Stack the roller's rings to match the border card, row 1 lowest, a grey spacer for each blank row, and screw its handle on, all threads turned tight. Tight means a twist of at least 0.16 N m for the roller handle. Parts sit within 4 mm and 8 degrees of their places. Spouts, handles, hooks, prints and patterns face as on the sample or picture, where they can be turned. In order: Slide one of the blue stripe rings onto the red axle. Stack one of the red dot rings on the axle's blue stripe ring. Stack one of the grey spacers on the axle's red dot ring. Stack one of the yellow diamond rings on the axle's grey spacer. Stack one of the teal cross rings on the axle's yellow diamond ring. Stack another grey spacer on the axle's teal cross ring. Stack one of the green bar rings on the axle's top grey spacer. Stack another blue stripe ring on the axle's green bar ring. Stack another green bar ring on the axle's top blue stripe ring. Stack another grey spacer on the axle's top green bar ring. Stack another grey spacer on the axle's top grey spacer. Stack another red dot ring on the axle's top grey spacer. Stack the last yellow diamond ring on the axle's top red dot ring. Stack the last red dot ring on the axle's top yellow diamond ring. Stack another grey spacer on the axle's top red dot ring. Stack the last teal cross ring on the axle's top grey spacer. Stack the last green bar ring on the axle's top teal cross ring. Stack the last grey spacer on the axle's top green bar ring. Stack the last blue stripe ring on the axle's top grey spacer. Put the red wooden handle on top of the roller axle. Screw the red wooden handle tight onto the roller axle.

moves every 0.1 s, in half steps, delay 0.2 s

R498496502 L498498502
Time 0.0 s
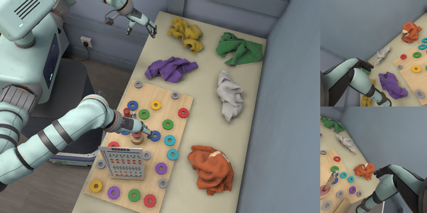C564 R483700324500600500600500492081t513490603i518589604m503590605e399661282 L486699425500600500400500507081t513510603i518411604m503410605e452669500

hold
R499496506 L499496506 B500499499
R501498508 L499496508 B499498499
R503498508 L499498508 B498497499
R503496510 L499498512 B498496498
R503496514500498500500 L500496516500498500500 B498494497
R506498517 L504496516 B498493497
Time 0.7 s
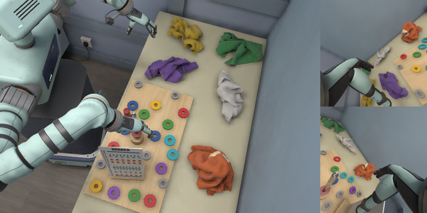C564 R483700324500600500600500492081t513490603i518589604m503590605e399660282 L486699425500600500400500508081t513510603i518411604m503410605e452669500

R508498519 L504496518500498500500 B498493497
R510498523500498500500 L504498522 B497493496
R511496527 L506498527 B496491496
R509496529500498498500 L503496528500498498500 B496490495
R511496527500498498500 L503496528 B496490495
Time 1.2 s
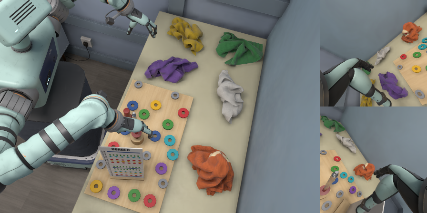C564 R484700324499600500600501492081t513490603i518589604m503590605e400657280 L486699425499600500400499508081t513510603i518411604m503410605e449670500

R515496528 L507498529500498500500 B496489495
R517498534500498500500 L509498533 B495488494
R517498536500496500500 L509496535500498500500 B495487494
R515496536 L507496537502496500500 B495487494
R515496536500498498500 L506496539 B495486493
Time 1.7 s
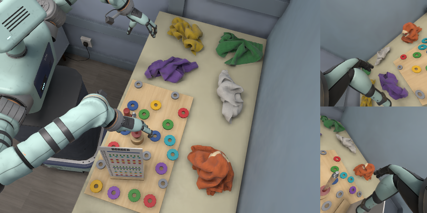C564 R484700324500600500600500492081t513490603i518589604m503590605e402653279 L486699425500600500400500508081t513510603i518411604m503410605e443673498

R519498538500496500500e529484529 L508498539500496500500 B494486493
R519498538 L508498539 B494486493
R518496542502498498500 L508496541500498500500 B494485493
R520496542502498498500 L510498543500496500500 B494484493
R521498538500496500500 L510496539 B494485492
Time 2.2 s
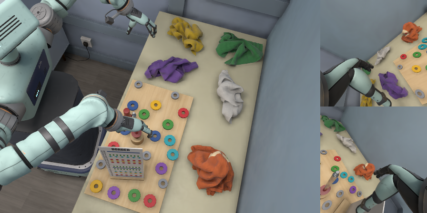C564 R483699325500600500600500492081t513490603i518589604m503590605e403649278 L486699426500600500400500508081t513510603i518411604m503410605e436675495

R520498540 L510496539500498498500 B494485492
R520496542500498498500 L510498543500496498500 B494484492
R520496542500496498500 L510498543 B494484493
R518498540 L508496541502496500500 B494485493
R518498540500498500500 L508496541 B494485493
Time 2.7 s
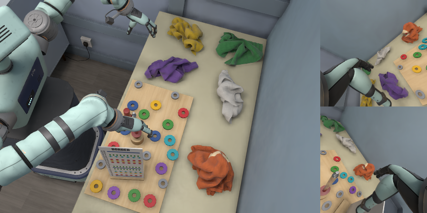C564 R483699324500600500600500492081t513490603i518589604m503590605e404647277 L486699426500600500400500508081t513510603i518411604m503410605e428677490

R520496540500496500500 L510496539500498500500 B494485493
R521498538 L510496539500496500500 B494485493
R519498538502498498500 L508496539 B495486493
R517496536502496498500 L507498537500498500500 B495486493
R517498536 L509498535500498500500 B495486493
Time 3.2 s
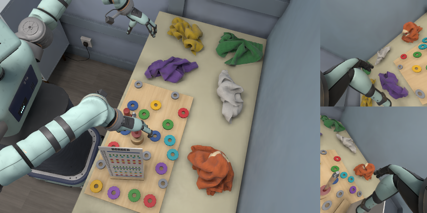C564 R483700325500600500600500492081t513490603i518589604m503590605e404647277 L486699426500600500400500508081t513510603i518411604m503410605e420678485

R515498534500498500500 L509496533500496498500 B495487493
R515496532 L507496533 B495488494
R515496532500498498500 L505496533500498500500 B495488495
R513498529500496498500 L505496529 B495489495
R512498525 L506496525502498500500 B496490495
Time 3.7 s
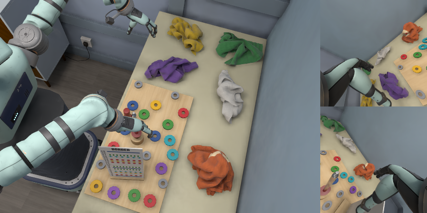C564 R483700325500600500600500492081t513490603i518589604m503590605e404648277 L486699426500600499400500508081t513510603i518411604m503410605e414678480

R510498523e515502528 L506496525 B497491495
R510498521500498500500 L504498522500498500500 B497491496
R510496519 L504498520 B497492496
R506496517 L502496516500498498500 B497493496
R505498515500498498500 L501494512 B498494497
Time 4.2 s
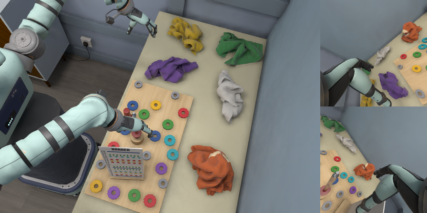C564 R483700325499600500600501492081t513490603i518589604m503590605e403648278 L486699426499600500400499508081t513510603i518411604m503410605e411678476

R503498510 L499496512 B498495498
R503498508 L501496508 B498496498
R501496506 L499496506
R500496504 L498496504 B500498499
hold
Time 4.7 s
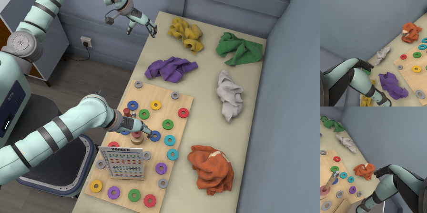C564 R483700324500600500600500492081t513490603i518589604m503590605e402649278 L486699425500600500400500508081t513510603i518411604m503410605e408678473

L498498498
hold
hold
hold
Lm500503500
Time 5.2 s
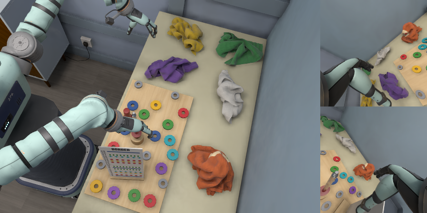C564 R483700324500600500600500492081t513490603i518589604m503590605e402649278 L486699425500600500400500508081t513510603i518411604m503410605e408678473

Li498500500m500520498
Li496500500m500543484
Li496500500m501547463
Li497500500m502530463
Lm501511476
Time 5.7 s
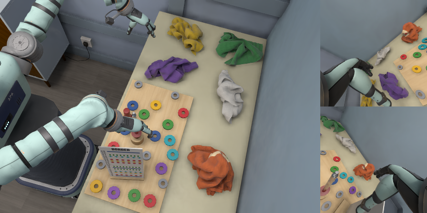C564 R483700324500600500600500492081t513490603i518589604m503590605e402649278 L486699425500600500400500508071t513510603i515411604m503443597e408678473

hold
Lm500501495
hold
Rm500497500
Ri498500500m500480498
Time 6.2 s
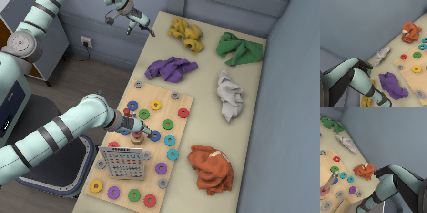C564 R483700324500600500600500492081t513490603i518589604m503590605e402649278 L486699425500600500400500508061t513511603i513411604m505463563e408678473

Ri496500500m501457483
Ri496500500m502453463
Ri497500500m501470463
Rm501489477
hold
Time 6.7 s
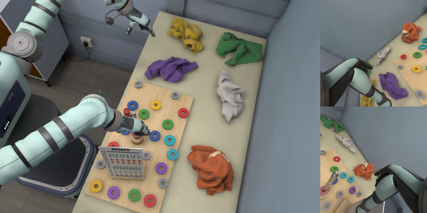C564 R483700324500600500600500492062t513490603i514589604m505539573e402649278 L486699425500600500400500508061t513511603i513411604m505463562e408678473

Rm500499495
Rt500501500i500499500 Lt500499500i500501500
R497500492t500507501i500494501 L497500494t500493501i500507501
R498500484t500509501i500491501 L497508486t500491501i500509501
R501482464t500508501i500492501 L501524468494502501500t500492501i500508501
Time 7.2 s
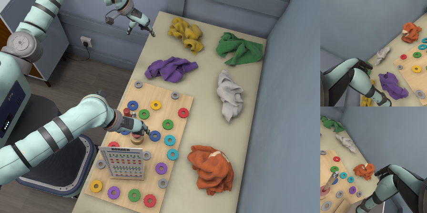C564 R483700324500600500600500492057t513492604i513586604m505537563e402650277 L486699425500600500400500508057t513508604i513414604m505463562e408678473

R505460444502502498500i500496500 L503540448488506503500i500503500
R502456436504500496500t500507501i500493501m500500499 L504554434484510502500t500493501i500507501m500500499
R494468435509496493500t500501500i500499500m501500500 L505562426478512504500t500499500i500502500m501500500
R482500436515494487500t500503500i500496500 L505562424471514505500t500497500i500504500
R474536437520492484500t500499500i500502500 L505562424469514507500t500501500i500498500
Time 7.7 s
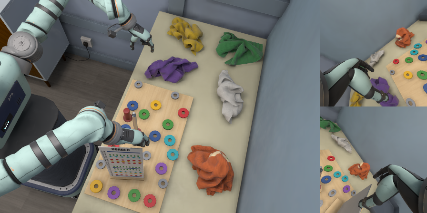C564 R484693310503600504600497493042t513502605i513576606m505537562e397650267 L488712410497599487401499515042t513498605i513424606m505463562e413681471

R471560445522488482500t500499500 L507564426469514507500t500501500
R476570458524484480500m499500500 L507564426467516507500
R483572470526482480500 L507564424471514505500
R486572477526480480500 L507564426476510504500
R492578481524478478500 L506554438482508502500
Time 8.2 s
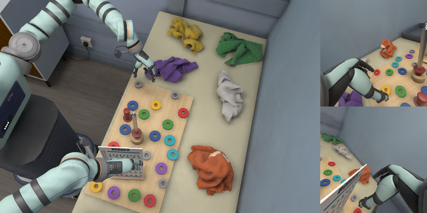C564 R479709297519595526598480503044t513501605i513578606m505537562e387663243 L490731389487591461404499529044t513499605i513422606m506463562e423691468

R498588482524478478500 L503540452488506501500
R502596482522480482500 L501522470
R504600482515482485500 L499510486498500500500
R503586484509488491500
R502564484
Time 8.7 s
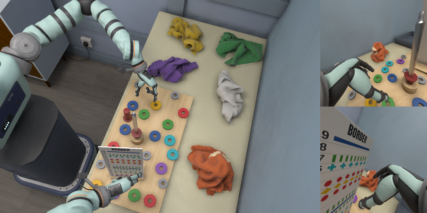C564 R480734293527583549591461516044t513501605i513578606m505537562e387682233 L491741377484587453406500533044t513499605i513422606m506463562e429699463

R499540488
R499518492
R496504498
hold
hold
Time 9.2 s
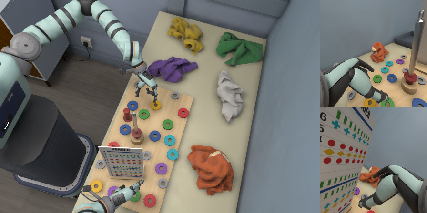C564 R481744289527582551590460517044t513501605i513578606m505537562e389686234 L491741377484587453406500533044t513499605i513422606m506463562e429699463

hold
hold
L496496500
R494494503 L494494499
hold
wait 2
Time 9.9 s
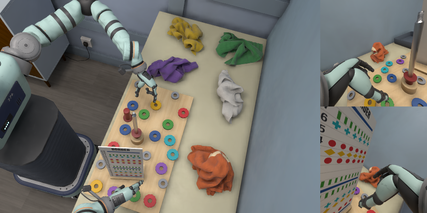C564 R480744289527582550590460517044t513501605i513578606m505537562e389686233 L491741377484587453406500533044t513499605i513422606m506463562e429699463

R491504507t500501500i500498500 L501502494t500499500i500502500
R481510510i500499500 L503512486500504500500
R457524504500498502500t500504500i500495500m500500498 L509530471500510500500t500496500i500505500m500500498
R434538498500496504500t500502500i500498500m501500500 L516548453500518500500t500498500i500501500m499500500
R418544494499494508500t500502500i500497500 L519556446500528500500t500498500i500503500
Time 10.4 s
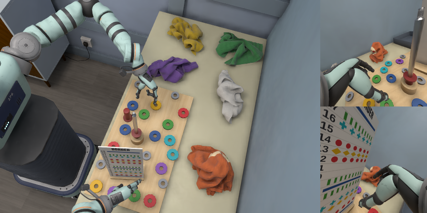C564 R478746290526582550590460517043t513502605i513577606m505537562e387692231 L492743375482587453406500535042t513499605i513424606m506463562e430700462

R410546499497492512500t500499500i500501500m500500501 L519558446500532498500t500500499i500499500m500500501
R405548511496492518500t500501500i500498500 L519558450500534498500t500499500i500502500
R405546525496490522500t500504500i500495500m500500498 L517556451500534500500t499500500i500499500
R410544542494490526500m500500497 L519556446500534500500
R415542554493494527500t500499500i500503500m500500501 L521558444500532498500
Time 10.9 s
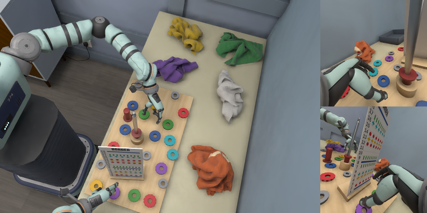C564 R452760291512586549593473525038t513504605i513572606m505537562e371700223 L498761359468586461422499563039t513496605i513426606m505463562e442718443

R425540567494496524500i499505500m500500502 L516554455500522498500
R442534577494498522500 L508544475500514498500
R468524583494502518500 L503528490t501500500
R494516586495504512500 L500512500
R526508589495506508500
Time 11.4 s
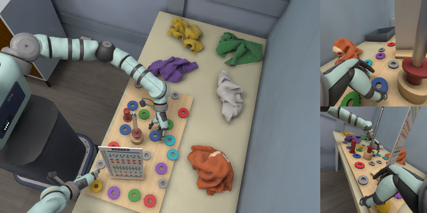C564 R435771309492590543596495527039t513504605i512575606m505537562e375711225 L502775349461586468436500577039t512496605i513425606m505463562e446728425

R552502585497508506500
R569500575498508502500
R574498565498506500500
R562502550498504498500
R545508532
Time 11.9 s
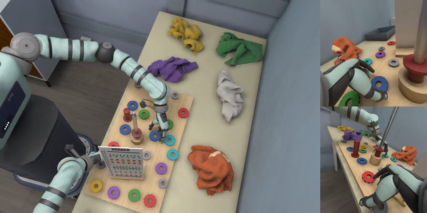C564 R449773331490590541598501521040t513503605i512575606m505537562e398721241 L502776349462587468436500577039t513496605i513425606m505463562e446728424

R525510514 L496496500
R508506503
hold
hold
hold
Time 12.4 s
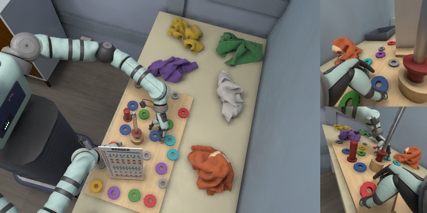C564 R455776335491591541598500521040t513503605i512575606m505537562e402723247 L502776349462587468436500577039t513496605i513425606m505463562e446729425

hold
hold
R500498498
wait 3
L498498500
L496502500
L496506500
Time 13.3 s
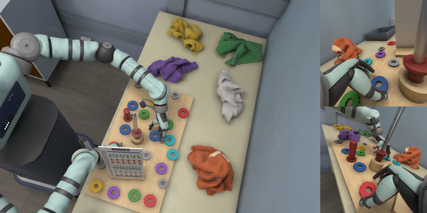C564 R456776335492591541598500521040t513503605i512575606m505537562e402723247 L502776349462587468436500577039t513496605i513425606m505463562e446729424

L498508500
L498508500
L496506500
L496506500
L496506500
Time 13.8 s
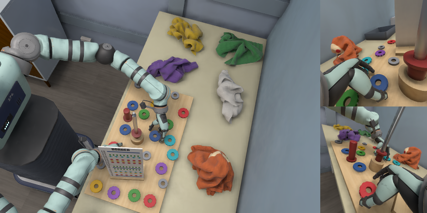C564 R456776335492591541598500521040t513503605i512575606m505537562e402723247 L502779349462587468436500577039t513496605i513425606m505463562e446730424

L498508500
L498508500
L496508502t499500500
L496496500t499497500i499502500
Lt499495500i500505500m500500497
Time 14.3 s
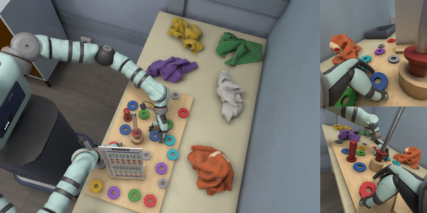C564 R456776335492591541598500521040t513503605i512575606m505537562e402723247 L502780349462587468436500577040t514497605i514425606m505463562e445731422

Li500505500
Lt500495500i500504500
Lm500500497
hold
R498502500t500503500i501497500 Lt500495500i500505500m500500497
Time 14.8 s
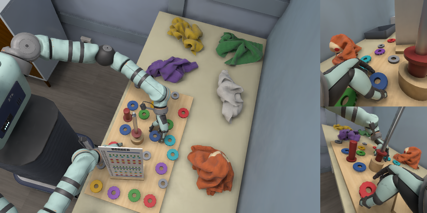C564 R456776335492591541598500521040t513503605i512575606m505537562e402723247 L502780349462587468436500577034t514493605i513429606m505463559e445731423

R498510498t500508500i501491500
R498514498t500501500i500499500 L496496502t499495500
R498512500i500501500 Lt499495500i500505500
R498506500t500501500i500497500 L498498502
R498504500i500497500 L498500500
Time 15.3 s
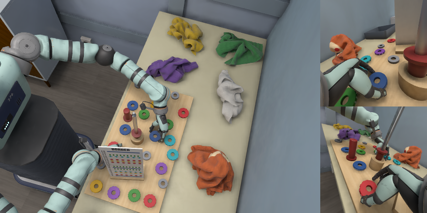C564 R456778335491591541598500521034t513507605i513571606m505537562e402725247 L502780349462587468436500577031t513491605i513431606m506463556e445731423

R498504500 Li500505499
R498504500t500499500i500501500
Rt500502500i500497500m500500499 L498502502
R498500500t500504499i500495499m500500497
L496498500
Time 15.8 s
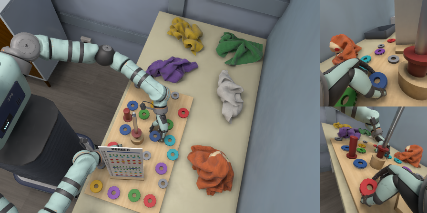C564 R456780335491591541598500521033t513508605i513570606m505537562e402726247 L502780349462587468436500577031t514491605i513431605m506463556e445731423

Rt499505499i500495499m500500497 L496490500
R500496500t499507500i500494500m500500497 L496470500
R498490500 L496440500
R496470502500504500500t500507500m500500497 L494416499
R494442503500508500500 L492398501
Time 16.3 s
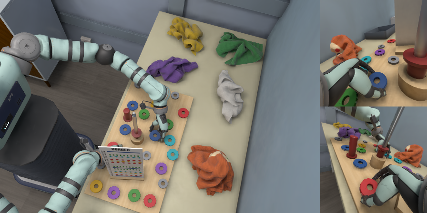C564 R456780335491591541598500521031t513508604i513568605m505537558e402726247 L502776349462587468436500577031t513491605i513431605m506463556e446728425

R491420507500514500500 L490390501
R489404509500522500500 L488390501
R491398505500528500500 L486392501e507442511
R496394498500530500500 L484392502500502500500
R498394498500530500500 L482392502
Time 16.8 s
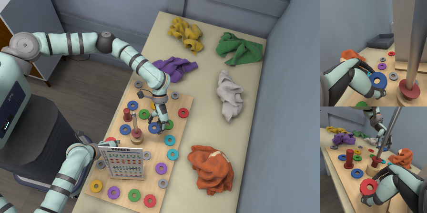C564 R454761336497591542600500506031t513509604i513568605m505537556e405714247 L500748349462587468436500577031t513491605i513431605m506463556e448713431

R498398504500528500500 L480392502
R497408508498522500500 L478392500
R497428510498514500500 L478394498
R497450508500506500500 L474406494
R498472502500502500500 L465430487
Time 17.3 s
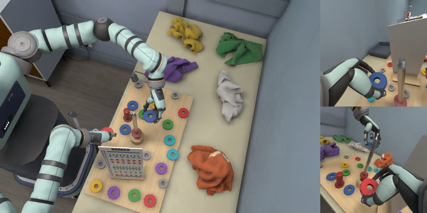C564 R455734337508591541598500481031t513509604i513568605m505537556e409695251 L495719350462587468436500577031t513491605i513431605m506463556e448698433

R498488498 L455456484
R498494500 L451478487t501495499
L455490492
L470496495
L484498497
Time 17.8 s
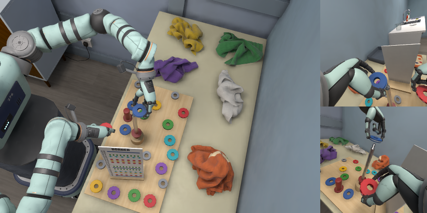C564 R455729337509591541598500479031t513509604i513568605m505537556e409693252 L485706347462587469436500577031t513491605i513431605m506463556e447692436

hold
hold
L496502500
L496508502e500502502
L496516502
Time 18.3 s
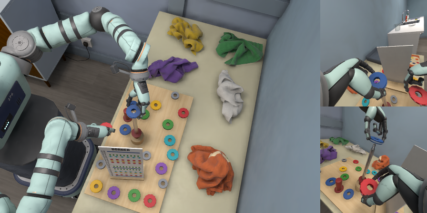C564 R455729337509591541598500479031t513509604i513568605m505537556e409693252 L482706346462587468436500577031t513491604i513431605m506463556e446692437

L496524500
L498528500
L498532500
L498544500
L496558500
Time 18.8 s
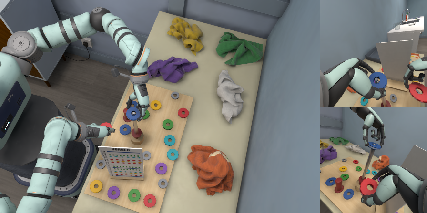C564 R455729337509591541598500479031t513509604i513568605m505537556e409693252 L482712346462587468436500577031t513491604i513431605m506463556e446695438

L496574500
L498584500
L498590500
L498592500
L498590500
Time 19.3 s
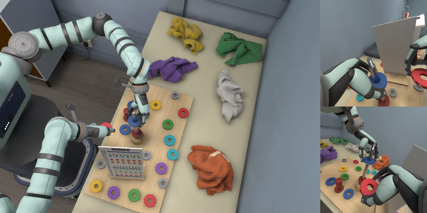C564 R455729337509591541598500479031t513509604i513568605m505537556e409693252 L482733346462587468436500577031t513491604i513431605m506463556e445707440

L498584500
L496568500
L496550498
L498530500
L498512500500498500500
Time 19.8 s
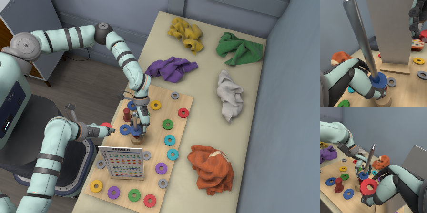C564 R455729337509591541598500479031t513509604i513568605m505537556e409693252 L482756346461587468437500577031t513491604i513431605m506463556e444719440

hold
L496498500
hold
hold
R504492500 L498496500500496500500t500496500i500504500
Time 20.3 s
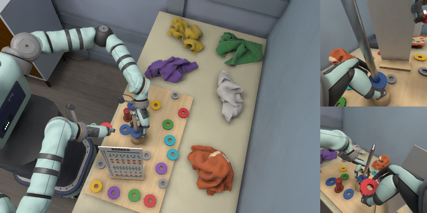C564 R455729337509591541598500479031t513509604i513568605m505537556e409693252 L482759346462587468436500577031t513490604i513431605m506463556e443720440

R512482503500502500500 L496496500500494500500t500499500i500501500e500492502
R523460510500510500500 L496496500500494500500t500501500i500499500
R537438516500516500500 L500496502500494500500t500501500i500499500
R548426519500524500500 L503496508500496500500t500502500i500498500
R556420521500532498500e522452562 L511496515500498500500t500503500i500497500
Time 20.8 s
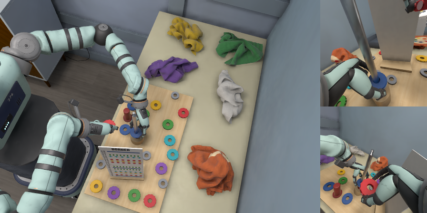C564 R460721339511591540596500473031t513509604i513568605m505537556e412687257 L482759346463586466432500574033t513492604i513430605m506463556e443719441

R564424520500530498500 L529498533500496500500t500504500i500496500
R569438517500526498500 L543500552500492500500m500500502
R559464514500518498500 L552508567500488500500i500499500m500500504
R541488508 L555518576500484498500m500500505
R520510502500502498500 L557522578500480498500
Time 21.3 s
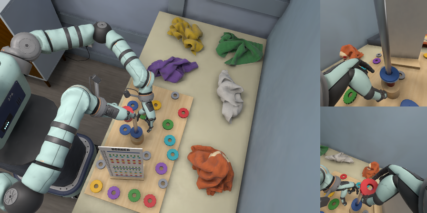C564 R478704345520591536587500450031t513509604i513568605m505537556e416676274 L491760358465586464428500569038t513495604i513426605m506463558e441719445

R504524498 L557524576500476500500m500500502
R498528498 L557524574500474500500m500500501
R496530498 L559522576502474498500m500500501
R496534498e502512496 L561522578502474498500
R498540498e502514496 L559518576500476500500
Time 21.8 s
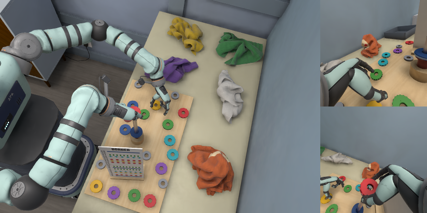C564 R481711345521591536586500450031t513509604i513568605m505537556e418680275 L509768380474586457414500552039t513496604i513426605m505463562e438722449

R498558498e506530497 L557518574500480500500
R496578500e506532497 L556520572502484498500
R496594498e508536501 L541526554502488498500
R498600498e508536503 L525524534502492498500
R498598498e509540509 L511514515
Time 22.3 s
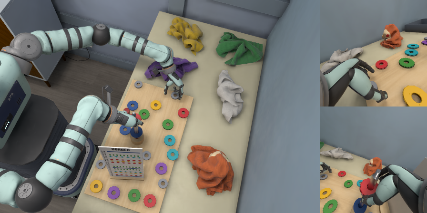C564 R481728345521591536586500450031t513509604i513568605m505537556e419684274 L523774399481586453407500537039t513496604i513426605m505463562e439725445

R494594499e509538511 L502506504
R496574498e507530511
R496552498e505520511 L496498498500500500500
R498530498e503508510
R498516498e501502508
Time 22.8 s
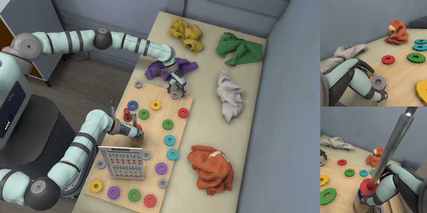C564 R482753345521591536586500450031t513509604i513568605m505537556e421694276 L526778402483587453406500535039t513496604i513426605m505463562e441727441

R496506500
R496498500 L494494497
hold
hold
hold
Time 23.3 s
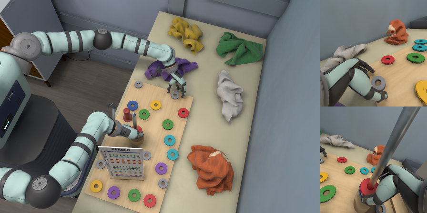C564 R481756345521591536586500450031t513509604i513568605m505537556e421694277 L526778402482587453406500535039t513496604i513426605m505463562e441727441

hold
hold
L496494498
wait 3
R498496500500496500500t500503500i500497500 L496498500t499494500i500507500
R498496500500492500500t500499500i500499500 L496502500t499488500i500512500
R496496498500492500500i500501500 L496504500t500488500i500512500
R496494496502494500500t500498500i500502500 L496504500t500491500i500505500
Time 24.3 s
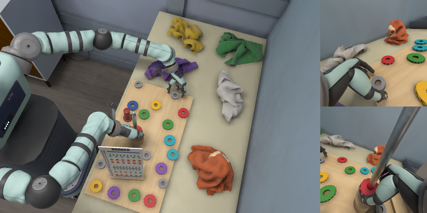C564 R482756345521591537587500452031t513509604i512569606m505537556e421694276 L526778402482587453406500535035t513493604i513429605m505463562e441727440

R493492491t500498500i500503500 L496504498t500498500i500504500
R485488487t500497500i500503500 L494504497t500502500i500502500
R473472491500498500500t500496500i500504500m500500503 L494504497t500498500i501506500m500500498
R456456498500496500500t500497500m500500504 Lt500498500i500504500m500500497
R436452496500490498500i500502500m500500505 L496500498t500495499i500504499
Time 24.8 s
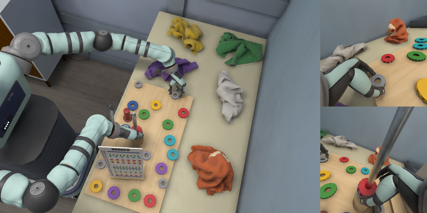C564 R479754344519591538589500455036t513506604i512572606m505537556e419692272 L526780402482587453406500535024t513487604i513438605m505463562e441728439

R419456488502482500500m500500504 Lt500494499i500505499m500500497
R410468471504476500500 Lt499495499
R408480453506470501500 L496498498t499494500
R411492441506466501500m500500501 L494492497i500506500m500500499
R414500436506464501500 L493480493i501506499m500500499
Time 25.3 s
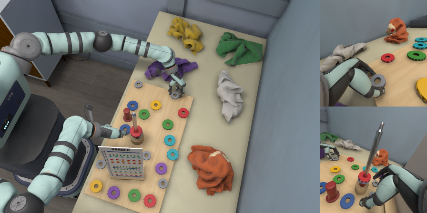C564 R459744339514589542595500469040t513503604i512574606m505537562e410684256 L526780402482586453406500535023t513486604i513439605m506463558e441728439

R420512428506466501500 L484452480t500495499i501505499
R429522419504472500500 L471428467
R448536415504480500500 L460418452e490452545
R468550413504486500500 L451418441
R486562414 L450420439
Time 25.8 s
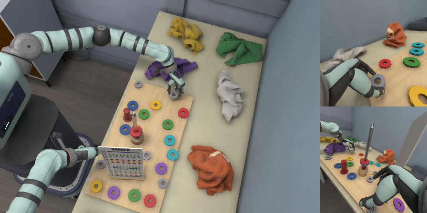C564 R439747320501587549600499498040t513503604i512575606m505537562e386688231 L522769397483587454406500535023t512486604i513439605m506463557e438721449

R502570420500502500500 L450418439t501494499i500505499
R515576429500504500500 L450416439i500506499
R518576439500504500500 L451414443m500500499
R514566455e492550495 L453410447
R511550473e494552497 L453408449
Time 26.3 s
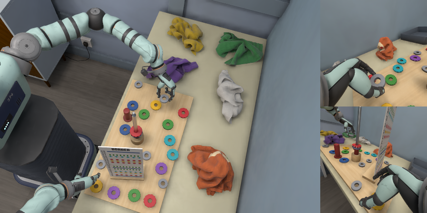C564 R439767298500586550600500501040t513503604i512575606m505537562e373698224 L509748380483587453406500534022t513486604i512439605m506463557e436707455

R505530488e498538500 L452406451
R500514496e500522500 L452408451
R500504500e502512500 L455410449
L455412446
L451420441
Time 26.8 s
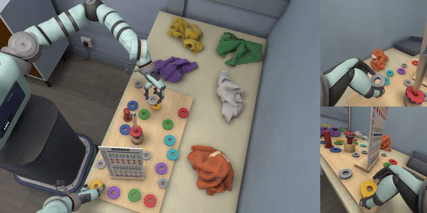C564 R441777293500586550600500500040t513503604i512575606m505537562e372706223 L498725367483587453406500534022t513486604i512439605m506463556e437696454

L448432437
L453454443
L462474454
L475488471
L485496487t500495500i501505500
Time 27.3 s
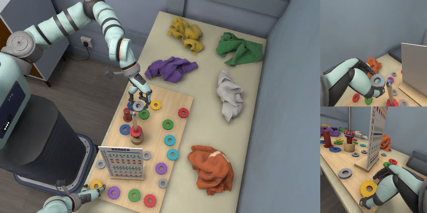C564 R441777293500587550600500500040t513503604i512575606m505537562e372706223 L485707351483587454406500535022t513486604i512439605m506463556e441687446

Lt499496500
Lm500500501
L498498502t500495500
Li501504499
hold
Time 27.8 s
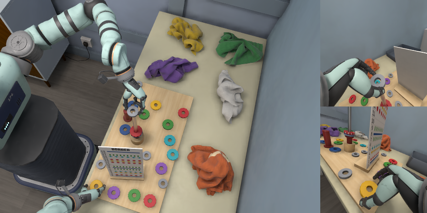C564 R441777293500587550600500500040t513503604i512575606m505537562e372706223 L482705346483587453406500535023t512486604i513439606m506463556e442685443

hold
L498498502
L500498504
L500498504
hold
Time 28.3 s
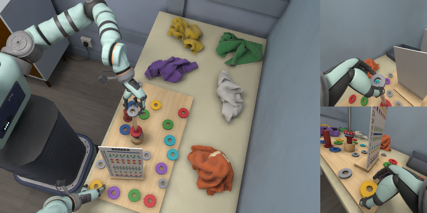C564 R441777293500587550600500500040t513503604i512575606m505537562e372706223 L482706346482587453406500535023t512486605i513439605m506463557e442686444

hold
R498504500t500505500i500496500 L498504500
R498510500 L500510500
R498510500e500520502 L500518502
R498508500t500504500i500496500e498518502 L498528502
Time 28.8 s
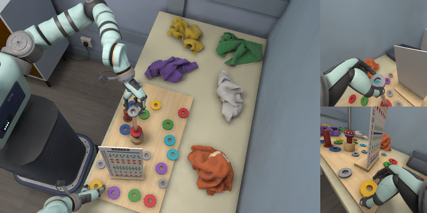C564 R441778292500587550600500500037t513505604i512573606m505537562e372707223 L482707346482587453406500535023t512486605i513439605m506463557e442686444

R498504502i500496500e498512500 L498532502
R498502502t500499500i500496500 L498536502
Rt500503500i501497500m500500499 L498554500
Rt500504500i501495500m500500497 L498572500
Rt500505500i501494500 L498586502
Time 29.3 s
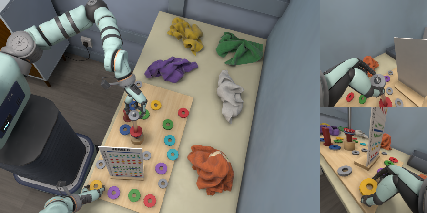C564 R441780292500587550600499500032t513508604i513570606m505537562e371710223 L482718346483587453406500535023t512486605i513439605m506463557e442692445

Rm500500497 L498594502t502495499i500505499
Rt499506500m500500497 L498596500
L498592502
R498494502 L498580502
R497482506m500500498 L500560502e500532496
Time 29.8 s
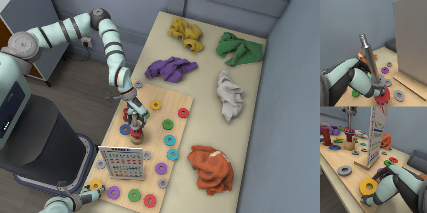C564 R441780292500587550600500500032t513508605i513569606m505537558e371710223 L482745346482587453406500535023t514486604i513439605m506463557e443706446

R495456516500502500500 L498534502e500516496
R489434529500504500500 L498514502
R486420547500506500500
R484416559500508500500 L498500502t499496500
R488414561500512500500
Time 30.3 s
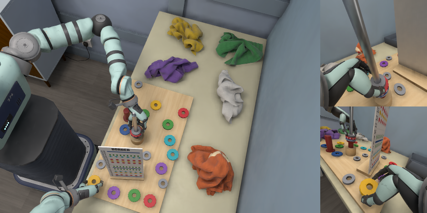C564 R439767299502587550600500497031t512509605i513569606m505537556e371704223 L482754347483587453406500535022t514486604i513439605m506463557e442710446

R492412562500514500500t502506500
R498412562500518500500e560466526
R506416563500522500500
R522426566500524500500e587458554
R538436570500526500500e594456569 Lt498494499
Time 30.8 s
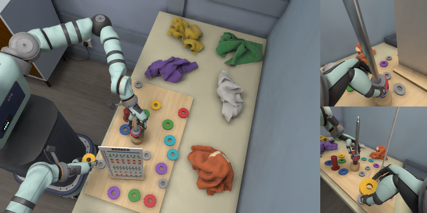C564 R438744315510587549598500481031t514509605i513569606m505537556e385696229 L482754347483587453406500535023t514486605i513439605m506463557e442710445

R552450571500524500500
R558464570500518500500 Li500505499m500500499
R549472557500512500500
R534476541500508500500
R518482522500504498500
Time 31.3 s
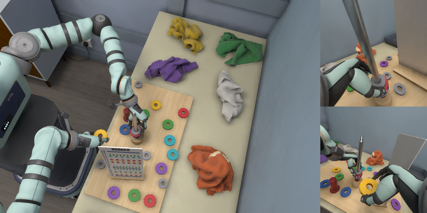C564 R452732334518587546593500462031t514509605i513569606m505537556e407687250 L482754347482587453406500535023t514486604i513439605m506463556e442710445

R505488509
hold
hold
hold
hold
R504492500 L498498500500504500500t499496500i501504500
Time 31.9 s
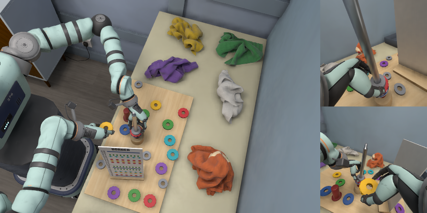C564 R455729337520587546592500461031t514509605i513569606m505537556e409686254 L482754347483587453406500535023t514486604i512439605m506463556e442710445

R512484499 L498496500500508500500t499499500i500501500
R529466495500502500500 L498496502500508500500t500501500i500499500
R543446492500506500500 L500496504500506500500t500501500i500499500
R546426500500512500500 L501496508t500502500i500498500
R545416510500518498500 L507496515t500503500i500497500
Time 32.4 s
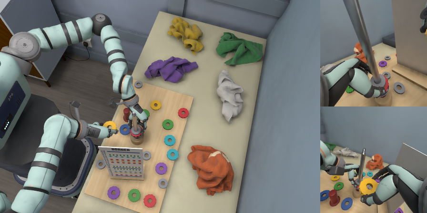C564 R460724337520587546591500460031t514509605i513569606m505537556e409684254 L482754347480587454408500539024t513487605i513438605m506463556e442710446

R548420523500522498500 L524498526t500506500i500493500m500500501
R553432533500522498500 L543506532500502498500t500509500i500489500m500500504
R555458531500518498500 L564522520t500506500m500500505
R550484525500512500500 L580536504500502500500i500494500
R533508511 L584544484500504500500m500500503
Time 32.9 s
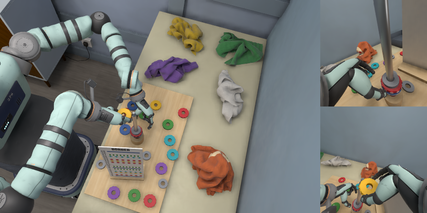C564 R476704343528587541582500443031t514509605i513569606m505537556e413672270 L492757353480587454409500541037t513495605i512427605m506463559e442710446

R514522503 L583548470
R502526498 L576550463500502498500
R496528498500500498500 L568548464500502498500
R494530499 L547546472
R496534502 L524540482
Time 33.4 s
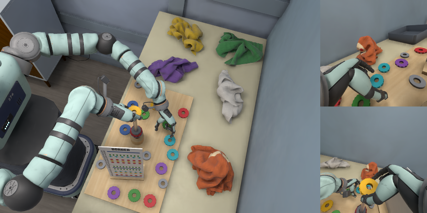C564 R481710345529587540581500441031t514509605i513569606m505537556e416675274 L515771347477586455410499544039t513496605i512425605m506463562e448722425

R498548500 L509526491
R496566500 L500512496
R496582500e510538499
R498592498e510532505
R496598498e511534511
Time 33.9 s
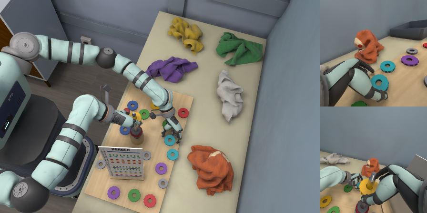C564 R481724345530587540581500441031t514509605i513569606m505537556e418681274 L519778345478586455410500544039t513496605i512425605m506463562e448727416

R496592500e511530515
R496572500e509528513
R498548498e506528505
R496530498e504516504
R496516498t500505499i500494499e503506508
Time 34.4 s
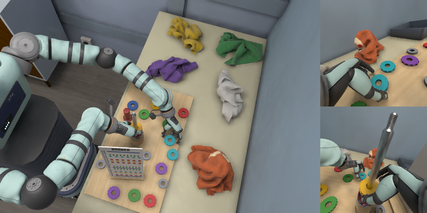C564 R481749345530587540581500441031t514509605i513569606m505537556e420690276 L519778345478586455410500544039t513496605i512425605m506463562e448727417

hold
hold
hold
hold
hold
hold
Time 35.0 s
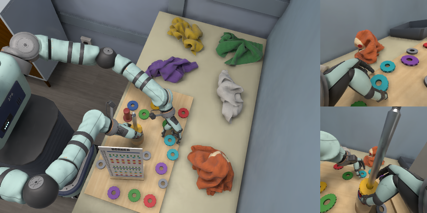C564 R481752345530587540581500441031t514509604i513568605m505537556e420690277 L519778345478586455410500544039t513496605i512425605m506463562e448727416

L494494497
hold
R498498500
hold
Rt499506500
Rt499504500i500496500 Lt499497500i500503500
R498498500500504500500t500501500i500499500 L496504500t499495500i500505500
R498496500500508500500t500499500i500501500e503490514 L496510500i500505500
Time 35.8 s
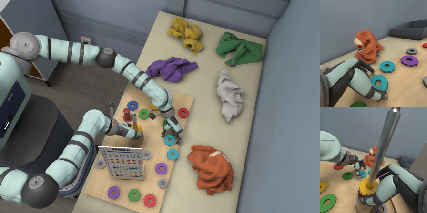C564 R481752345530587540581500441031t514509604i513569605m505537556e420690277 L519777344478586455410500544039t513496605i512426605m506463562e448727417

R496496500500508500500t500499500i500501500e502484518 L496508500t500496500i500505500
R496496498500506500500t500498500i500502500e501488512 L498504502t500497500i500504500
R491496493500504500500t500497500i500503500 L496502502t501500500i500502500
R485500485t500496500i500504500 L494502499t500496500i500505500m500500499
R479516468502506496500t500498500m500500503 Lm500500497
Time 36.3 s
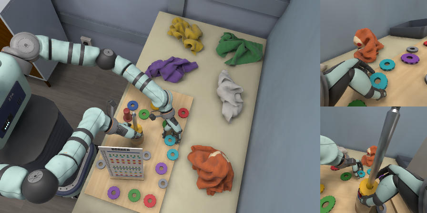C564 R480752345532587538577500436035t514506604i513571605m505537556e420686280 L519780345478586455410500544032t513492605i513431605m506463562e448728416

R472534455507512493500m500500504e494502477 L496500498t500495500i501507500
R480546456509516489500t499500500m500500505e498500496 Lm500500497
R498550462511520487500m500500504e505512511 L496498500m500500497
R521542466513524485500e508506525 L496492500
R541530468514524483500e510500541 L494480497
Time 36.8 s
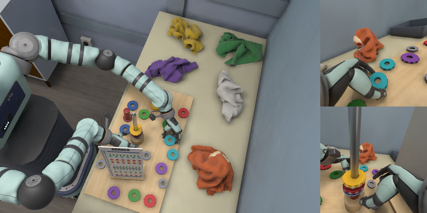C564 R477760335541582540570499429038t513504604i513574605m505537560e420686276 L519780345478587455410500544031t513492605i513432605m506463559e447728415

R549534468512526483500e511508551 L490450499
R549544470512526483500e513526557 L484422500
R534546479509518487500e511538549 L476402502
R519544486507510493500e507538531 L470396501500502500500
R509528493e504528518 L468392501
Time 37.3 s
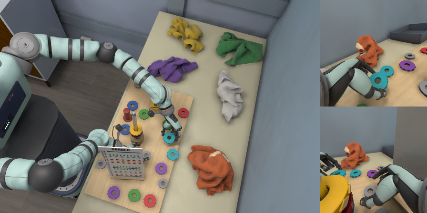C564 R490773327563568537552499414038t513504604i513574605m505537562e423691289 L516765345479587455410500544031t513492605i513432606m506463557e449720423

R500512496500502498500e501514508 L466390501
L466390503e500436524
L465392505
L465392507
L463394507
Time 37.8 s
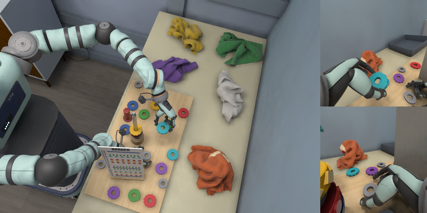C564 R492778326565567537550500413038t513504604i513574605m505537562e423694292 L508736346479587455410501544031t513492605i513432606m506463557e448702433

L455396504
L448402501
L436418498
L428436495
L432460496
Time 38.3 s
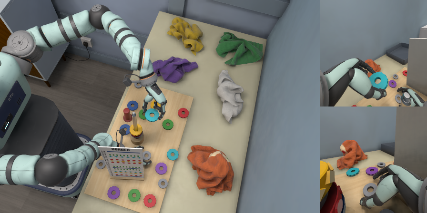C564 R492778326565567537550500413038t513504604i513574605m505537562e423694292 L495710347479587455410501544031t513492605i513432606m506463557e445688439

L442482499
L462494500
L478498498
hold
hold
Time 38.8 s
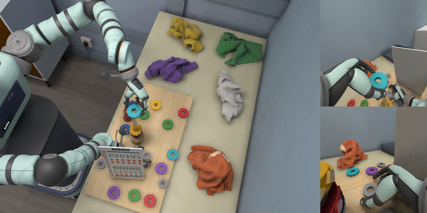C564 R492778326565567537550500413038t513504604i513574605m505537562e423694292 L482705347478587455410501544031t513492605i513432606m506463557e442684443

hold
L496496500
Rt500499500i500502500 L496498500
R494490499 L498502500
R488480501i500501500 L498508498
R467464505 L498516498
R447448509 L496524498
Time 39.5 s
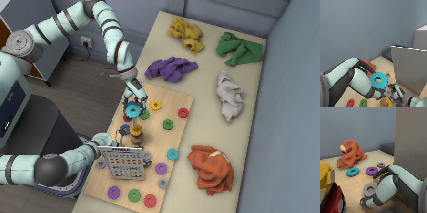C564 R491776326565567537550500413040t513504604i513576605m505537562e423692292 L482706347478587455410500545031t513492605i513432606m506463557e441685444

R430438515 L496528500
R422432523 L496532500
R421430525 L496546500
R423430525 L498560500
R422430521 L498574498e504530502
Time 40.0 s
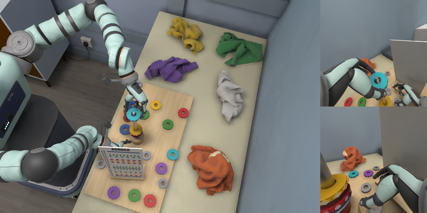C564 R477763329565567537550500413040t513503604i513576605m505537562e420678293 L482714347478587455410500545031t513492605i513432606m506463557e442688445

R424434517 L498586498
R437446512 L498590500
R451460507 L496586500
R469474505 L496570498
R486486503 L498552498
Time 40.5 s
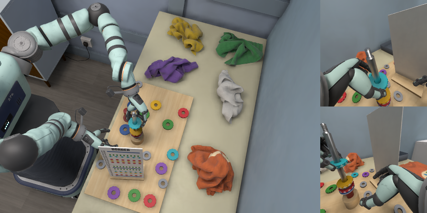C564 R455745335565567537550500413040t513503604i513576605m505537562e412659297 L482738347478587455411500545031t513492605i513432606m506463557e443700446

L498530500
L498512500
L496502498
L496498498
hold
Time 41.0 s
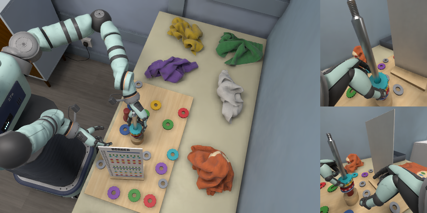C564 R453743335565567537550500413040t513503604i513576605m505537562e411657297 L482749347478586455411500545031t513492605i513432606m506463557e443705446

hold
hold
R504502496t500503500i500496500 L496496500502496500500i500504500m500500499
R513510493i500497500 L496496500500492500500t500498500i500501500
R531528487t500507500i500494500m500500499 L496496500500492500500t500501500i500499500m500500501
R552544483t500504500i500497500m500500501 L496496502500494500500t500502500i500499500m500500501
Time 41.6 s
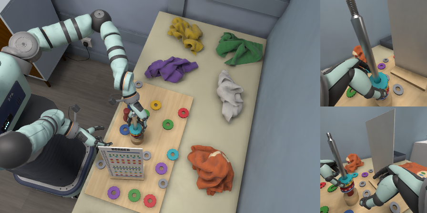C564 R454744335565567537550500413038t513505604i513574605m505537562e412659297 L482749347479587455410500543032t513492605i513432606m506463556e443704446

R566556480t500504500i500495500m499500500 L501496506500496500500t500503500i500499500
R574562479t500501500i500499500m500500501 L509496513t500503500i500498500
R576562479500500500500 L525508529t500504500i500496500
R578560481t500499500 L544522540500502500500t500502500i500495500m500500502
R580558481 L560536542500504500500m500500503
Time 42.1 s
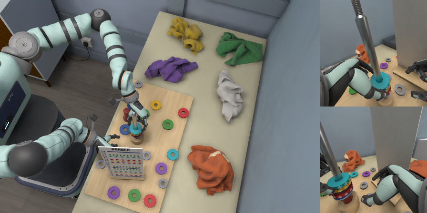C564 R471759331564567537550500413030t513510604i513569605m505536562e419675293 L484749349481587454408500539036t513495605i513429606m506463557e441704448

R575556477 L571548537500504500500m500500504
R554550479e510562499 L580550530500504498500
R532542485 L580550524502504498500m500500502
R513526493 L575554519502504498500
R502510496 L565558516
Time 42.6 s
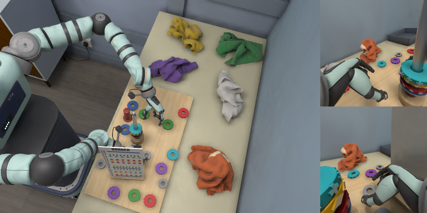C564 R490774326564567537550500413031t513509604i513569605m505537562e423690292 L501760359478586454409500542039t513496605i513425606m506464561e442711446

R498502500 L545554512500500498500
L524544506500500498500
L508526501
L500510498
L498500498
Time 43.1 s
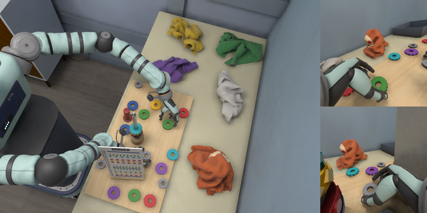C564 R492778326564567537550500413031t513509604i513569605m505537562e423694292 L517776364477587455410500544040t513496605i513425606m506464562e445724433

hold
hold
R496504498t500505500i500495500 L496504498t500496500i500504500
R494510497 L496510498
R496510498t500505500i500495500e501510508 L496508500i500504500
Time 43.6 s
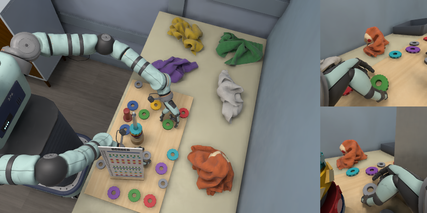C564 R492778326564567537550500413030t513510604i513568605m505537562e423695292 L517778364478587455410500544039t513496605i513426606m506464562e445725432

R498506498t500504500i500495500e501506508 L496504500t500497500i500504500
R496504500t500504500 L496504500t500497500i500504500
R498504498t500501500i499500500 L498502498t500501500i500499500
R498506498t500503500i500497500m500500499 L498500498t500497500i500503500
Rt500504499i500495499m500500497 Lt499495500i500504500m500500498
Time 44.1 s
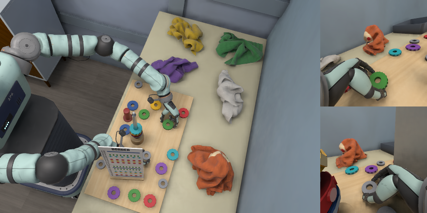C564 R491780326565567536550499413023t513514604i513563605m505536562e423695294 L517780364478587455410500544034t513493605i513430606m506464562e445727432

Rt500506499i501494499 Lt500495500i500506500m500500497
R498502500i501494499m500500497
R498496498m501500497 L498492498t499495500m500500497
R498484498 L496480498
R496454502502502500500m500500498 L490452497t500494500m500500498
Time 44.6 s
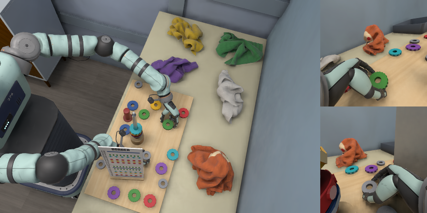C564 R491780325564567536550499413021t513515604i513562605m505536558e423695294 L517780364478587455410500544033t513492605i513431606m506463559e445727432

R493424507t500504500i500496500m500501499 L484424497
R489406511 L476404498e504444526
R489396513500502500500 L470396497e501438528
R491394513500504500500m500500501 L468394497e498440526
R491396513 L468396497e496444522
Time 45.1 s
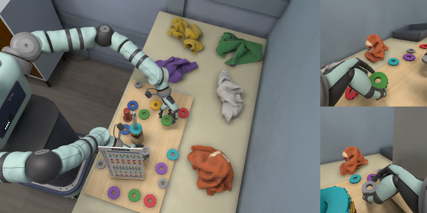C564 R490760328565567536549500413022t513515604i513562606m505537556e420679292 L513760363479587455410500544032t513492605i513430606m506463557e445714440

R491394513 L470396497e494448520
R489394511 L470400495e495452514
R489394511 L474418496e497462506
R489392513 L482438496
R489394513500498500500 L488462499
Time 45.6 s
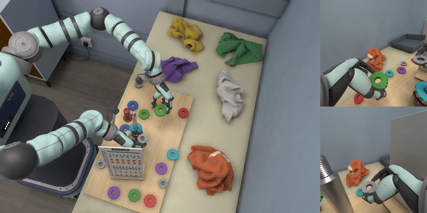C564 R488731332565567535548500412022t513515604i513562606m505537557e411659291 L505734363478587455410500544032t513492605i513430606m506463557e442699446

R486398517 L494480497
R486418525500498498500 L496492498
R483440535
R480464540500498500500
R478484540
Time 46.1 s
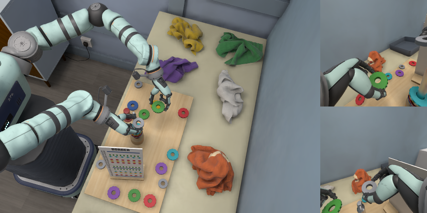C564 R484709337565567536549500413022t513515604i513562606m505537557e403648290 L504729363478587455410500544032t513492605i513430606m506463557e442697447

R483494529
R489496513
R494498503
hold
hold
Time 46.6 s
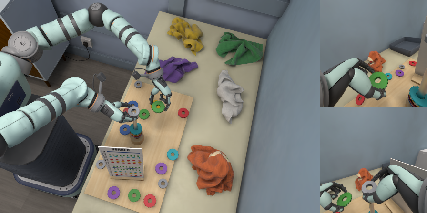C564 R481706345564567537549500413022t513515604i513562606m505537557e401645296 L504729363478587455410500544032t513492605i513430606m506463557e442697446

hold
R498502498
R498508498
R498516498
R496524498
R496528498
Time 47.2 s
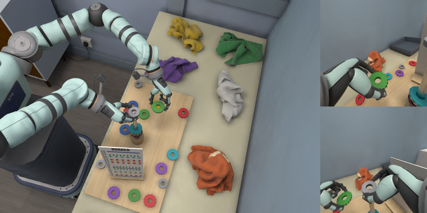C564 R481708345564567537550500413022t513515604i513562606m505537557e402646296 L504729363478587455410500544032t513492605i513430606m506463557e442697447

R498530498
R496542498
R496556500e523528516
R498570500e529538517
R498580498e533546517 Lt502495500m500499499
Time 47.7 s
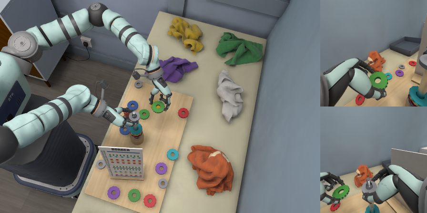C564 R481720345564567537550500413022t513515604i513562606m505537557e406651299 L504729363478587455410500544032t513492605i513430606m506463557e442697447

R496584498
R496582498
R496568498
R496548500
R496528500
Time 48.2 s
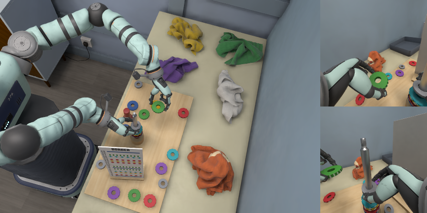C564 R481742345565567537549500413022t513515604i513562606m505537557e414664304 L504729363478587455410500544033t514492605i513430606m506463556e442697446

R496512498
Lt499495500
Rt498504499
hold
hold
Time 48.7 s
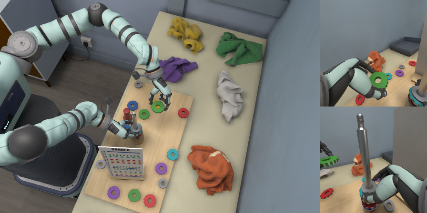C564 R481747345565567537549500413022t514515605i513562606m505537557e415667305 L504729363478587455410500544033t514492605i513430606m506462556e442696446

Rt497505500i501495499
Ri501494499m500500499e510518481
R498498500i500496499e515528471
R498498498500504500500t500502500i500499500e509520485 L494492495
R496496498500506500500t501500499i500501500m500500501 L487482493
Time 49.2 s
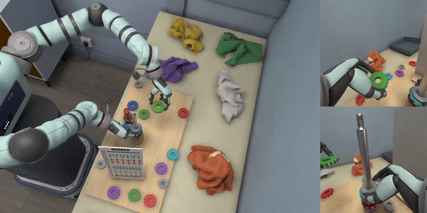C564 R481747345565567537549500413022t514514605i513562605m505537557e417669301 L504729363478587455410500544033t513492605i513430606m506462556e442697446

R496496500500508500500t501499499i500502500m500500501 L475462488
R496496500500508500500t500498499i500502500 L463438482
R488494495t500497500i500503500 L454422476
R479494492t500495500i500506500 L449414467
R462508494498500504500t499490501i500511500m500500503 L442422458
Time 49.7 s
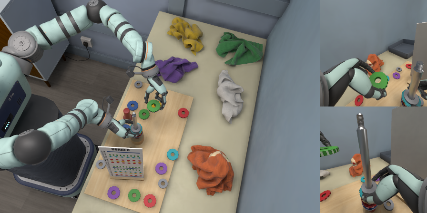C564 R480747345566567533544500410026t515512604i513564605m505537557e417670302 L497717359478587455410500544033t513492605i513430606m506462556e441690447

R446528501495502510500t499492501m500500504 L436436452
R444552517492502517500t499495500 L446462459
R451570532490504525500t499499500m500500502e515548538 L459488468
R472580544487504527500e519576538 L478510482e505496494
R493582548488504525500m500500501e521600528 L491524493
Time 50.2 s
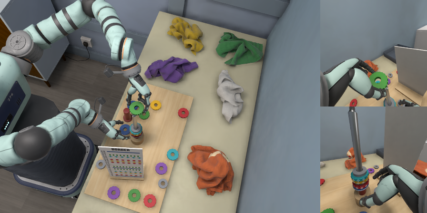C564 R467758347558577527542500409040t513504605i513575605m505537561e418674308 L483704348479587455410500544033t513492605i513430606m506462556e441682444

R503570536492502519500e514590521 L496528498
R504558522497502512500e509576515 L496532498
R503534510e503548506 L496532498500502500500
R498514502500500500500e502528498 L496540498
R498502500 L496556498500500500500
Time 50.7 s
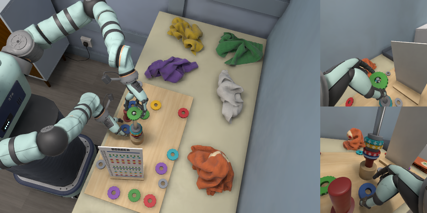C564 R467777356546587520540500408040t513504605i513575605m505537562e421694314 L482713347478587455410500545033t513492605i513430606m506462556e441685445

L496574500
L498588500
L498594498
L498578498
L496554500
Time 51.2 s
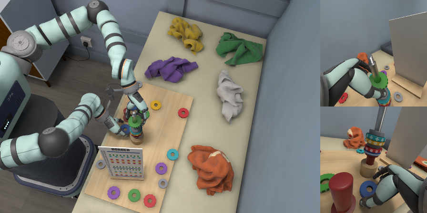C564 R467777356546586520540500408040t513504605i513575605m505537562e421696314 L482735347477587455410500545033t513492605i513430606m506462556e442695446

R496496498 L496532500
L496516500
hold
L498498498
hold
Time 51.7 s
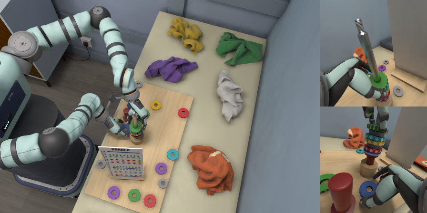C564 R467777356546586520540500408040t513504605i513575605m505537562e421696313 L482744347478587455410500545033t513492605i513430606m506462556e443700446

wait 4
L498500498
hold
hold
R498504498t500501500i500498500 L498498498500504500500t500496500
R496512498t500506500i500495500 L498496498500508500500t500498500i500502500
R496510498t500509500 L498496500500508500500t500501500i500499500
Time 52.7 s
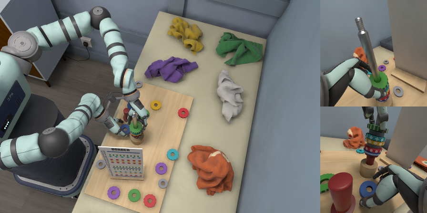C564 R467777356546586520540500408040t513504605i513575605m505537562e421696313 L482744347477587455411500545033t513492605i513430606m506462556e443700445

R498506498t500503500i500495500 L498496502500506500500t500501500
R498502500t500502500i500495500 L501496506500504500500t500502500i500498500
R498502500t500500499i500498500 L506496517500504498500t500503500i500497500
Rt499503500i500495500m500500498 L515508538500510498500i500497500m500500501
Ri500496500m500500497 L519524554500518500500i500497500m500501504
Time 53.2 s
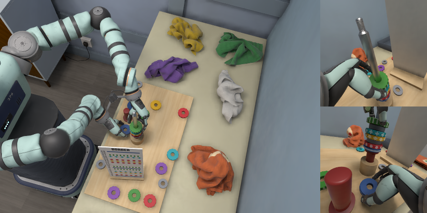C564 R467780356546586520540500408032t513509605i513570605m505537562e421698314 L483744348475587457414500550035t513494605i513429606m506462556e442701447

Rt499506500i500494500 L517544558500528500500
Rt499505500m500500497 L511558553500534500500m500500504
R498494498 L505562549500538500500m500500503
R498482498500498502500m500500497 L504560545500538500500t499501500
R496452498500496500500 L508564547500536500500
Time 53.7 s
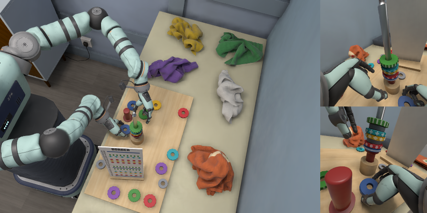C564 R467780356546586520540500408031t513510605i513569606m505537558e421698314 L487756363465587464428500569039t513496605i513425606m506463560e439711451

R490422495500492500500 L510568547500534498500
R489404491500488500500 L507562535500526498500
R489394489500486500500 L504552520502518498500
R491390487500484500500 L501532508
R493390485500480500500e481428446 L498514502
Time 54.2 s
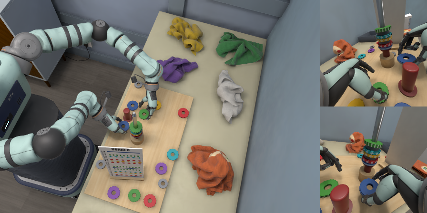C564 R466765355544587523546500411031t512509605i513569606m505537556e421685309 L489772375456586474450501587040t512497605i513425606m506463562e439722447

R496392484498478500500e478436440
R500392484498478500500
R505390484500480500500
R509390485500482500500 L498496500500500500500
R517394486500484500500
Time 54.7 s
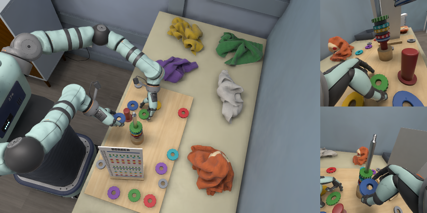C564 R465732351539587531563500423031t512509605i513569606m505537556e413661291 L489778376456587477453500588040t512497605i513425606m506463562e439725446

R527400491500486500500
R537422493500490500500
R545446492502494500500
R548472484502496500500
R544490478500496498500 L498496498
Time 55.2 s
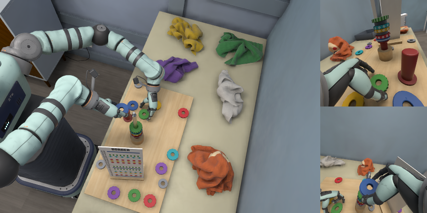C564 R471709349534587536572500431031t512509605i513569606m505537556e407653285 L489777376456587477453500588040t512497605i513425606m506463562e439726446

R528496481
R511498489
R503498494
R498496498 L496496500
hold
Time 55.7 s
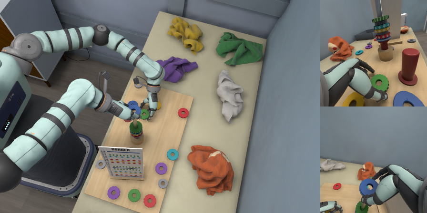C564 R481706345533587537574500433031t512509605i513569606m505537556e408656283 L489778376456587477453500588040t512497605i513425606m506463562e439725446

hold
R496504498 L496500498t500499500i500501500
R496510498t501506500 L496504498t500494500i500506500
R496518498 L496506500t501500500i500499500
R496526500 L498504500t500496500i500504500m500500499
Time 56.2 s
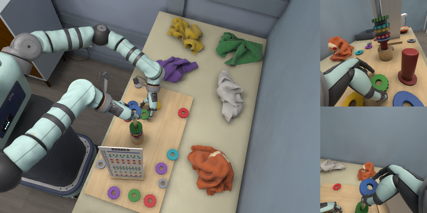C564 R481706345533587537574500433031t512509605i513569606m505537556e409657283 L489778376456587477453500588039t512496605i513426606m506463562e439726446

R496532500 L498504498t500499500m500500501
R496538498 L496504498t500498500i500503500e505498490
R496550498 L496502500t500498500i500503500
R496568498 L498500500t500497500i500503500
R498582500 L498502498
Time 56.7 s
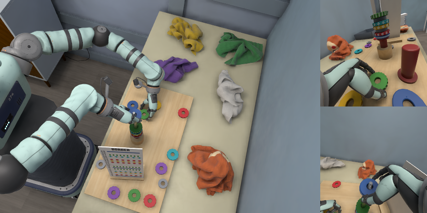C564 R481714345534587537574500433031t513510605i513569606m505537556e411660283 L489780376456586476453500588034t513493605i513430606m506463562e439726445

R498586500 Lt499497500i500499500
R498576498 L496502500t499498500i500501500m500500499
R498558498 L496500500t499495500i500504500m500500497
R498534498 L496494498
R498516498 L496484498i500505499m500500497
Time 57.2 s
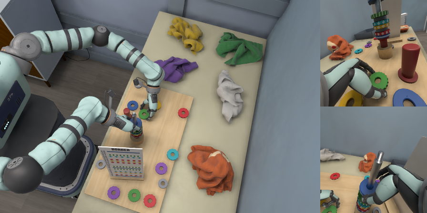C564 R481738345533587537574500433031t513510605i513569606m505537556e417672284 L489780376456587477453500588033t514493605i513431606m506463562e439726445

L496458498t500495499i500505499m500500497
L496432496
L495412493t501494500m500500497
L495400489
L497400488
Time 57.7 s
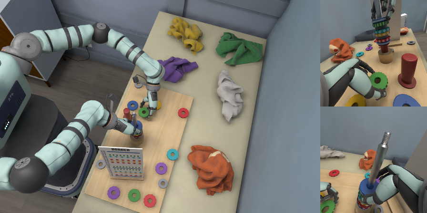C564 R481742345534587537574500433031t513510605i513569606m505537556e418673285 L489770375456587477453500588031t513492604i513432605m506463558e439719448

L497406488
L497422490
L497442494
L496466496
L498482498e505488494
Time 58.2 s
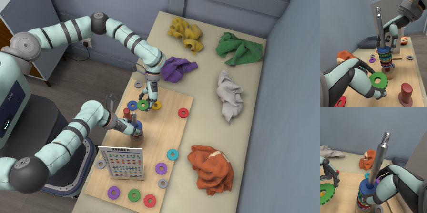C564 R481742345534587537574500433031t513510605i513569606m505537556e418673285 L489746373456587477453500588031t513491605i513432605m506463556e441709449

L498492498
Rt499505499
hold
hold
hold
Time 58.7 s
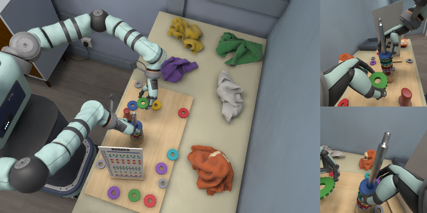C564 R481742345534587537574500433031t513510605i513569606m505537556e418673285 L489743373456587477453500588031t513491605i513432605m506463556e441707448

hold
R498498500500496500500t500504500i500495500
R498496498500492500500t500502500i500498500
R496496498500492500500t500499500i500501500
R496496496500494500500t500499500 L496494498
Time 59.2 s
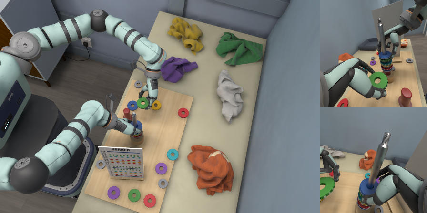C564 R481742345533587537575500434031t513510604i513569606m505537556e418673284 L489743373456587477453500588031t513491605i513432605m506463556e441707448

R491494491t500498500i500502500 L496488496
R485488485t500497500i500503500 L495478493
R481468472500498500500t500496500i500504500 L492450495500498500500
R483446466500496500500i500502500m500500502 L496424500500496500500
R499422470500492500500i500501500m500500504 L505408507500494500500
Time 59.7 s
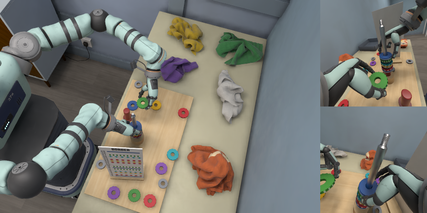C564 R480740343531587539578500437035t512507604i513572606m505537556e416671279 L489740372456587477453500588031t513491605i513432605m506463556e441704449

R520406476500490500500m500500505 L517404510500492500500
R536402479498486500500m500500504 L530416503500494500500
R544404478498482502500 L533430489500496500500
R549408468500482500500 L514440461e525484450
R548412456500482500500m500500501 L490446439500502500500
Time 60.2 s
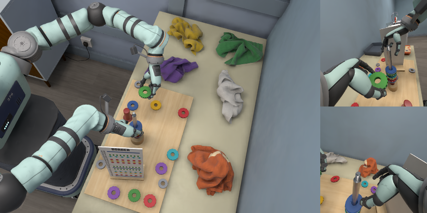C564 R484717336527587541584500446039t513504604i513574606m505537561e409662271 L494717373457586474448500586031t513491605i513432605m506463556e443695443

R546422440498482500500t500501500 L467454425500506498500
R543434432498482498500 L452460417500508498500
R541456428498486498500 L449472423500506500500
R541482430500490498500 L452486433500506500500
R542516440502488498500 L466504455
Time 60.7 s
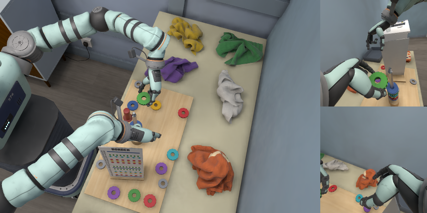C564 R498697321519588544592500461038t513504604i513574606m505537562e407663266 L488704355456587476452500588031t513491605i513432605m506463556e447690433

R539546449504482498500 L482518478
R532568461509474495500 L493526493
R523584470513470493500 L496528498
R515594473515474495500 L496530500
R508598475513480495500 L496532500
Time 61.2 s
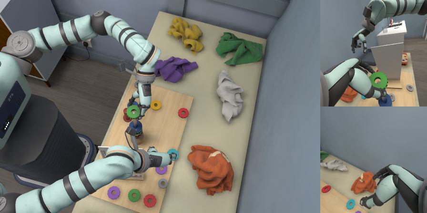C564 R509708307512585551598500478038t513504604i513574606m505537562e412680260 L483709346456587477454500589031t513491605i513432605m506463556e448693432

R502600476508492497500 L496542500
R498602476506506499500 L498558502
R496602478504514500500 L498576502
R494602481502518500500 L498588500e498544504
R494602483502520500500 L496576500
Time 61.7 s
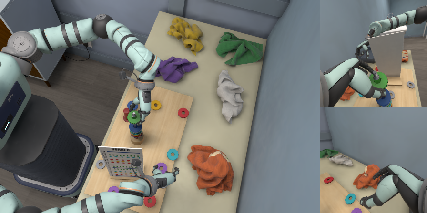C564 R511736300509580560599499486038t513505604i513574606m505537562e412700255 L482722346456587477454500589031t513491605i513432605m506463556e448702434

R493600485502518500500 L496556502
R493600489502514500500 L498532502
R493596493500510500500 L498512500
R494572497500506500500 L498504500
R494548499
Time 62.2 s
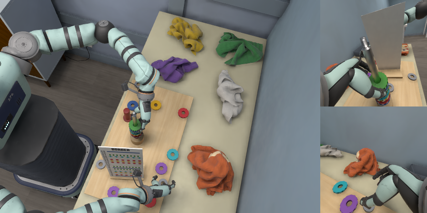C564 R511763296518579559596500472038t513505604i513574606m505537562e411711255 L482739346456587477454500589031t513491605i513432605m506463556e447708435

R494532499500502500500 Lt499495499i501505500
R496522500
R496510502
R496500502
hold
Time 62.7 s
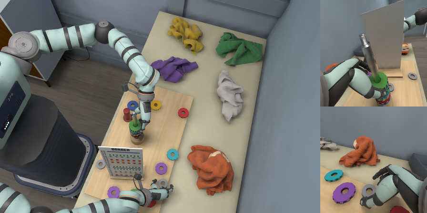C564 R510778295519578559595501469038t513505604i513574606m505537562e412720259 L482739346456587477454500589031t513491604i513432605m506463556e447709435

hold
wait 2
R494494501
R494494503
hold
hold
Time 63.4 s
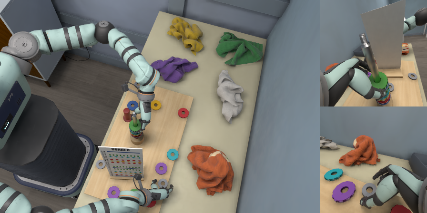C564 R510778295519579559595500469038t513505604i513574606m505537562e412720259 L482739346456587477454500589031t513491604i513432605m506463556e447709435

R496494502
hold
R494498499t500506500i500496499 L496496502500498500500t500498500i500503500
R494502499t500512500i500490499 L496496502500494500500t500499500i500501500
R494504501t500512500i500489500 L498498500500492500500t500501500i500499500
R494504501t500502500i500497500 L500498500500492500500t500502500i500498500
R496504500t500503500i500495500m500500498 L502496504t500502500i500497500
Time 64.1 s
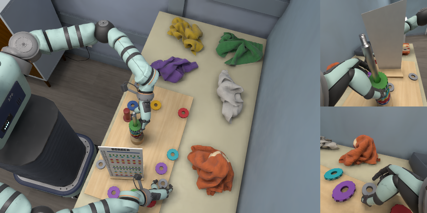C564 R510779295519579559595500469025t513514604i513565605m505537562e412720259 L482739346456587475450500587032t513492604i513431605m506463556e447708436

R496504500t500497500m499500500 L507494507t500503500i500497500
R494504501t500502500m499500500 L516498522t500503500i500496500m500500502
Rt500505499i500496499m500500498 L526508543t500502500m500500504
R496500502 L526520565500498500500m500500505
Ri500497500m501500497 L515534580m500500504
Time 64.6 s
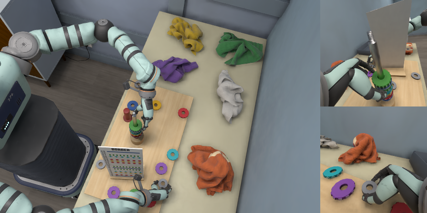C564 R510780295519579559595500469023t513514604i513562605m505537561e411722259 L487740351457587475449500586038t513495604i513426605m506463558e446709438

Rt499504500m500500497 L506544587500498500500
Rt499505500 L498548588500498500500m500500502
R496494502t499506500i500495500m500500498 L494548588
R496486502 L490546585500498500500
R494464499 L488544587e466508543
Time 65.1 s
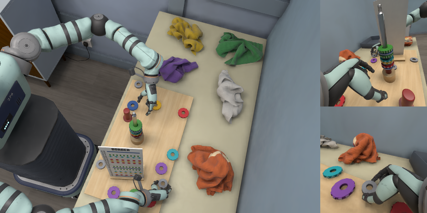C564 R510780295519579559595501469023t513514604i513562605m505537557e411722260 L488751373457586473447500585039t513496604i513426605m506464562e440713449

R488434495t500504499 L484542589502498500500
R485408493 L482542589
R481394492 L482540589500498500500
R482388494500500500500i501496499 L482538587
R484388498500502500500 L482540583
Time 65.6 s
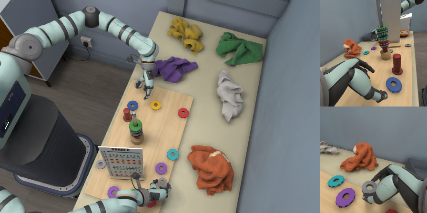C564 R508762294520579559595500468022t512515604i512562606m505537557e409708252 L484765400458586472445500584039t513496604i513426605m506464562e427716464

R485388505500506500500 L485540569502500500500
R489388511500506500500t500506500i500495499 L490536547e487526505
R492390519500508500500t500505500 L494528526
R495394532500510502500i500496500 L495516510
R499400548500512500500 L496504500
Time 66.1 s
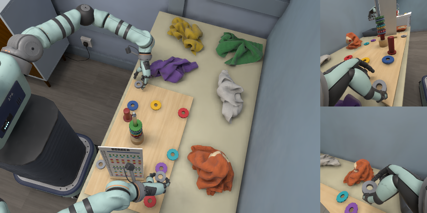C564 R506731296523579557593499463022t512515604i512562605m505537557e406689248 L481776416458587472445500583039t513496604i513426605m506464563e421721468

R504412563500514500500i501496499 L498500498
R505422575500514500500
R506432587500514500500 L498496500
R496446586500514500500
R481462573500512498500
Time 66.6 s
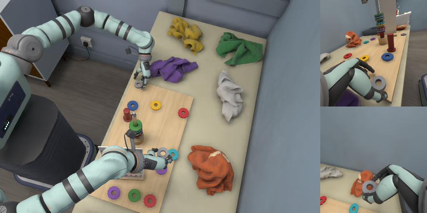C564 R508708315530579554587500451022t512515605i513562605m505537557e411674262 L481778417458587473445500584039t513496604i513426605m506464563e421722468

R456476558500510498500
R427488547500510500500
R411500548500508500500
R410506560500506500500
R428508561500504502500
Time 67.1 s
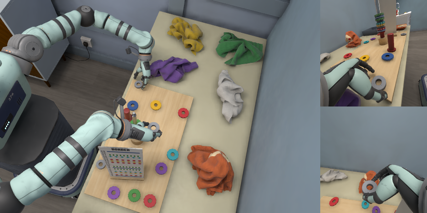C564 R496703330536579550582499443022t512515605i513562605m505537557e409666268 L481777417458587473445500584039t513496604i513426605m506464563e421721468

R451508552
R468506537
R480500522
R487498513
hold
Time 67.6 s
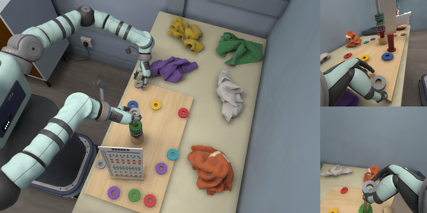C564 R481705344537579549581500441022t512515605i513562605m505537557e408659273 L481778417458587473445500584039t513496604i513426605m506464563e421722468

hold
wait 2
R498498498
R498498496 L496496498
R498498496
hold
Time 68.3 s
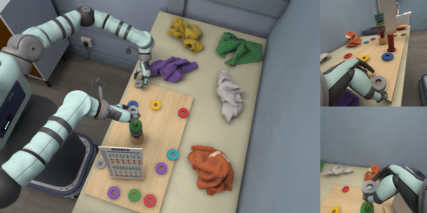C564 R481706345536579549581500441022t512515605i513562605m505537557e408659274 L481777417458587473445500583039t513496604i513426605m506464563e421721468

L498496498
hold
R498498498 Lt500496500i500503500
R498502498 L496500498t500491500i500508500
R498508498 L496504498t500488500i500512500
R498516498 L498504500t500497500i500505500
R498524500502502500500 L498504500t500496500i500504500m500500499
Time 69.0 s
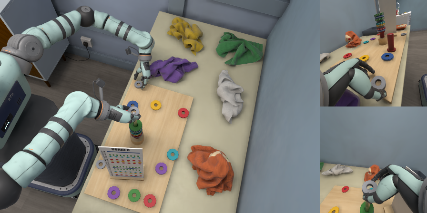C564 R481707345536579549581500441022t512515605i513562605m505537557e409660274 L481778416458587473445500583028t513489604i513433605m506464563e421722468

R498528500 L498504500t500501500m499500500
R496532498 L498504500t500497500i500504500
R496542498 L496502498t500496500i499500500
R496556500 L496502498t500499500
R496568500 Lt500497500i500505499m501500499
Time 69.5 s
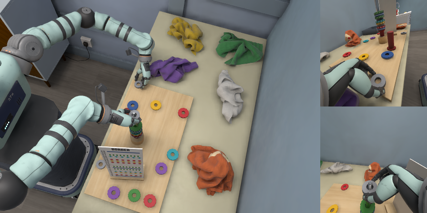C564 R482715345536579550580500440022t512515605i513562605m505537557e410663274 L481780417458587473445500583024t513487604i513437606m505464562e421723467

R498574498 Lt500495500i501507499m501500497
R498566498
R498548498 Lm500500497
R496528500e507514507 L496492498t499494499m500500497
R496512500 L495480493
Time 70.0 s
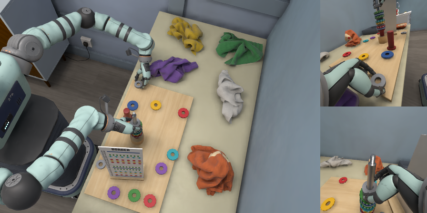C564 R482735345536579550580500441022t512515605i513562605m505537557e416674275 L481780417458587473445500584023t514486605i513438605m506464559e421723467

Rt501504500m500500501 L496456478t499495499i500504499m500500498
L496434459
R498500496 L496422441i500504500
L495420427
L495418425t501496500m500500501
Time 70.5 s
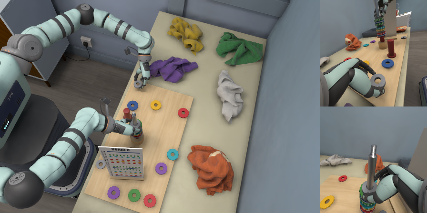C564 R481737345537579550580500441022t513515605i513562605m505537557e416675275 L481768408458587473445500584023t512486604i513438605m506464557e422717468

Rt500506499i500495500m500500499 L495414427
L495414427498498500500t501495500i501506499
L495416429t500493499i500507499m500500499
Ri500494499m500500499 L493416427
L493420429
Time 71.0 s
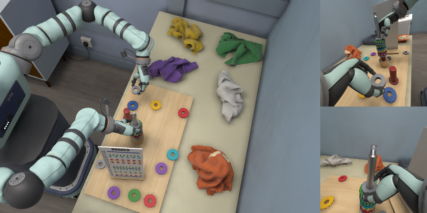C564 R481737345537579550580500440022t513515605i513562606m505537557e416675275 L480745388459587473444500583023t513486605i513438606m506464557e428709464

L494434441
L496452457
L496468474t500495499i501506499e513486485
L497482488i501505499
hold
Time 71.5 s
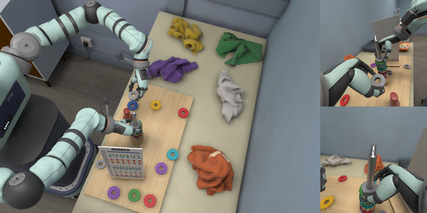C564 R481737345537579550580500441022t513515605i513562605m505537556e416675275 L479730374458587472444500583022t513486604i512438605m506464556e435704457

L498496498m500500501
hold
hold
R498498500500504500500t499504499i500496499 L499492494
R498496500500508500500t500501500i500499500 L499482486
R496496498500508500500t500499500i500501500 L503460470
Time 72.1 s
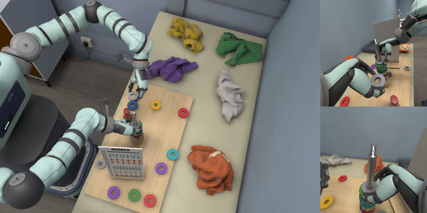C564 R481737345537579549580500440022t513515605i513562605m505537556e416675275 L479729373458587472444500583023t513486604i513438605m506464557e435703457

R494496495500506500500t500499500i500502500 L504438454
R491490491t500498500i500502500 L505424442
R487480485t500497500i500503500 L504418434
R484454478t500495500i500506500m500500501 L501426426
R482424474t500490500i500511500m500500504 L501440426
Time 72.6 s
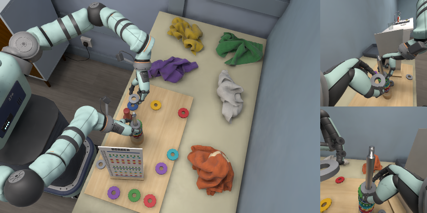C564 R481735344539579547577500436025t513513605i513564605m505537556e416673276 L482715362458587472444500583023t513486604i513438605m506464557e441699449

R483404472498498502500t500492500m500500505 L500464440
R489394471496498504500t500495500 L498490458
R495392469495498506500m500500503 L496510478
R499396464495500508500 L499524494
R505408452495500508500 L498530500
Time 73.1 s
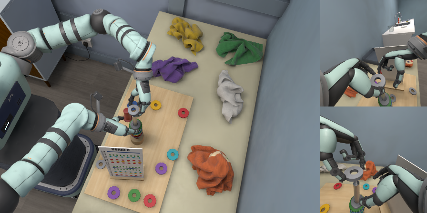C564 R477710335537581546578500437040t513503605i513575605m505537561e405659268 L482706346458587472444500583023t513486604i513438605m506464557e448693434

R512426439495500506500 L496532500
R522452420495502506500 L498536498
R527474406493504505500 L498544498
R530494398493506505500 L498562498
R528508398495506506500 L498576500
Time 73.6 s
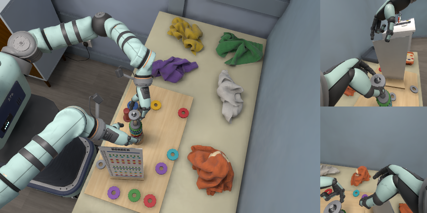C564 R481693319532585542577502436040t513503605i513575605m505537562e398654262 L483715346459587472444500583023t513486604i513438605m506464557e447698435

R523520408495506506500 L496570502
R518534419496508504500 L496554502
R514560437496510502500 L498532500
R515584451496510502500 L498512500e500502496
R514596461496512502500 L498502500
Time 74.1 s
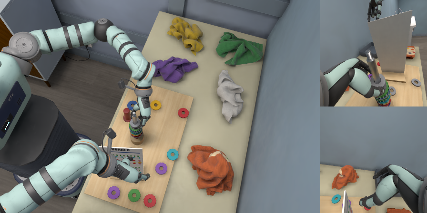C564 R489702292531588536572503431040t513503605i513575605m505537562e395661251 L483734346459587472444500583023t513486604i513438605m506464557e447709437

R511600469498512500500
R510604475498512498500
R510604477498510496500
R508604481500510496500
R507604485500510496500 L496498500
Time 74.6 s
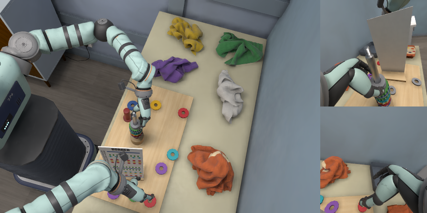C564 R494731283535589531564501423040t513503605i513575605m505537562e401673249 L483734346459587472444500583023t513486604i513438605m506464557e446708437

R505604484500508496500
R503604486502506496500
R503604490502504496500
R503598492500504496500
R500576498
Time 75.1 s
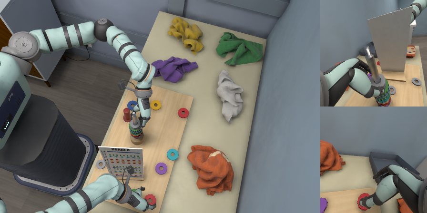C564 R496761279539587529559501419040t513503605i513575605m505537562e407691249 L482734346459587472444500583022t513486604i513438605m506464557e446708437

R498550500
R498534500
R498526500
R498514500
hold
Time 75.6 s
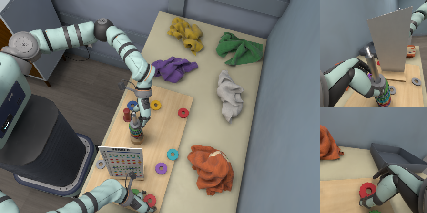C564 R496777279540587529558500419040t513503605i513575605m505537562e410702251 L482734346459587472444500583022t513486604i513438605m506464557e446708437

hold
R496496500 Lt499495500
hold
hold
L498498502
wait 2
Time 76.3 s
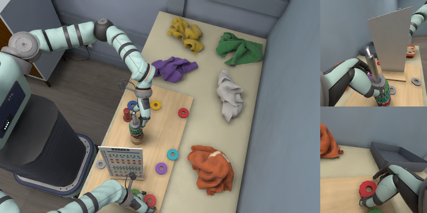C564 R496778278540587529558500419040t513503605i513575605m505537562e410702251 L482734346458587472444500583023t512486605i513438605m506464557e446708437

hold
R498504500t500504500i500495500 L498498500500496500500t499497500i500502500
R498510500 L496498500500494500500t500501500i500501500
R496510500i500495500 L496496502500494500500i500499500
R496506500t500503500i500495500 L500496504500494500500t500502500i500498500
R498502500t500503500 L505496507500496500500t500502500i500497500
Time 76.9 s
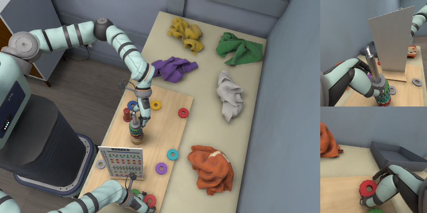C564 R496779278540587529558500419035t513506605i513571605m505537562e410704252 L482734346459587471442500581024t512487605i513438605m506464557e446708439

R498502500 L511500513t500503500i500497500
Rt500504500i499500500 L521518532t500508500i500491500m500500502
Rt499502500i500497500 L529538551t500508500i500490500m500500504
Rt499505500i500494500m500500498 L530556563500502500500t501506500
Rm500500497 L528566567m500500503
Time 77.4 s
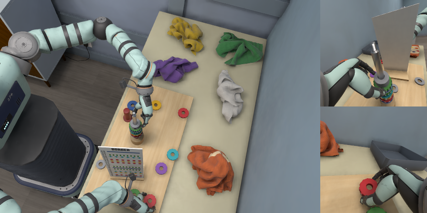C564 R496780278541587529558500419034t514507605i513570605m505537562e410704252 L486737352460587470440500580033t512492605i513430605m506464558e444710441

R498494500e504496504 L529566571500502500500
R498482500m500500497e502486502 L531564573500504500500
R500452496500498500500e495468493 L533562575502504498500
R499424492t500506500i500494500m500500497 L533560573502504498500
R497404490500496498500 L528566567
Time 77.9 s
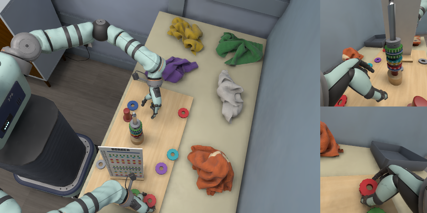C564 R496778278540587529558500419032t513508605i513568605m505537558e409700251 L495756371459586471442500582040t513496605i513425605m506464562e440720446

R499394492500494500500 L523570558500502500500
R499392494500492500500 L516562542
R500392496500490500500 L510550525502502498500
R500390500502490500500 L503528510
R497390506502490500500 L500510502
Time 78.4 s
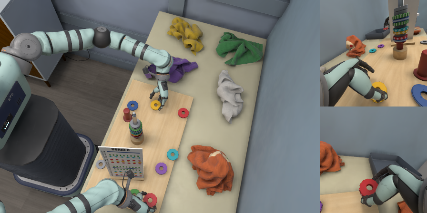C564 R497751276539587531563499422032t513508605i512568606m505537556e403683247 L502774387458586471444500583040t513496605i513425605m506464562e440728441

R497392514500490500500 L498500500
R496392522500492500500
R497396532500494500500
R496400540500496500500
R493404552
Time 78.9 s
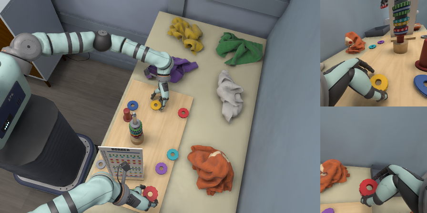C564 R497721280536586535569500428032t513508605i512568606m505537556e398670248 L503777388458587472445500583040t513496605i513425605m505464562e441729440

R490410559
R487418569500504500500
R486426579500506500500e512454561
R486438585500508500500
R481452591498508500500
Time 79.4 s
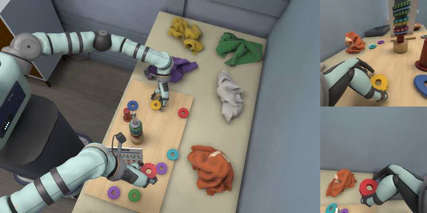C564 R495697297536586535569500428032t513508605i512568606m505537556e399657260 L503777388458587472445500583040t513496605i513425605m505464562e441729440

R477476590500508500500
R474500586500508500500
R470530580500508500500
R469552577500508500500 L496496498
R467560577500508500500t502506499
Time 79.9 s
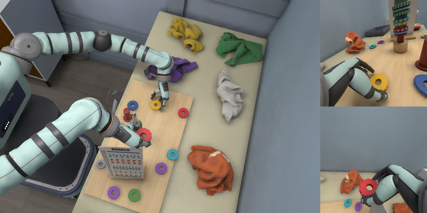C564 R490690319539587532564500423032t513508605i512568606m505537556e401650274 L503778388458587472445500583040t513496605i513425605m505464562e441729440

R469556575500506500500
R474538562502504500500
R482518546t500505500
R487506531
R492502517
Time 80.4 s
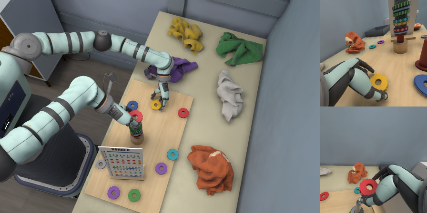C564 R482705341541587529558500419032t514508604i512568606m505537556e407652290 L503778388458587472445500583040t513496605i513425605m505464562e441729440

R495498508
hold
hold
hold
hold
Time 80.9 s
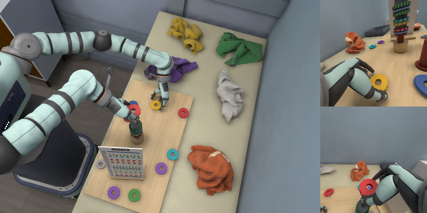C564 R481705345540587530558500419032t514508604i512568606m505537556e407652292 L503778388458587472445500583040t513496605i513425605m506464562e441729440

hold
L496494498
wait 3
R498504496 L496504498t500496500i500505500
R498510496t499506500i501495499 L496510498
R498518496 L496510498i500505500
R498528498 L496506500t500497500i500505500
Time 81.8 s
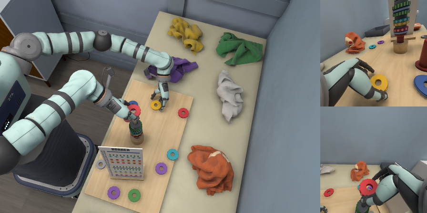C564 R481706345541587529558500419032t514508604i512568606m505537556e407653292 L503778388458587472445500583037t513495605i513427605m506464562e441729440

R496534500 L496502500t500497500
R496536500 L496500500i500499500
R496552498 L496500500t500498500i500503500
R498568498 Lt500496500i501506500m500500498
R498566498 Lm500500497
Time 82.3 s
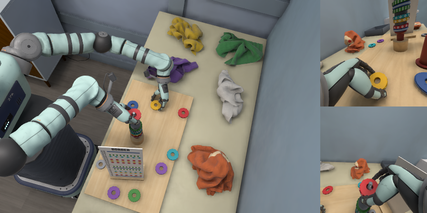C564 R481716345541586529558500419032t512508604i513568605m505537556e411657292 L503780388458587472445500583033t513492605i513430605m505464562e441730439

R498556498 Lt499495500i500507500
R496536498 L496492498m500500497
R496516500 L494480497
L493450489m500500498
L492422479
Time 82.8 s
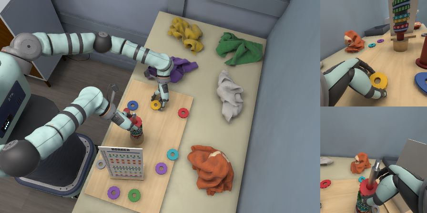C564 R481731345541587530558500419032t512508604i513568605m505537556e414664293 L503780388458587473445500583032t513492605i512433606m506464558e440729440

L489406469e509456513
L486400460e511452509
L484398458e512454501
L486396458t501494499i501505499m500499499e513454495
Rt501505500 L486398458
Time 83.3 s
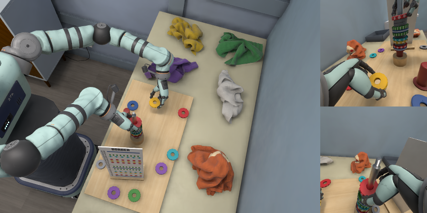C564 R481732345541587530558500419032t513508604i513568605m505537556e414664293 L501757380459587473445500583032t512492605i512433606m506464557e442718444

L486402458
L487416465
L489438473
L494462483
L497480492
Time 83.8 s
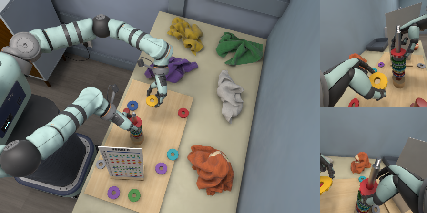C564 R481732345541587530558500419032t513508604i513568605m505537556e414664293 L498733370459587473445500583032t513492604i513432605m506463556e444707442

hold
hold
hold
hold
R496496498500504500500t501504500i500496500 L493490493
R496496500500508500500t500501500i500499500 L489482487
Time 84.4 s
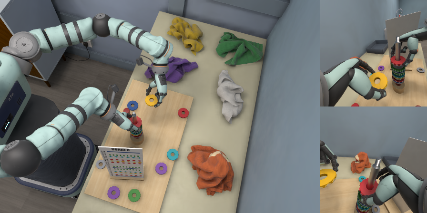C564 R481732345541587529558500419032t513508604i513568605m505537556e414664293 L498729369458587472445500583032t513492604i513432605m506463556e445706441

R496496500500508500500t500499500i500501500 L484460476
R494496497500506500500i500501500 L479436466
R489496491t500498500i500502500 L476420456
R479500486500502498500t500497500i500502500 L475414449
R460516476500506498500t500496500i500504500 L467422445
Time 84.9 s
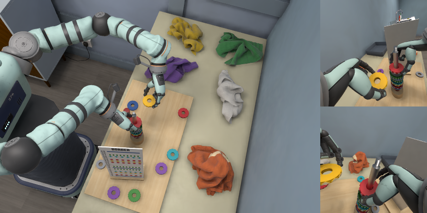C564 R481731345542587527554500416034t513507604i513569605m505537556e414663294 L495719363458587473445500583032t513492604i513432605m506463556e446699438

R441536464500512500500t500499500i500504500m500500503 L459438444
R431554461500518502500m500500504 L455464449
R431568463498522502500m500500505 L456488458
R431574461498526500500 L470508473
R432574457500528500500t499500500m500500502 L485522489e500508502
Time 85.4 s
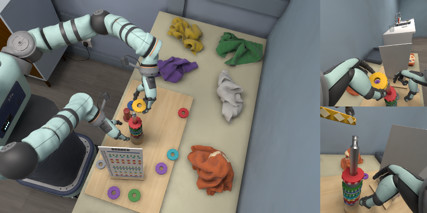C564 R467741336545586523544500410039t513504604i513574605m505537559e414664292 L485704348459587473445500583032t513492604i513432605m506463556e448693433

R434572456500526502500m500500501 L494528495
R434572452500522502500m500500501 L496528498
R439572446500516500500 L496530498
R447572447500510500500e518558482 L498534500
R462564460 L496548500
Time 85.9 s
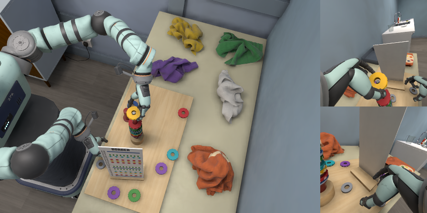C564 R451760325549586512525500403039t513504604i513574605m505536562e418672293 L482710346458587472445500583032t513492604i513432605m506463556e448695434

R478554476 L496562500
R489532489 L498558500
R494512495 L498548500
R498502498 L496530500
L496512498
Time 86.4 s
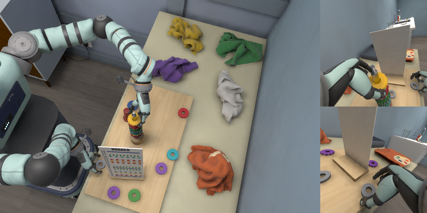C564 R443777316549586510520500402039t512504604i513574605m505537562e422684291 L482726346458587472445500583032t513492604i513433605m506463556e447705437

L498502498
hold
hold
L496496500500496500500t501496500i500504500
L496496500500492500500t500499500i500501500
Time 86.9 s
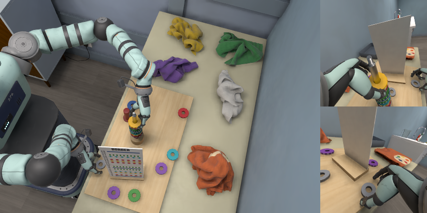C564 R443777316549586510520500402039t512504604i513574605m505537562e422684291 L482729346458587472445500583032t513492604i513433605m506463556e447706437

L496496500500492500500t500501500i500499500
L500496500500494500500t500501500i500499500
L506494505500496500500t500502500i500498500
L515496511500496500500t500503500i500498500
L535506529500492498500t500505500i500494500m500500501
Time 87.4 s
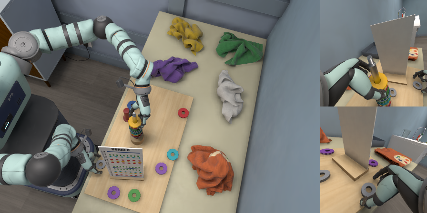C564 R443777316549586510520500402039t512504604i513574605m505537562e422684291 L483729346460587470440500580034t513493604i513431605m506463556e446705438

L552522547502486498500t500503500i500495500m500501503
L559542556502480498500t500501500m500500504
L563556554502476498500m500500504
L564566546504470496500m500500503
L565572538504466496500m500500502
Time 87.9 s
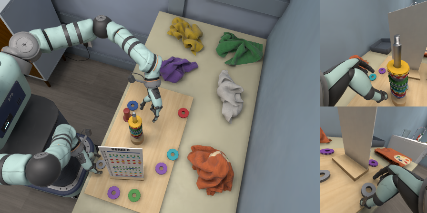C564 R443777316549586510520500402039t512504604i513574605m505537562e422684291 L498738359465587465429500570040t513497604i513425605m506463560e444709442

L565572532504464496500m500500502
L567570530506462497500
L571568531506464497500
L573564533505468494500
L573562537503474494500
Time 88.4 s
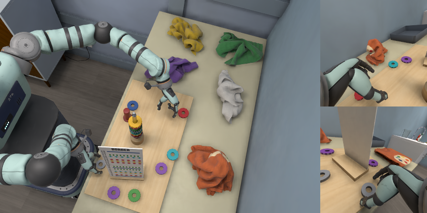C564 R443777316549586510520500402039t512504604i513574605m505537562e422684291 L518759369479589460410498543040t513497604i513425605m505463562e445717438

L569560537502478496500
L551556529504482498500
L532544519502488498500
L515526509502494496500
L502512502
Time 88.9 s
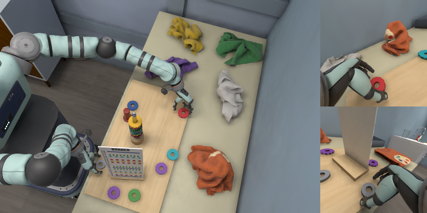C564 R443777316549586510520500402039t512504604i513574605m505537562e422684291 L535775378488590458403499526040t513497604i513425605m505463563e448724424

hold
hold
hold
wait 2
L494494497
hold
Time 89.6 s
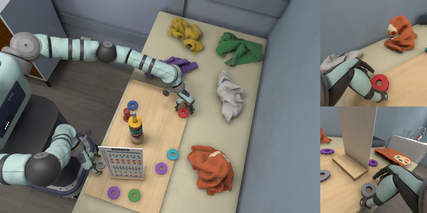C564 R443777316549586510520500402039t512504604i513574605m505537562e422684291 L536777379490591459403500525040t513497604i513425605m505463563e448725422

hold
R496502500t500502500i500497500 L494502497t500496500i500503500
R496506500t500508500i500491500 L494508497t500494500i500505500
R498506500t500512500i500487500 L494508497i500505500
R498504500t500511500 L494504497t500495500i500505500
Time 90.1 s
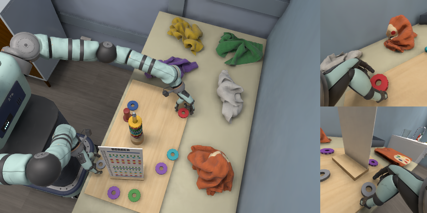C564 R443778316549586510520500402035t513506604i513571605m505537562e422685291 L535779379490591459403500525036t513494604i513428605m505463563e448726422

R496504498t500504500i500495500 L494502499500500500500t500496500i500504500
R496504498t500497500i499500500 Lt500499500i500502500
R498504498t500501500i500496500m500500499 L496498500t500495500i501505500m500500498
R500502500t500504499i500494499m500500497 L496498500m500500497
R498502500t500506499i501493499 Lt499494500i500506500
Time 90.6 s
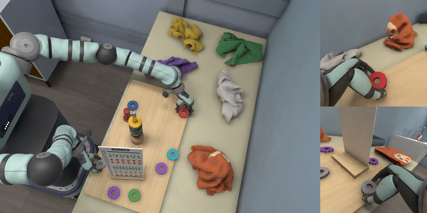C564 R443780316549586510520500402024t513513605i512562605m505537562e422687291 L535780378490591459403500525032t514491604i513431605m505463562e448726420

Ri501493499m500500497 Lm500500497
R500502500500500502500m500500497 L494490497m500500497
L492478495
R500496500 L485452491e501476536
R502488502 L473428483m500500498
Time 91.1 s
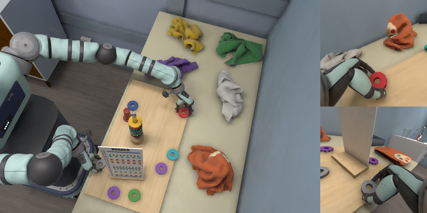C564 R443780316549587510520500402023t513513604i513561605m505537558e422687291 L535779378489591459403500525031t513491604i513431605m506463558e448726421

R505466511500498498500i500495500m500500499 L460412476
R510446523500496498500 L449406471
R515434538500492500500i500495499 L443404466
R522426546500490500500 L445406465
R524420544500488500500 L447406465
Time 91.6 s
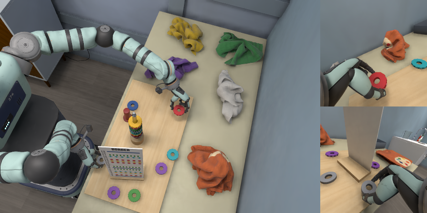C564 R445770321549587512524500403022t513514604i512560606m506537556e420678293 L525757372490591459403500524031t512491604i513431605m506463556e446713438

R522416540500488500500 L449406465
R524420540500490500500 L447404465e497446508
R524428540500492498500 L447404465
R519442534502494498500 L447406467
R514460525 L445408467
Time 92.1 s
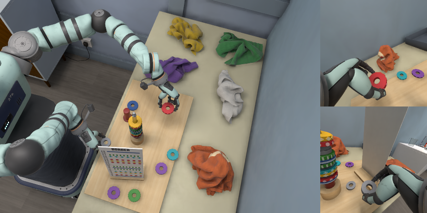C564 R452751333547587516532500405022t513514604i512560605m506537556e416666295 L512734363490591459403500524031t512491604i513431605m506463556e444701442

R507476513500498500500 L439412464
R502488504i501494499 L433418464
L427430463
L421444462
L431464465
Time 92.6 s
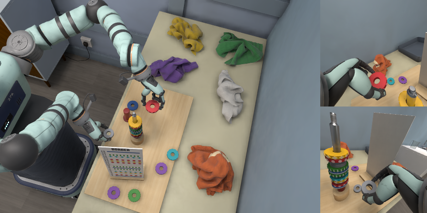C564 R455743338547587517534500406022t513514604i512560605m506537556e413661297 L494710353490591459403500524031t512491604i513431605m506463556e443685442

L446484473
L468494481t501494500
L483496488
hold
hold
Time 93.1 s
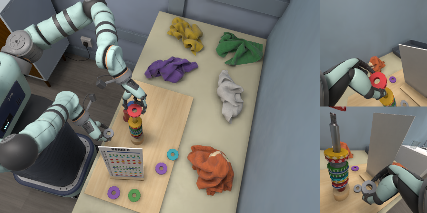C564 R455743338547587517535500406022t513514604i513560605m506537556e413661297 L482705346490591459403500524031t513491605i512431606m506463556e442681440

hold
hold
hold
L498500500
hold
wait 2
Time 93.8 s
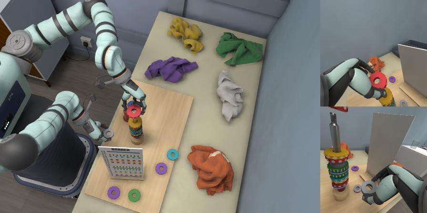C564 R455743338547587517535500406022t513514604i513560605m506537556e413661297 L482706346490591459403500525031t513490605i512431606m506463556e442681440

L496502496
L496508496
L496516498
L496522498
L496526498
L496530498
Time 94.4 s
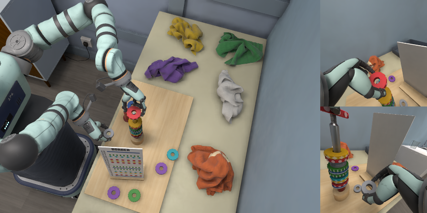C564 R455743338547587517535500406022t513514604i513560605m506537556e413661297 L482709346490591459403500524031t513490605i512431606m506463556e443683441

L498542500
L498552500
L496552498
L496544498
L496528498
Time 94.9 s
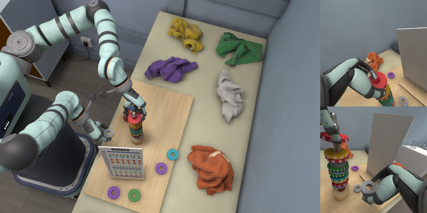C564 R455743338547587517535500406022t513514604i513560605m506537556e413661297 L482722346490591459403500524031t513491605i512431606m506463556e444689442

L496510498
L496502500
hold
hold
hold
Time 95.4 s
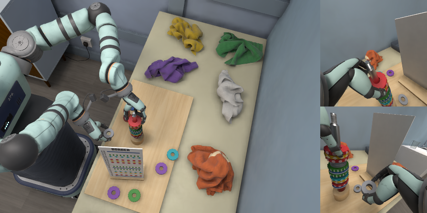C564 R455743338547587517535500406022t513514604i513560605m506537556e413661297 L482727346490591459403500525031t513490605i512431606m506463556e444692442

L498496498500496500500t500497500i500504500
L496496498500492500500t500499500i500501500
L496496500500492500500t500501500i500499500
L498496502500494500500t500502500i500498500
R500488500t501506500 L499494508t500502500i500498500
R506476503 L504494518t500503500i500497500
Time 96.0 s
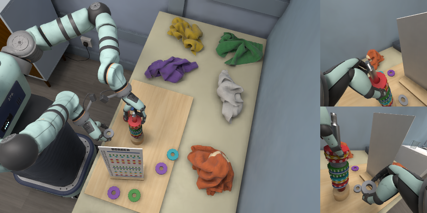C564 R455743338547587517535500406022t513514604i513560605m506537556e413661297 L482727346491590458402500520033t513492605i512430606m506463556e444691442

R509452509500496500500 L519498534t500504500i500496500m500500502
R509426513500490500500 L536504548m500500504
R515408509500484498500 L556518543498502500500m500500505e492514517
R524400504500480498500 L572536527m500500504
R541404496500482500500 L580550506496502500500m500500503
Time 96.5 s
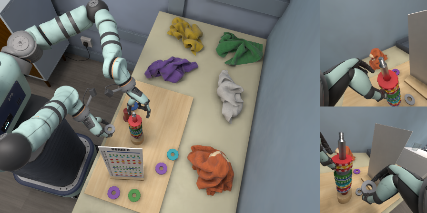C564 R457731340546587519539500408022t513514605i513560605m506537556e408653293 L488728355491590458402500519039t513496605i512426606m506463558e441692448

R557412491502488500500 L579558489496504500500
R570426501 L575562475496504500500
R575442515 L568564462496502500500
R562466522 L559566451496502500500
R542488520 L548568442496502500500
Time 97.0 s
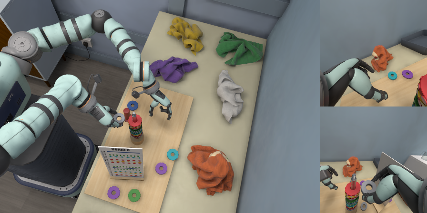C564 R473707341543587525550501413022t513514605i513560605m506537556e405649291 L510743354489589455403499523040t513497605i512425606m506463562e447705436

R521510512 L534568433496500500500
R504524502 L523568428496500498500
R496528498 L509572429496500498500
R496530498 L500572434
R498536500 L497560451
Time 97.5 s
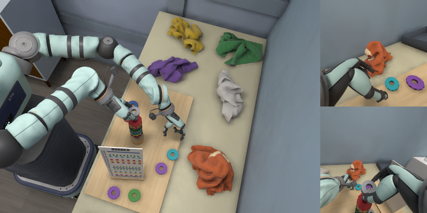C564 R481709345543587525549500413022t513514605i513560605m506537556e408653296 L522763337487587452403499525040t513497605i512425606m506463562e451719413

R498542500 L493548471
R496548502 L493530485
R496548500 L495512493
R498532498
R496512500
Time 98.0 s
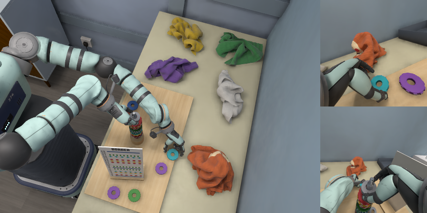C564 R481721345543587525549500413022t513514605i513560605m506537556e412659296 L522777328488587452403500525040t513497605i512425606m506463562e449725403

R496502500
hold
hold
hold
hold
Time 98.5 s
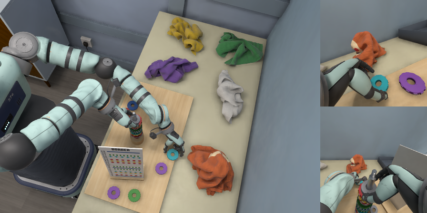C564 R481724345544586525549500413022t514514605i513560605m506537556e412660297 L522777328488587452403500525040t513497605i512425606m506463562e449725403

hold
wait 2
R498498498500496500500t500503500i500497500 L494502501t499496500i500504500
R498496498500492500500t500499500i500499500e505508486 L494510501
R496496498500492500500i500501500e505508486 L496508500t500496500
R494496495500494500500t500498500i500502500e503506486 L496504500t500497500i500504500
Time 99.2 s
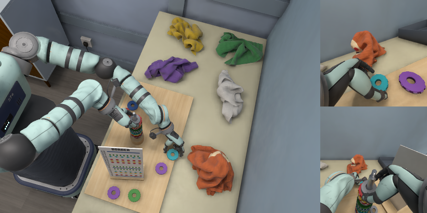C564 R481724345543586526551500414023t514513605i513561605m506537556e412660296 L522778328488587452403500525037t513495605i512427606m506463562e449726403

R489492493t500498500i500503500e499500488 L496502502t500497500i500504500
R479486488t500497500i500503500 L496500500t500497500i500504500
R468468477t500493500i500510500m500500502 L494500499t500499500i501501500
R457448464t499492500i500512500m500500504 Lt500495500i501504500m500500498
R456430454500498500500t499494500m500500505 Lm500500497
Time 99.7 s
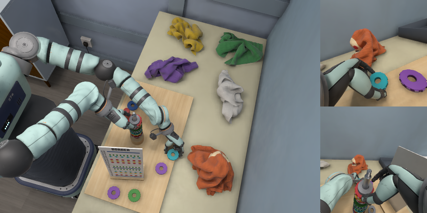C564 R477721342542586527554500416030t513509605i513566606m505537557e410657290 L522780328488587451403500525033t513492605i512431606m506463562e448727401

R461418450500496502500 L494498499t499495500i500506500
R465412448498492502500m500500502 L496492500t499494500m500500497
R469410449498488502500m500500501 L496482500i500506499
R471408449498486502500t500501500 L492456501m500500497e508476517
R471408447498484502500m500500501 L485430505e513460531
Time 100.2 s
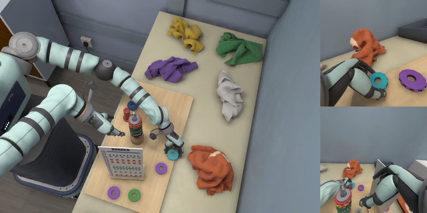C564 R467699328540587529559500420040t513503605i513575606m505536562e396645274 L522779328488587452403500524031t512491605i513432606m506463558e448726402

R473412445498480502500 L481410506e513454537
R475418441498478502500 L477402508500502500500e510452539
R478432436496478502500 L473400509e509450537
R478448434496480502500 L471398509e505448535
R478478434498480502500 L469400511e503448532
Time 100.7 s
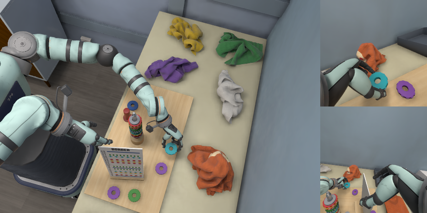C564 R460677312533588534574499433040t513504605i513575606m505536562e379642256 L517756330488587452403501525032t512492605i513432605m506463556e451713414

R480510436498480502500 L467402513
R482544438498478502500 L462402515500502502500
R485572442498474502500 L458402516
R490588453498474502500 L454406518
R494592461498476502500 L452408522
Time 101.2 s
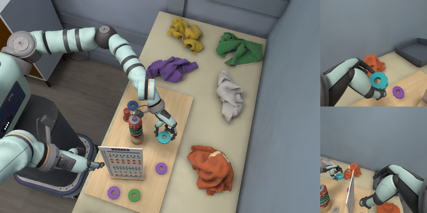C564 R455684295523589539587499450040t513504605i513575606m505536562e369653239 L508730334488587452403500525031t512492605i513432605m506463556e451698424

R497594468498478502500 L449412527
R501596472498480502500 L443418531500500502500
R502598476498484502500e506536482 L434434536t501494500i500505500
R504598480498486502500e513530489 L430454538
R510598483500490502500e523532492 L439474530
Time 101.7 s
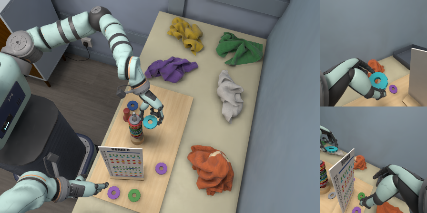C564 R455711285514590540595499469040t513504605i513575606m505536562e367666230 L493708341488587452403500525032t512492605i513432605m506463556e446686436

R514600483500494500500e529536493 L454490522
R519598486500496500500e538538498 L471496513
R523598490500496500500e546538502 L483498508500500500500
R531596495
R536592497500498498500 L496496502
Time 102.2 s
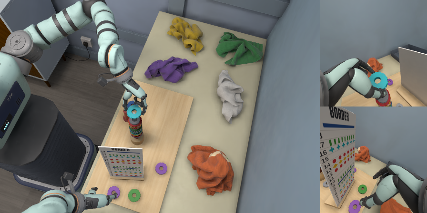C564 R460740281510591541597500476040t513504605i513575606m505536562e375676229 L482705346488587452403500524031t513491605i512432605m506463556e441682443

R544588502500496498500
R552584507
R557580509
R555574511498500500500
R543560510
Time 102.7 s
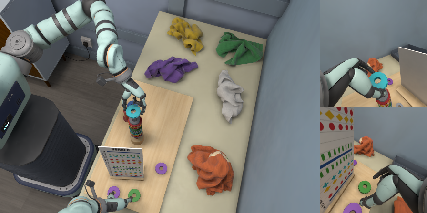C564 R473765282509590542598500478040t513504605i513575606m505536562e391691234 L482705346488587452403500524031t513491605i512432605m506463556e441682444

R529544509
R514524505
R504510502
hold
hold
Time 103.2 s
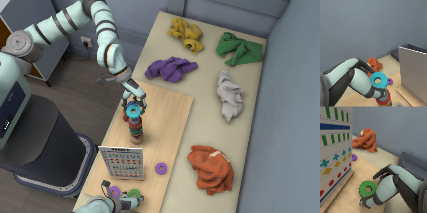C564 R481777284508591541598500479040t513504605i513575606m505536562e398700238 L482705347488587452403500525031t513491605i512432605m506463556e441682444

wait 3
R498496502 L498498502
R498496504
hold
L498498500
hold
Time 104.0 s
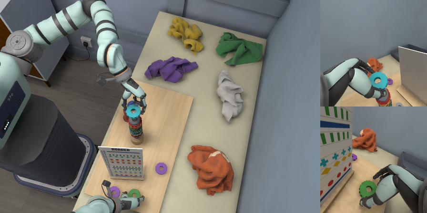C564 R481777284509591541598500478040t513504605i513575606m505536562e398701239 L482705347488587452403500525031t513491605i512432605m506463556e441682444

hold
R498504500t500504500i500496500 L498502500
R498510500t500508500 L498508502
R498510500t500508500i500496500 L498518502
R496508500t500502500i500496500 L498528500
R496504502t500497500i500496500 L498532500
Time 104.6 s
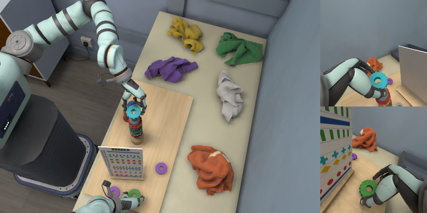C564 R481779284509591541598500478035t513507605i513573606m505536562e398702239 L482707347488587452403500525031t513491605i512432605m506463556e441683444

R498502502t500499500i500498500 L498534502t499495499i501506500
Rt500503500i500496500m500500498 L498540502
Rm500500497 L498544500
Rt500505500i501495500 L498532500
Rm500500497 L498514500
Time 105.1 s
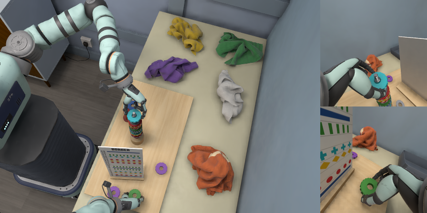C564 R481780284509591541598500479031t513509605i513571605m505536562e399703239 L482717347488587452403500525031t512491604i513432605m506463556e442688445

R498494502m500500497
R500484500 L498498502
R506458501t500505499i500494499m500500498
R514434503e509448511 Lt501494500i500505500
R526416506500504498500e516438522 Le502496496
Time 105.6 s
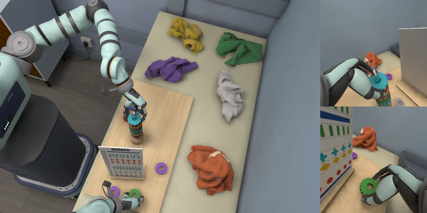C564 R481778284509591541598500478031t513510605i513570606m506537557e399699239 L482722347488587452403500525032t512492604i513432605m506463556e442690445

R535408507500506500500e519440528
R539406510500506500500e517446530
R539406512500504500500 L498498500
R539404514500504500500
R539406518500504500500
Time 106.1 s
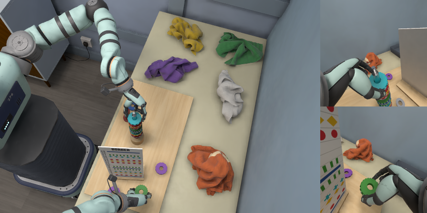C564 R491754286511591541597500475031t513510604i513569605m506537556e402683245 L482722347488587452403500525031t512491604i512431606m506463556e442689445

R538406522
R538408528
R532412539500498498500
R528416549500496498500
R522424564500496500500
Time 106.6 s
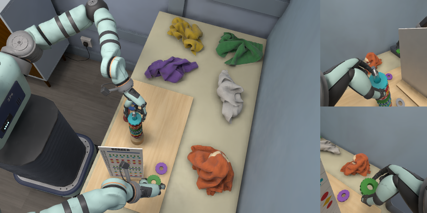C564 R501731291511591541596501473031t513510604i513569605m506537556e405677252 L482722347488587452403500525031t512491604i512431606m506463556e442689445

R515436576498494500500
R510444581498494498500
R507448579500496498500
R504454561
R504464539
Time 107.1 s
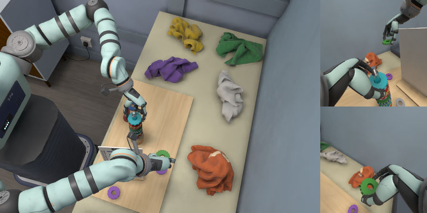C564 R507711312509591541598500478031t513510604i513569605m506537556e412670269 L482722347488587452403500525031t512491604i512431606m506463556e442689445

R504474518
R501484506
hold
R496496500
hold
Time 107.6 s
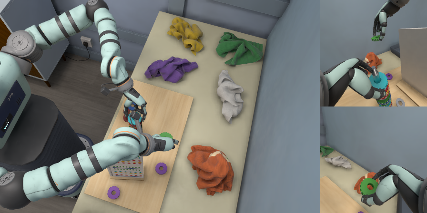C564 R509704320509591541598500478031t513510604i513569605m506537556e414668275 L482722347488587452403500525031t513491604i512431606m506463556e442689445

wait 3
R494498497
hold
hold
R496496498
hold
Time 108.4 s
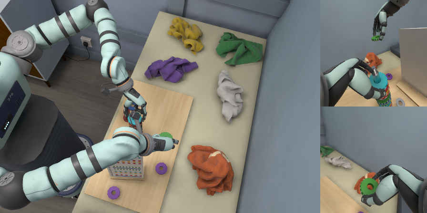C564 R509704319509591541598500478031t513510604i513569605m506537556e413668275 L482722347488587452403500525031t513491604i512431606m506463556e442689445

Lt501496500i500504500
R490498503 L498496500500496500500t500499500i500501500
R481496512 L498496500500494500500t500501500i500499500
R462488524500498500500 L496496502500492500500t500501500i500499500
R440482537 L496496504500492500500t500502500i500498500
R422474541 L497496508t500503500i500497500
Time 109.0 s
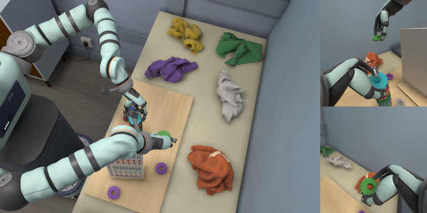C564 R505703322509591541598500479031t513510604i513569605m506537556e411665273 L482722347489587451402500521033t513492604i512430606m506463556e442689445

R416468542e461450488 L498500516t500504500i500495500m500500501
R425474545e470458501 L497516532m500500504
R441490549e483472510 L495538548500502500500m500500505
R456510558t501506500i500496500e498484524 L491560555500504500500
R470528565e511496535 L485574555500504500500m500500503
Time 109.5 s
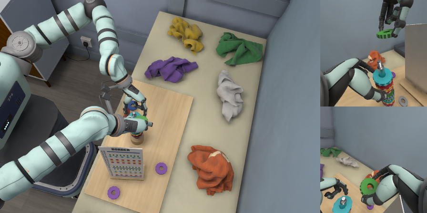C564 R485698335510591541598499479031t513510604i513569605m506537556e402653271 L482726354490586451402500519040t513496604i512425606m506463559e438691451

R483536549e515506530 L483578557500504500500
R492534523 L484576559500504500500
R493532505 L484572559502504500500
R496530500502500500500 L484570561
R496530498 L486572563500502500500
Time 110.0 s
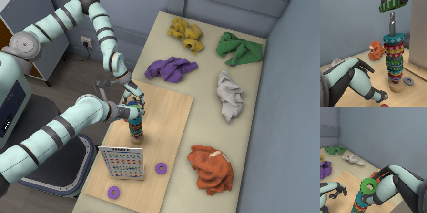C564 R481708345509591541598500479030t513510604i513570605m506537556e405653277 L478748371488586451403500523040t513497604i512425606m506463562e428697464

R496530498 L488574561500502500500
R498534500 L491578553
R498536498 L492578541
R498524498 L494564524
R496510498 L495546510
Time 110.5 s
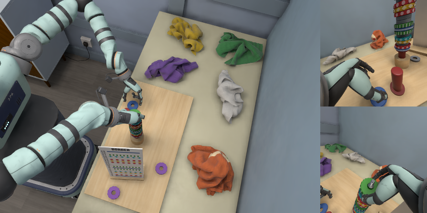C564 R481718345509590542598500479030t513510604i513570605m506537556e408657277 L475770386488586451403500525040t513497604i512425606m506463562e421703470

L496526504
L498510500
L498502500
hold
hold
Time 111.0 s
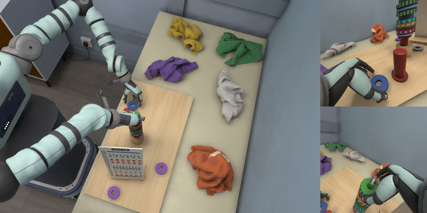C564 R481719345509590542598500479030t514510604i513570605m506537556e408657277 L475777388488586451403500524040t513497604i512425606m506463562e420708470

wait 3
L498496496
hold
hold
Rt499505500
hold
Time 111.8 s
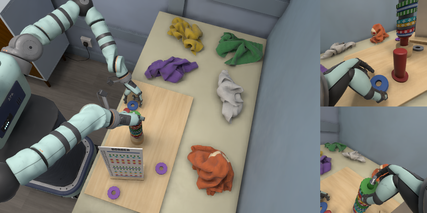C564 R481719345509590542598500479030t514510605i513570605m506537556e408657277 L475777388488587451403500524040t513497604i512425606m506463562e421708470

R498498498500502500500t499504500i500496500 L496496500
R496496498500504500500t500501500i500499500
R494496497500508500500t501500500i500501500
R494496497500508500500t500499500i500501500
R496496498500506500500t500498500i500502500
R495498489t500497500i500502500
R492502481500502500500t500496500i500503500
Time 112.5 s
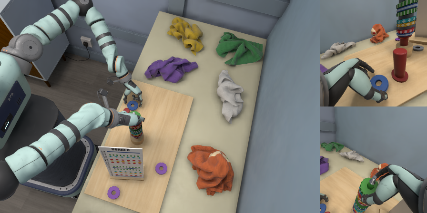C564 R481719345511590541597500474032t514509605i513571605m506537556e407656279 L475777388488587451403500524040t513497604i512425606m506463562e421708470

R486520475500506500500i500502500m500500502
R483544470500512498500m500500504
R478572478500520500500t499499500m500500505
R473592487500526500500
R469598489500530500500
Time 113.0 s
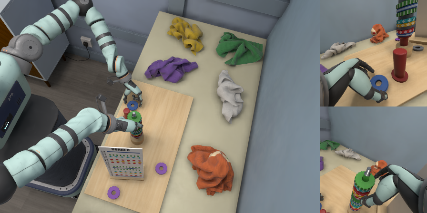C564 R479724340514590541595500469037t513505605i512574605m506536558e407657276 L475777388488587451403500524040t513497604i512425606m506463562e421708470

R469598485500534500500m500500501
R476598480498532500500
R484598474500528500500
R497596472500522500500
R509592473500516500500e526568519
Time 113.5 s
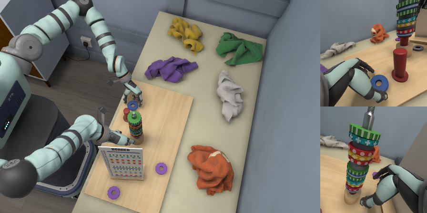C564 R472755335525590534581500441038t512505605i512574605m505536562e417671283 L475777388488587451403500524040t513497604i512425606m506463562e421708470

R508576479500510500500
R505554488
R501530494
R498512496
hold
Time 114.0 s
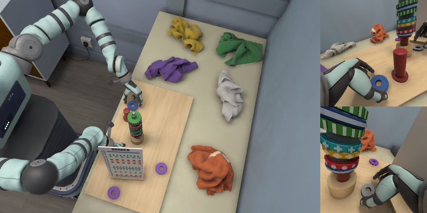C564 R475776330528591532574500433038t512505605i512574605m505536562e421685285 L475777388488587451403500524040t513497604i512425606m506463562e420708470

hold
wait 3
R500496500
hold
hold
hold
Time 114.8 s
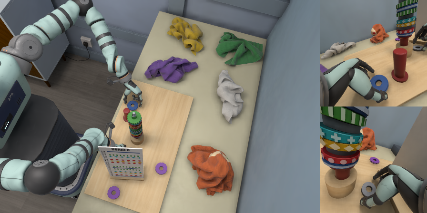C564 R475777330529590532574500433038t512505605i512574605m505536562e421685285 L475777388488587451403500524040t513497604i512425606m506463562e420708470

R496502498t500504500i500493500 L498504498t500495500i500504499
R496506498t500510500i500488500 L498510498i500509499
R498506498t500510500i500488500 L496510498t500495500i500504500
R498504498t500510500i500495500 L496506498t500496500i500504500
R498504500t500502500i500496500 L498504500t500499500
R498504500t500498500i500499500 L498502500t500496500i501507500m500500498
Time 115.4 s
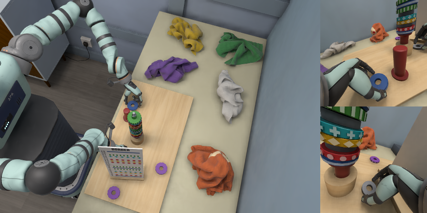C564 R475779329529590532574500433024t513513605i512563605m505536562e422687285 L475780388488586451403500524033t513493604i512430605m506463562e421710470

R498504498t501501499i501494499m500500499 Lm500500497
R498502498t501503499m500500497 Lt500494500i501507500
Rt500505499 Lm500500497
R498502500i500496500m500500497 L498498498500502500500
Rm500500497 L498494498m500500497
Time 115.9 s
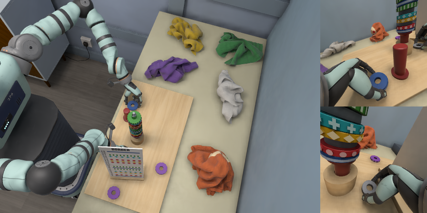C564 R475780329529590532574500433023t513513604i513561605m506536561e422688286 L475780388488587451403500524032t513493604i513432605m506463560e421710470

R498500498 L498484498
R498494500t500506500i501495500 L502462496
R496482500 L507438493
R487452505 L513420485e511450491
R477426510 L519412472500502500500
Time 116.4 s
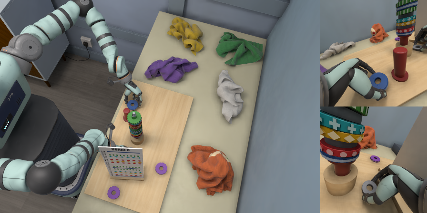C564 R475779330528591532574500433022t513514604i513561606m506536557e422687285 L476775387487586451403500525032t513493604i513433605m506463556e421705470

R468410515 L514414459
R466400519500502500500 L507420446
R466396519 L500430436
R472396515500502502500 L494440433500498498500
R483392510 L495450445
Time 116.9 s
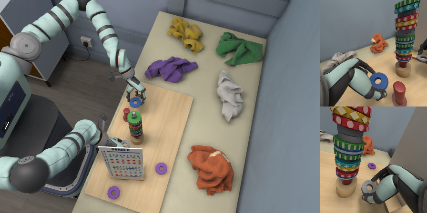C564 R468757333529590531573500432022t513514605i513561606m506536557e415667285 L480753377487587452403500526032t513493604i513433605m506463556e427696465

R496390504 L497462464
R508390499 L498476482
R520392496 L499486492
R532396497
R540402500500498498500
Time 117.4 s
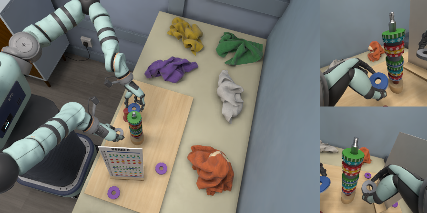C564 R467728335529591531573500432022t513514605i513561606m506536557e404651281 L480743367488587452403500525032t513493604i513433605m506463556e431695461

R541418514
R540436528
R533462537
R524482540
R515492530500498498500
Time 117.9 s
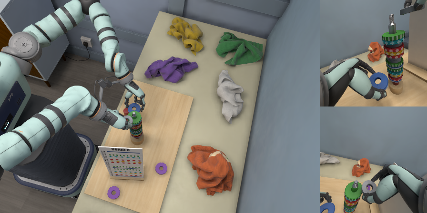C564 R478706339528591531574500432022t513514605i513561606m506536557e403648287 L480743366488587452403500525032t513493604i513433605m506463556e431695461

R507496515 Lt501494500
hold
hold
hold
hold
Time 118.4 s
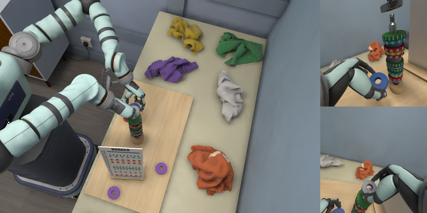C564 R482705345528591531574500433022t513514605i513561606m506536557e404649291 L480743366488587452403500525032t513493604i513433605m506463556e431695461

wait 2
R498502498
R498506496
R498514496
R496520498
R496524500
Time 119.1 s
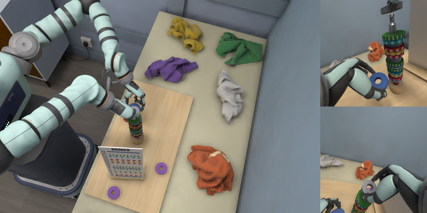C564 R482707345529590532574500433022t513514605i513561606m506536557e405650291 L480743366488587452403500525032t513493604i513433605m506463556e431695461

R498524500
R498526498
R496526498
R496518498
R496506498
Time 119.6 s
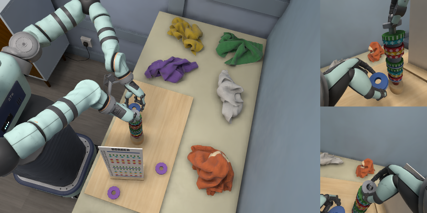C564 R482714345529591531574500433022t513514605i513561606m506536557e407652291 L480743367488587452403500525032t513493604i513433605m506463556e431695461

R496500498
Rt501505499i499494498m500501499
hold
hold
hold
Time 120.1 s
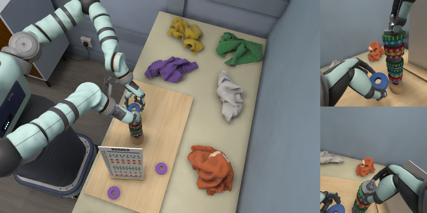C564 R482716345529590532574500433022t514514605i513560605m506537556e408653291 L480743367488587452403500525032t513493604i513433605m506463556e431695461

hold
R496498500500498500500t500503500i501497500 L496488498
R496496498500494500500t500501500i500499500 L494474497
R496496496500492500500t500499500i500501500 L487448507
R494496495500492500500t500498500i500502500 L480424516
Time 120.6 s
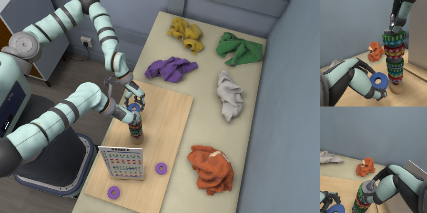C564 R482716345528591532575500434023t514513604i512561605m506537556e408653290 L480741366488587452403500525032t513493604i513433605m506463556e431694461

R489494493t500498500i500502500 L476408520
R479494486t500497500i500503500 L480402518
R454500474500504500500t500493500i500509500m500500502 L496410500500500502500
R431508463500506500500t499491500i500512500m500499504 L512420475
R415524466500506502500t499494500m500500505 L525430444e545480448
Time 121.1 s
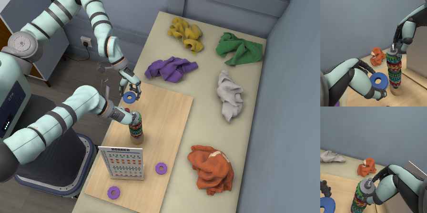C564 R478716343527591533578500437028t514510604i512564605m506537556e405651285 L476720371488587451403501525032t514493605i513433605m506463556e425684464

R408536475500506502500m500500504 L529440422
R419532484500506500500i501502500 L520454416
R436524492m500500502 L508472418
R460512496 L499494442
R480504496 L495514467
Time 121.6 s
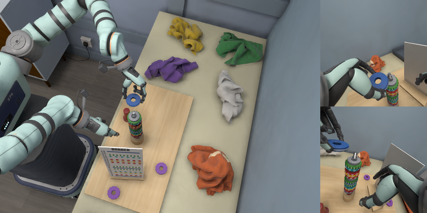C564 R458723336529590532574500433040t513503604i512575605m506537561e400647280 L482705355487587452403499525032t514493605i513433605m506463556e436680450

R490498499500500502500 L495526485
L498530496
R498498500 L498530500
L496530500
L496520500
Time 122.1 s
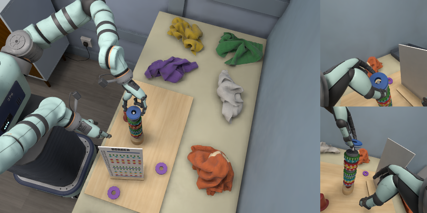C564 R453725335528591531574500433041t513503604i513575605m506537562e399646280 L482709347487587452403500525032t514493605i513433605m506463556e441682444

L498510498
L498502498
hold
hold
L496496500500496500500t501497500i500503500
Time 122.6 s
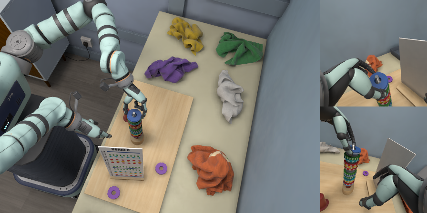C564 R453725335528591531574500433041t513503604i513575605m506537562e400646280 L482714347487586451403500525032t514493605i513433605m506463556e441684444

L496494500500492500500t500501500i500501500
L498494500500492500500i500499500
L498496500500494500500t500502500i500498500
L497496506t500502500i500497500
L498500516502498498500t500503500i500497500
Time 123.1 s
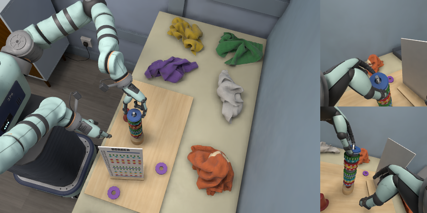C564 R453725335528591531574500433041t513503604i513575605m506537562e400646280 L482714347490586451402500520034t514494604i513431606m506463556e441683444

L497514534508494499500t499508500i500490500m500500502
L490532547514490499500t499512500i500486500m500500504
L481550548520486500500t499512499i500486499m500500505
L474562542526484500500t500507499
L471560535530482499500i500497499m500500503
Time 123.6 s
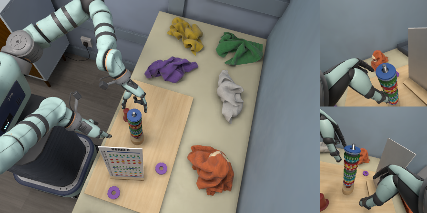C564 R453725336528591531574500433041t513503604i513575605m506537562e400646280 L481720356493590457401499514051t513505605i513418606m506463559e438683448

L471556531532480499500
L471554529530480501500
L471558527530482501500
L471570525528482499500
L476576524526484498500
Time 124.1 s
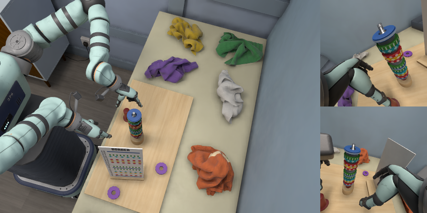C564 R453725335528591531574500433041t513503604i513575605m506537562e400646280 L473739367499599485400498493057t513509604i513415605m506464562e440684446

L482564516518488500500
L487548507510492501500
L492528503506496501500
L496512500
hold
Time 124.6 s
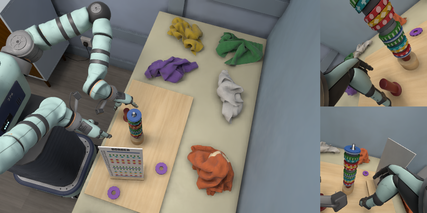C564 R453725335528591531574500433041t513503604i513575605m506537562e400646280 L470755372500600500401500483057t513509604i513415605m506463562e445689439

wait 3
Li502497499m499499510
Li505496499m498489528
Lt500501500i506496499m499463540
Li505496499m500451532
Lm501463514
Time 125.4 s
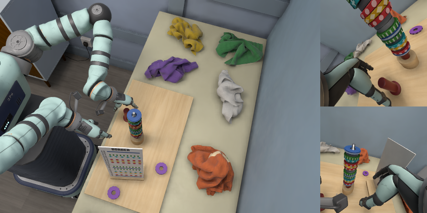C564 R453725335528591531574500433041t513503604i513575605m506537562e400646280 L470756372500600500401500483060t513509604i516414605m504460582e445690439

Lt500501500m502479501
Lm501490500
Lm501494500
Lm500497500
L498500500t500491501i500505501m500506500
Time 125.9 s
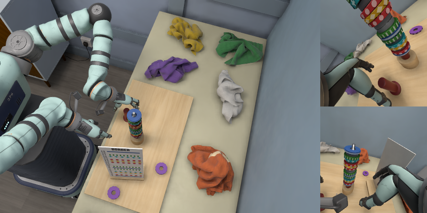C564 R453725335528591531574500433041t513503604i513575605m506537562e400646280 L470756372500600500401500483081t513510603i520411604m505412606e445690439

L496506500t500485501i500510501m500511500
L496512500t500485501i500512501m500512500
L498516500t500488500i500511500m500511500
L498518498t500488500i500511500m500512500
L498518498t500487500i500510500m500512500e505508494
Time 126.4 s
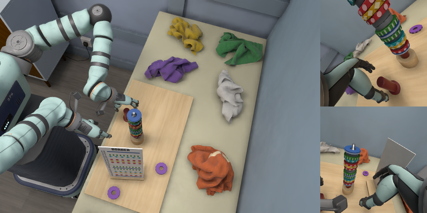C564 R453725335528591531574500433041t513503604i513575605m506537562e400646280 L470759372500600500401500483061t513496605i520422606m505422605e445692439

L498516500t500487500i500511500m500512500
L498510500t500489500i500511500m500512500
L496506500t500492500i500512500m500511500
L496504500t500495499i500504499m500504499
Lt501484495i499508498m500508497
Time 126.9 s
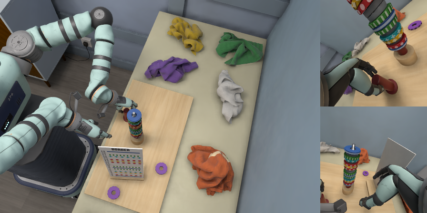C564 R453725335528591531574500433041t513503604i513575605m506537562e400646280 L470763372500600500401500483030t513480605i520437606m505438606e446693438

Lt503474489i499511496m499512494
Lt503473489i499513496m499513495
Lt503473488i498515495m499514494
L498494500t503474489
L498488500t502475490i498515496
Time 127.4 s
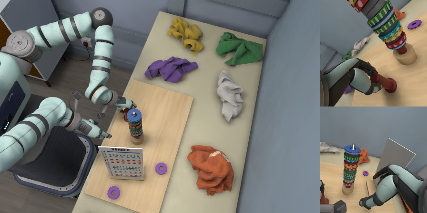C564 R453725335528591531574500433041t513503604i513575605m506537562e400646280 L470764372500600500401500483020t513475604i520442605m505443605e446694438

L504468500t502477490i499514496m500513495
L514440503500498500500t502478492m501512496
L520418506500494500500t501479492i498512497m501511496
L526402506500488500500t501481493i498511497m500510496
L528394505500482500500t501482494
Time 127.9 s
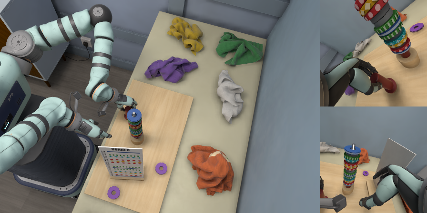C564 R453725335528591531574500433041t513503604i513575605m506537562e400646280 L472755372500600500402500482020t513475604i521442605m505443605e444687440

L522392502502476500500t501483495i498510498m500509497
L516392496502472500500t501484495
L511392489500470500500m500508497
L506390482500468498500i499509497
L500392476502468498500t501484495
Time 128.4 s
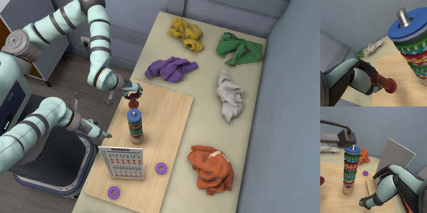C564 R453725335528591531574500433041t513503604i513575605m506537562e400646280 L479727373499600500408499461021t513476604i520442605m506444605e440670436

L495396465502468500500i499508498
L492402453500472500500t501482494i499509498
L494412439500476500500t501481493i499510497m500509496e472438409
L497428425500480500500m500509497e468444393
L501446424500484498500e472464395
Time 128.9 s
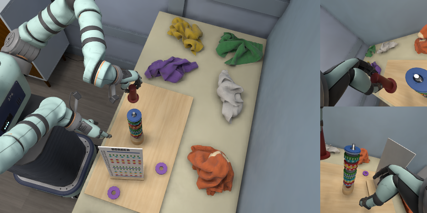C564 R453725335528591531574500433041t513503604i513575605m506537562e400646280 L479699364499600500423499436021t513476604i520442605m505444605e434651416

L508470434500490498500t502480493e486492414
L510488455i498511497m500510496
L508496475t502480493
L505498490
Lt502482494i499510498m499509497
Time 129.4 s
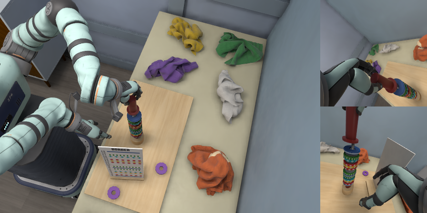C564 R453725335528591531574500433041t513503604i513575605m506537562e400646280 L481689347499600500430500429021t513476604i520442605m506444605e430647396

Lt501486496i499508499m499507498
Li499508498
L496498500
R502500500500502498500t500502500i500497500 Lt501487496i499507498m500506498
R508504503502504496500t500506500i500493500m500500499
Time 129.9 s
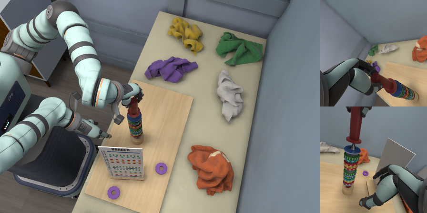C564 R453725335528591531574500433041t513503604i513575605m506537562e400646280 L482689346500600500430500429021t513476604i520442605m505444605e430647396

R517512508507508493500t500501500i500498500m500499500
R527520511511518485500t499500500i500501500
R529524511514524479500t500499500
R527522511514526477500
R525520510516526475500
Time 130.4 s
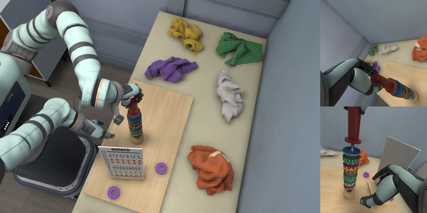C564 R459729337539586534567499425036t513505605i513572605m506536562e405651285 L482689346500600500430500429021t513476604i520442605m505444605e430647396

R523520510516526475500
R525522510514526477500
R531524511514522479500
R527522511512516483500
R516512505505510490500
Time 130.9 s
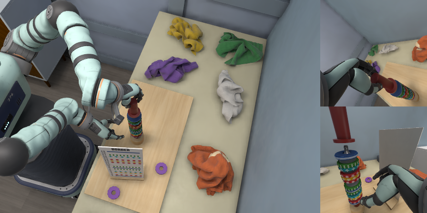C564 R467735340564569532546499411037t513505604i513573605m506536562e412660296 L482689346500600500430500429021t513476604i520442605m505444605e430647396

R506502501
L496496500
R496496500
hold
hold
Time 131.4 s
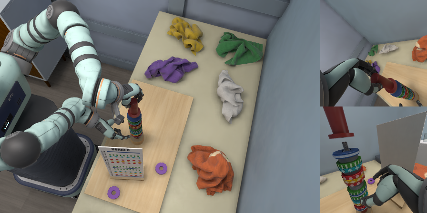C564 R471738341570564531540500408037t513505604i513573605m506536562e414662299 L482689346500600500430500429021t513476604i520442605m505444605e430647396

hold
hold
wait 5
L494502501
L494506501
L496504502
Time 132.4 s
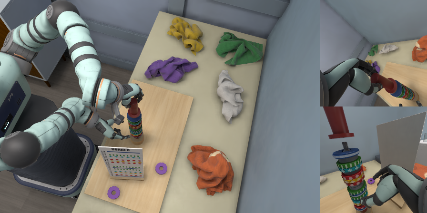C564 R471738341570564531540500408037t513505604i513573605m506536562e414662299 L482690346500600500430500429021t513476604i520442605m505444605e430647396

L496502502
L496502500
L496502500
L498504500
L498504500
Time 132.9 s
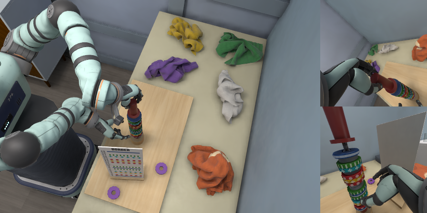C564 R471738341570564531540500408037t513505604i513573605m506536562e414662299 L481692346500600500430500429021t513476604i520442605m505444605e430647397

hold
L496498500
hold
hold
L498502500500506500500
L498506500500518500500
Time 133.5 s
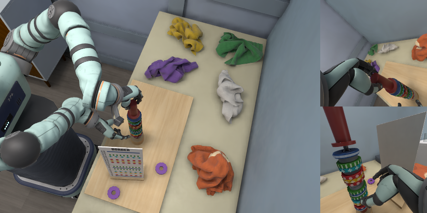C564 R471738341570564531540500408037t513505604i513573605m506536562e414662299 L481693346500600500430500429021t513476604i520442605m505444605e431647397

L498506502500550500500
L496502504500584500500
L496502504500598500500t501484495i498509497m500507497
L500502504498602500500t501481494i498511497m500509497
L500504502498602500500t501478492i498512496m500510496
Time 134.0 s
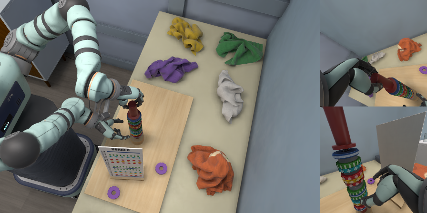C564 R471738341570564531540500409037t513505604i513573605m506536562e414662299 L481694346500600501403500478021t514476604i520442605m505444605e437655413

L500504500500602500500t500476491i499513496m500510496e530582567
L498502500500604500500
L498502502500602500500t500476491
L500502502500602502500
L500502500500602502500t500477491
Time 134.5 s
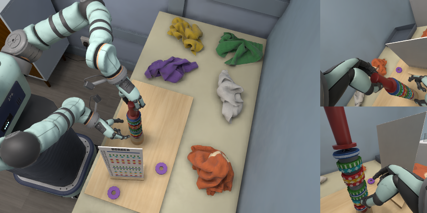C564 R471738341570564531540500409037t513505604i513573605m506536562e414663299 L481694347501600500421500561020t514476604i520443605m505444605e443671428

L500502498500602500500i498512497
L498502498500602500500
L498502498500602502500t500478492
L498500496500596502500
L498500496500560500500t500479493i498512497m500510497
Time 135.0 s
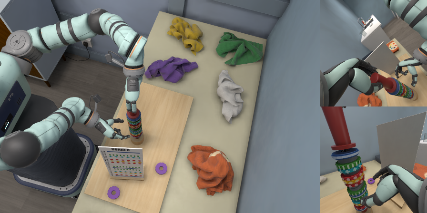C564 R471738341570564531540500408037t513505604i513573605m506536562e414662299 L481694347500600500515500599020t514476604i520442605m505444605e449684421

L496500498500522500500m500509497
Lt499480493
hold
Lt499484495i499509498m500507498
L498500498502494500500t500493498i500504499m500503499
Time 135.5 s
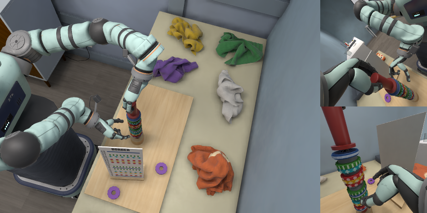C564 R471738341570564531540500409037t513505604i513573605m506536562e414662299 L481694347500600499541501591020t513476604i519442605m505444605e450684415

L498500498502484500500t501500500i500499500m500499500
L496500498502454500500t501501500
L496498498502418500500t501501500i500498500m500498500
L496496500500400500500t501502500i500498500m500498500
L494494499498398500500
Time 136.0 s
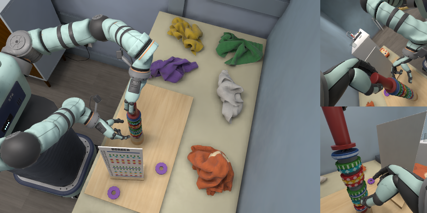C564 R471738341570564531540500409037t513505604i513573605m506536562e414662299 L482694347500600501506499600025t513478604i520440605m505442605e449684423

L494496497498398500500
L494496495500398500500
L496496496500398500500
L498496496500398500500i500501500
L496496498500398500500t500501500
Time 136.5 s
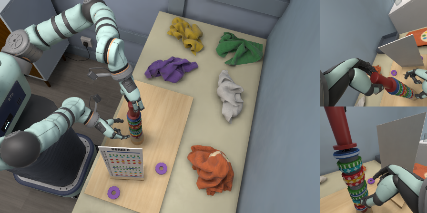C564 R471738341570564531540500408037t513505604i513573605m506536562e414662299 L481694347500600500420499561028t514479604i520439605m505440605e443671429

L496496498500398500500t499502500i500502500
L496496498500398498500i500501500
L496496498502398498500
L496496498502396500500
L496496498500400500500
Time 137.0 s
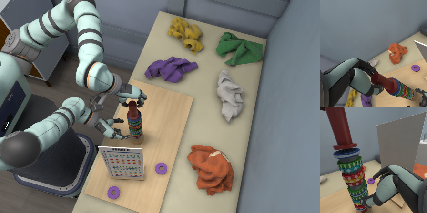C564 R471738341570564531540500408037t513505604i513573605m506536562e414662299 L481694347500600500405500468029t513481604i520440605m505440605e436653411

L496496498500432498500
L496496498
L496496500500496500500
hold
Lt500499500i500502500m500502500
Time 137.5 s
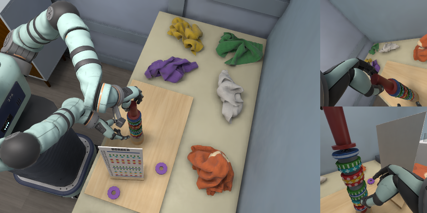C564 R471738341570564531540500408037t513505604i513573605m506536562e414662299 L481694346501600500433500426029t513482604i520440605m505440605e430647396

L498498500500502500500t500495500i500505500m500505500
L498498500500506500500m500504500
L498498500500508500500t500497500i500501500m500501500
L496498500500512500500t501487497i499506498m500505498
L496500502500544502500t502477492i499511496m500509495e526520543
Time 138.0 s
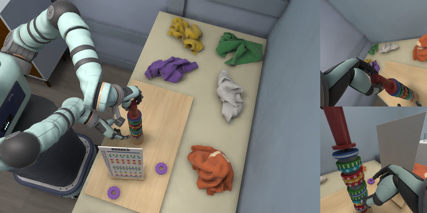C564 R471738341570564531540500408037t513505604i513573605m506536562e414662299 L481694346500600500430500428024t513480605i520443606m505444605e431647397

L498502502500580502500t502479493m500509496
L500502502500598500500t501480493i499512497m500509497
L498502502500602500500t501481494
L498504502500602500500t500482494i498511497
L498504500500604500500t500484495i498510497m499508497
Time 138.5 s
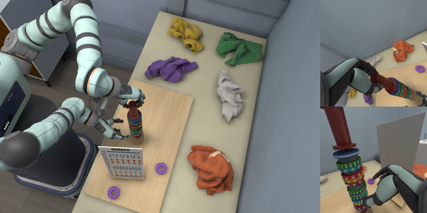C564 R471738341570564531540500409037t513505604i513573605m506536562e414662299 L481694346500600500400500492020t514477604i520443605m505445604e439657417

L498504500500604500500t500486496i499508498m500506498
L498504500500602502500t500488497m500505499
Re502504498 L500504500500602502500e523574516
L500504498500604502500t499489497i499507499m500504499
L500502498500604502500
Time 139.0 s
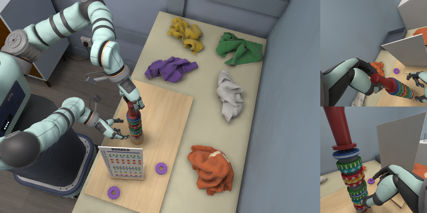C564 R471738341570564531540500409037t513505604i513573605m506536562e414663299 L481694347501600501438500578021t514478604i520443605m505445605e445676430

L498502498500604502500t499490498
L496500498500604502500i499506498
L496498498500600500500t499491498m500503499
L496498496498568500500
L496500496500528500500i499505499
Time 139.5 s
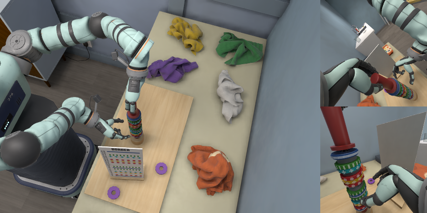C564 R471738341570564531540500408037t513505604i513573605m506536562e414663299 L482694347500600500530500595021t513478604i520444605m505445605e450684417

Lt500490497i499506499
hold
hold
L498498498500494500500t500495499i500503499m500502499
L496498498500488500500t500500501i500499500m500499500
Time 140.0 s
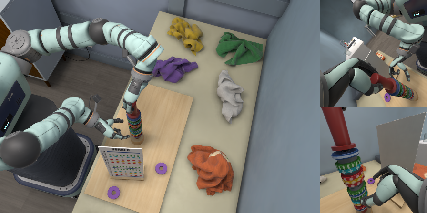C564 R471738341570564531540500408037t513505604i513573605m506536562e414662299 L481694347500600500541500591021t513478604i520443605m505445605e450684414

L496498500500460500500t500501500
L496496500500424500500t500501500i500498500m500498500
L496494502500404500500t501502500i500498500m500498500
L496494500500398500500i500498500m500498500
L494496497498398500500
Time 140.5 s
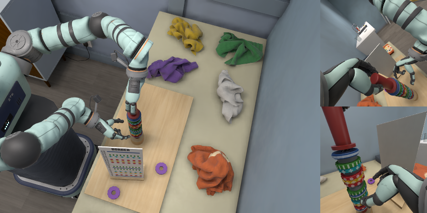C564 R471738341570564531540500409037t513505604i513573605m506536562e414662299 L482694347500600501490499600026t513480604i520441605m505442605e448683426

L496496498498400500500t500501500
L496496498500400500500
L496496498500398500500
L496496496500396500500
L496496498500396500500
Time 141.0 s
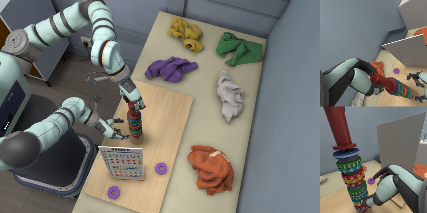C564 R471738341570564531540500408037t513505604i513573605m506536562e414662299 L481694347500600501417499556028t513481605i520440606m505441605e444672430

L496496498500398500500m500499500
L496496498500398500500
L496496498502396500500
L496496498502398500500t499500500
L496494496500426498500
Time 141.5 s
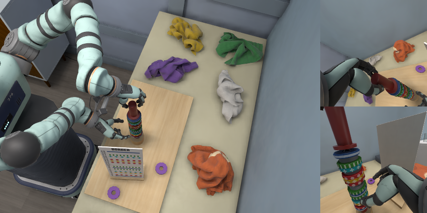C564 R471738341570564531540500408037t513505604i513573605m506536562e414663299 L481695347499600499408499462029t513482605i520440606m505440605e437654412

L496494498500466498500
hold
hold
hold
hold
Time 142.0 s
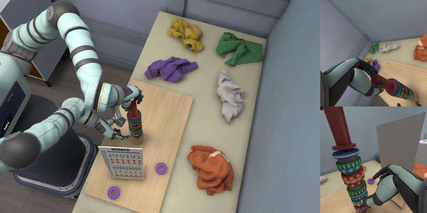C564 R471738341570564531540500408037t513505604i513573605m506536562e414663299 L481694347500600500433500426029t513482605i520440606m505440605e430647396

hold
L496500498
L498500498
hold
hold
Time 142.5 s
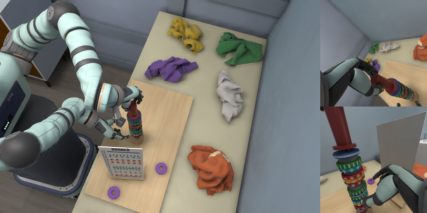C564 R471738341570564531540500408037t513505604i513573605m506536562e414663299 L481694346500600500433500426029t513482605i520440606m505440605e431647396

Lt500499500i500501500
L496496500500504500500t500497500i500503500m500502500
L496496500500506500500t501491498i499505499m500503499
L496498500500508500500t500497500i500503500m500501500
L498498500500516500500t500496499i500502499m500501500
L498498502500550500500t501486496i499508498m500506498
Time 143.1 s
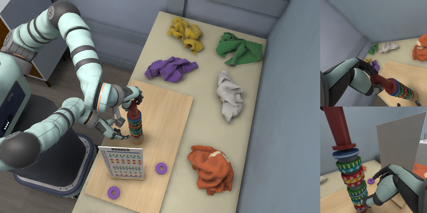C564 R471738341570564531540500408037t513505604i513573605m506536562e414663299 L481694346500600500431500428025t513479604i520442605m505442605e431647396

L498502502500586500500t502476491i498513496m499511496e542544588
Re500500504 L498502502500600500500t502475490i498513496m499512495
L498502504500602500500t501476491i498513496m500511496
L498504502500602500500t501478492
L498504500500602502500t501479493i498512497
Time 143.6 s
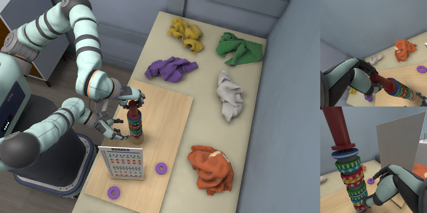C564 R471738341570564531540500409037t513505604i513573605m506536562e413662299 L481695346500600500401500486020t514476604i520443605m504443604e439659418

L498504500500602502500t500481494i499511497m500509497
L500504500500604500500t500482494i499510497
L500504500500604502500t500484495i499509498m500508498
L500504500500602502500t500485495i498508498m500507498
L500502498500602502500t500486496
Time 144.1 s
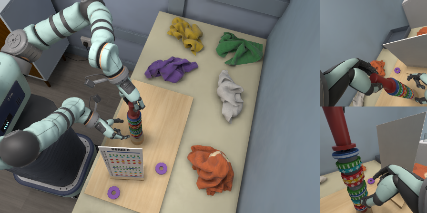C564 R471738341570564531540500409037t513505604i513573605m506536562e414662299 L481695347501600501427500568020t513476604i521444605m505443604e444674430

L498500496500602502500t499487496m500506498
L496500496500604502500i499508498
L496498496500596502500i499507498
L496498496500560500500
L494498497500522500500t500485496i499508498m500507498
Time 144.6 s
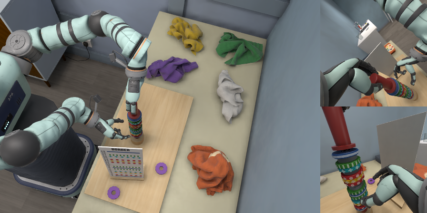C564 R471738341570564531540500408037t513505604i513573605m506536562e413662299 L482695347500600500524500597021t513477604i520444605m505443604e450684417

hold
hold
L498498498500492500500t500487496i499507498
L498498498500478500500t500494498i499503499m500503499
L496496500502446500500t500501500i500499500m500499500
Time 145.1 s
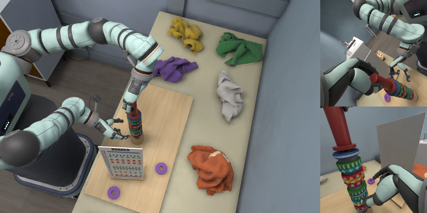C564 R471738341570564531540500409037t513505604i513573605m506536562e413662299 L481695347500600500540500592021t513477604i520444605m505443605e450684415

L496496500502414500500t501501500
L496496500500400500500t501501500i500498500m500498500
L496496500498398500500t501501500i500498500
L496496500498400500500
L496496498500398500500
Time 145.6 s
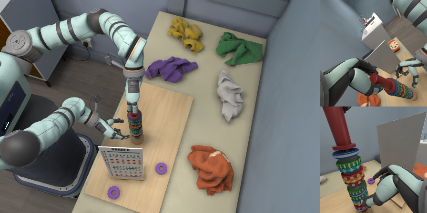C564 R471738341570564531540500409037t513505604i513573605m506536562e413662299 L482695347500600501482499598025t512479604i520442605m506441605e448682427

L496496496500398500500t500501500
L496496496500398500500m500501500
L496496498500398500500
L496496498500396498500
L496496498500396498500t500501500
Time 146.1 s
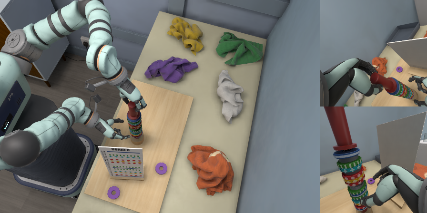C564 R471738341570564531540500408037t513505604i513573605m506536562e413662299 L481695346499600500409499541027t513480604i520441605m506440605e442667427

L496496498500398500500
L496496498502398500500m500499500
L496496498502404500500
L496494498500440500500
hold
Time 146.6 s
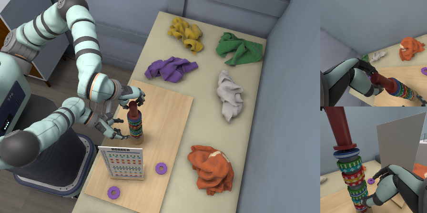C564 R471738341570564531540500408037t513505604i513573605m506536562e413662299 L481695347500600500421500439028t512481604i520441605m506441605e431648398

hold
hold
hold
L496498498500502500500
L496498498500506500500t500496500i500504500m500504500
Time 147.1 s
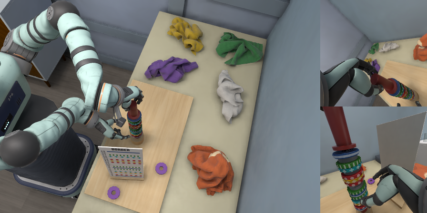C564 R471738341570564531540500409037t513505604i513573605m506536562e413662299 L481694347500600500433500426028t512481604i520441605m506440605e430647396

L498498500500510500500
L498498502500518500500t500498500i500502500m500502500
L498500500500550500500t501490498i499504499m500503499
L496502500500584500500t502479493i498509497m499508496e542544586
L498502502500598500500t503473490i498512496m499511495
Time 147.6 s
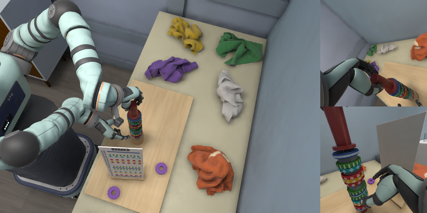C564 R471738341570564531540500409037t513505604i513573605m506536562e413662299 L481695346500600500423500436024t513479604i521443605m506443605e433649402

L500502504500602500500t502477491
L498502502500602500500t501477491i498514496m500511496
L498504500500602502500t501478492i498513496m500510497
L498504500500604502500t500479493
L498504500498604502500t500481494i499512497m500509497
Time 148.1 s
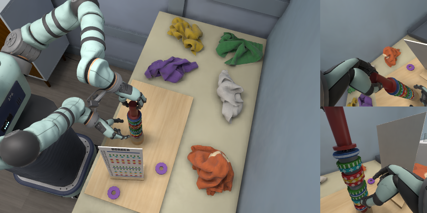C564 R471738341570564531540500409037t513505604i513573605m506536562e414662299 L481695346500600501403500525020t514476604i520443605m505444604e442666425

L500504500500602502500t499483494i499511497m500508497
L500504498500602500500t499484495i499510498m501507498
L498502498500604502500t499485495i499509498m501506498
L498500498500604502500t499486496i499508498
L498498496500604502500t499487496m500505498
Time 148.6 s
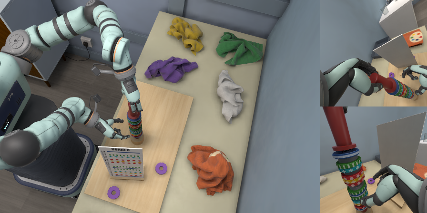C564 R471738341570564531540500409037t513505604i513573605m506536562e414662299 L481695347501600500467500594021t513477604i520443605m505444604e447682428

L496498496500596502500i499507498
L494498495500560500500t499488497m500505499
Lt500487496
L494496499t500486496i498508498m500506498
hold
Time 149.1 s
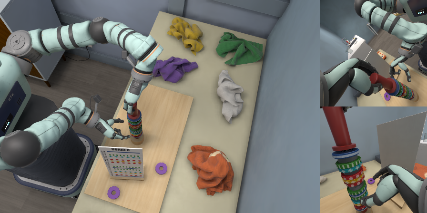C564 R471738341570564531540500408037t513505604i513573605m506536562e413662299 L482695346500600499541500591021t512477604i521443605m505444605e450684415

hold
hold
Lt500485496
hold
hold
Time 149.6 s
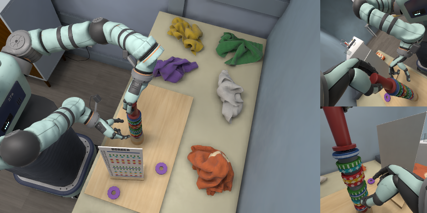C564 R471738341570564531540500408037t513505604i513573605m506536562e413662299 L482695347500600500541500591021t512477604i520443605m506444605e450684415

L496496500500494500500t500488497i499506499m500505499
L496496498500480500500t500496499i500502499m500502499
L496494498500446500500t500501500i500499500m500499500
L496494500500414500500t501501500
L496494502500400500500t501502500i500498500m500498500
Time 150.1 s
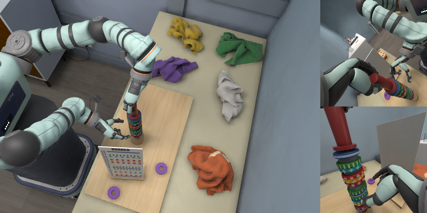C564 R471738341570564531540500409037t513505604i513573605m506536562e413662299 L482695346500600500521500598023t511478604i520442605m506443605e450684420

L496494502500398500500
L496496498500398500500
L496498496500398500500
L496498496498398500500
L496496498498398500500
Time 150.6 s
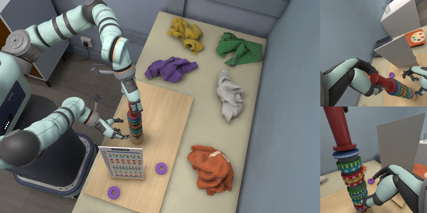C564 R471738341570564531540500408037t513505604i513573605m506536562e413662299 L481695346500600501431499572027t512480604i520441605m506441605e444673430

L496496500500398500500t500501500
L496496498500396500500
L496496498502396498500
L496496498502398500500
L496496498500398500500
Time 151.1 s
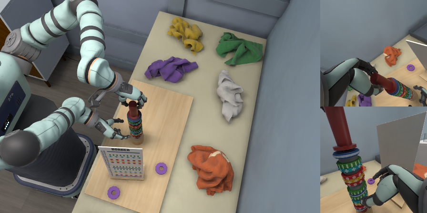C564 R471738341570564531540500408037t513505604i513573605m506536562e413662299 L481695347500600500402500483028t512481604i520440605m506441605e438655415

L496496498502404498500t501501500m500499500
L496494498502440498500
L496494498
hold
hold
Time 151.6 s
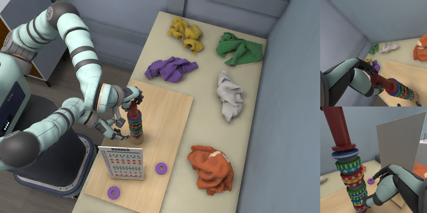C564 R471738341570564531540500408037t513505604i513573605m506536562e414662299 L481694346500600501433501426029t513482604i520440605m506440605e430647395

hold
hold
hold
L498500500
hold
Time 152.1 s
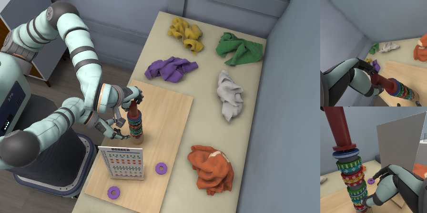C564 R471738341570564531540500408037t513505604i513573605m506536562e413662299 L481694346500600500433501426029t513482604i520440605m506440605e430647395

hold
hold
L496496500500502500500t500496500i500504500m500505500
L496496502500506500500
L498496502500508500500t500496500i500504500
L498498500500516500500t500495499i499502499m500501499
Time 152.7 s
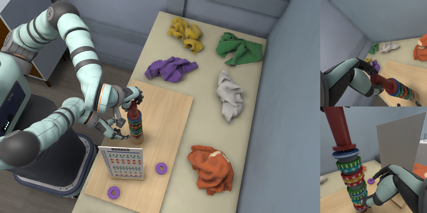C564 R471738341570564531540500408037t513505604i513573605m506536562e413662299 L481695346500600500432501427026t513480604i520442605m506442605e430647396

L498500500500550500500t501484495i499507498m499506497
L496502502500584502500t502475491i498511497m499510496
L498502504500596502500i499512496
L498502502498600500500t502477492i498513496m500511496e543572593
L498504500498602500500t501478492m500510496
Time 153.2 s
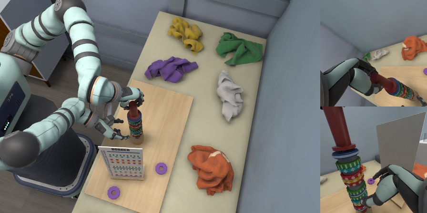C564 R471738341570564531540500409037t513505604i513573605m506536562e413662299 L481695346500600501409500458021t513477604i520443605m505445604e435651407

L500504500500600502500t501479493i498512497m500509497
L498504500500600502500t501481494i499511497m500508497
L498504500500600502500t500483495i499510498m500507498
L498504500500602500500t500484495i499509498m500506498
L498504498500602502500t500486496i499508498
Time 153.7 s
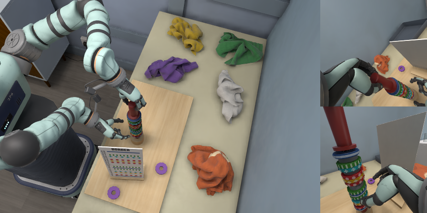C564 R471738341570564531540500409037t513505604i513573605m506536562e414662299 L481695347500600500419500558020t513477604i520443605m505445604e444673430

L498504498500600502500t499487497m500505499
L498502498500600502500t499488497
L498500496502602502500i499507498
L498498496500596502500m500504499
L496498496500560500500
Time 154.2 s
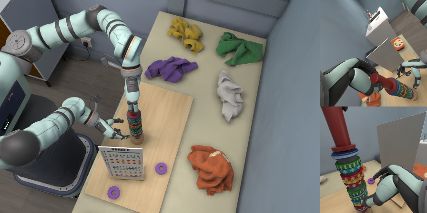C564 R471738341570564531540500408037t513505604i513573605m506536562e414662299 L481695347501600500491500600021t513478604i520444605m505445605e448683426

L494498497500520500500
L494498499t500488497
hold
Lt500490498i499505499m500504499
L496498498502494500500t500496499i500502499m500501499
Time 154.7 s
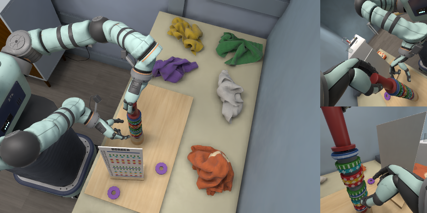C564 R471738341570564531540500408037t513505604i513573605m506536562e413662299 L482695347500600499536500593021t512478604i520444605m505445605e450684416

L496498498502484500500t500501500i500499500m500499500
L496498500500454500500i500499500m500499500
L496496500500420500500t500502500i500498500m500498500
L496494502500402500500i500498500m500498500
L496494500498398500500
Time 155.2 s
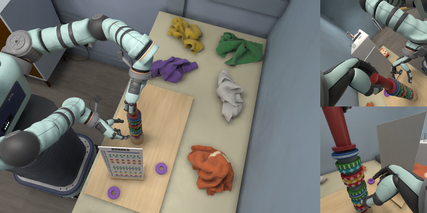C564 R471738341570564531540500409037t513505604i513573605m506536562e413662299 L482695347500600501510499599024t512480604i520442605m505443605e449683424

L496496498498398498500
L496496496500398500500
L496496496500398500500i500501500
L496496498500398500500t501501500m500499500
L496496498500398500500
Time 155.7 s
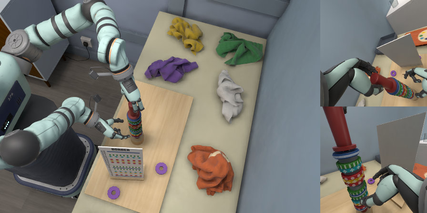C564 R471738341570564531540500408037t513505604i513573605m506536562e413662299 L481695347500600501423499564027t512480604i520440605m505441605e443670429

L496496498500398500500
L498496498500398500500
L496496498502396500500i500499500
L496496498502396500500
L496496498502400498500
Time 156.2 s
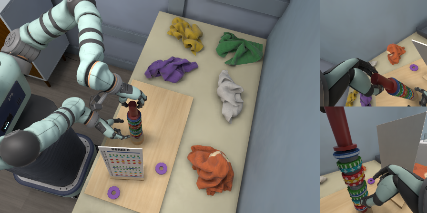C564 R471738341570564531540500408037t513505604i513573605m506536562e413662299 L482695347499600499404499472028t513481604i520441605m505441605e436652409

L496494498500434498500
L496494498500476498500
L496498502500496500500
L496498502
hold
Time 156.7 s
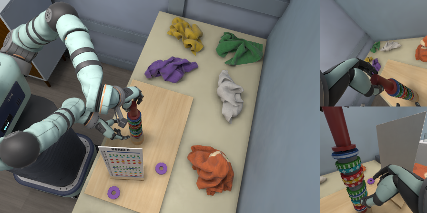C564 R471738341570564531540500408037t513505604i513573605m506536562e413662299 L481695346500600500437500423029t513481604i520440605m505441605e430647394

L496496498500502500500t500495500i500504500m501504500
L498498498500504500500
L498498500500508500500i500504500
L498498502500510500500t500492498i499503499m500502499
L498500502500536500500t501481494i498507498m499507497
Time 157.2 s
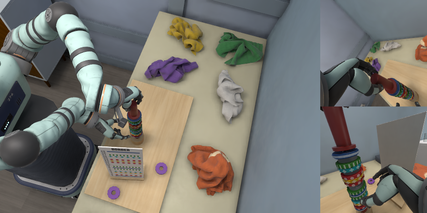C564 R471738341570564531540500408037t513505604i513573605m506536562e413662299 L481695346500600500435500424024t513479604i520443605m506443605e430647395

L498502500500574500500t502475491i498511497m499510496
L498502502500596500500t502478492i499511497
L498502504500602500500i499512496m500511496e545564599
L498504502500602500500t501480493i499512497
L500506502500602502500t500481494i498511497m500509497
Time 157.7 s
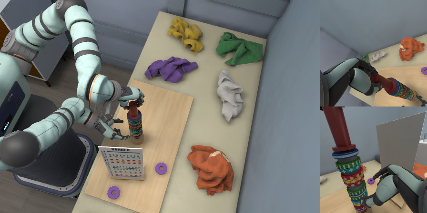C564 R471738341570564531540500409037t513505604i513573605m506536562e414662299 L481695346500600500404500474020t514476604i520443605m505444604e438655415

L498506500500604502500t500482494i498510497
L498506500500604500500t500483495i499509498m500507498
L500506500500602500500t500485496i499508498
L500506500500602502500t499486496
L498504498500604502500m500506498
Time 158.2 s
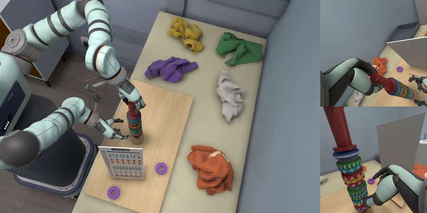C564 R471738341570564531540500409037t513505604i513573605m506536562e414662299 L481695347501600501424500565021t514477604i520443605m505444605e444674431

L498502498500604502500t499487496i499507498
L498500498500604502500
L498500498500602500500t500486496i499508498
L496498498500576500500t500484495m500507497
L496498498500536500500t500483495i499509498
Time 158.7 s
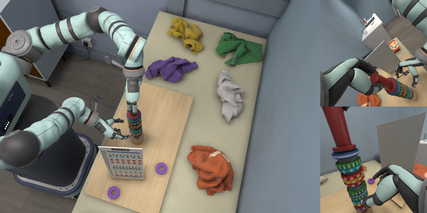C564 R471738341570564531540500408037t513505604i513573605m506536562e414662299 L481695347500600500502500600021t513477604i520443605m505444605e449683424

Lm499508498
hold
Lt500484495i499508498
L496500498502494500500t500492498i500504499m500504499
L496500498502486500500t500501500i500500499m501500500
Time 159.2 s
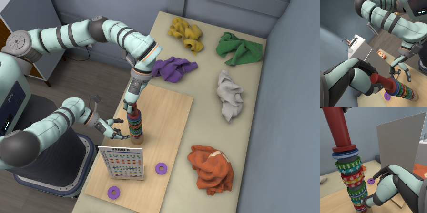C564 R471738341570564531540500409037t513505604i513573605m506536562e413662299 L482695347500600499537500593021t513477604i520443605m505444605e450684416

L496498500500462500500i500499500m501499500
L498496500500426500500t500501500i500498500m501498499
L498496502500404500500t501501500m500498500
L496496502500398500500i500499500m500498500
L494494497500398500500m500499500
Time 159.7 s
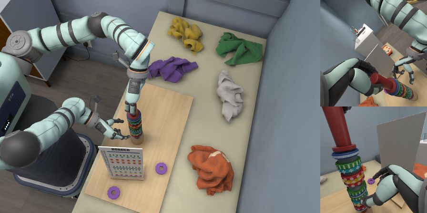C564 R471738341570564531540500409037t513505604i513573605m506536562e413662299 L482695347500600501495499600025t512479604i520441605m506442605e448682427

L494496495498398500500
L496496496498398500500
L498496498500398500500
L496496498500398500500t500501500
L496496498500396500500
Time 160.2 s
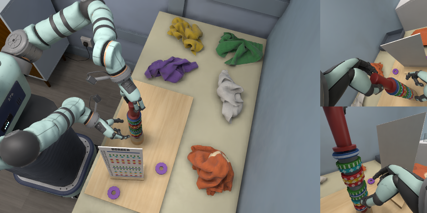C564 R471738341570564531540500408037t513505604i513573605m506536562e413662299 L481695347500600500420500560026t513480604i520440605m506441605e443670430

L496496498502396500500
L496496498502398498500
L496496498502398498500t500501500
L496496498502398500500
L496496498500424500500
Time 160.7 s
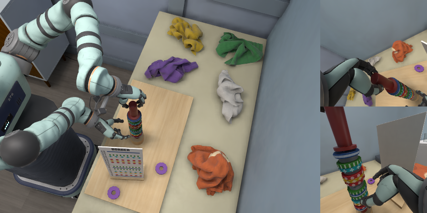C564 R471738341570564531540500408037t513505604i513573605m506536562e413662299 L481695347500600500410500457027t513481604i520440605m506441605e434650405

L496494496500466498500
L496496500
Lm500499500
hold
hold
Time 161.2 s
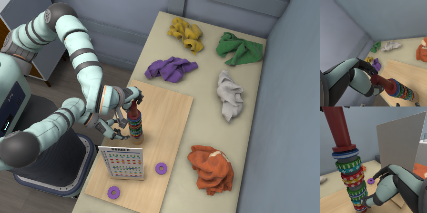C564 R471738341570564531540500408037t513505604i513573605m506536562e413662299 L481695346501600500437501422028t513481604i520440605m506441605e429647394

L498498498500504500500t500497500i500502500m500503500
L498498500500506500500t500496500i500504500m500504500
L496498502500510500500
L496498500500518500500t500496499i499501500m500501500
L498500500500550502500t501484496i499506499m499506498
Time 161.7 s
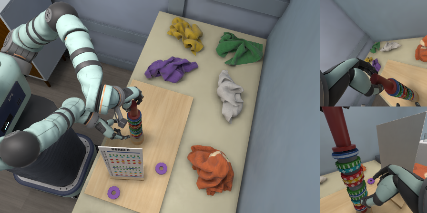C564 R471738341570564531540500408037t513505604i513573605m506536562e413662299 L481695346500600500434501425024t513479604i521443605m506443605e430647395

L498500500500584502500t502474491i498511497m499511496
L498502504498598500500t502474490i498513496m499512495
L498502504498602500500t501476491i498514496m500513495e545568599
L498504502500604500500t500478492m500512496
L500504500500602500500t499480493i499512496m500511496
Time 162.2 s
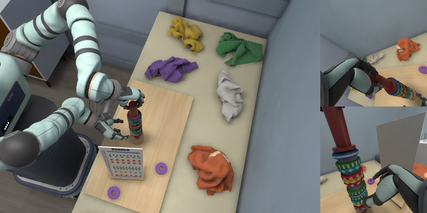C564 R471738341570564531540500409037t513505604i513573605m506536562e413662299 L481695346500600500402500481020t515476604i520443605m504444604e438656417

L500506500500602502500t499482494i499510497m500509497
L500506500500604502500t499484495i499509498m501508497
L498504500500604500500t498486496i499508498m501507498
L500504500500602500500t498487496
L500502500500602502500t498488496i499508498m500506498
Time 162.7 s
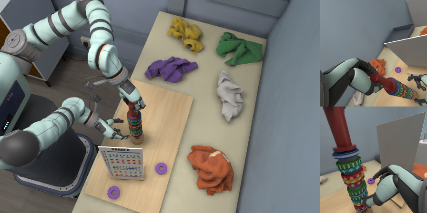C564 R471738341570564531540500409037t513505604i513573605m506536562e414662299 L481696347500600501430500571021t514476604i520443605m505444605e444675431

L498500498500604502500t498488497i499507498
L496500498500604502500
L496498498500596502500t499486496m500507498
L496498498500560500500
L496498498500522500500
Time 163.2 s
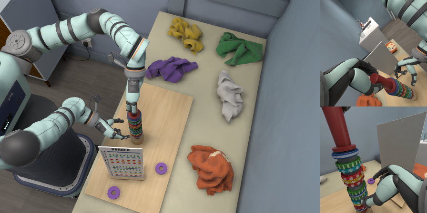C564 R471738341570564531540500408037t513505604i513573605m506536562e413662299 L482695347500600500519500598021t513477604i521444605m505444605e450683419

Lt499488497m500506498
Lt499490497i499505499m500505498
Lt499492498i499504499m500504499
L496498498500494500500t500497500i500502500m500502500
L496498498500484500500t501500500i500499500m500499500
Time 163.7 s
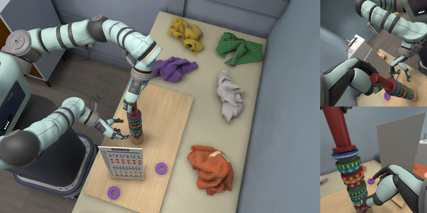C564 R471738341570564531540500409037t513505604i513573605m506536562e413662299 L482695347500600500537500593021t513477604i520443605m505443605e450683417

L496496500502452500500t500501500
L496496500502418500500t500501500i500498500m500498500
L496496500500402500500t500501500i500498500
L496496500498398500500
L496496498498398498500
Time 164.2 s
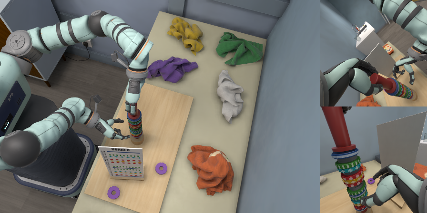C564 R471738341570564531540500409037t513505604i513573605m506536562e413662299 L482695347500600501491499600026t512480604i521442605m505441605e447681428

L496496496500398500500
L496496498500400500500i500501500
L496496498500398500500t500501500
L496496498500398500500
L496496498500398498500
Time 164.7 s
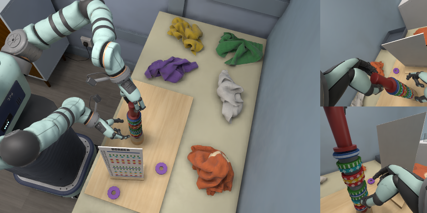C564 R471738341570564531540500408037t513505604i513573605m506536562e413662299 L481695347500600501418499557027t512480604i521440605m505441605e442669429

L496496498500396498500
L496496498500398500500
L496496498500398500500i500499500m500499500
L496496498502400500500
L496494496502432500500
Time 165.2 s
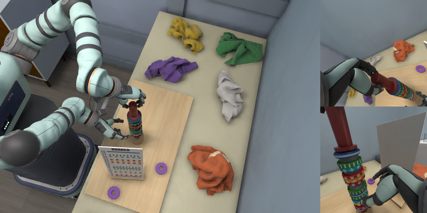C564 R471738341570564531540500408037t513505604i513573605m506536562e413662299 L481695347500600499407500463027t512481604i521441605m505441605e435652410

L496494496500474498500
hold
hold
hold
hold
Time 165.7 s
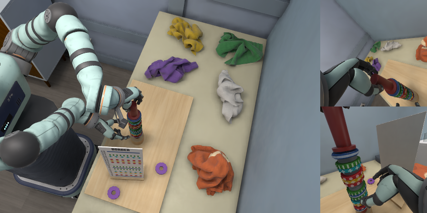C564 R471738341570564531540500408037t513505604i513573605m506536562e413662299 L481695346501600500437500422028t512481604i521440605m505440605e429647394

L498498500500504500500t500496500i499504500m500505500
L498498500500506500500t501492499i499503500m500504499
L496498500500508500500t502482495i498508498m500508497
L496498500500518500500t503473490i498513496m499512495
L498498502500550502500t502476491m499511496
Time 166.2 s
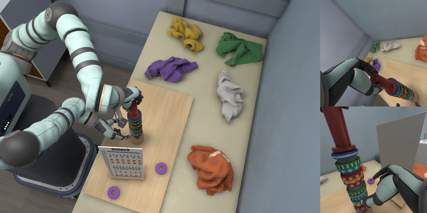C564 R471738341570564531540500408037t513505604i513573605m506536562e413662299 L481695346501600500434500424023t513478604i520442605m505443605e430647395

L498500502500584502500t502478492
L498502502500600500500t501479493
L498502502500602500500t501481494i499511497m500509497
L498504502498602500500t500483494i499510497m501507497
L500506500498602502500t500484495i499509498m501506498
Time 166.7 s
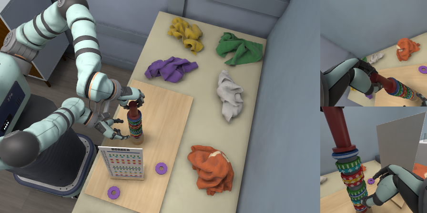C564 R471738341570564531540500409037t513505604i513573605m506536562e413662299 L481695346500600501402500481020t514476604i520443605m504444604e438656416

L500506500500604502500t499485495i499508498
L498504500500604500500t499486496
L500504500500602500500m500506498
L500504500500602502500t499487496
L498502500500602502500
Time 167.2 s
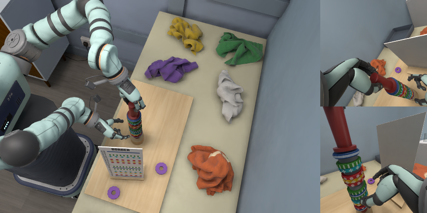C564 R471738341570564531540500409037t513505604i513573605m506536562e414662299 L481696347501600500423500564021t513476604i520443605m505444604e443671430

L498502498500604502500t499486496
L496500496502604502500
L496498496500596502500
L496498496500560500500t500485495
L494498497500522500500
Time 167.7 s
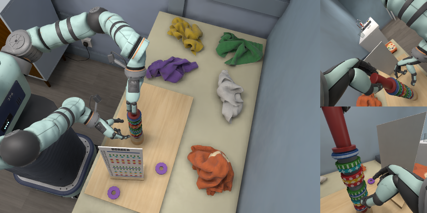C564 R471738341570564531540500408037t513505604i513573605m506536562e413662299 L482696347500600500519500598021t512477604i520443605m505444604e449683419

hold
L496498500
Lt500484495i499509498
L496498498500498500500t500488497i499507499m500505499
L496498498500492500500t500496499i500502499m500502499
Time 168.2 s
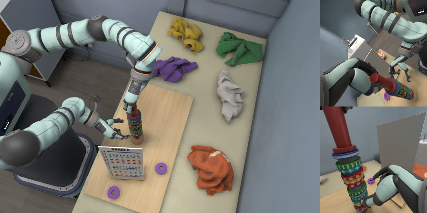C564 R471738341570564531540500409037t513505604i513573605m506536562e413662299 L482696347500600499537500593021t512477604i520443605m505443605e450683417

L498498500502480500500t500501500i500499500m500499500
L498496500502446500500t500501500i500498500m500499500
L496496500500414500500t501502500i500498500m500498500
L496496502500400498500t501501500
L494494499500398498500
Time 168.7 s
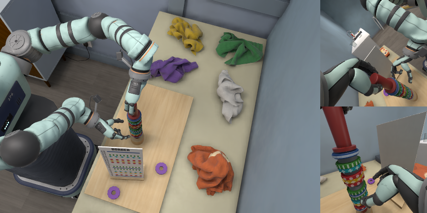C564 R471738341570564531540500409037t513505604i513573605m506536562e413662299 L482696347500600501507499600025t512479604i520441605m506442605e448682425

L494494497498398500500
L496496496498398500500i500501500
L496498496500398500500
L498498498500398500500
L498496498500398500500m500501500
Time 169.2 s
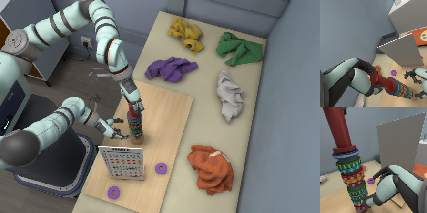C564 R471738341570564531540500408037t513505604i513573605m506536562e413662299 L481695347500600501421499561026t512479604i520441605m506440605e442667429

L496496498500398500500
L496496498500396498500
L496496498502396498500
L496496498502398500500
L496494498500406500500
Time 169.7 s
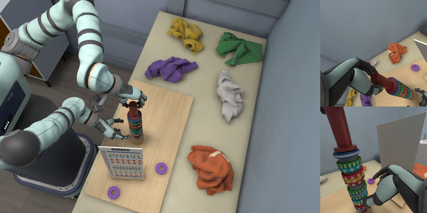C564 R471738341570564531540500408037t513505604i513573605m506536562e413662299 L482696347500600500405500468026t512480604i520441605m506441605e434650408

L496494498500442500500
L496496498500480500500
hold
hold
hold
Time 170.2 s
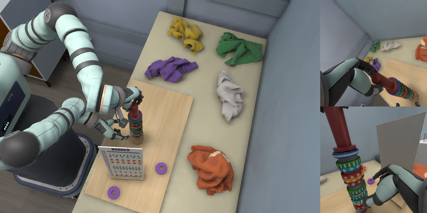C564 R471738341570564531540500408037t513505604i513573605m506536562e413662299 L482695346500600500437500422026t512480604i520441605m506441605e429646394

hold
L496498500500504500500t500499500i500502500m500501500
L498498500500506500500t501489498i499505499m500504499
L498498500500508500500t502478494i498510498m499509497
L498498500500516500500t503471489i498514496m499513495
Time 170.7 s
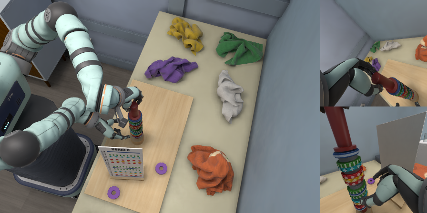C564 R471738341570564531540500408037t513505604i513573605m506536562e413662299 L481695346500600500436500423026t512480604i520441605m506442605e429646394

L498498500500550500500t503475490i498515495m499510496
L498502502500584500500t503477491i498517495e540536590
L498502504500600500500t502480492i498516495m500508497
L498504502500602500500t502482494i499513497m501507498
L498506500500602500500t502484495i499511498m501505499
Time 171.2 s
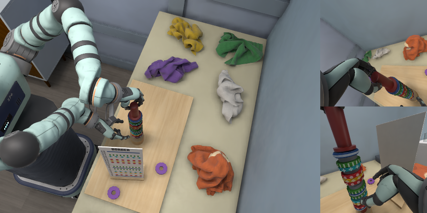C564 R471738341570564531540500409037t513505604i513573605m506536562e414662299 L481696346500600500408500462018t512475604i520442605m504446603e436653411

L498506500500604502500t501486496i499510498m500504499
L498506500500604502500t500488497i499509498m500503499
L500506500500602502500t500490497i499508498m500502499
L500506500500602502500t500491498m500501500
L500506498500602502500t500492498
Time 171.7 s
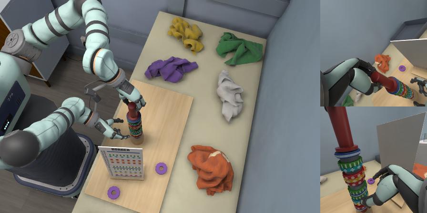C564 R471738341570564531540500409037t513505604i513573605m506536562e414662299 L481696347501600501417500556019t513476604i521442605m505446604e443671430

L500504498500604502500i498509498
L498500498500604502500t501491498
L496500498500604502500
L496498496500596502500
L496498496500560500500
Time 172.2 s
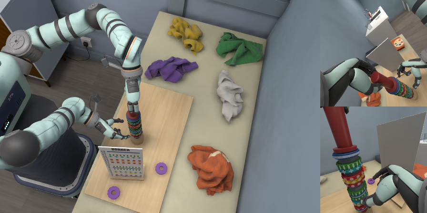C564 R471738341570564531540500408037t513505604i513573605m506536562e413662299 L482696347500600500500500600020t512476604i520442605m505446604e449683423

hold
hold
Lt500491497i499508498
Lt500492498i499507499
L496498498500494500500t500497499i500503499m500501500
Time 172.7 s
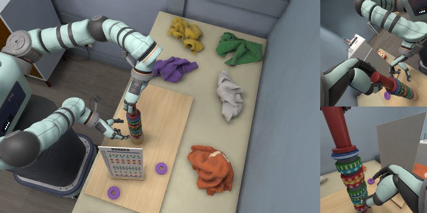C564 R471738341570564531540500408037t513505604i513573605m506536562e413662299 L482696347500600500536500593020t512476604i520442605m505446604e450683417

L496498498500486500500t500501500i500499500m500499500
L496498500502454500500t500501500
L496496500502418500500t501502500i500498500m500498500
L496494502498402500500t501502500i500498500m500497500
L496494500498398500500i500498500
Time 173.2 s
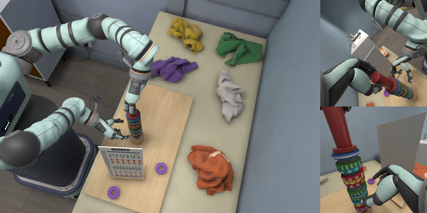C564 R471738341570564531540500409037t513505604i513573605m506536562e413662299 L482696347500600501510499599023t512478604i520440605m505445604e448682425

L496496498500398500500t500501500i500499500
L496496496500400500500i500501500
L496496496500398500500
L496496498500398500500
L496496498500398498500t500501500m500499500
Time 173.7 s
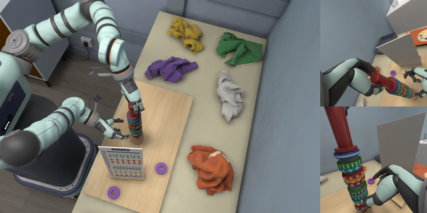C564 R471738341570564531540500408037t513505604i513573605m506536562e413662299 L481696347499600501430499571027t513480604i520439605m505442604e443672431

L496496498500398498500
L496496498500396500500t500501500m500498501
L496496498502396500500t500501500
L498496498502398500500
L496496498502400500500
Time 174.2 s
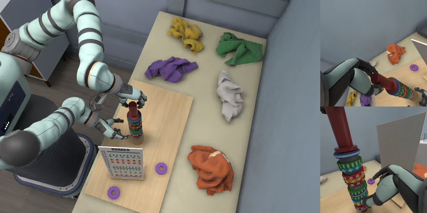C564 R471738341570564531540500408037t513505604i513573605m506536562e413662299 L481696347500600499402499481028t512481604i520440605m505441605e437654415

L496494498500432498500
L496494498500476498500
L496498502500496500500
hold
hold
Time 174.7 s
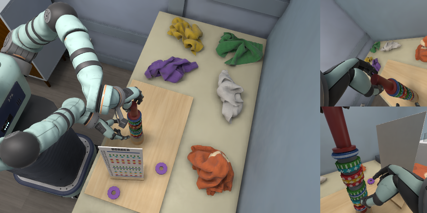C564 R471738341570564531540500408037t513505604i513573605m506536562e413662299 L482695346500600500437500423029t512481604i520440605m505440605e429647394

L496498498500504500500t500498500i500502500m501502500
L496498498500506500500t500496500i500505500m501504500
L498496500500508500500
L498496500500518500500i500502500m500501500
L498500502500550500500t501487497i499505498m499505498
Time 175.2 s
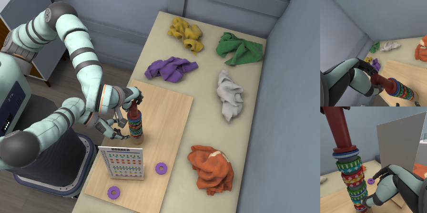C564 R471738341570564531540500408037t513505604i513573605m506536562e413662299 L481695346500600500434500425025t512480604i520442605m506443605e430647395

L498502502500584500500t502477493i498510497m499510496
L498502502500600500500t502477492i498511497
L498502502500602500500i499512497m500510496
L498502502500602502500t501481494
L498504500500602502500t501483495i499511497m500509497
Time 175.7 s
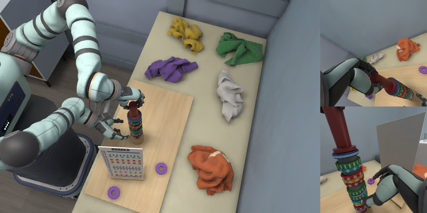C564 R471738341570564531540500409037t513505604i513573605m506536562e413662299 L481696346500600500402500481020t513476604i520443605m505444605e437655416

L498504500500602500500t500484495i498509497m500508497
L498504500500604502500t500487496i499508498m500506498
L500504500500604502500t500488497i499507499
L500504500498602502500t499489497m500505498
L500502500500602502500i499507498
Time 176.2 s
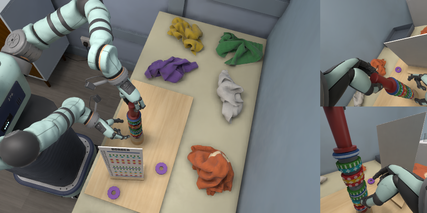C564 R471738341570564531540500409037t513505604i513573605m506536562e414662299 L481696347500600501423500564021t513477604i520443605m505445605e442670430

L498500498500604502500t499489497m500504499
L496498496500604502500t498490497i499507498
L496498496500596500500t498488497m500505499
L496498496500560500500t498487496i499508498m500506498
L494498497500522500500t498486496
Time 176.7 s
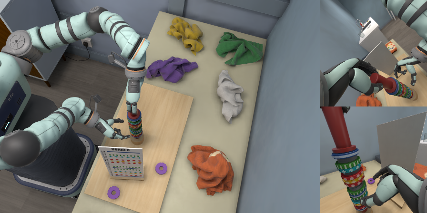C564 R471738341570564531540500408037t513505604i513573605m506536562e413662299 L482696347500600500519500598021t514478604i520443605m505444605e449683420

hold
hold
hold
R498504498t500502500i500497500 L498496498500492502500t500489497i499507498m500505498
R498516500502502500500t500505500i500494500 L498496498500478502500t500495499i499503499m500502499
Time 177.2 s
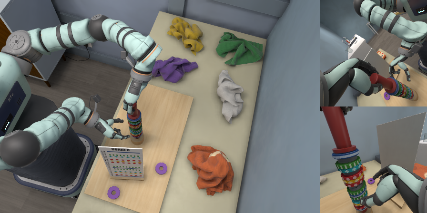C564 R471738341570564531540500409037t513505604i513573605m506536562e413662299 L482696347501600500536500593021t512477604i521443605m505444605e450683417

R496536504502504500500 L496496500502444500500t500501500i500499500m500499500
R493558505500506500500t500504500i500495500 L496496500502410500500t501501500
R497578506500510500500t500504500i500495500 L496496502500396498500t501502500i500498500m500499500
R506586505500512500500t500504500 L496496500498394498500t501502500i500498500m500498500
R518580506500510500500t500504500 L496496498498394500500t501504500i500495500m500495500
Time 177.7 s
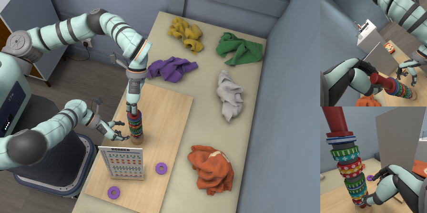C564 R471749342571564528537500407029t513510605i513567605m506536562e418672305 L482696347500600501485499599024t511479604i521442605m505443605e446679429

R527566509500506498500t500502500i500497500 L496496496498394500500t501507500i500493500m500493500
R531542511t500509499i501490499m500500498 L496496496500394500500i499495500
R529520509500500500500t500501500i500499500m500501500 L496496498498400500500
R522506506i500503500 L496494500485436505500
R512498503 L498496504471476507500m501499500
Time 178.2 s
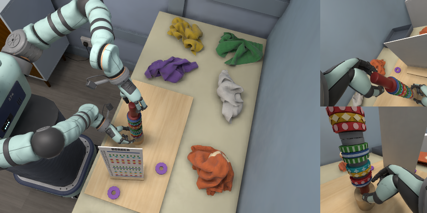C564 R478767345573564523530500405018t513517604i513558605m506536562e421688311 L482696347499600500408499540038t512486604i520435605m505436605e440663426

L499498508465494509500
R500496502 L499498508463498509500
L497498506463498509500
L496500502465496507500
L496500500465496507500
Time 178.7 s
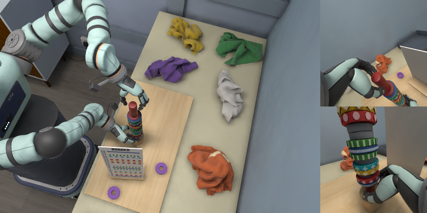C564 R481768346573564523531500405022t513515604i513563605m506537562e421689312 L482696347495597475402500520039t513487604i520435605m506435605e439667434

L498502500463498507500
L498506500463498507500
L498508500463496507500
L496510496463496507500
L495512489463496507500
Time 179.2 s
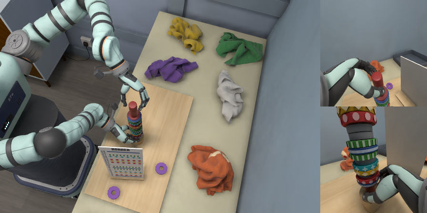C564 R481768346573564523531500405023t513515604i513563605m506537562e421689311 L482697347490582443401500517039t513487604i520435605m506434605e438675445

L495510485463496507500
L497510486463496507500
L496510482463498505500
L496510480463498505500
L496506478463496505500
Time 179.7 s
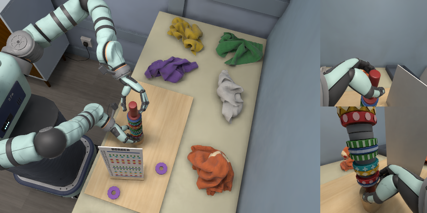C564 R481768346573564523531500405023t513515604i513563605m506537562e421689311 L481699344489556418401500513040t513487604i520435605m506434605e436684452

L496504474465496505500
L494500473464496503500
L496496476464496503500
L498492482464496503500
L497490486466496503500
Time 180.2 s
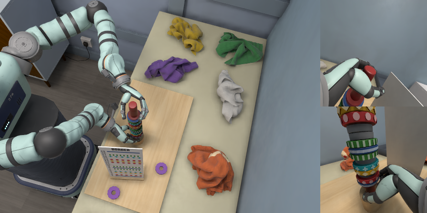C564 R481768346573564523531500405023t513515604i513563605m506537562e421689311 L481700336490520403400500510040t513487604i520435605m506434605e440706450

L499492494478496502500
hold
hold
hold
hold
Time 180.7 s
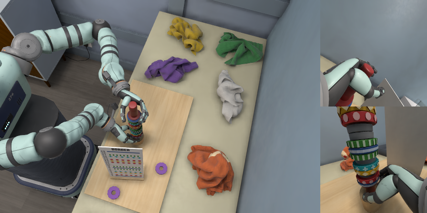C564 R481768346573564523531500405023t513515604i513563605m506537562e421689311 L481699334493500400400500507040t513487604i520435605m506434605e440719447

Li498508501m497509501
Li499513498m498513497
Li499515497m499515495
Li500515496m500514494
Li499514494m500513492
Li498514493m500512492
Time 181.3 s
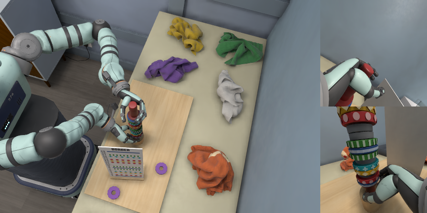C564 R481768346573564523530500405023t513515604i513563605m506537562e421689311 L481699334493500400400500507024t513487604i519451603m504450601e440719447

Li498513492m501512491
Li499512491m501510490
Li499509492m501510490
Li499506493m500509489
Li499503495m500508489
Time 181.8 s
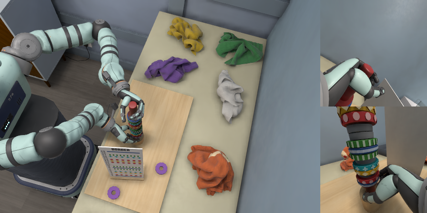C564 R481768346573564523530500405023t513515604i513563605m506537562e421689311 L481699334493500400400500507005t513487604i516471591m505468587e440719447

Li500502495m500506489
Lt501488501i500501496m500503491
Lt501484500i500501495m500501493
Lt504474494i500501495m500500494
Lt505472490i500501495m500499495
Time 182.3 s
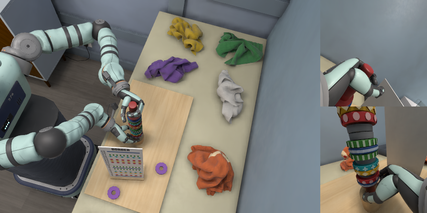C564 R481768346573564523530500405023t513515604i513563605m506537562e421689311 L481699334493500400400500507000t513479605i516475583m505477571e440719447

Lt504473489i500502495m500500494
Lt504474488i500503493m500500494
Lt502475487i499504492m500500493
Lt502475486i499505491
Lt503476487i499506490m500500494
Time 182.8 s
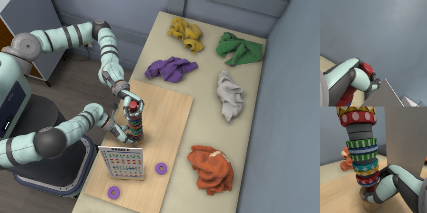C564 R481768346573564523530500405023t513515604i513563605m506537562e421689311 L481699334493500400400500507000t516464600i517469581m504473567e440719447

Lt505477487i499506490m500499494
Lt505478487i499506490
Lt505478486i499506490m501499494
Lt505479486i499506490m501499493
Rt500503500i500498500 L496498498t505479486i499506490m501501491
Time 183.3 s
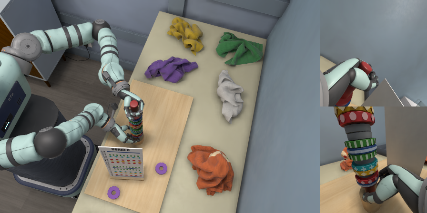C564 R481768346573564523530500405023t513515604i513563605m506537562e421689311 L481699334493500400400500507000t516457596i517465577m504471564e440719447

Rt500505500i500496500 L492500495500504500500t505480486i499506490m501501490
Rt500505500 L491504493500506500500t505480486i499505491
Rt500505500i500496500 L493506493500504500500t505480486i500505491m501501490
Rt500504500i500496500 L496506496500504500500
Rt500504500 L498506498498504500500t505481486i500505491
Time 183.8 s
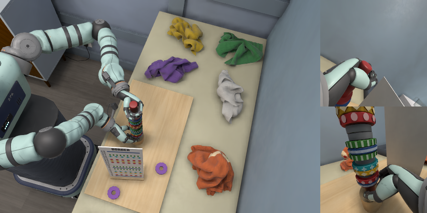C564 R481768346573564523530500405016t513520604i513560605m506537562e421689311 L480699334490500400400500510000t517453593i517463574m505470562e440719446

Rt500505499i500495499 L498506500498506500500t504481485i499504491
Rt501516495i502484495m500500498 L496506500500512500500t504481485i499504491
Rt502527490i504474490m500500497 L492504499500518500500t504482485i499503492
Rt502529488i504472489 L488502499498528500500i500503492
Rt502529488i503472488m500500497 L486502499498536502500i500502492
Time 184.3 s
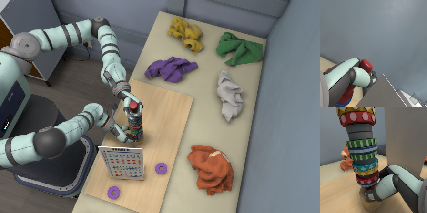C564 R481768346573564523530500405012t514522604i513557605m506537561e421689311 L479700334483501402402500517000t519447590i517462567m505471560e440717448

L488500503498538502500t505483485m500499493
Rm500500497 L489500507498538502500i500502492
L487500509498538502500m501499493
L487500509500540502500t503484486
Rt502530487m500500498 L487500509500542502500
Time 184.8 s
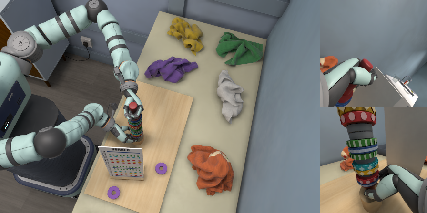C564 R481768346573564523530500405012t514523605i513556605m506537557e421689312 L475700335452500412412501548000t521444589i518461565m506473556e441693448

L487500509500540502500
L487500507502540500500
Ri504474489m500500498 L487500509502540500500
L487500509500540502500
L489500509500542502500
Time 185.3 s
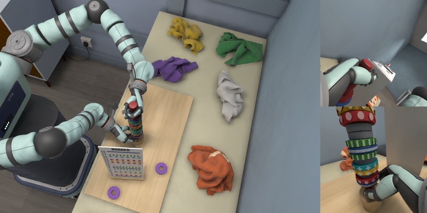C564 R481768346573564523530500405012t515522605i513556604m506537555e421689312 L472700338424501435435501576000t522444590i518461565m506473555e444686440

L491500509500542502500
Rt499531486m500501499 L491500509500538502500
L491500507502524502500
L494500501
Rt498530487
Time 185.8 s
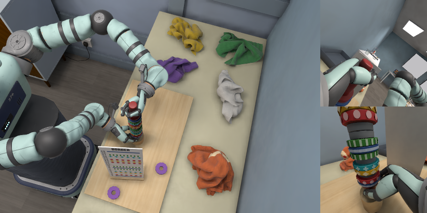C564 R481768346573564523530500405012t516522605i513555604m506538553e421690312 L469700342406501465465500594000t522444590i518461565m506473555e449688428

hold
L496500500500504502500
L496502502500508502500
L494504501502514502500
L494504503502522502500
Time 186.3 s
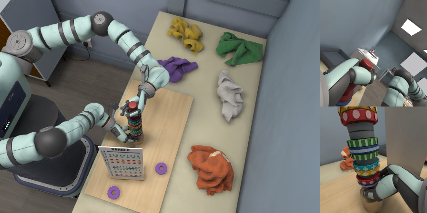C564 R481768346573564522530500404012t516522605i513556604m506538552e421690312 L469700343405501467467501595000t522444590i518461565m506473555e449689427

L495504508502530502500
L493504509502534502500
L493504509502536502500
L495504510500536504500
Rt497530486 L495504510502532504500
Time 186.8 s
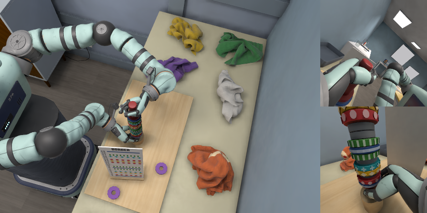C564 R481768346573564523530500405012t516523605i514555604m506538552e421690312 L469701346400502492492500600000t522444590i518460565m506473555e452692415

L493504505502520504500
hold
L492504499
hold
hold
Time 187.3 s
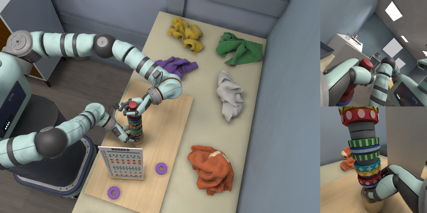C564 R482768346573564523530500405010t516524604i514555604m506538552e421690312 L469701348400502506506501600000t522444590i518460565m507473555e452695406

Rt496528487 L490496497504500504500t501488490i500502495m500499496
L490488497504496504500t501496497i500501498m500500499
L492486497502494502500t500501500i500501500m500499500
L492486497500496502500i500499500m500499500
L492486495500498500500t501501500m500498500
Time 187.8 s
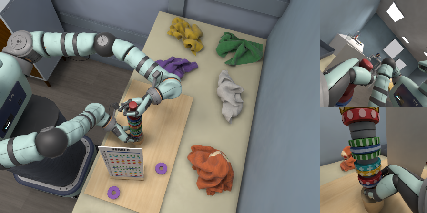C564 R482768346573564523530500405010t516524604i514555604m506538552e421690312 L469700347400500503503500600000t521445591i518460566m506473556e452694409

L493488493500498498500t501501500i500499500m500498500
L493490493500496496500t498514507i500499513m499494519
L492492495500490496500t496527511i500485532m498481537
L493496493500482496500t493528510i502474534m499467542
L495498491500474498500t494521506i501482520m499472527
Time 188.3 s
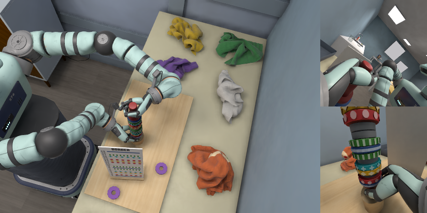C564 R482768346573564523530500405010t514524604i514555605m506538552e421689312 L470698346400499498498500600000t520458597i518458582m505469576e452693411

L495498489500470500500t495513503i501491507m501481511
L495498487500468500500t497508501i500499502m501493503
L497496488500468500500t498506501m501496502
L499496490502468498500t499505500i500499501
L499496490502468498500i500499501m500498501
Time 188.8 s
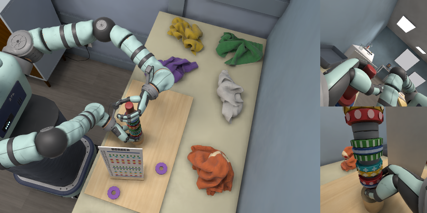C564 R482768346573564524531500405010t514524604i514556605m506538552e421689312 L470699342404499471471500596030t514481604i520438604m505439604e450689424

L499496490500470500500
L501496490500470500500i500499500
L501496490500470498500m500499500
L501496490500470498500
L501498490500472500500
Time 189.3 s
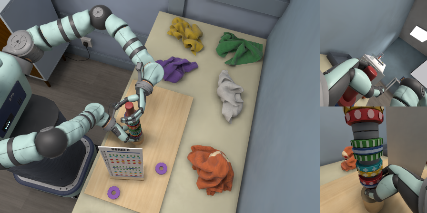C564 R482768346573564524531500405010t514524604i514556605m506538552e421689312 L472699339417500445445500583035t513485604i520437605m505437605e446686436

L499498494500482500500
hold
hold
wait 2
L492494495
hold
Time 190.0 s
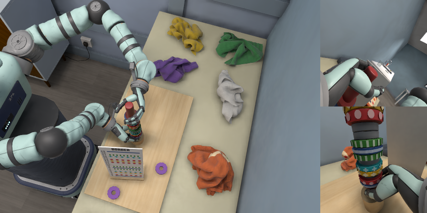C564 R482768346573564524531500405010t514524604i514556605m506538552e421689312 L473699338425500434434500575036t513485604i520436605m505436605e444686440

L494494495
hold
L494496497
hold
Li498507501m498509501
Li499515497m498514495
Li499515496m499514494
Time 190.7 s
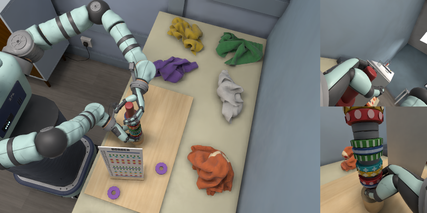C564 R482768346573564524531500405010t514524604i514556605m506538552e421689312 L473698338425500434434500575036t513485604i520437605m505437605e444686440

Li500515495m501514493
Li499514493m501513492
Li498513493m500512492
Li498512492m500511491
Li499511491m500510490
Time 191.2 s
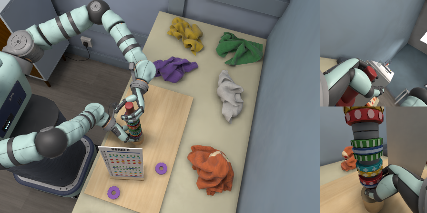C564 R482768346573564524531500405010t514524604i514556605m506538552e421689312 L473698338425500434434500575013t513485604i518460598m504459596e444686440

Li499508492m500509489
Li499505493m501508489
Li499503495m500507489
Li500502495m500505489
Li500501495m500503491
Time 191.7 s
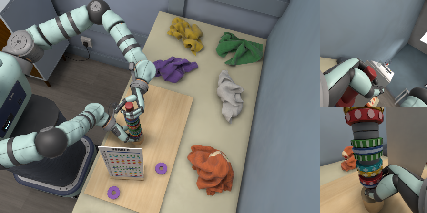C564 R482768346573564524531500405010t514524604i514556605m506538552e421689312 L473698338425500434434500575000t513485604i516473586m505473580e444686440

Lt501484500i500501496m500496499
Lt503476497i500501496m500495504
Lt503474494i500500496
Lt505473489i500501495m500499496
Lt500499499i500503493m500503490
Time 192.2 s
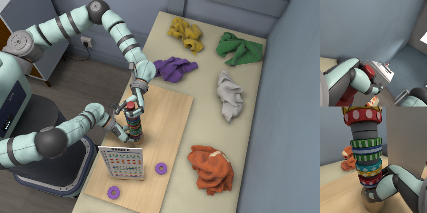C564 R482768346573564524531500405010t514524604i514556605m506538552e421689312 L473698338425500434434500575000t514475604i516474581m504474574e444686440

Lt498514502i499504492m500503490
Lt500500501i499504491m500502491
Lt503480495m500498501
Lt504474492i500500495
Lt504473487i500501494m500498499
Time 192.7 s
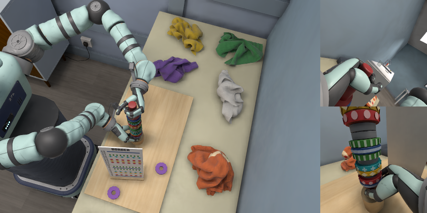C564 R482768346573564524531500405010t514524604i514556605m506538552e421689312 L473698338425500434434500575000t514475604i516474573m504474565e444686440

Lt505474486i500502492m500500493
Lt505476485i500503492m500500493
Lt505477484i500503491m500500492
L494498499t505479484i500503491m501501490
L490504501500504498500t505480484i500503491m501501490
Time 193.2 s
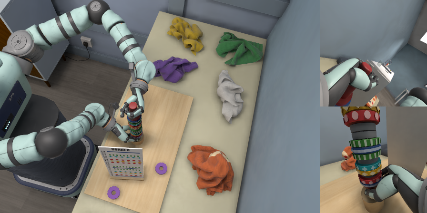C564 R482768346573564524531500405010t514524604i514556605m506538552e421689312 L473698338425500434434500575000t517456596i517467570m504471564e444686440

L488508501500506498500t504481484i500503491m501501490
L492512499t504482484i500502491m501500490
L496512498500504500500t504482485m500500491
L496512498500504502500t504483485i499502491m499499493
L496512500500508504500t506483485m498497496
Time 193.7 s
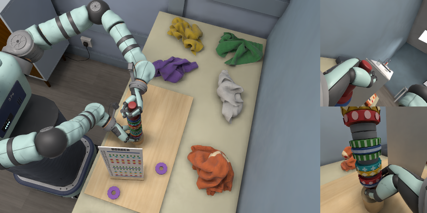C564 R482768346573564524531500405010t514524604i514556605m506538552e421690312 L471700338424501435435501576000t518447589i518465564m505472558e444686440

Rt499527488i503473488 L494512501500516504500m498496499
L494510503499524506500m498495501
L493510505499532506500m499494501
L491510507499538506500m500495501
L491510509499540506500
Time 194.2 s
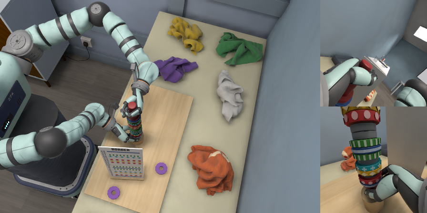C564 R482768346573564523530500405010t514524604i514556605m506538552e421690312 L470700339417503445445501583000t520446589i518464564m504471558e446686436

L493510509499540506500
L493508509499540506500
L493506507499530506500
L494506501499516506500
hold
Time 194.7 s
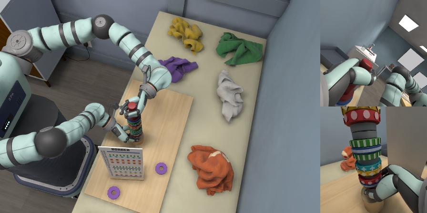C564 R482768346573564523530500405010t515524604i514556605m506538552e421690312 L469701344402503478478500598000t521445589i518463564m504468562e451690421

hold
L494504499499508506500
L494504501499516506500
L494506503500526504500
L493506505502530504500
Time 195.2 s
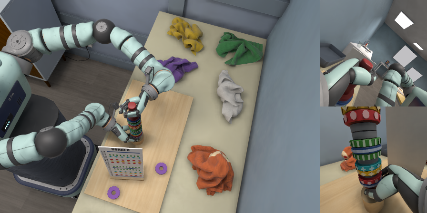C564 R482768346573564523530500405010t515524604i514556605m506538552e421690312 L469700345401502483483500599000t521445589i518463564m504467563e451691420

L494504503502520504500
L492504499
hold
L492504499502504504500
hold
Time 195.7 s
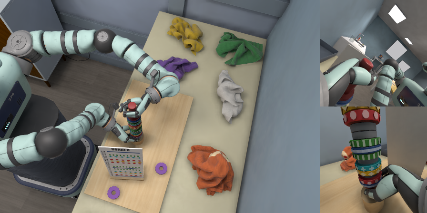C564 R482768346573564523530500405010t515524604i514556605m506538552e421690312 L469701346400502499499500600000t521445589i518463564m504467563e452694412

hold
R492496497500502500500t498521492i502479492 L492494495500498502500t503488489i499502495m500499497
R496496500500506500500t499508498i501493498e502516498 L492486495500494504500t501496497i500501498m500500499
R496496500t500499500i501500500 L494484495500494504500t500501500i501500500m500499500
R494498499500502500500t500499500i501501500 L494486495500496500500t500501500i500499500
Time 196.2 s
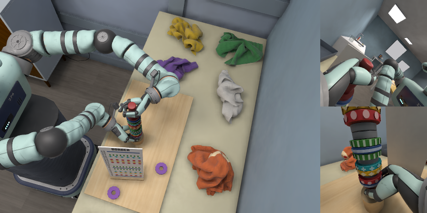C564 R482768346574564522529500404010t515524604i513556605m506538552e421691312 L469700346400501498498500600000t521445589i518463564m504467563e452693413

R496500500500502500500t500498500i500502500 L496490496500498498500t501501500m500498501
Rt500498500i500502500 L498492496500498498500i500498501
R494498497t499493500i500506500m500499502 L498490496t499514508i500497515m500493517
R490498497t499488500i500513500m500499505 L496488498t496527511i501476535m501478532
R484496495t498485500i499515500m500498506 L494482497t494534512i503460536m501464536
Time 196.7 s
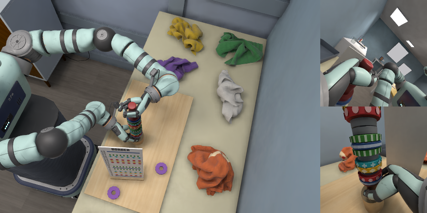C564 R482768346574564520526500404015t515521604i514559605m506538552e421691312 L469698345400499495495500600000t521449591i518462567m504466565e452692413

R478496494i499510500m500499506 L494476499t494529507i503470521m501473521
R471494489i499504500m500500505 L494464499t496521503i500488504m500483508
R463492486 L494452497t497514501i500498501m500491503
R456484480 L494444497i500498501
R454476474m500500501 L494440499i500497501m500495502
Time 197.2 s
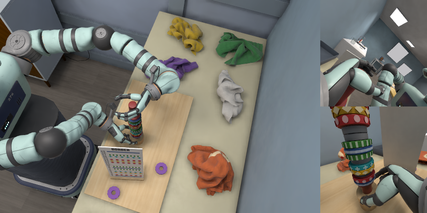C564 R476767344574564520527500404037t513505604i513574605m506536561e421688311 L469692345400500495495500600044t514488605i520430604m505433603e451688412

R457466470 L494442499
R463456466 L496448498i500499500
R471454469 L496458498t500501500
R478460474 L494468499
R488472481 L494478499
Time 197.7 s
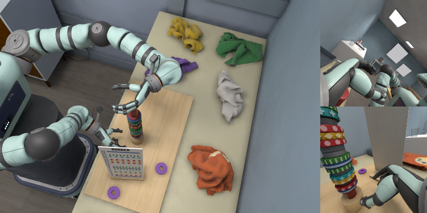C564 R465759337574564520527500404038t513505604i513574605m506537562e419676305 L469677345400500495495500600055t513494605i520427606m505427606e450682411

R493482489 L496488500
Re498494500
R498496498
hold
hold
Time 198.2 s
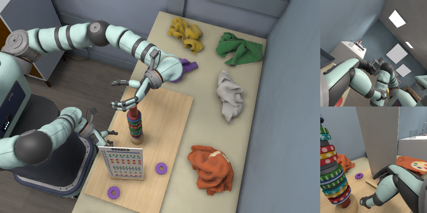C564 R463754333574564520527500404038t513505604i513574605m506537562e417671303 L469673345400500495495500600055t513495605i520427606m505427606e450681410

hold
hold
hold
L494498499
hold
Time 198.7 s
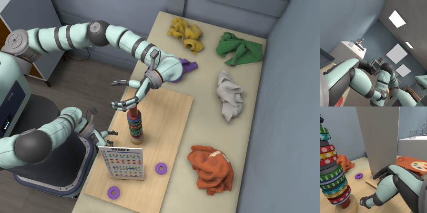C564 R463754333574564520526500404038t513505604i513574605m506537562e417671303 L469673345400500495495500600055t513495605i520427606m505427606e450681410

hold
hold
hold
hold
hold
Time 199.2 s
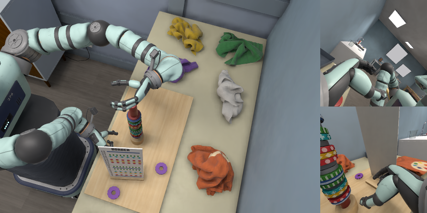C564 R463754333574564520526500404038t513505604i513574605m506537562e417671303 L469673345400500495495500600055t513495605i520427606m505427606e450681410

done
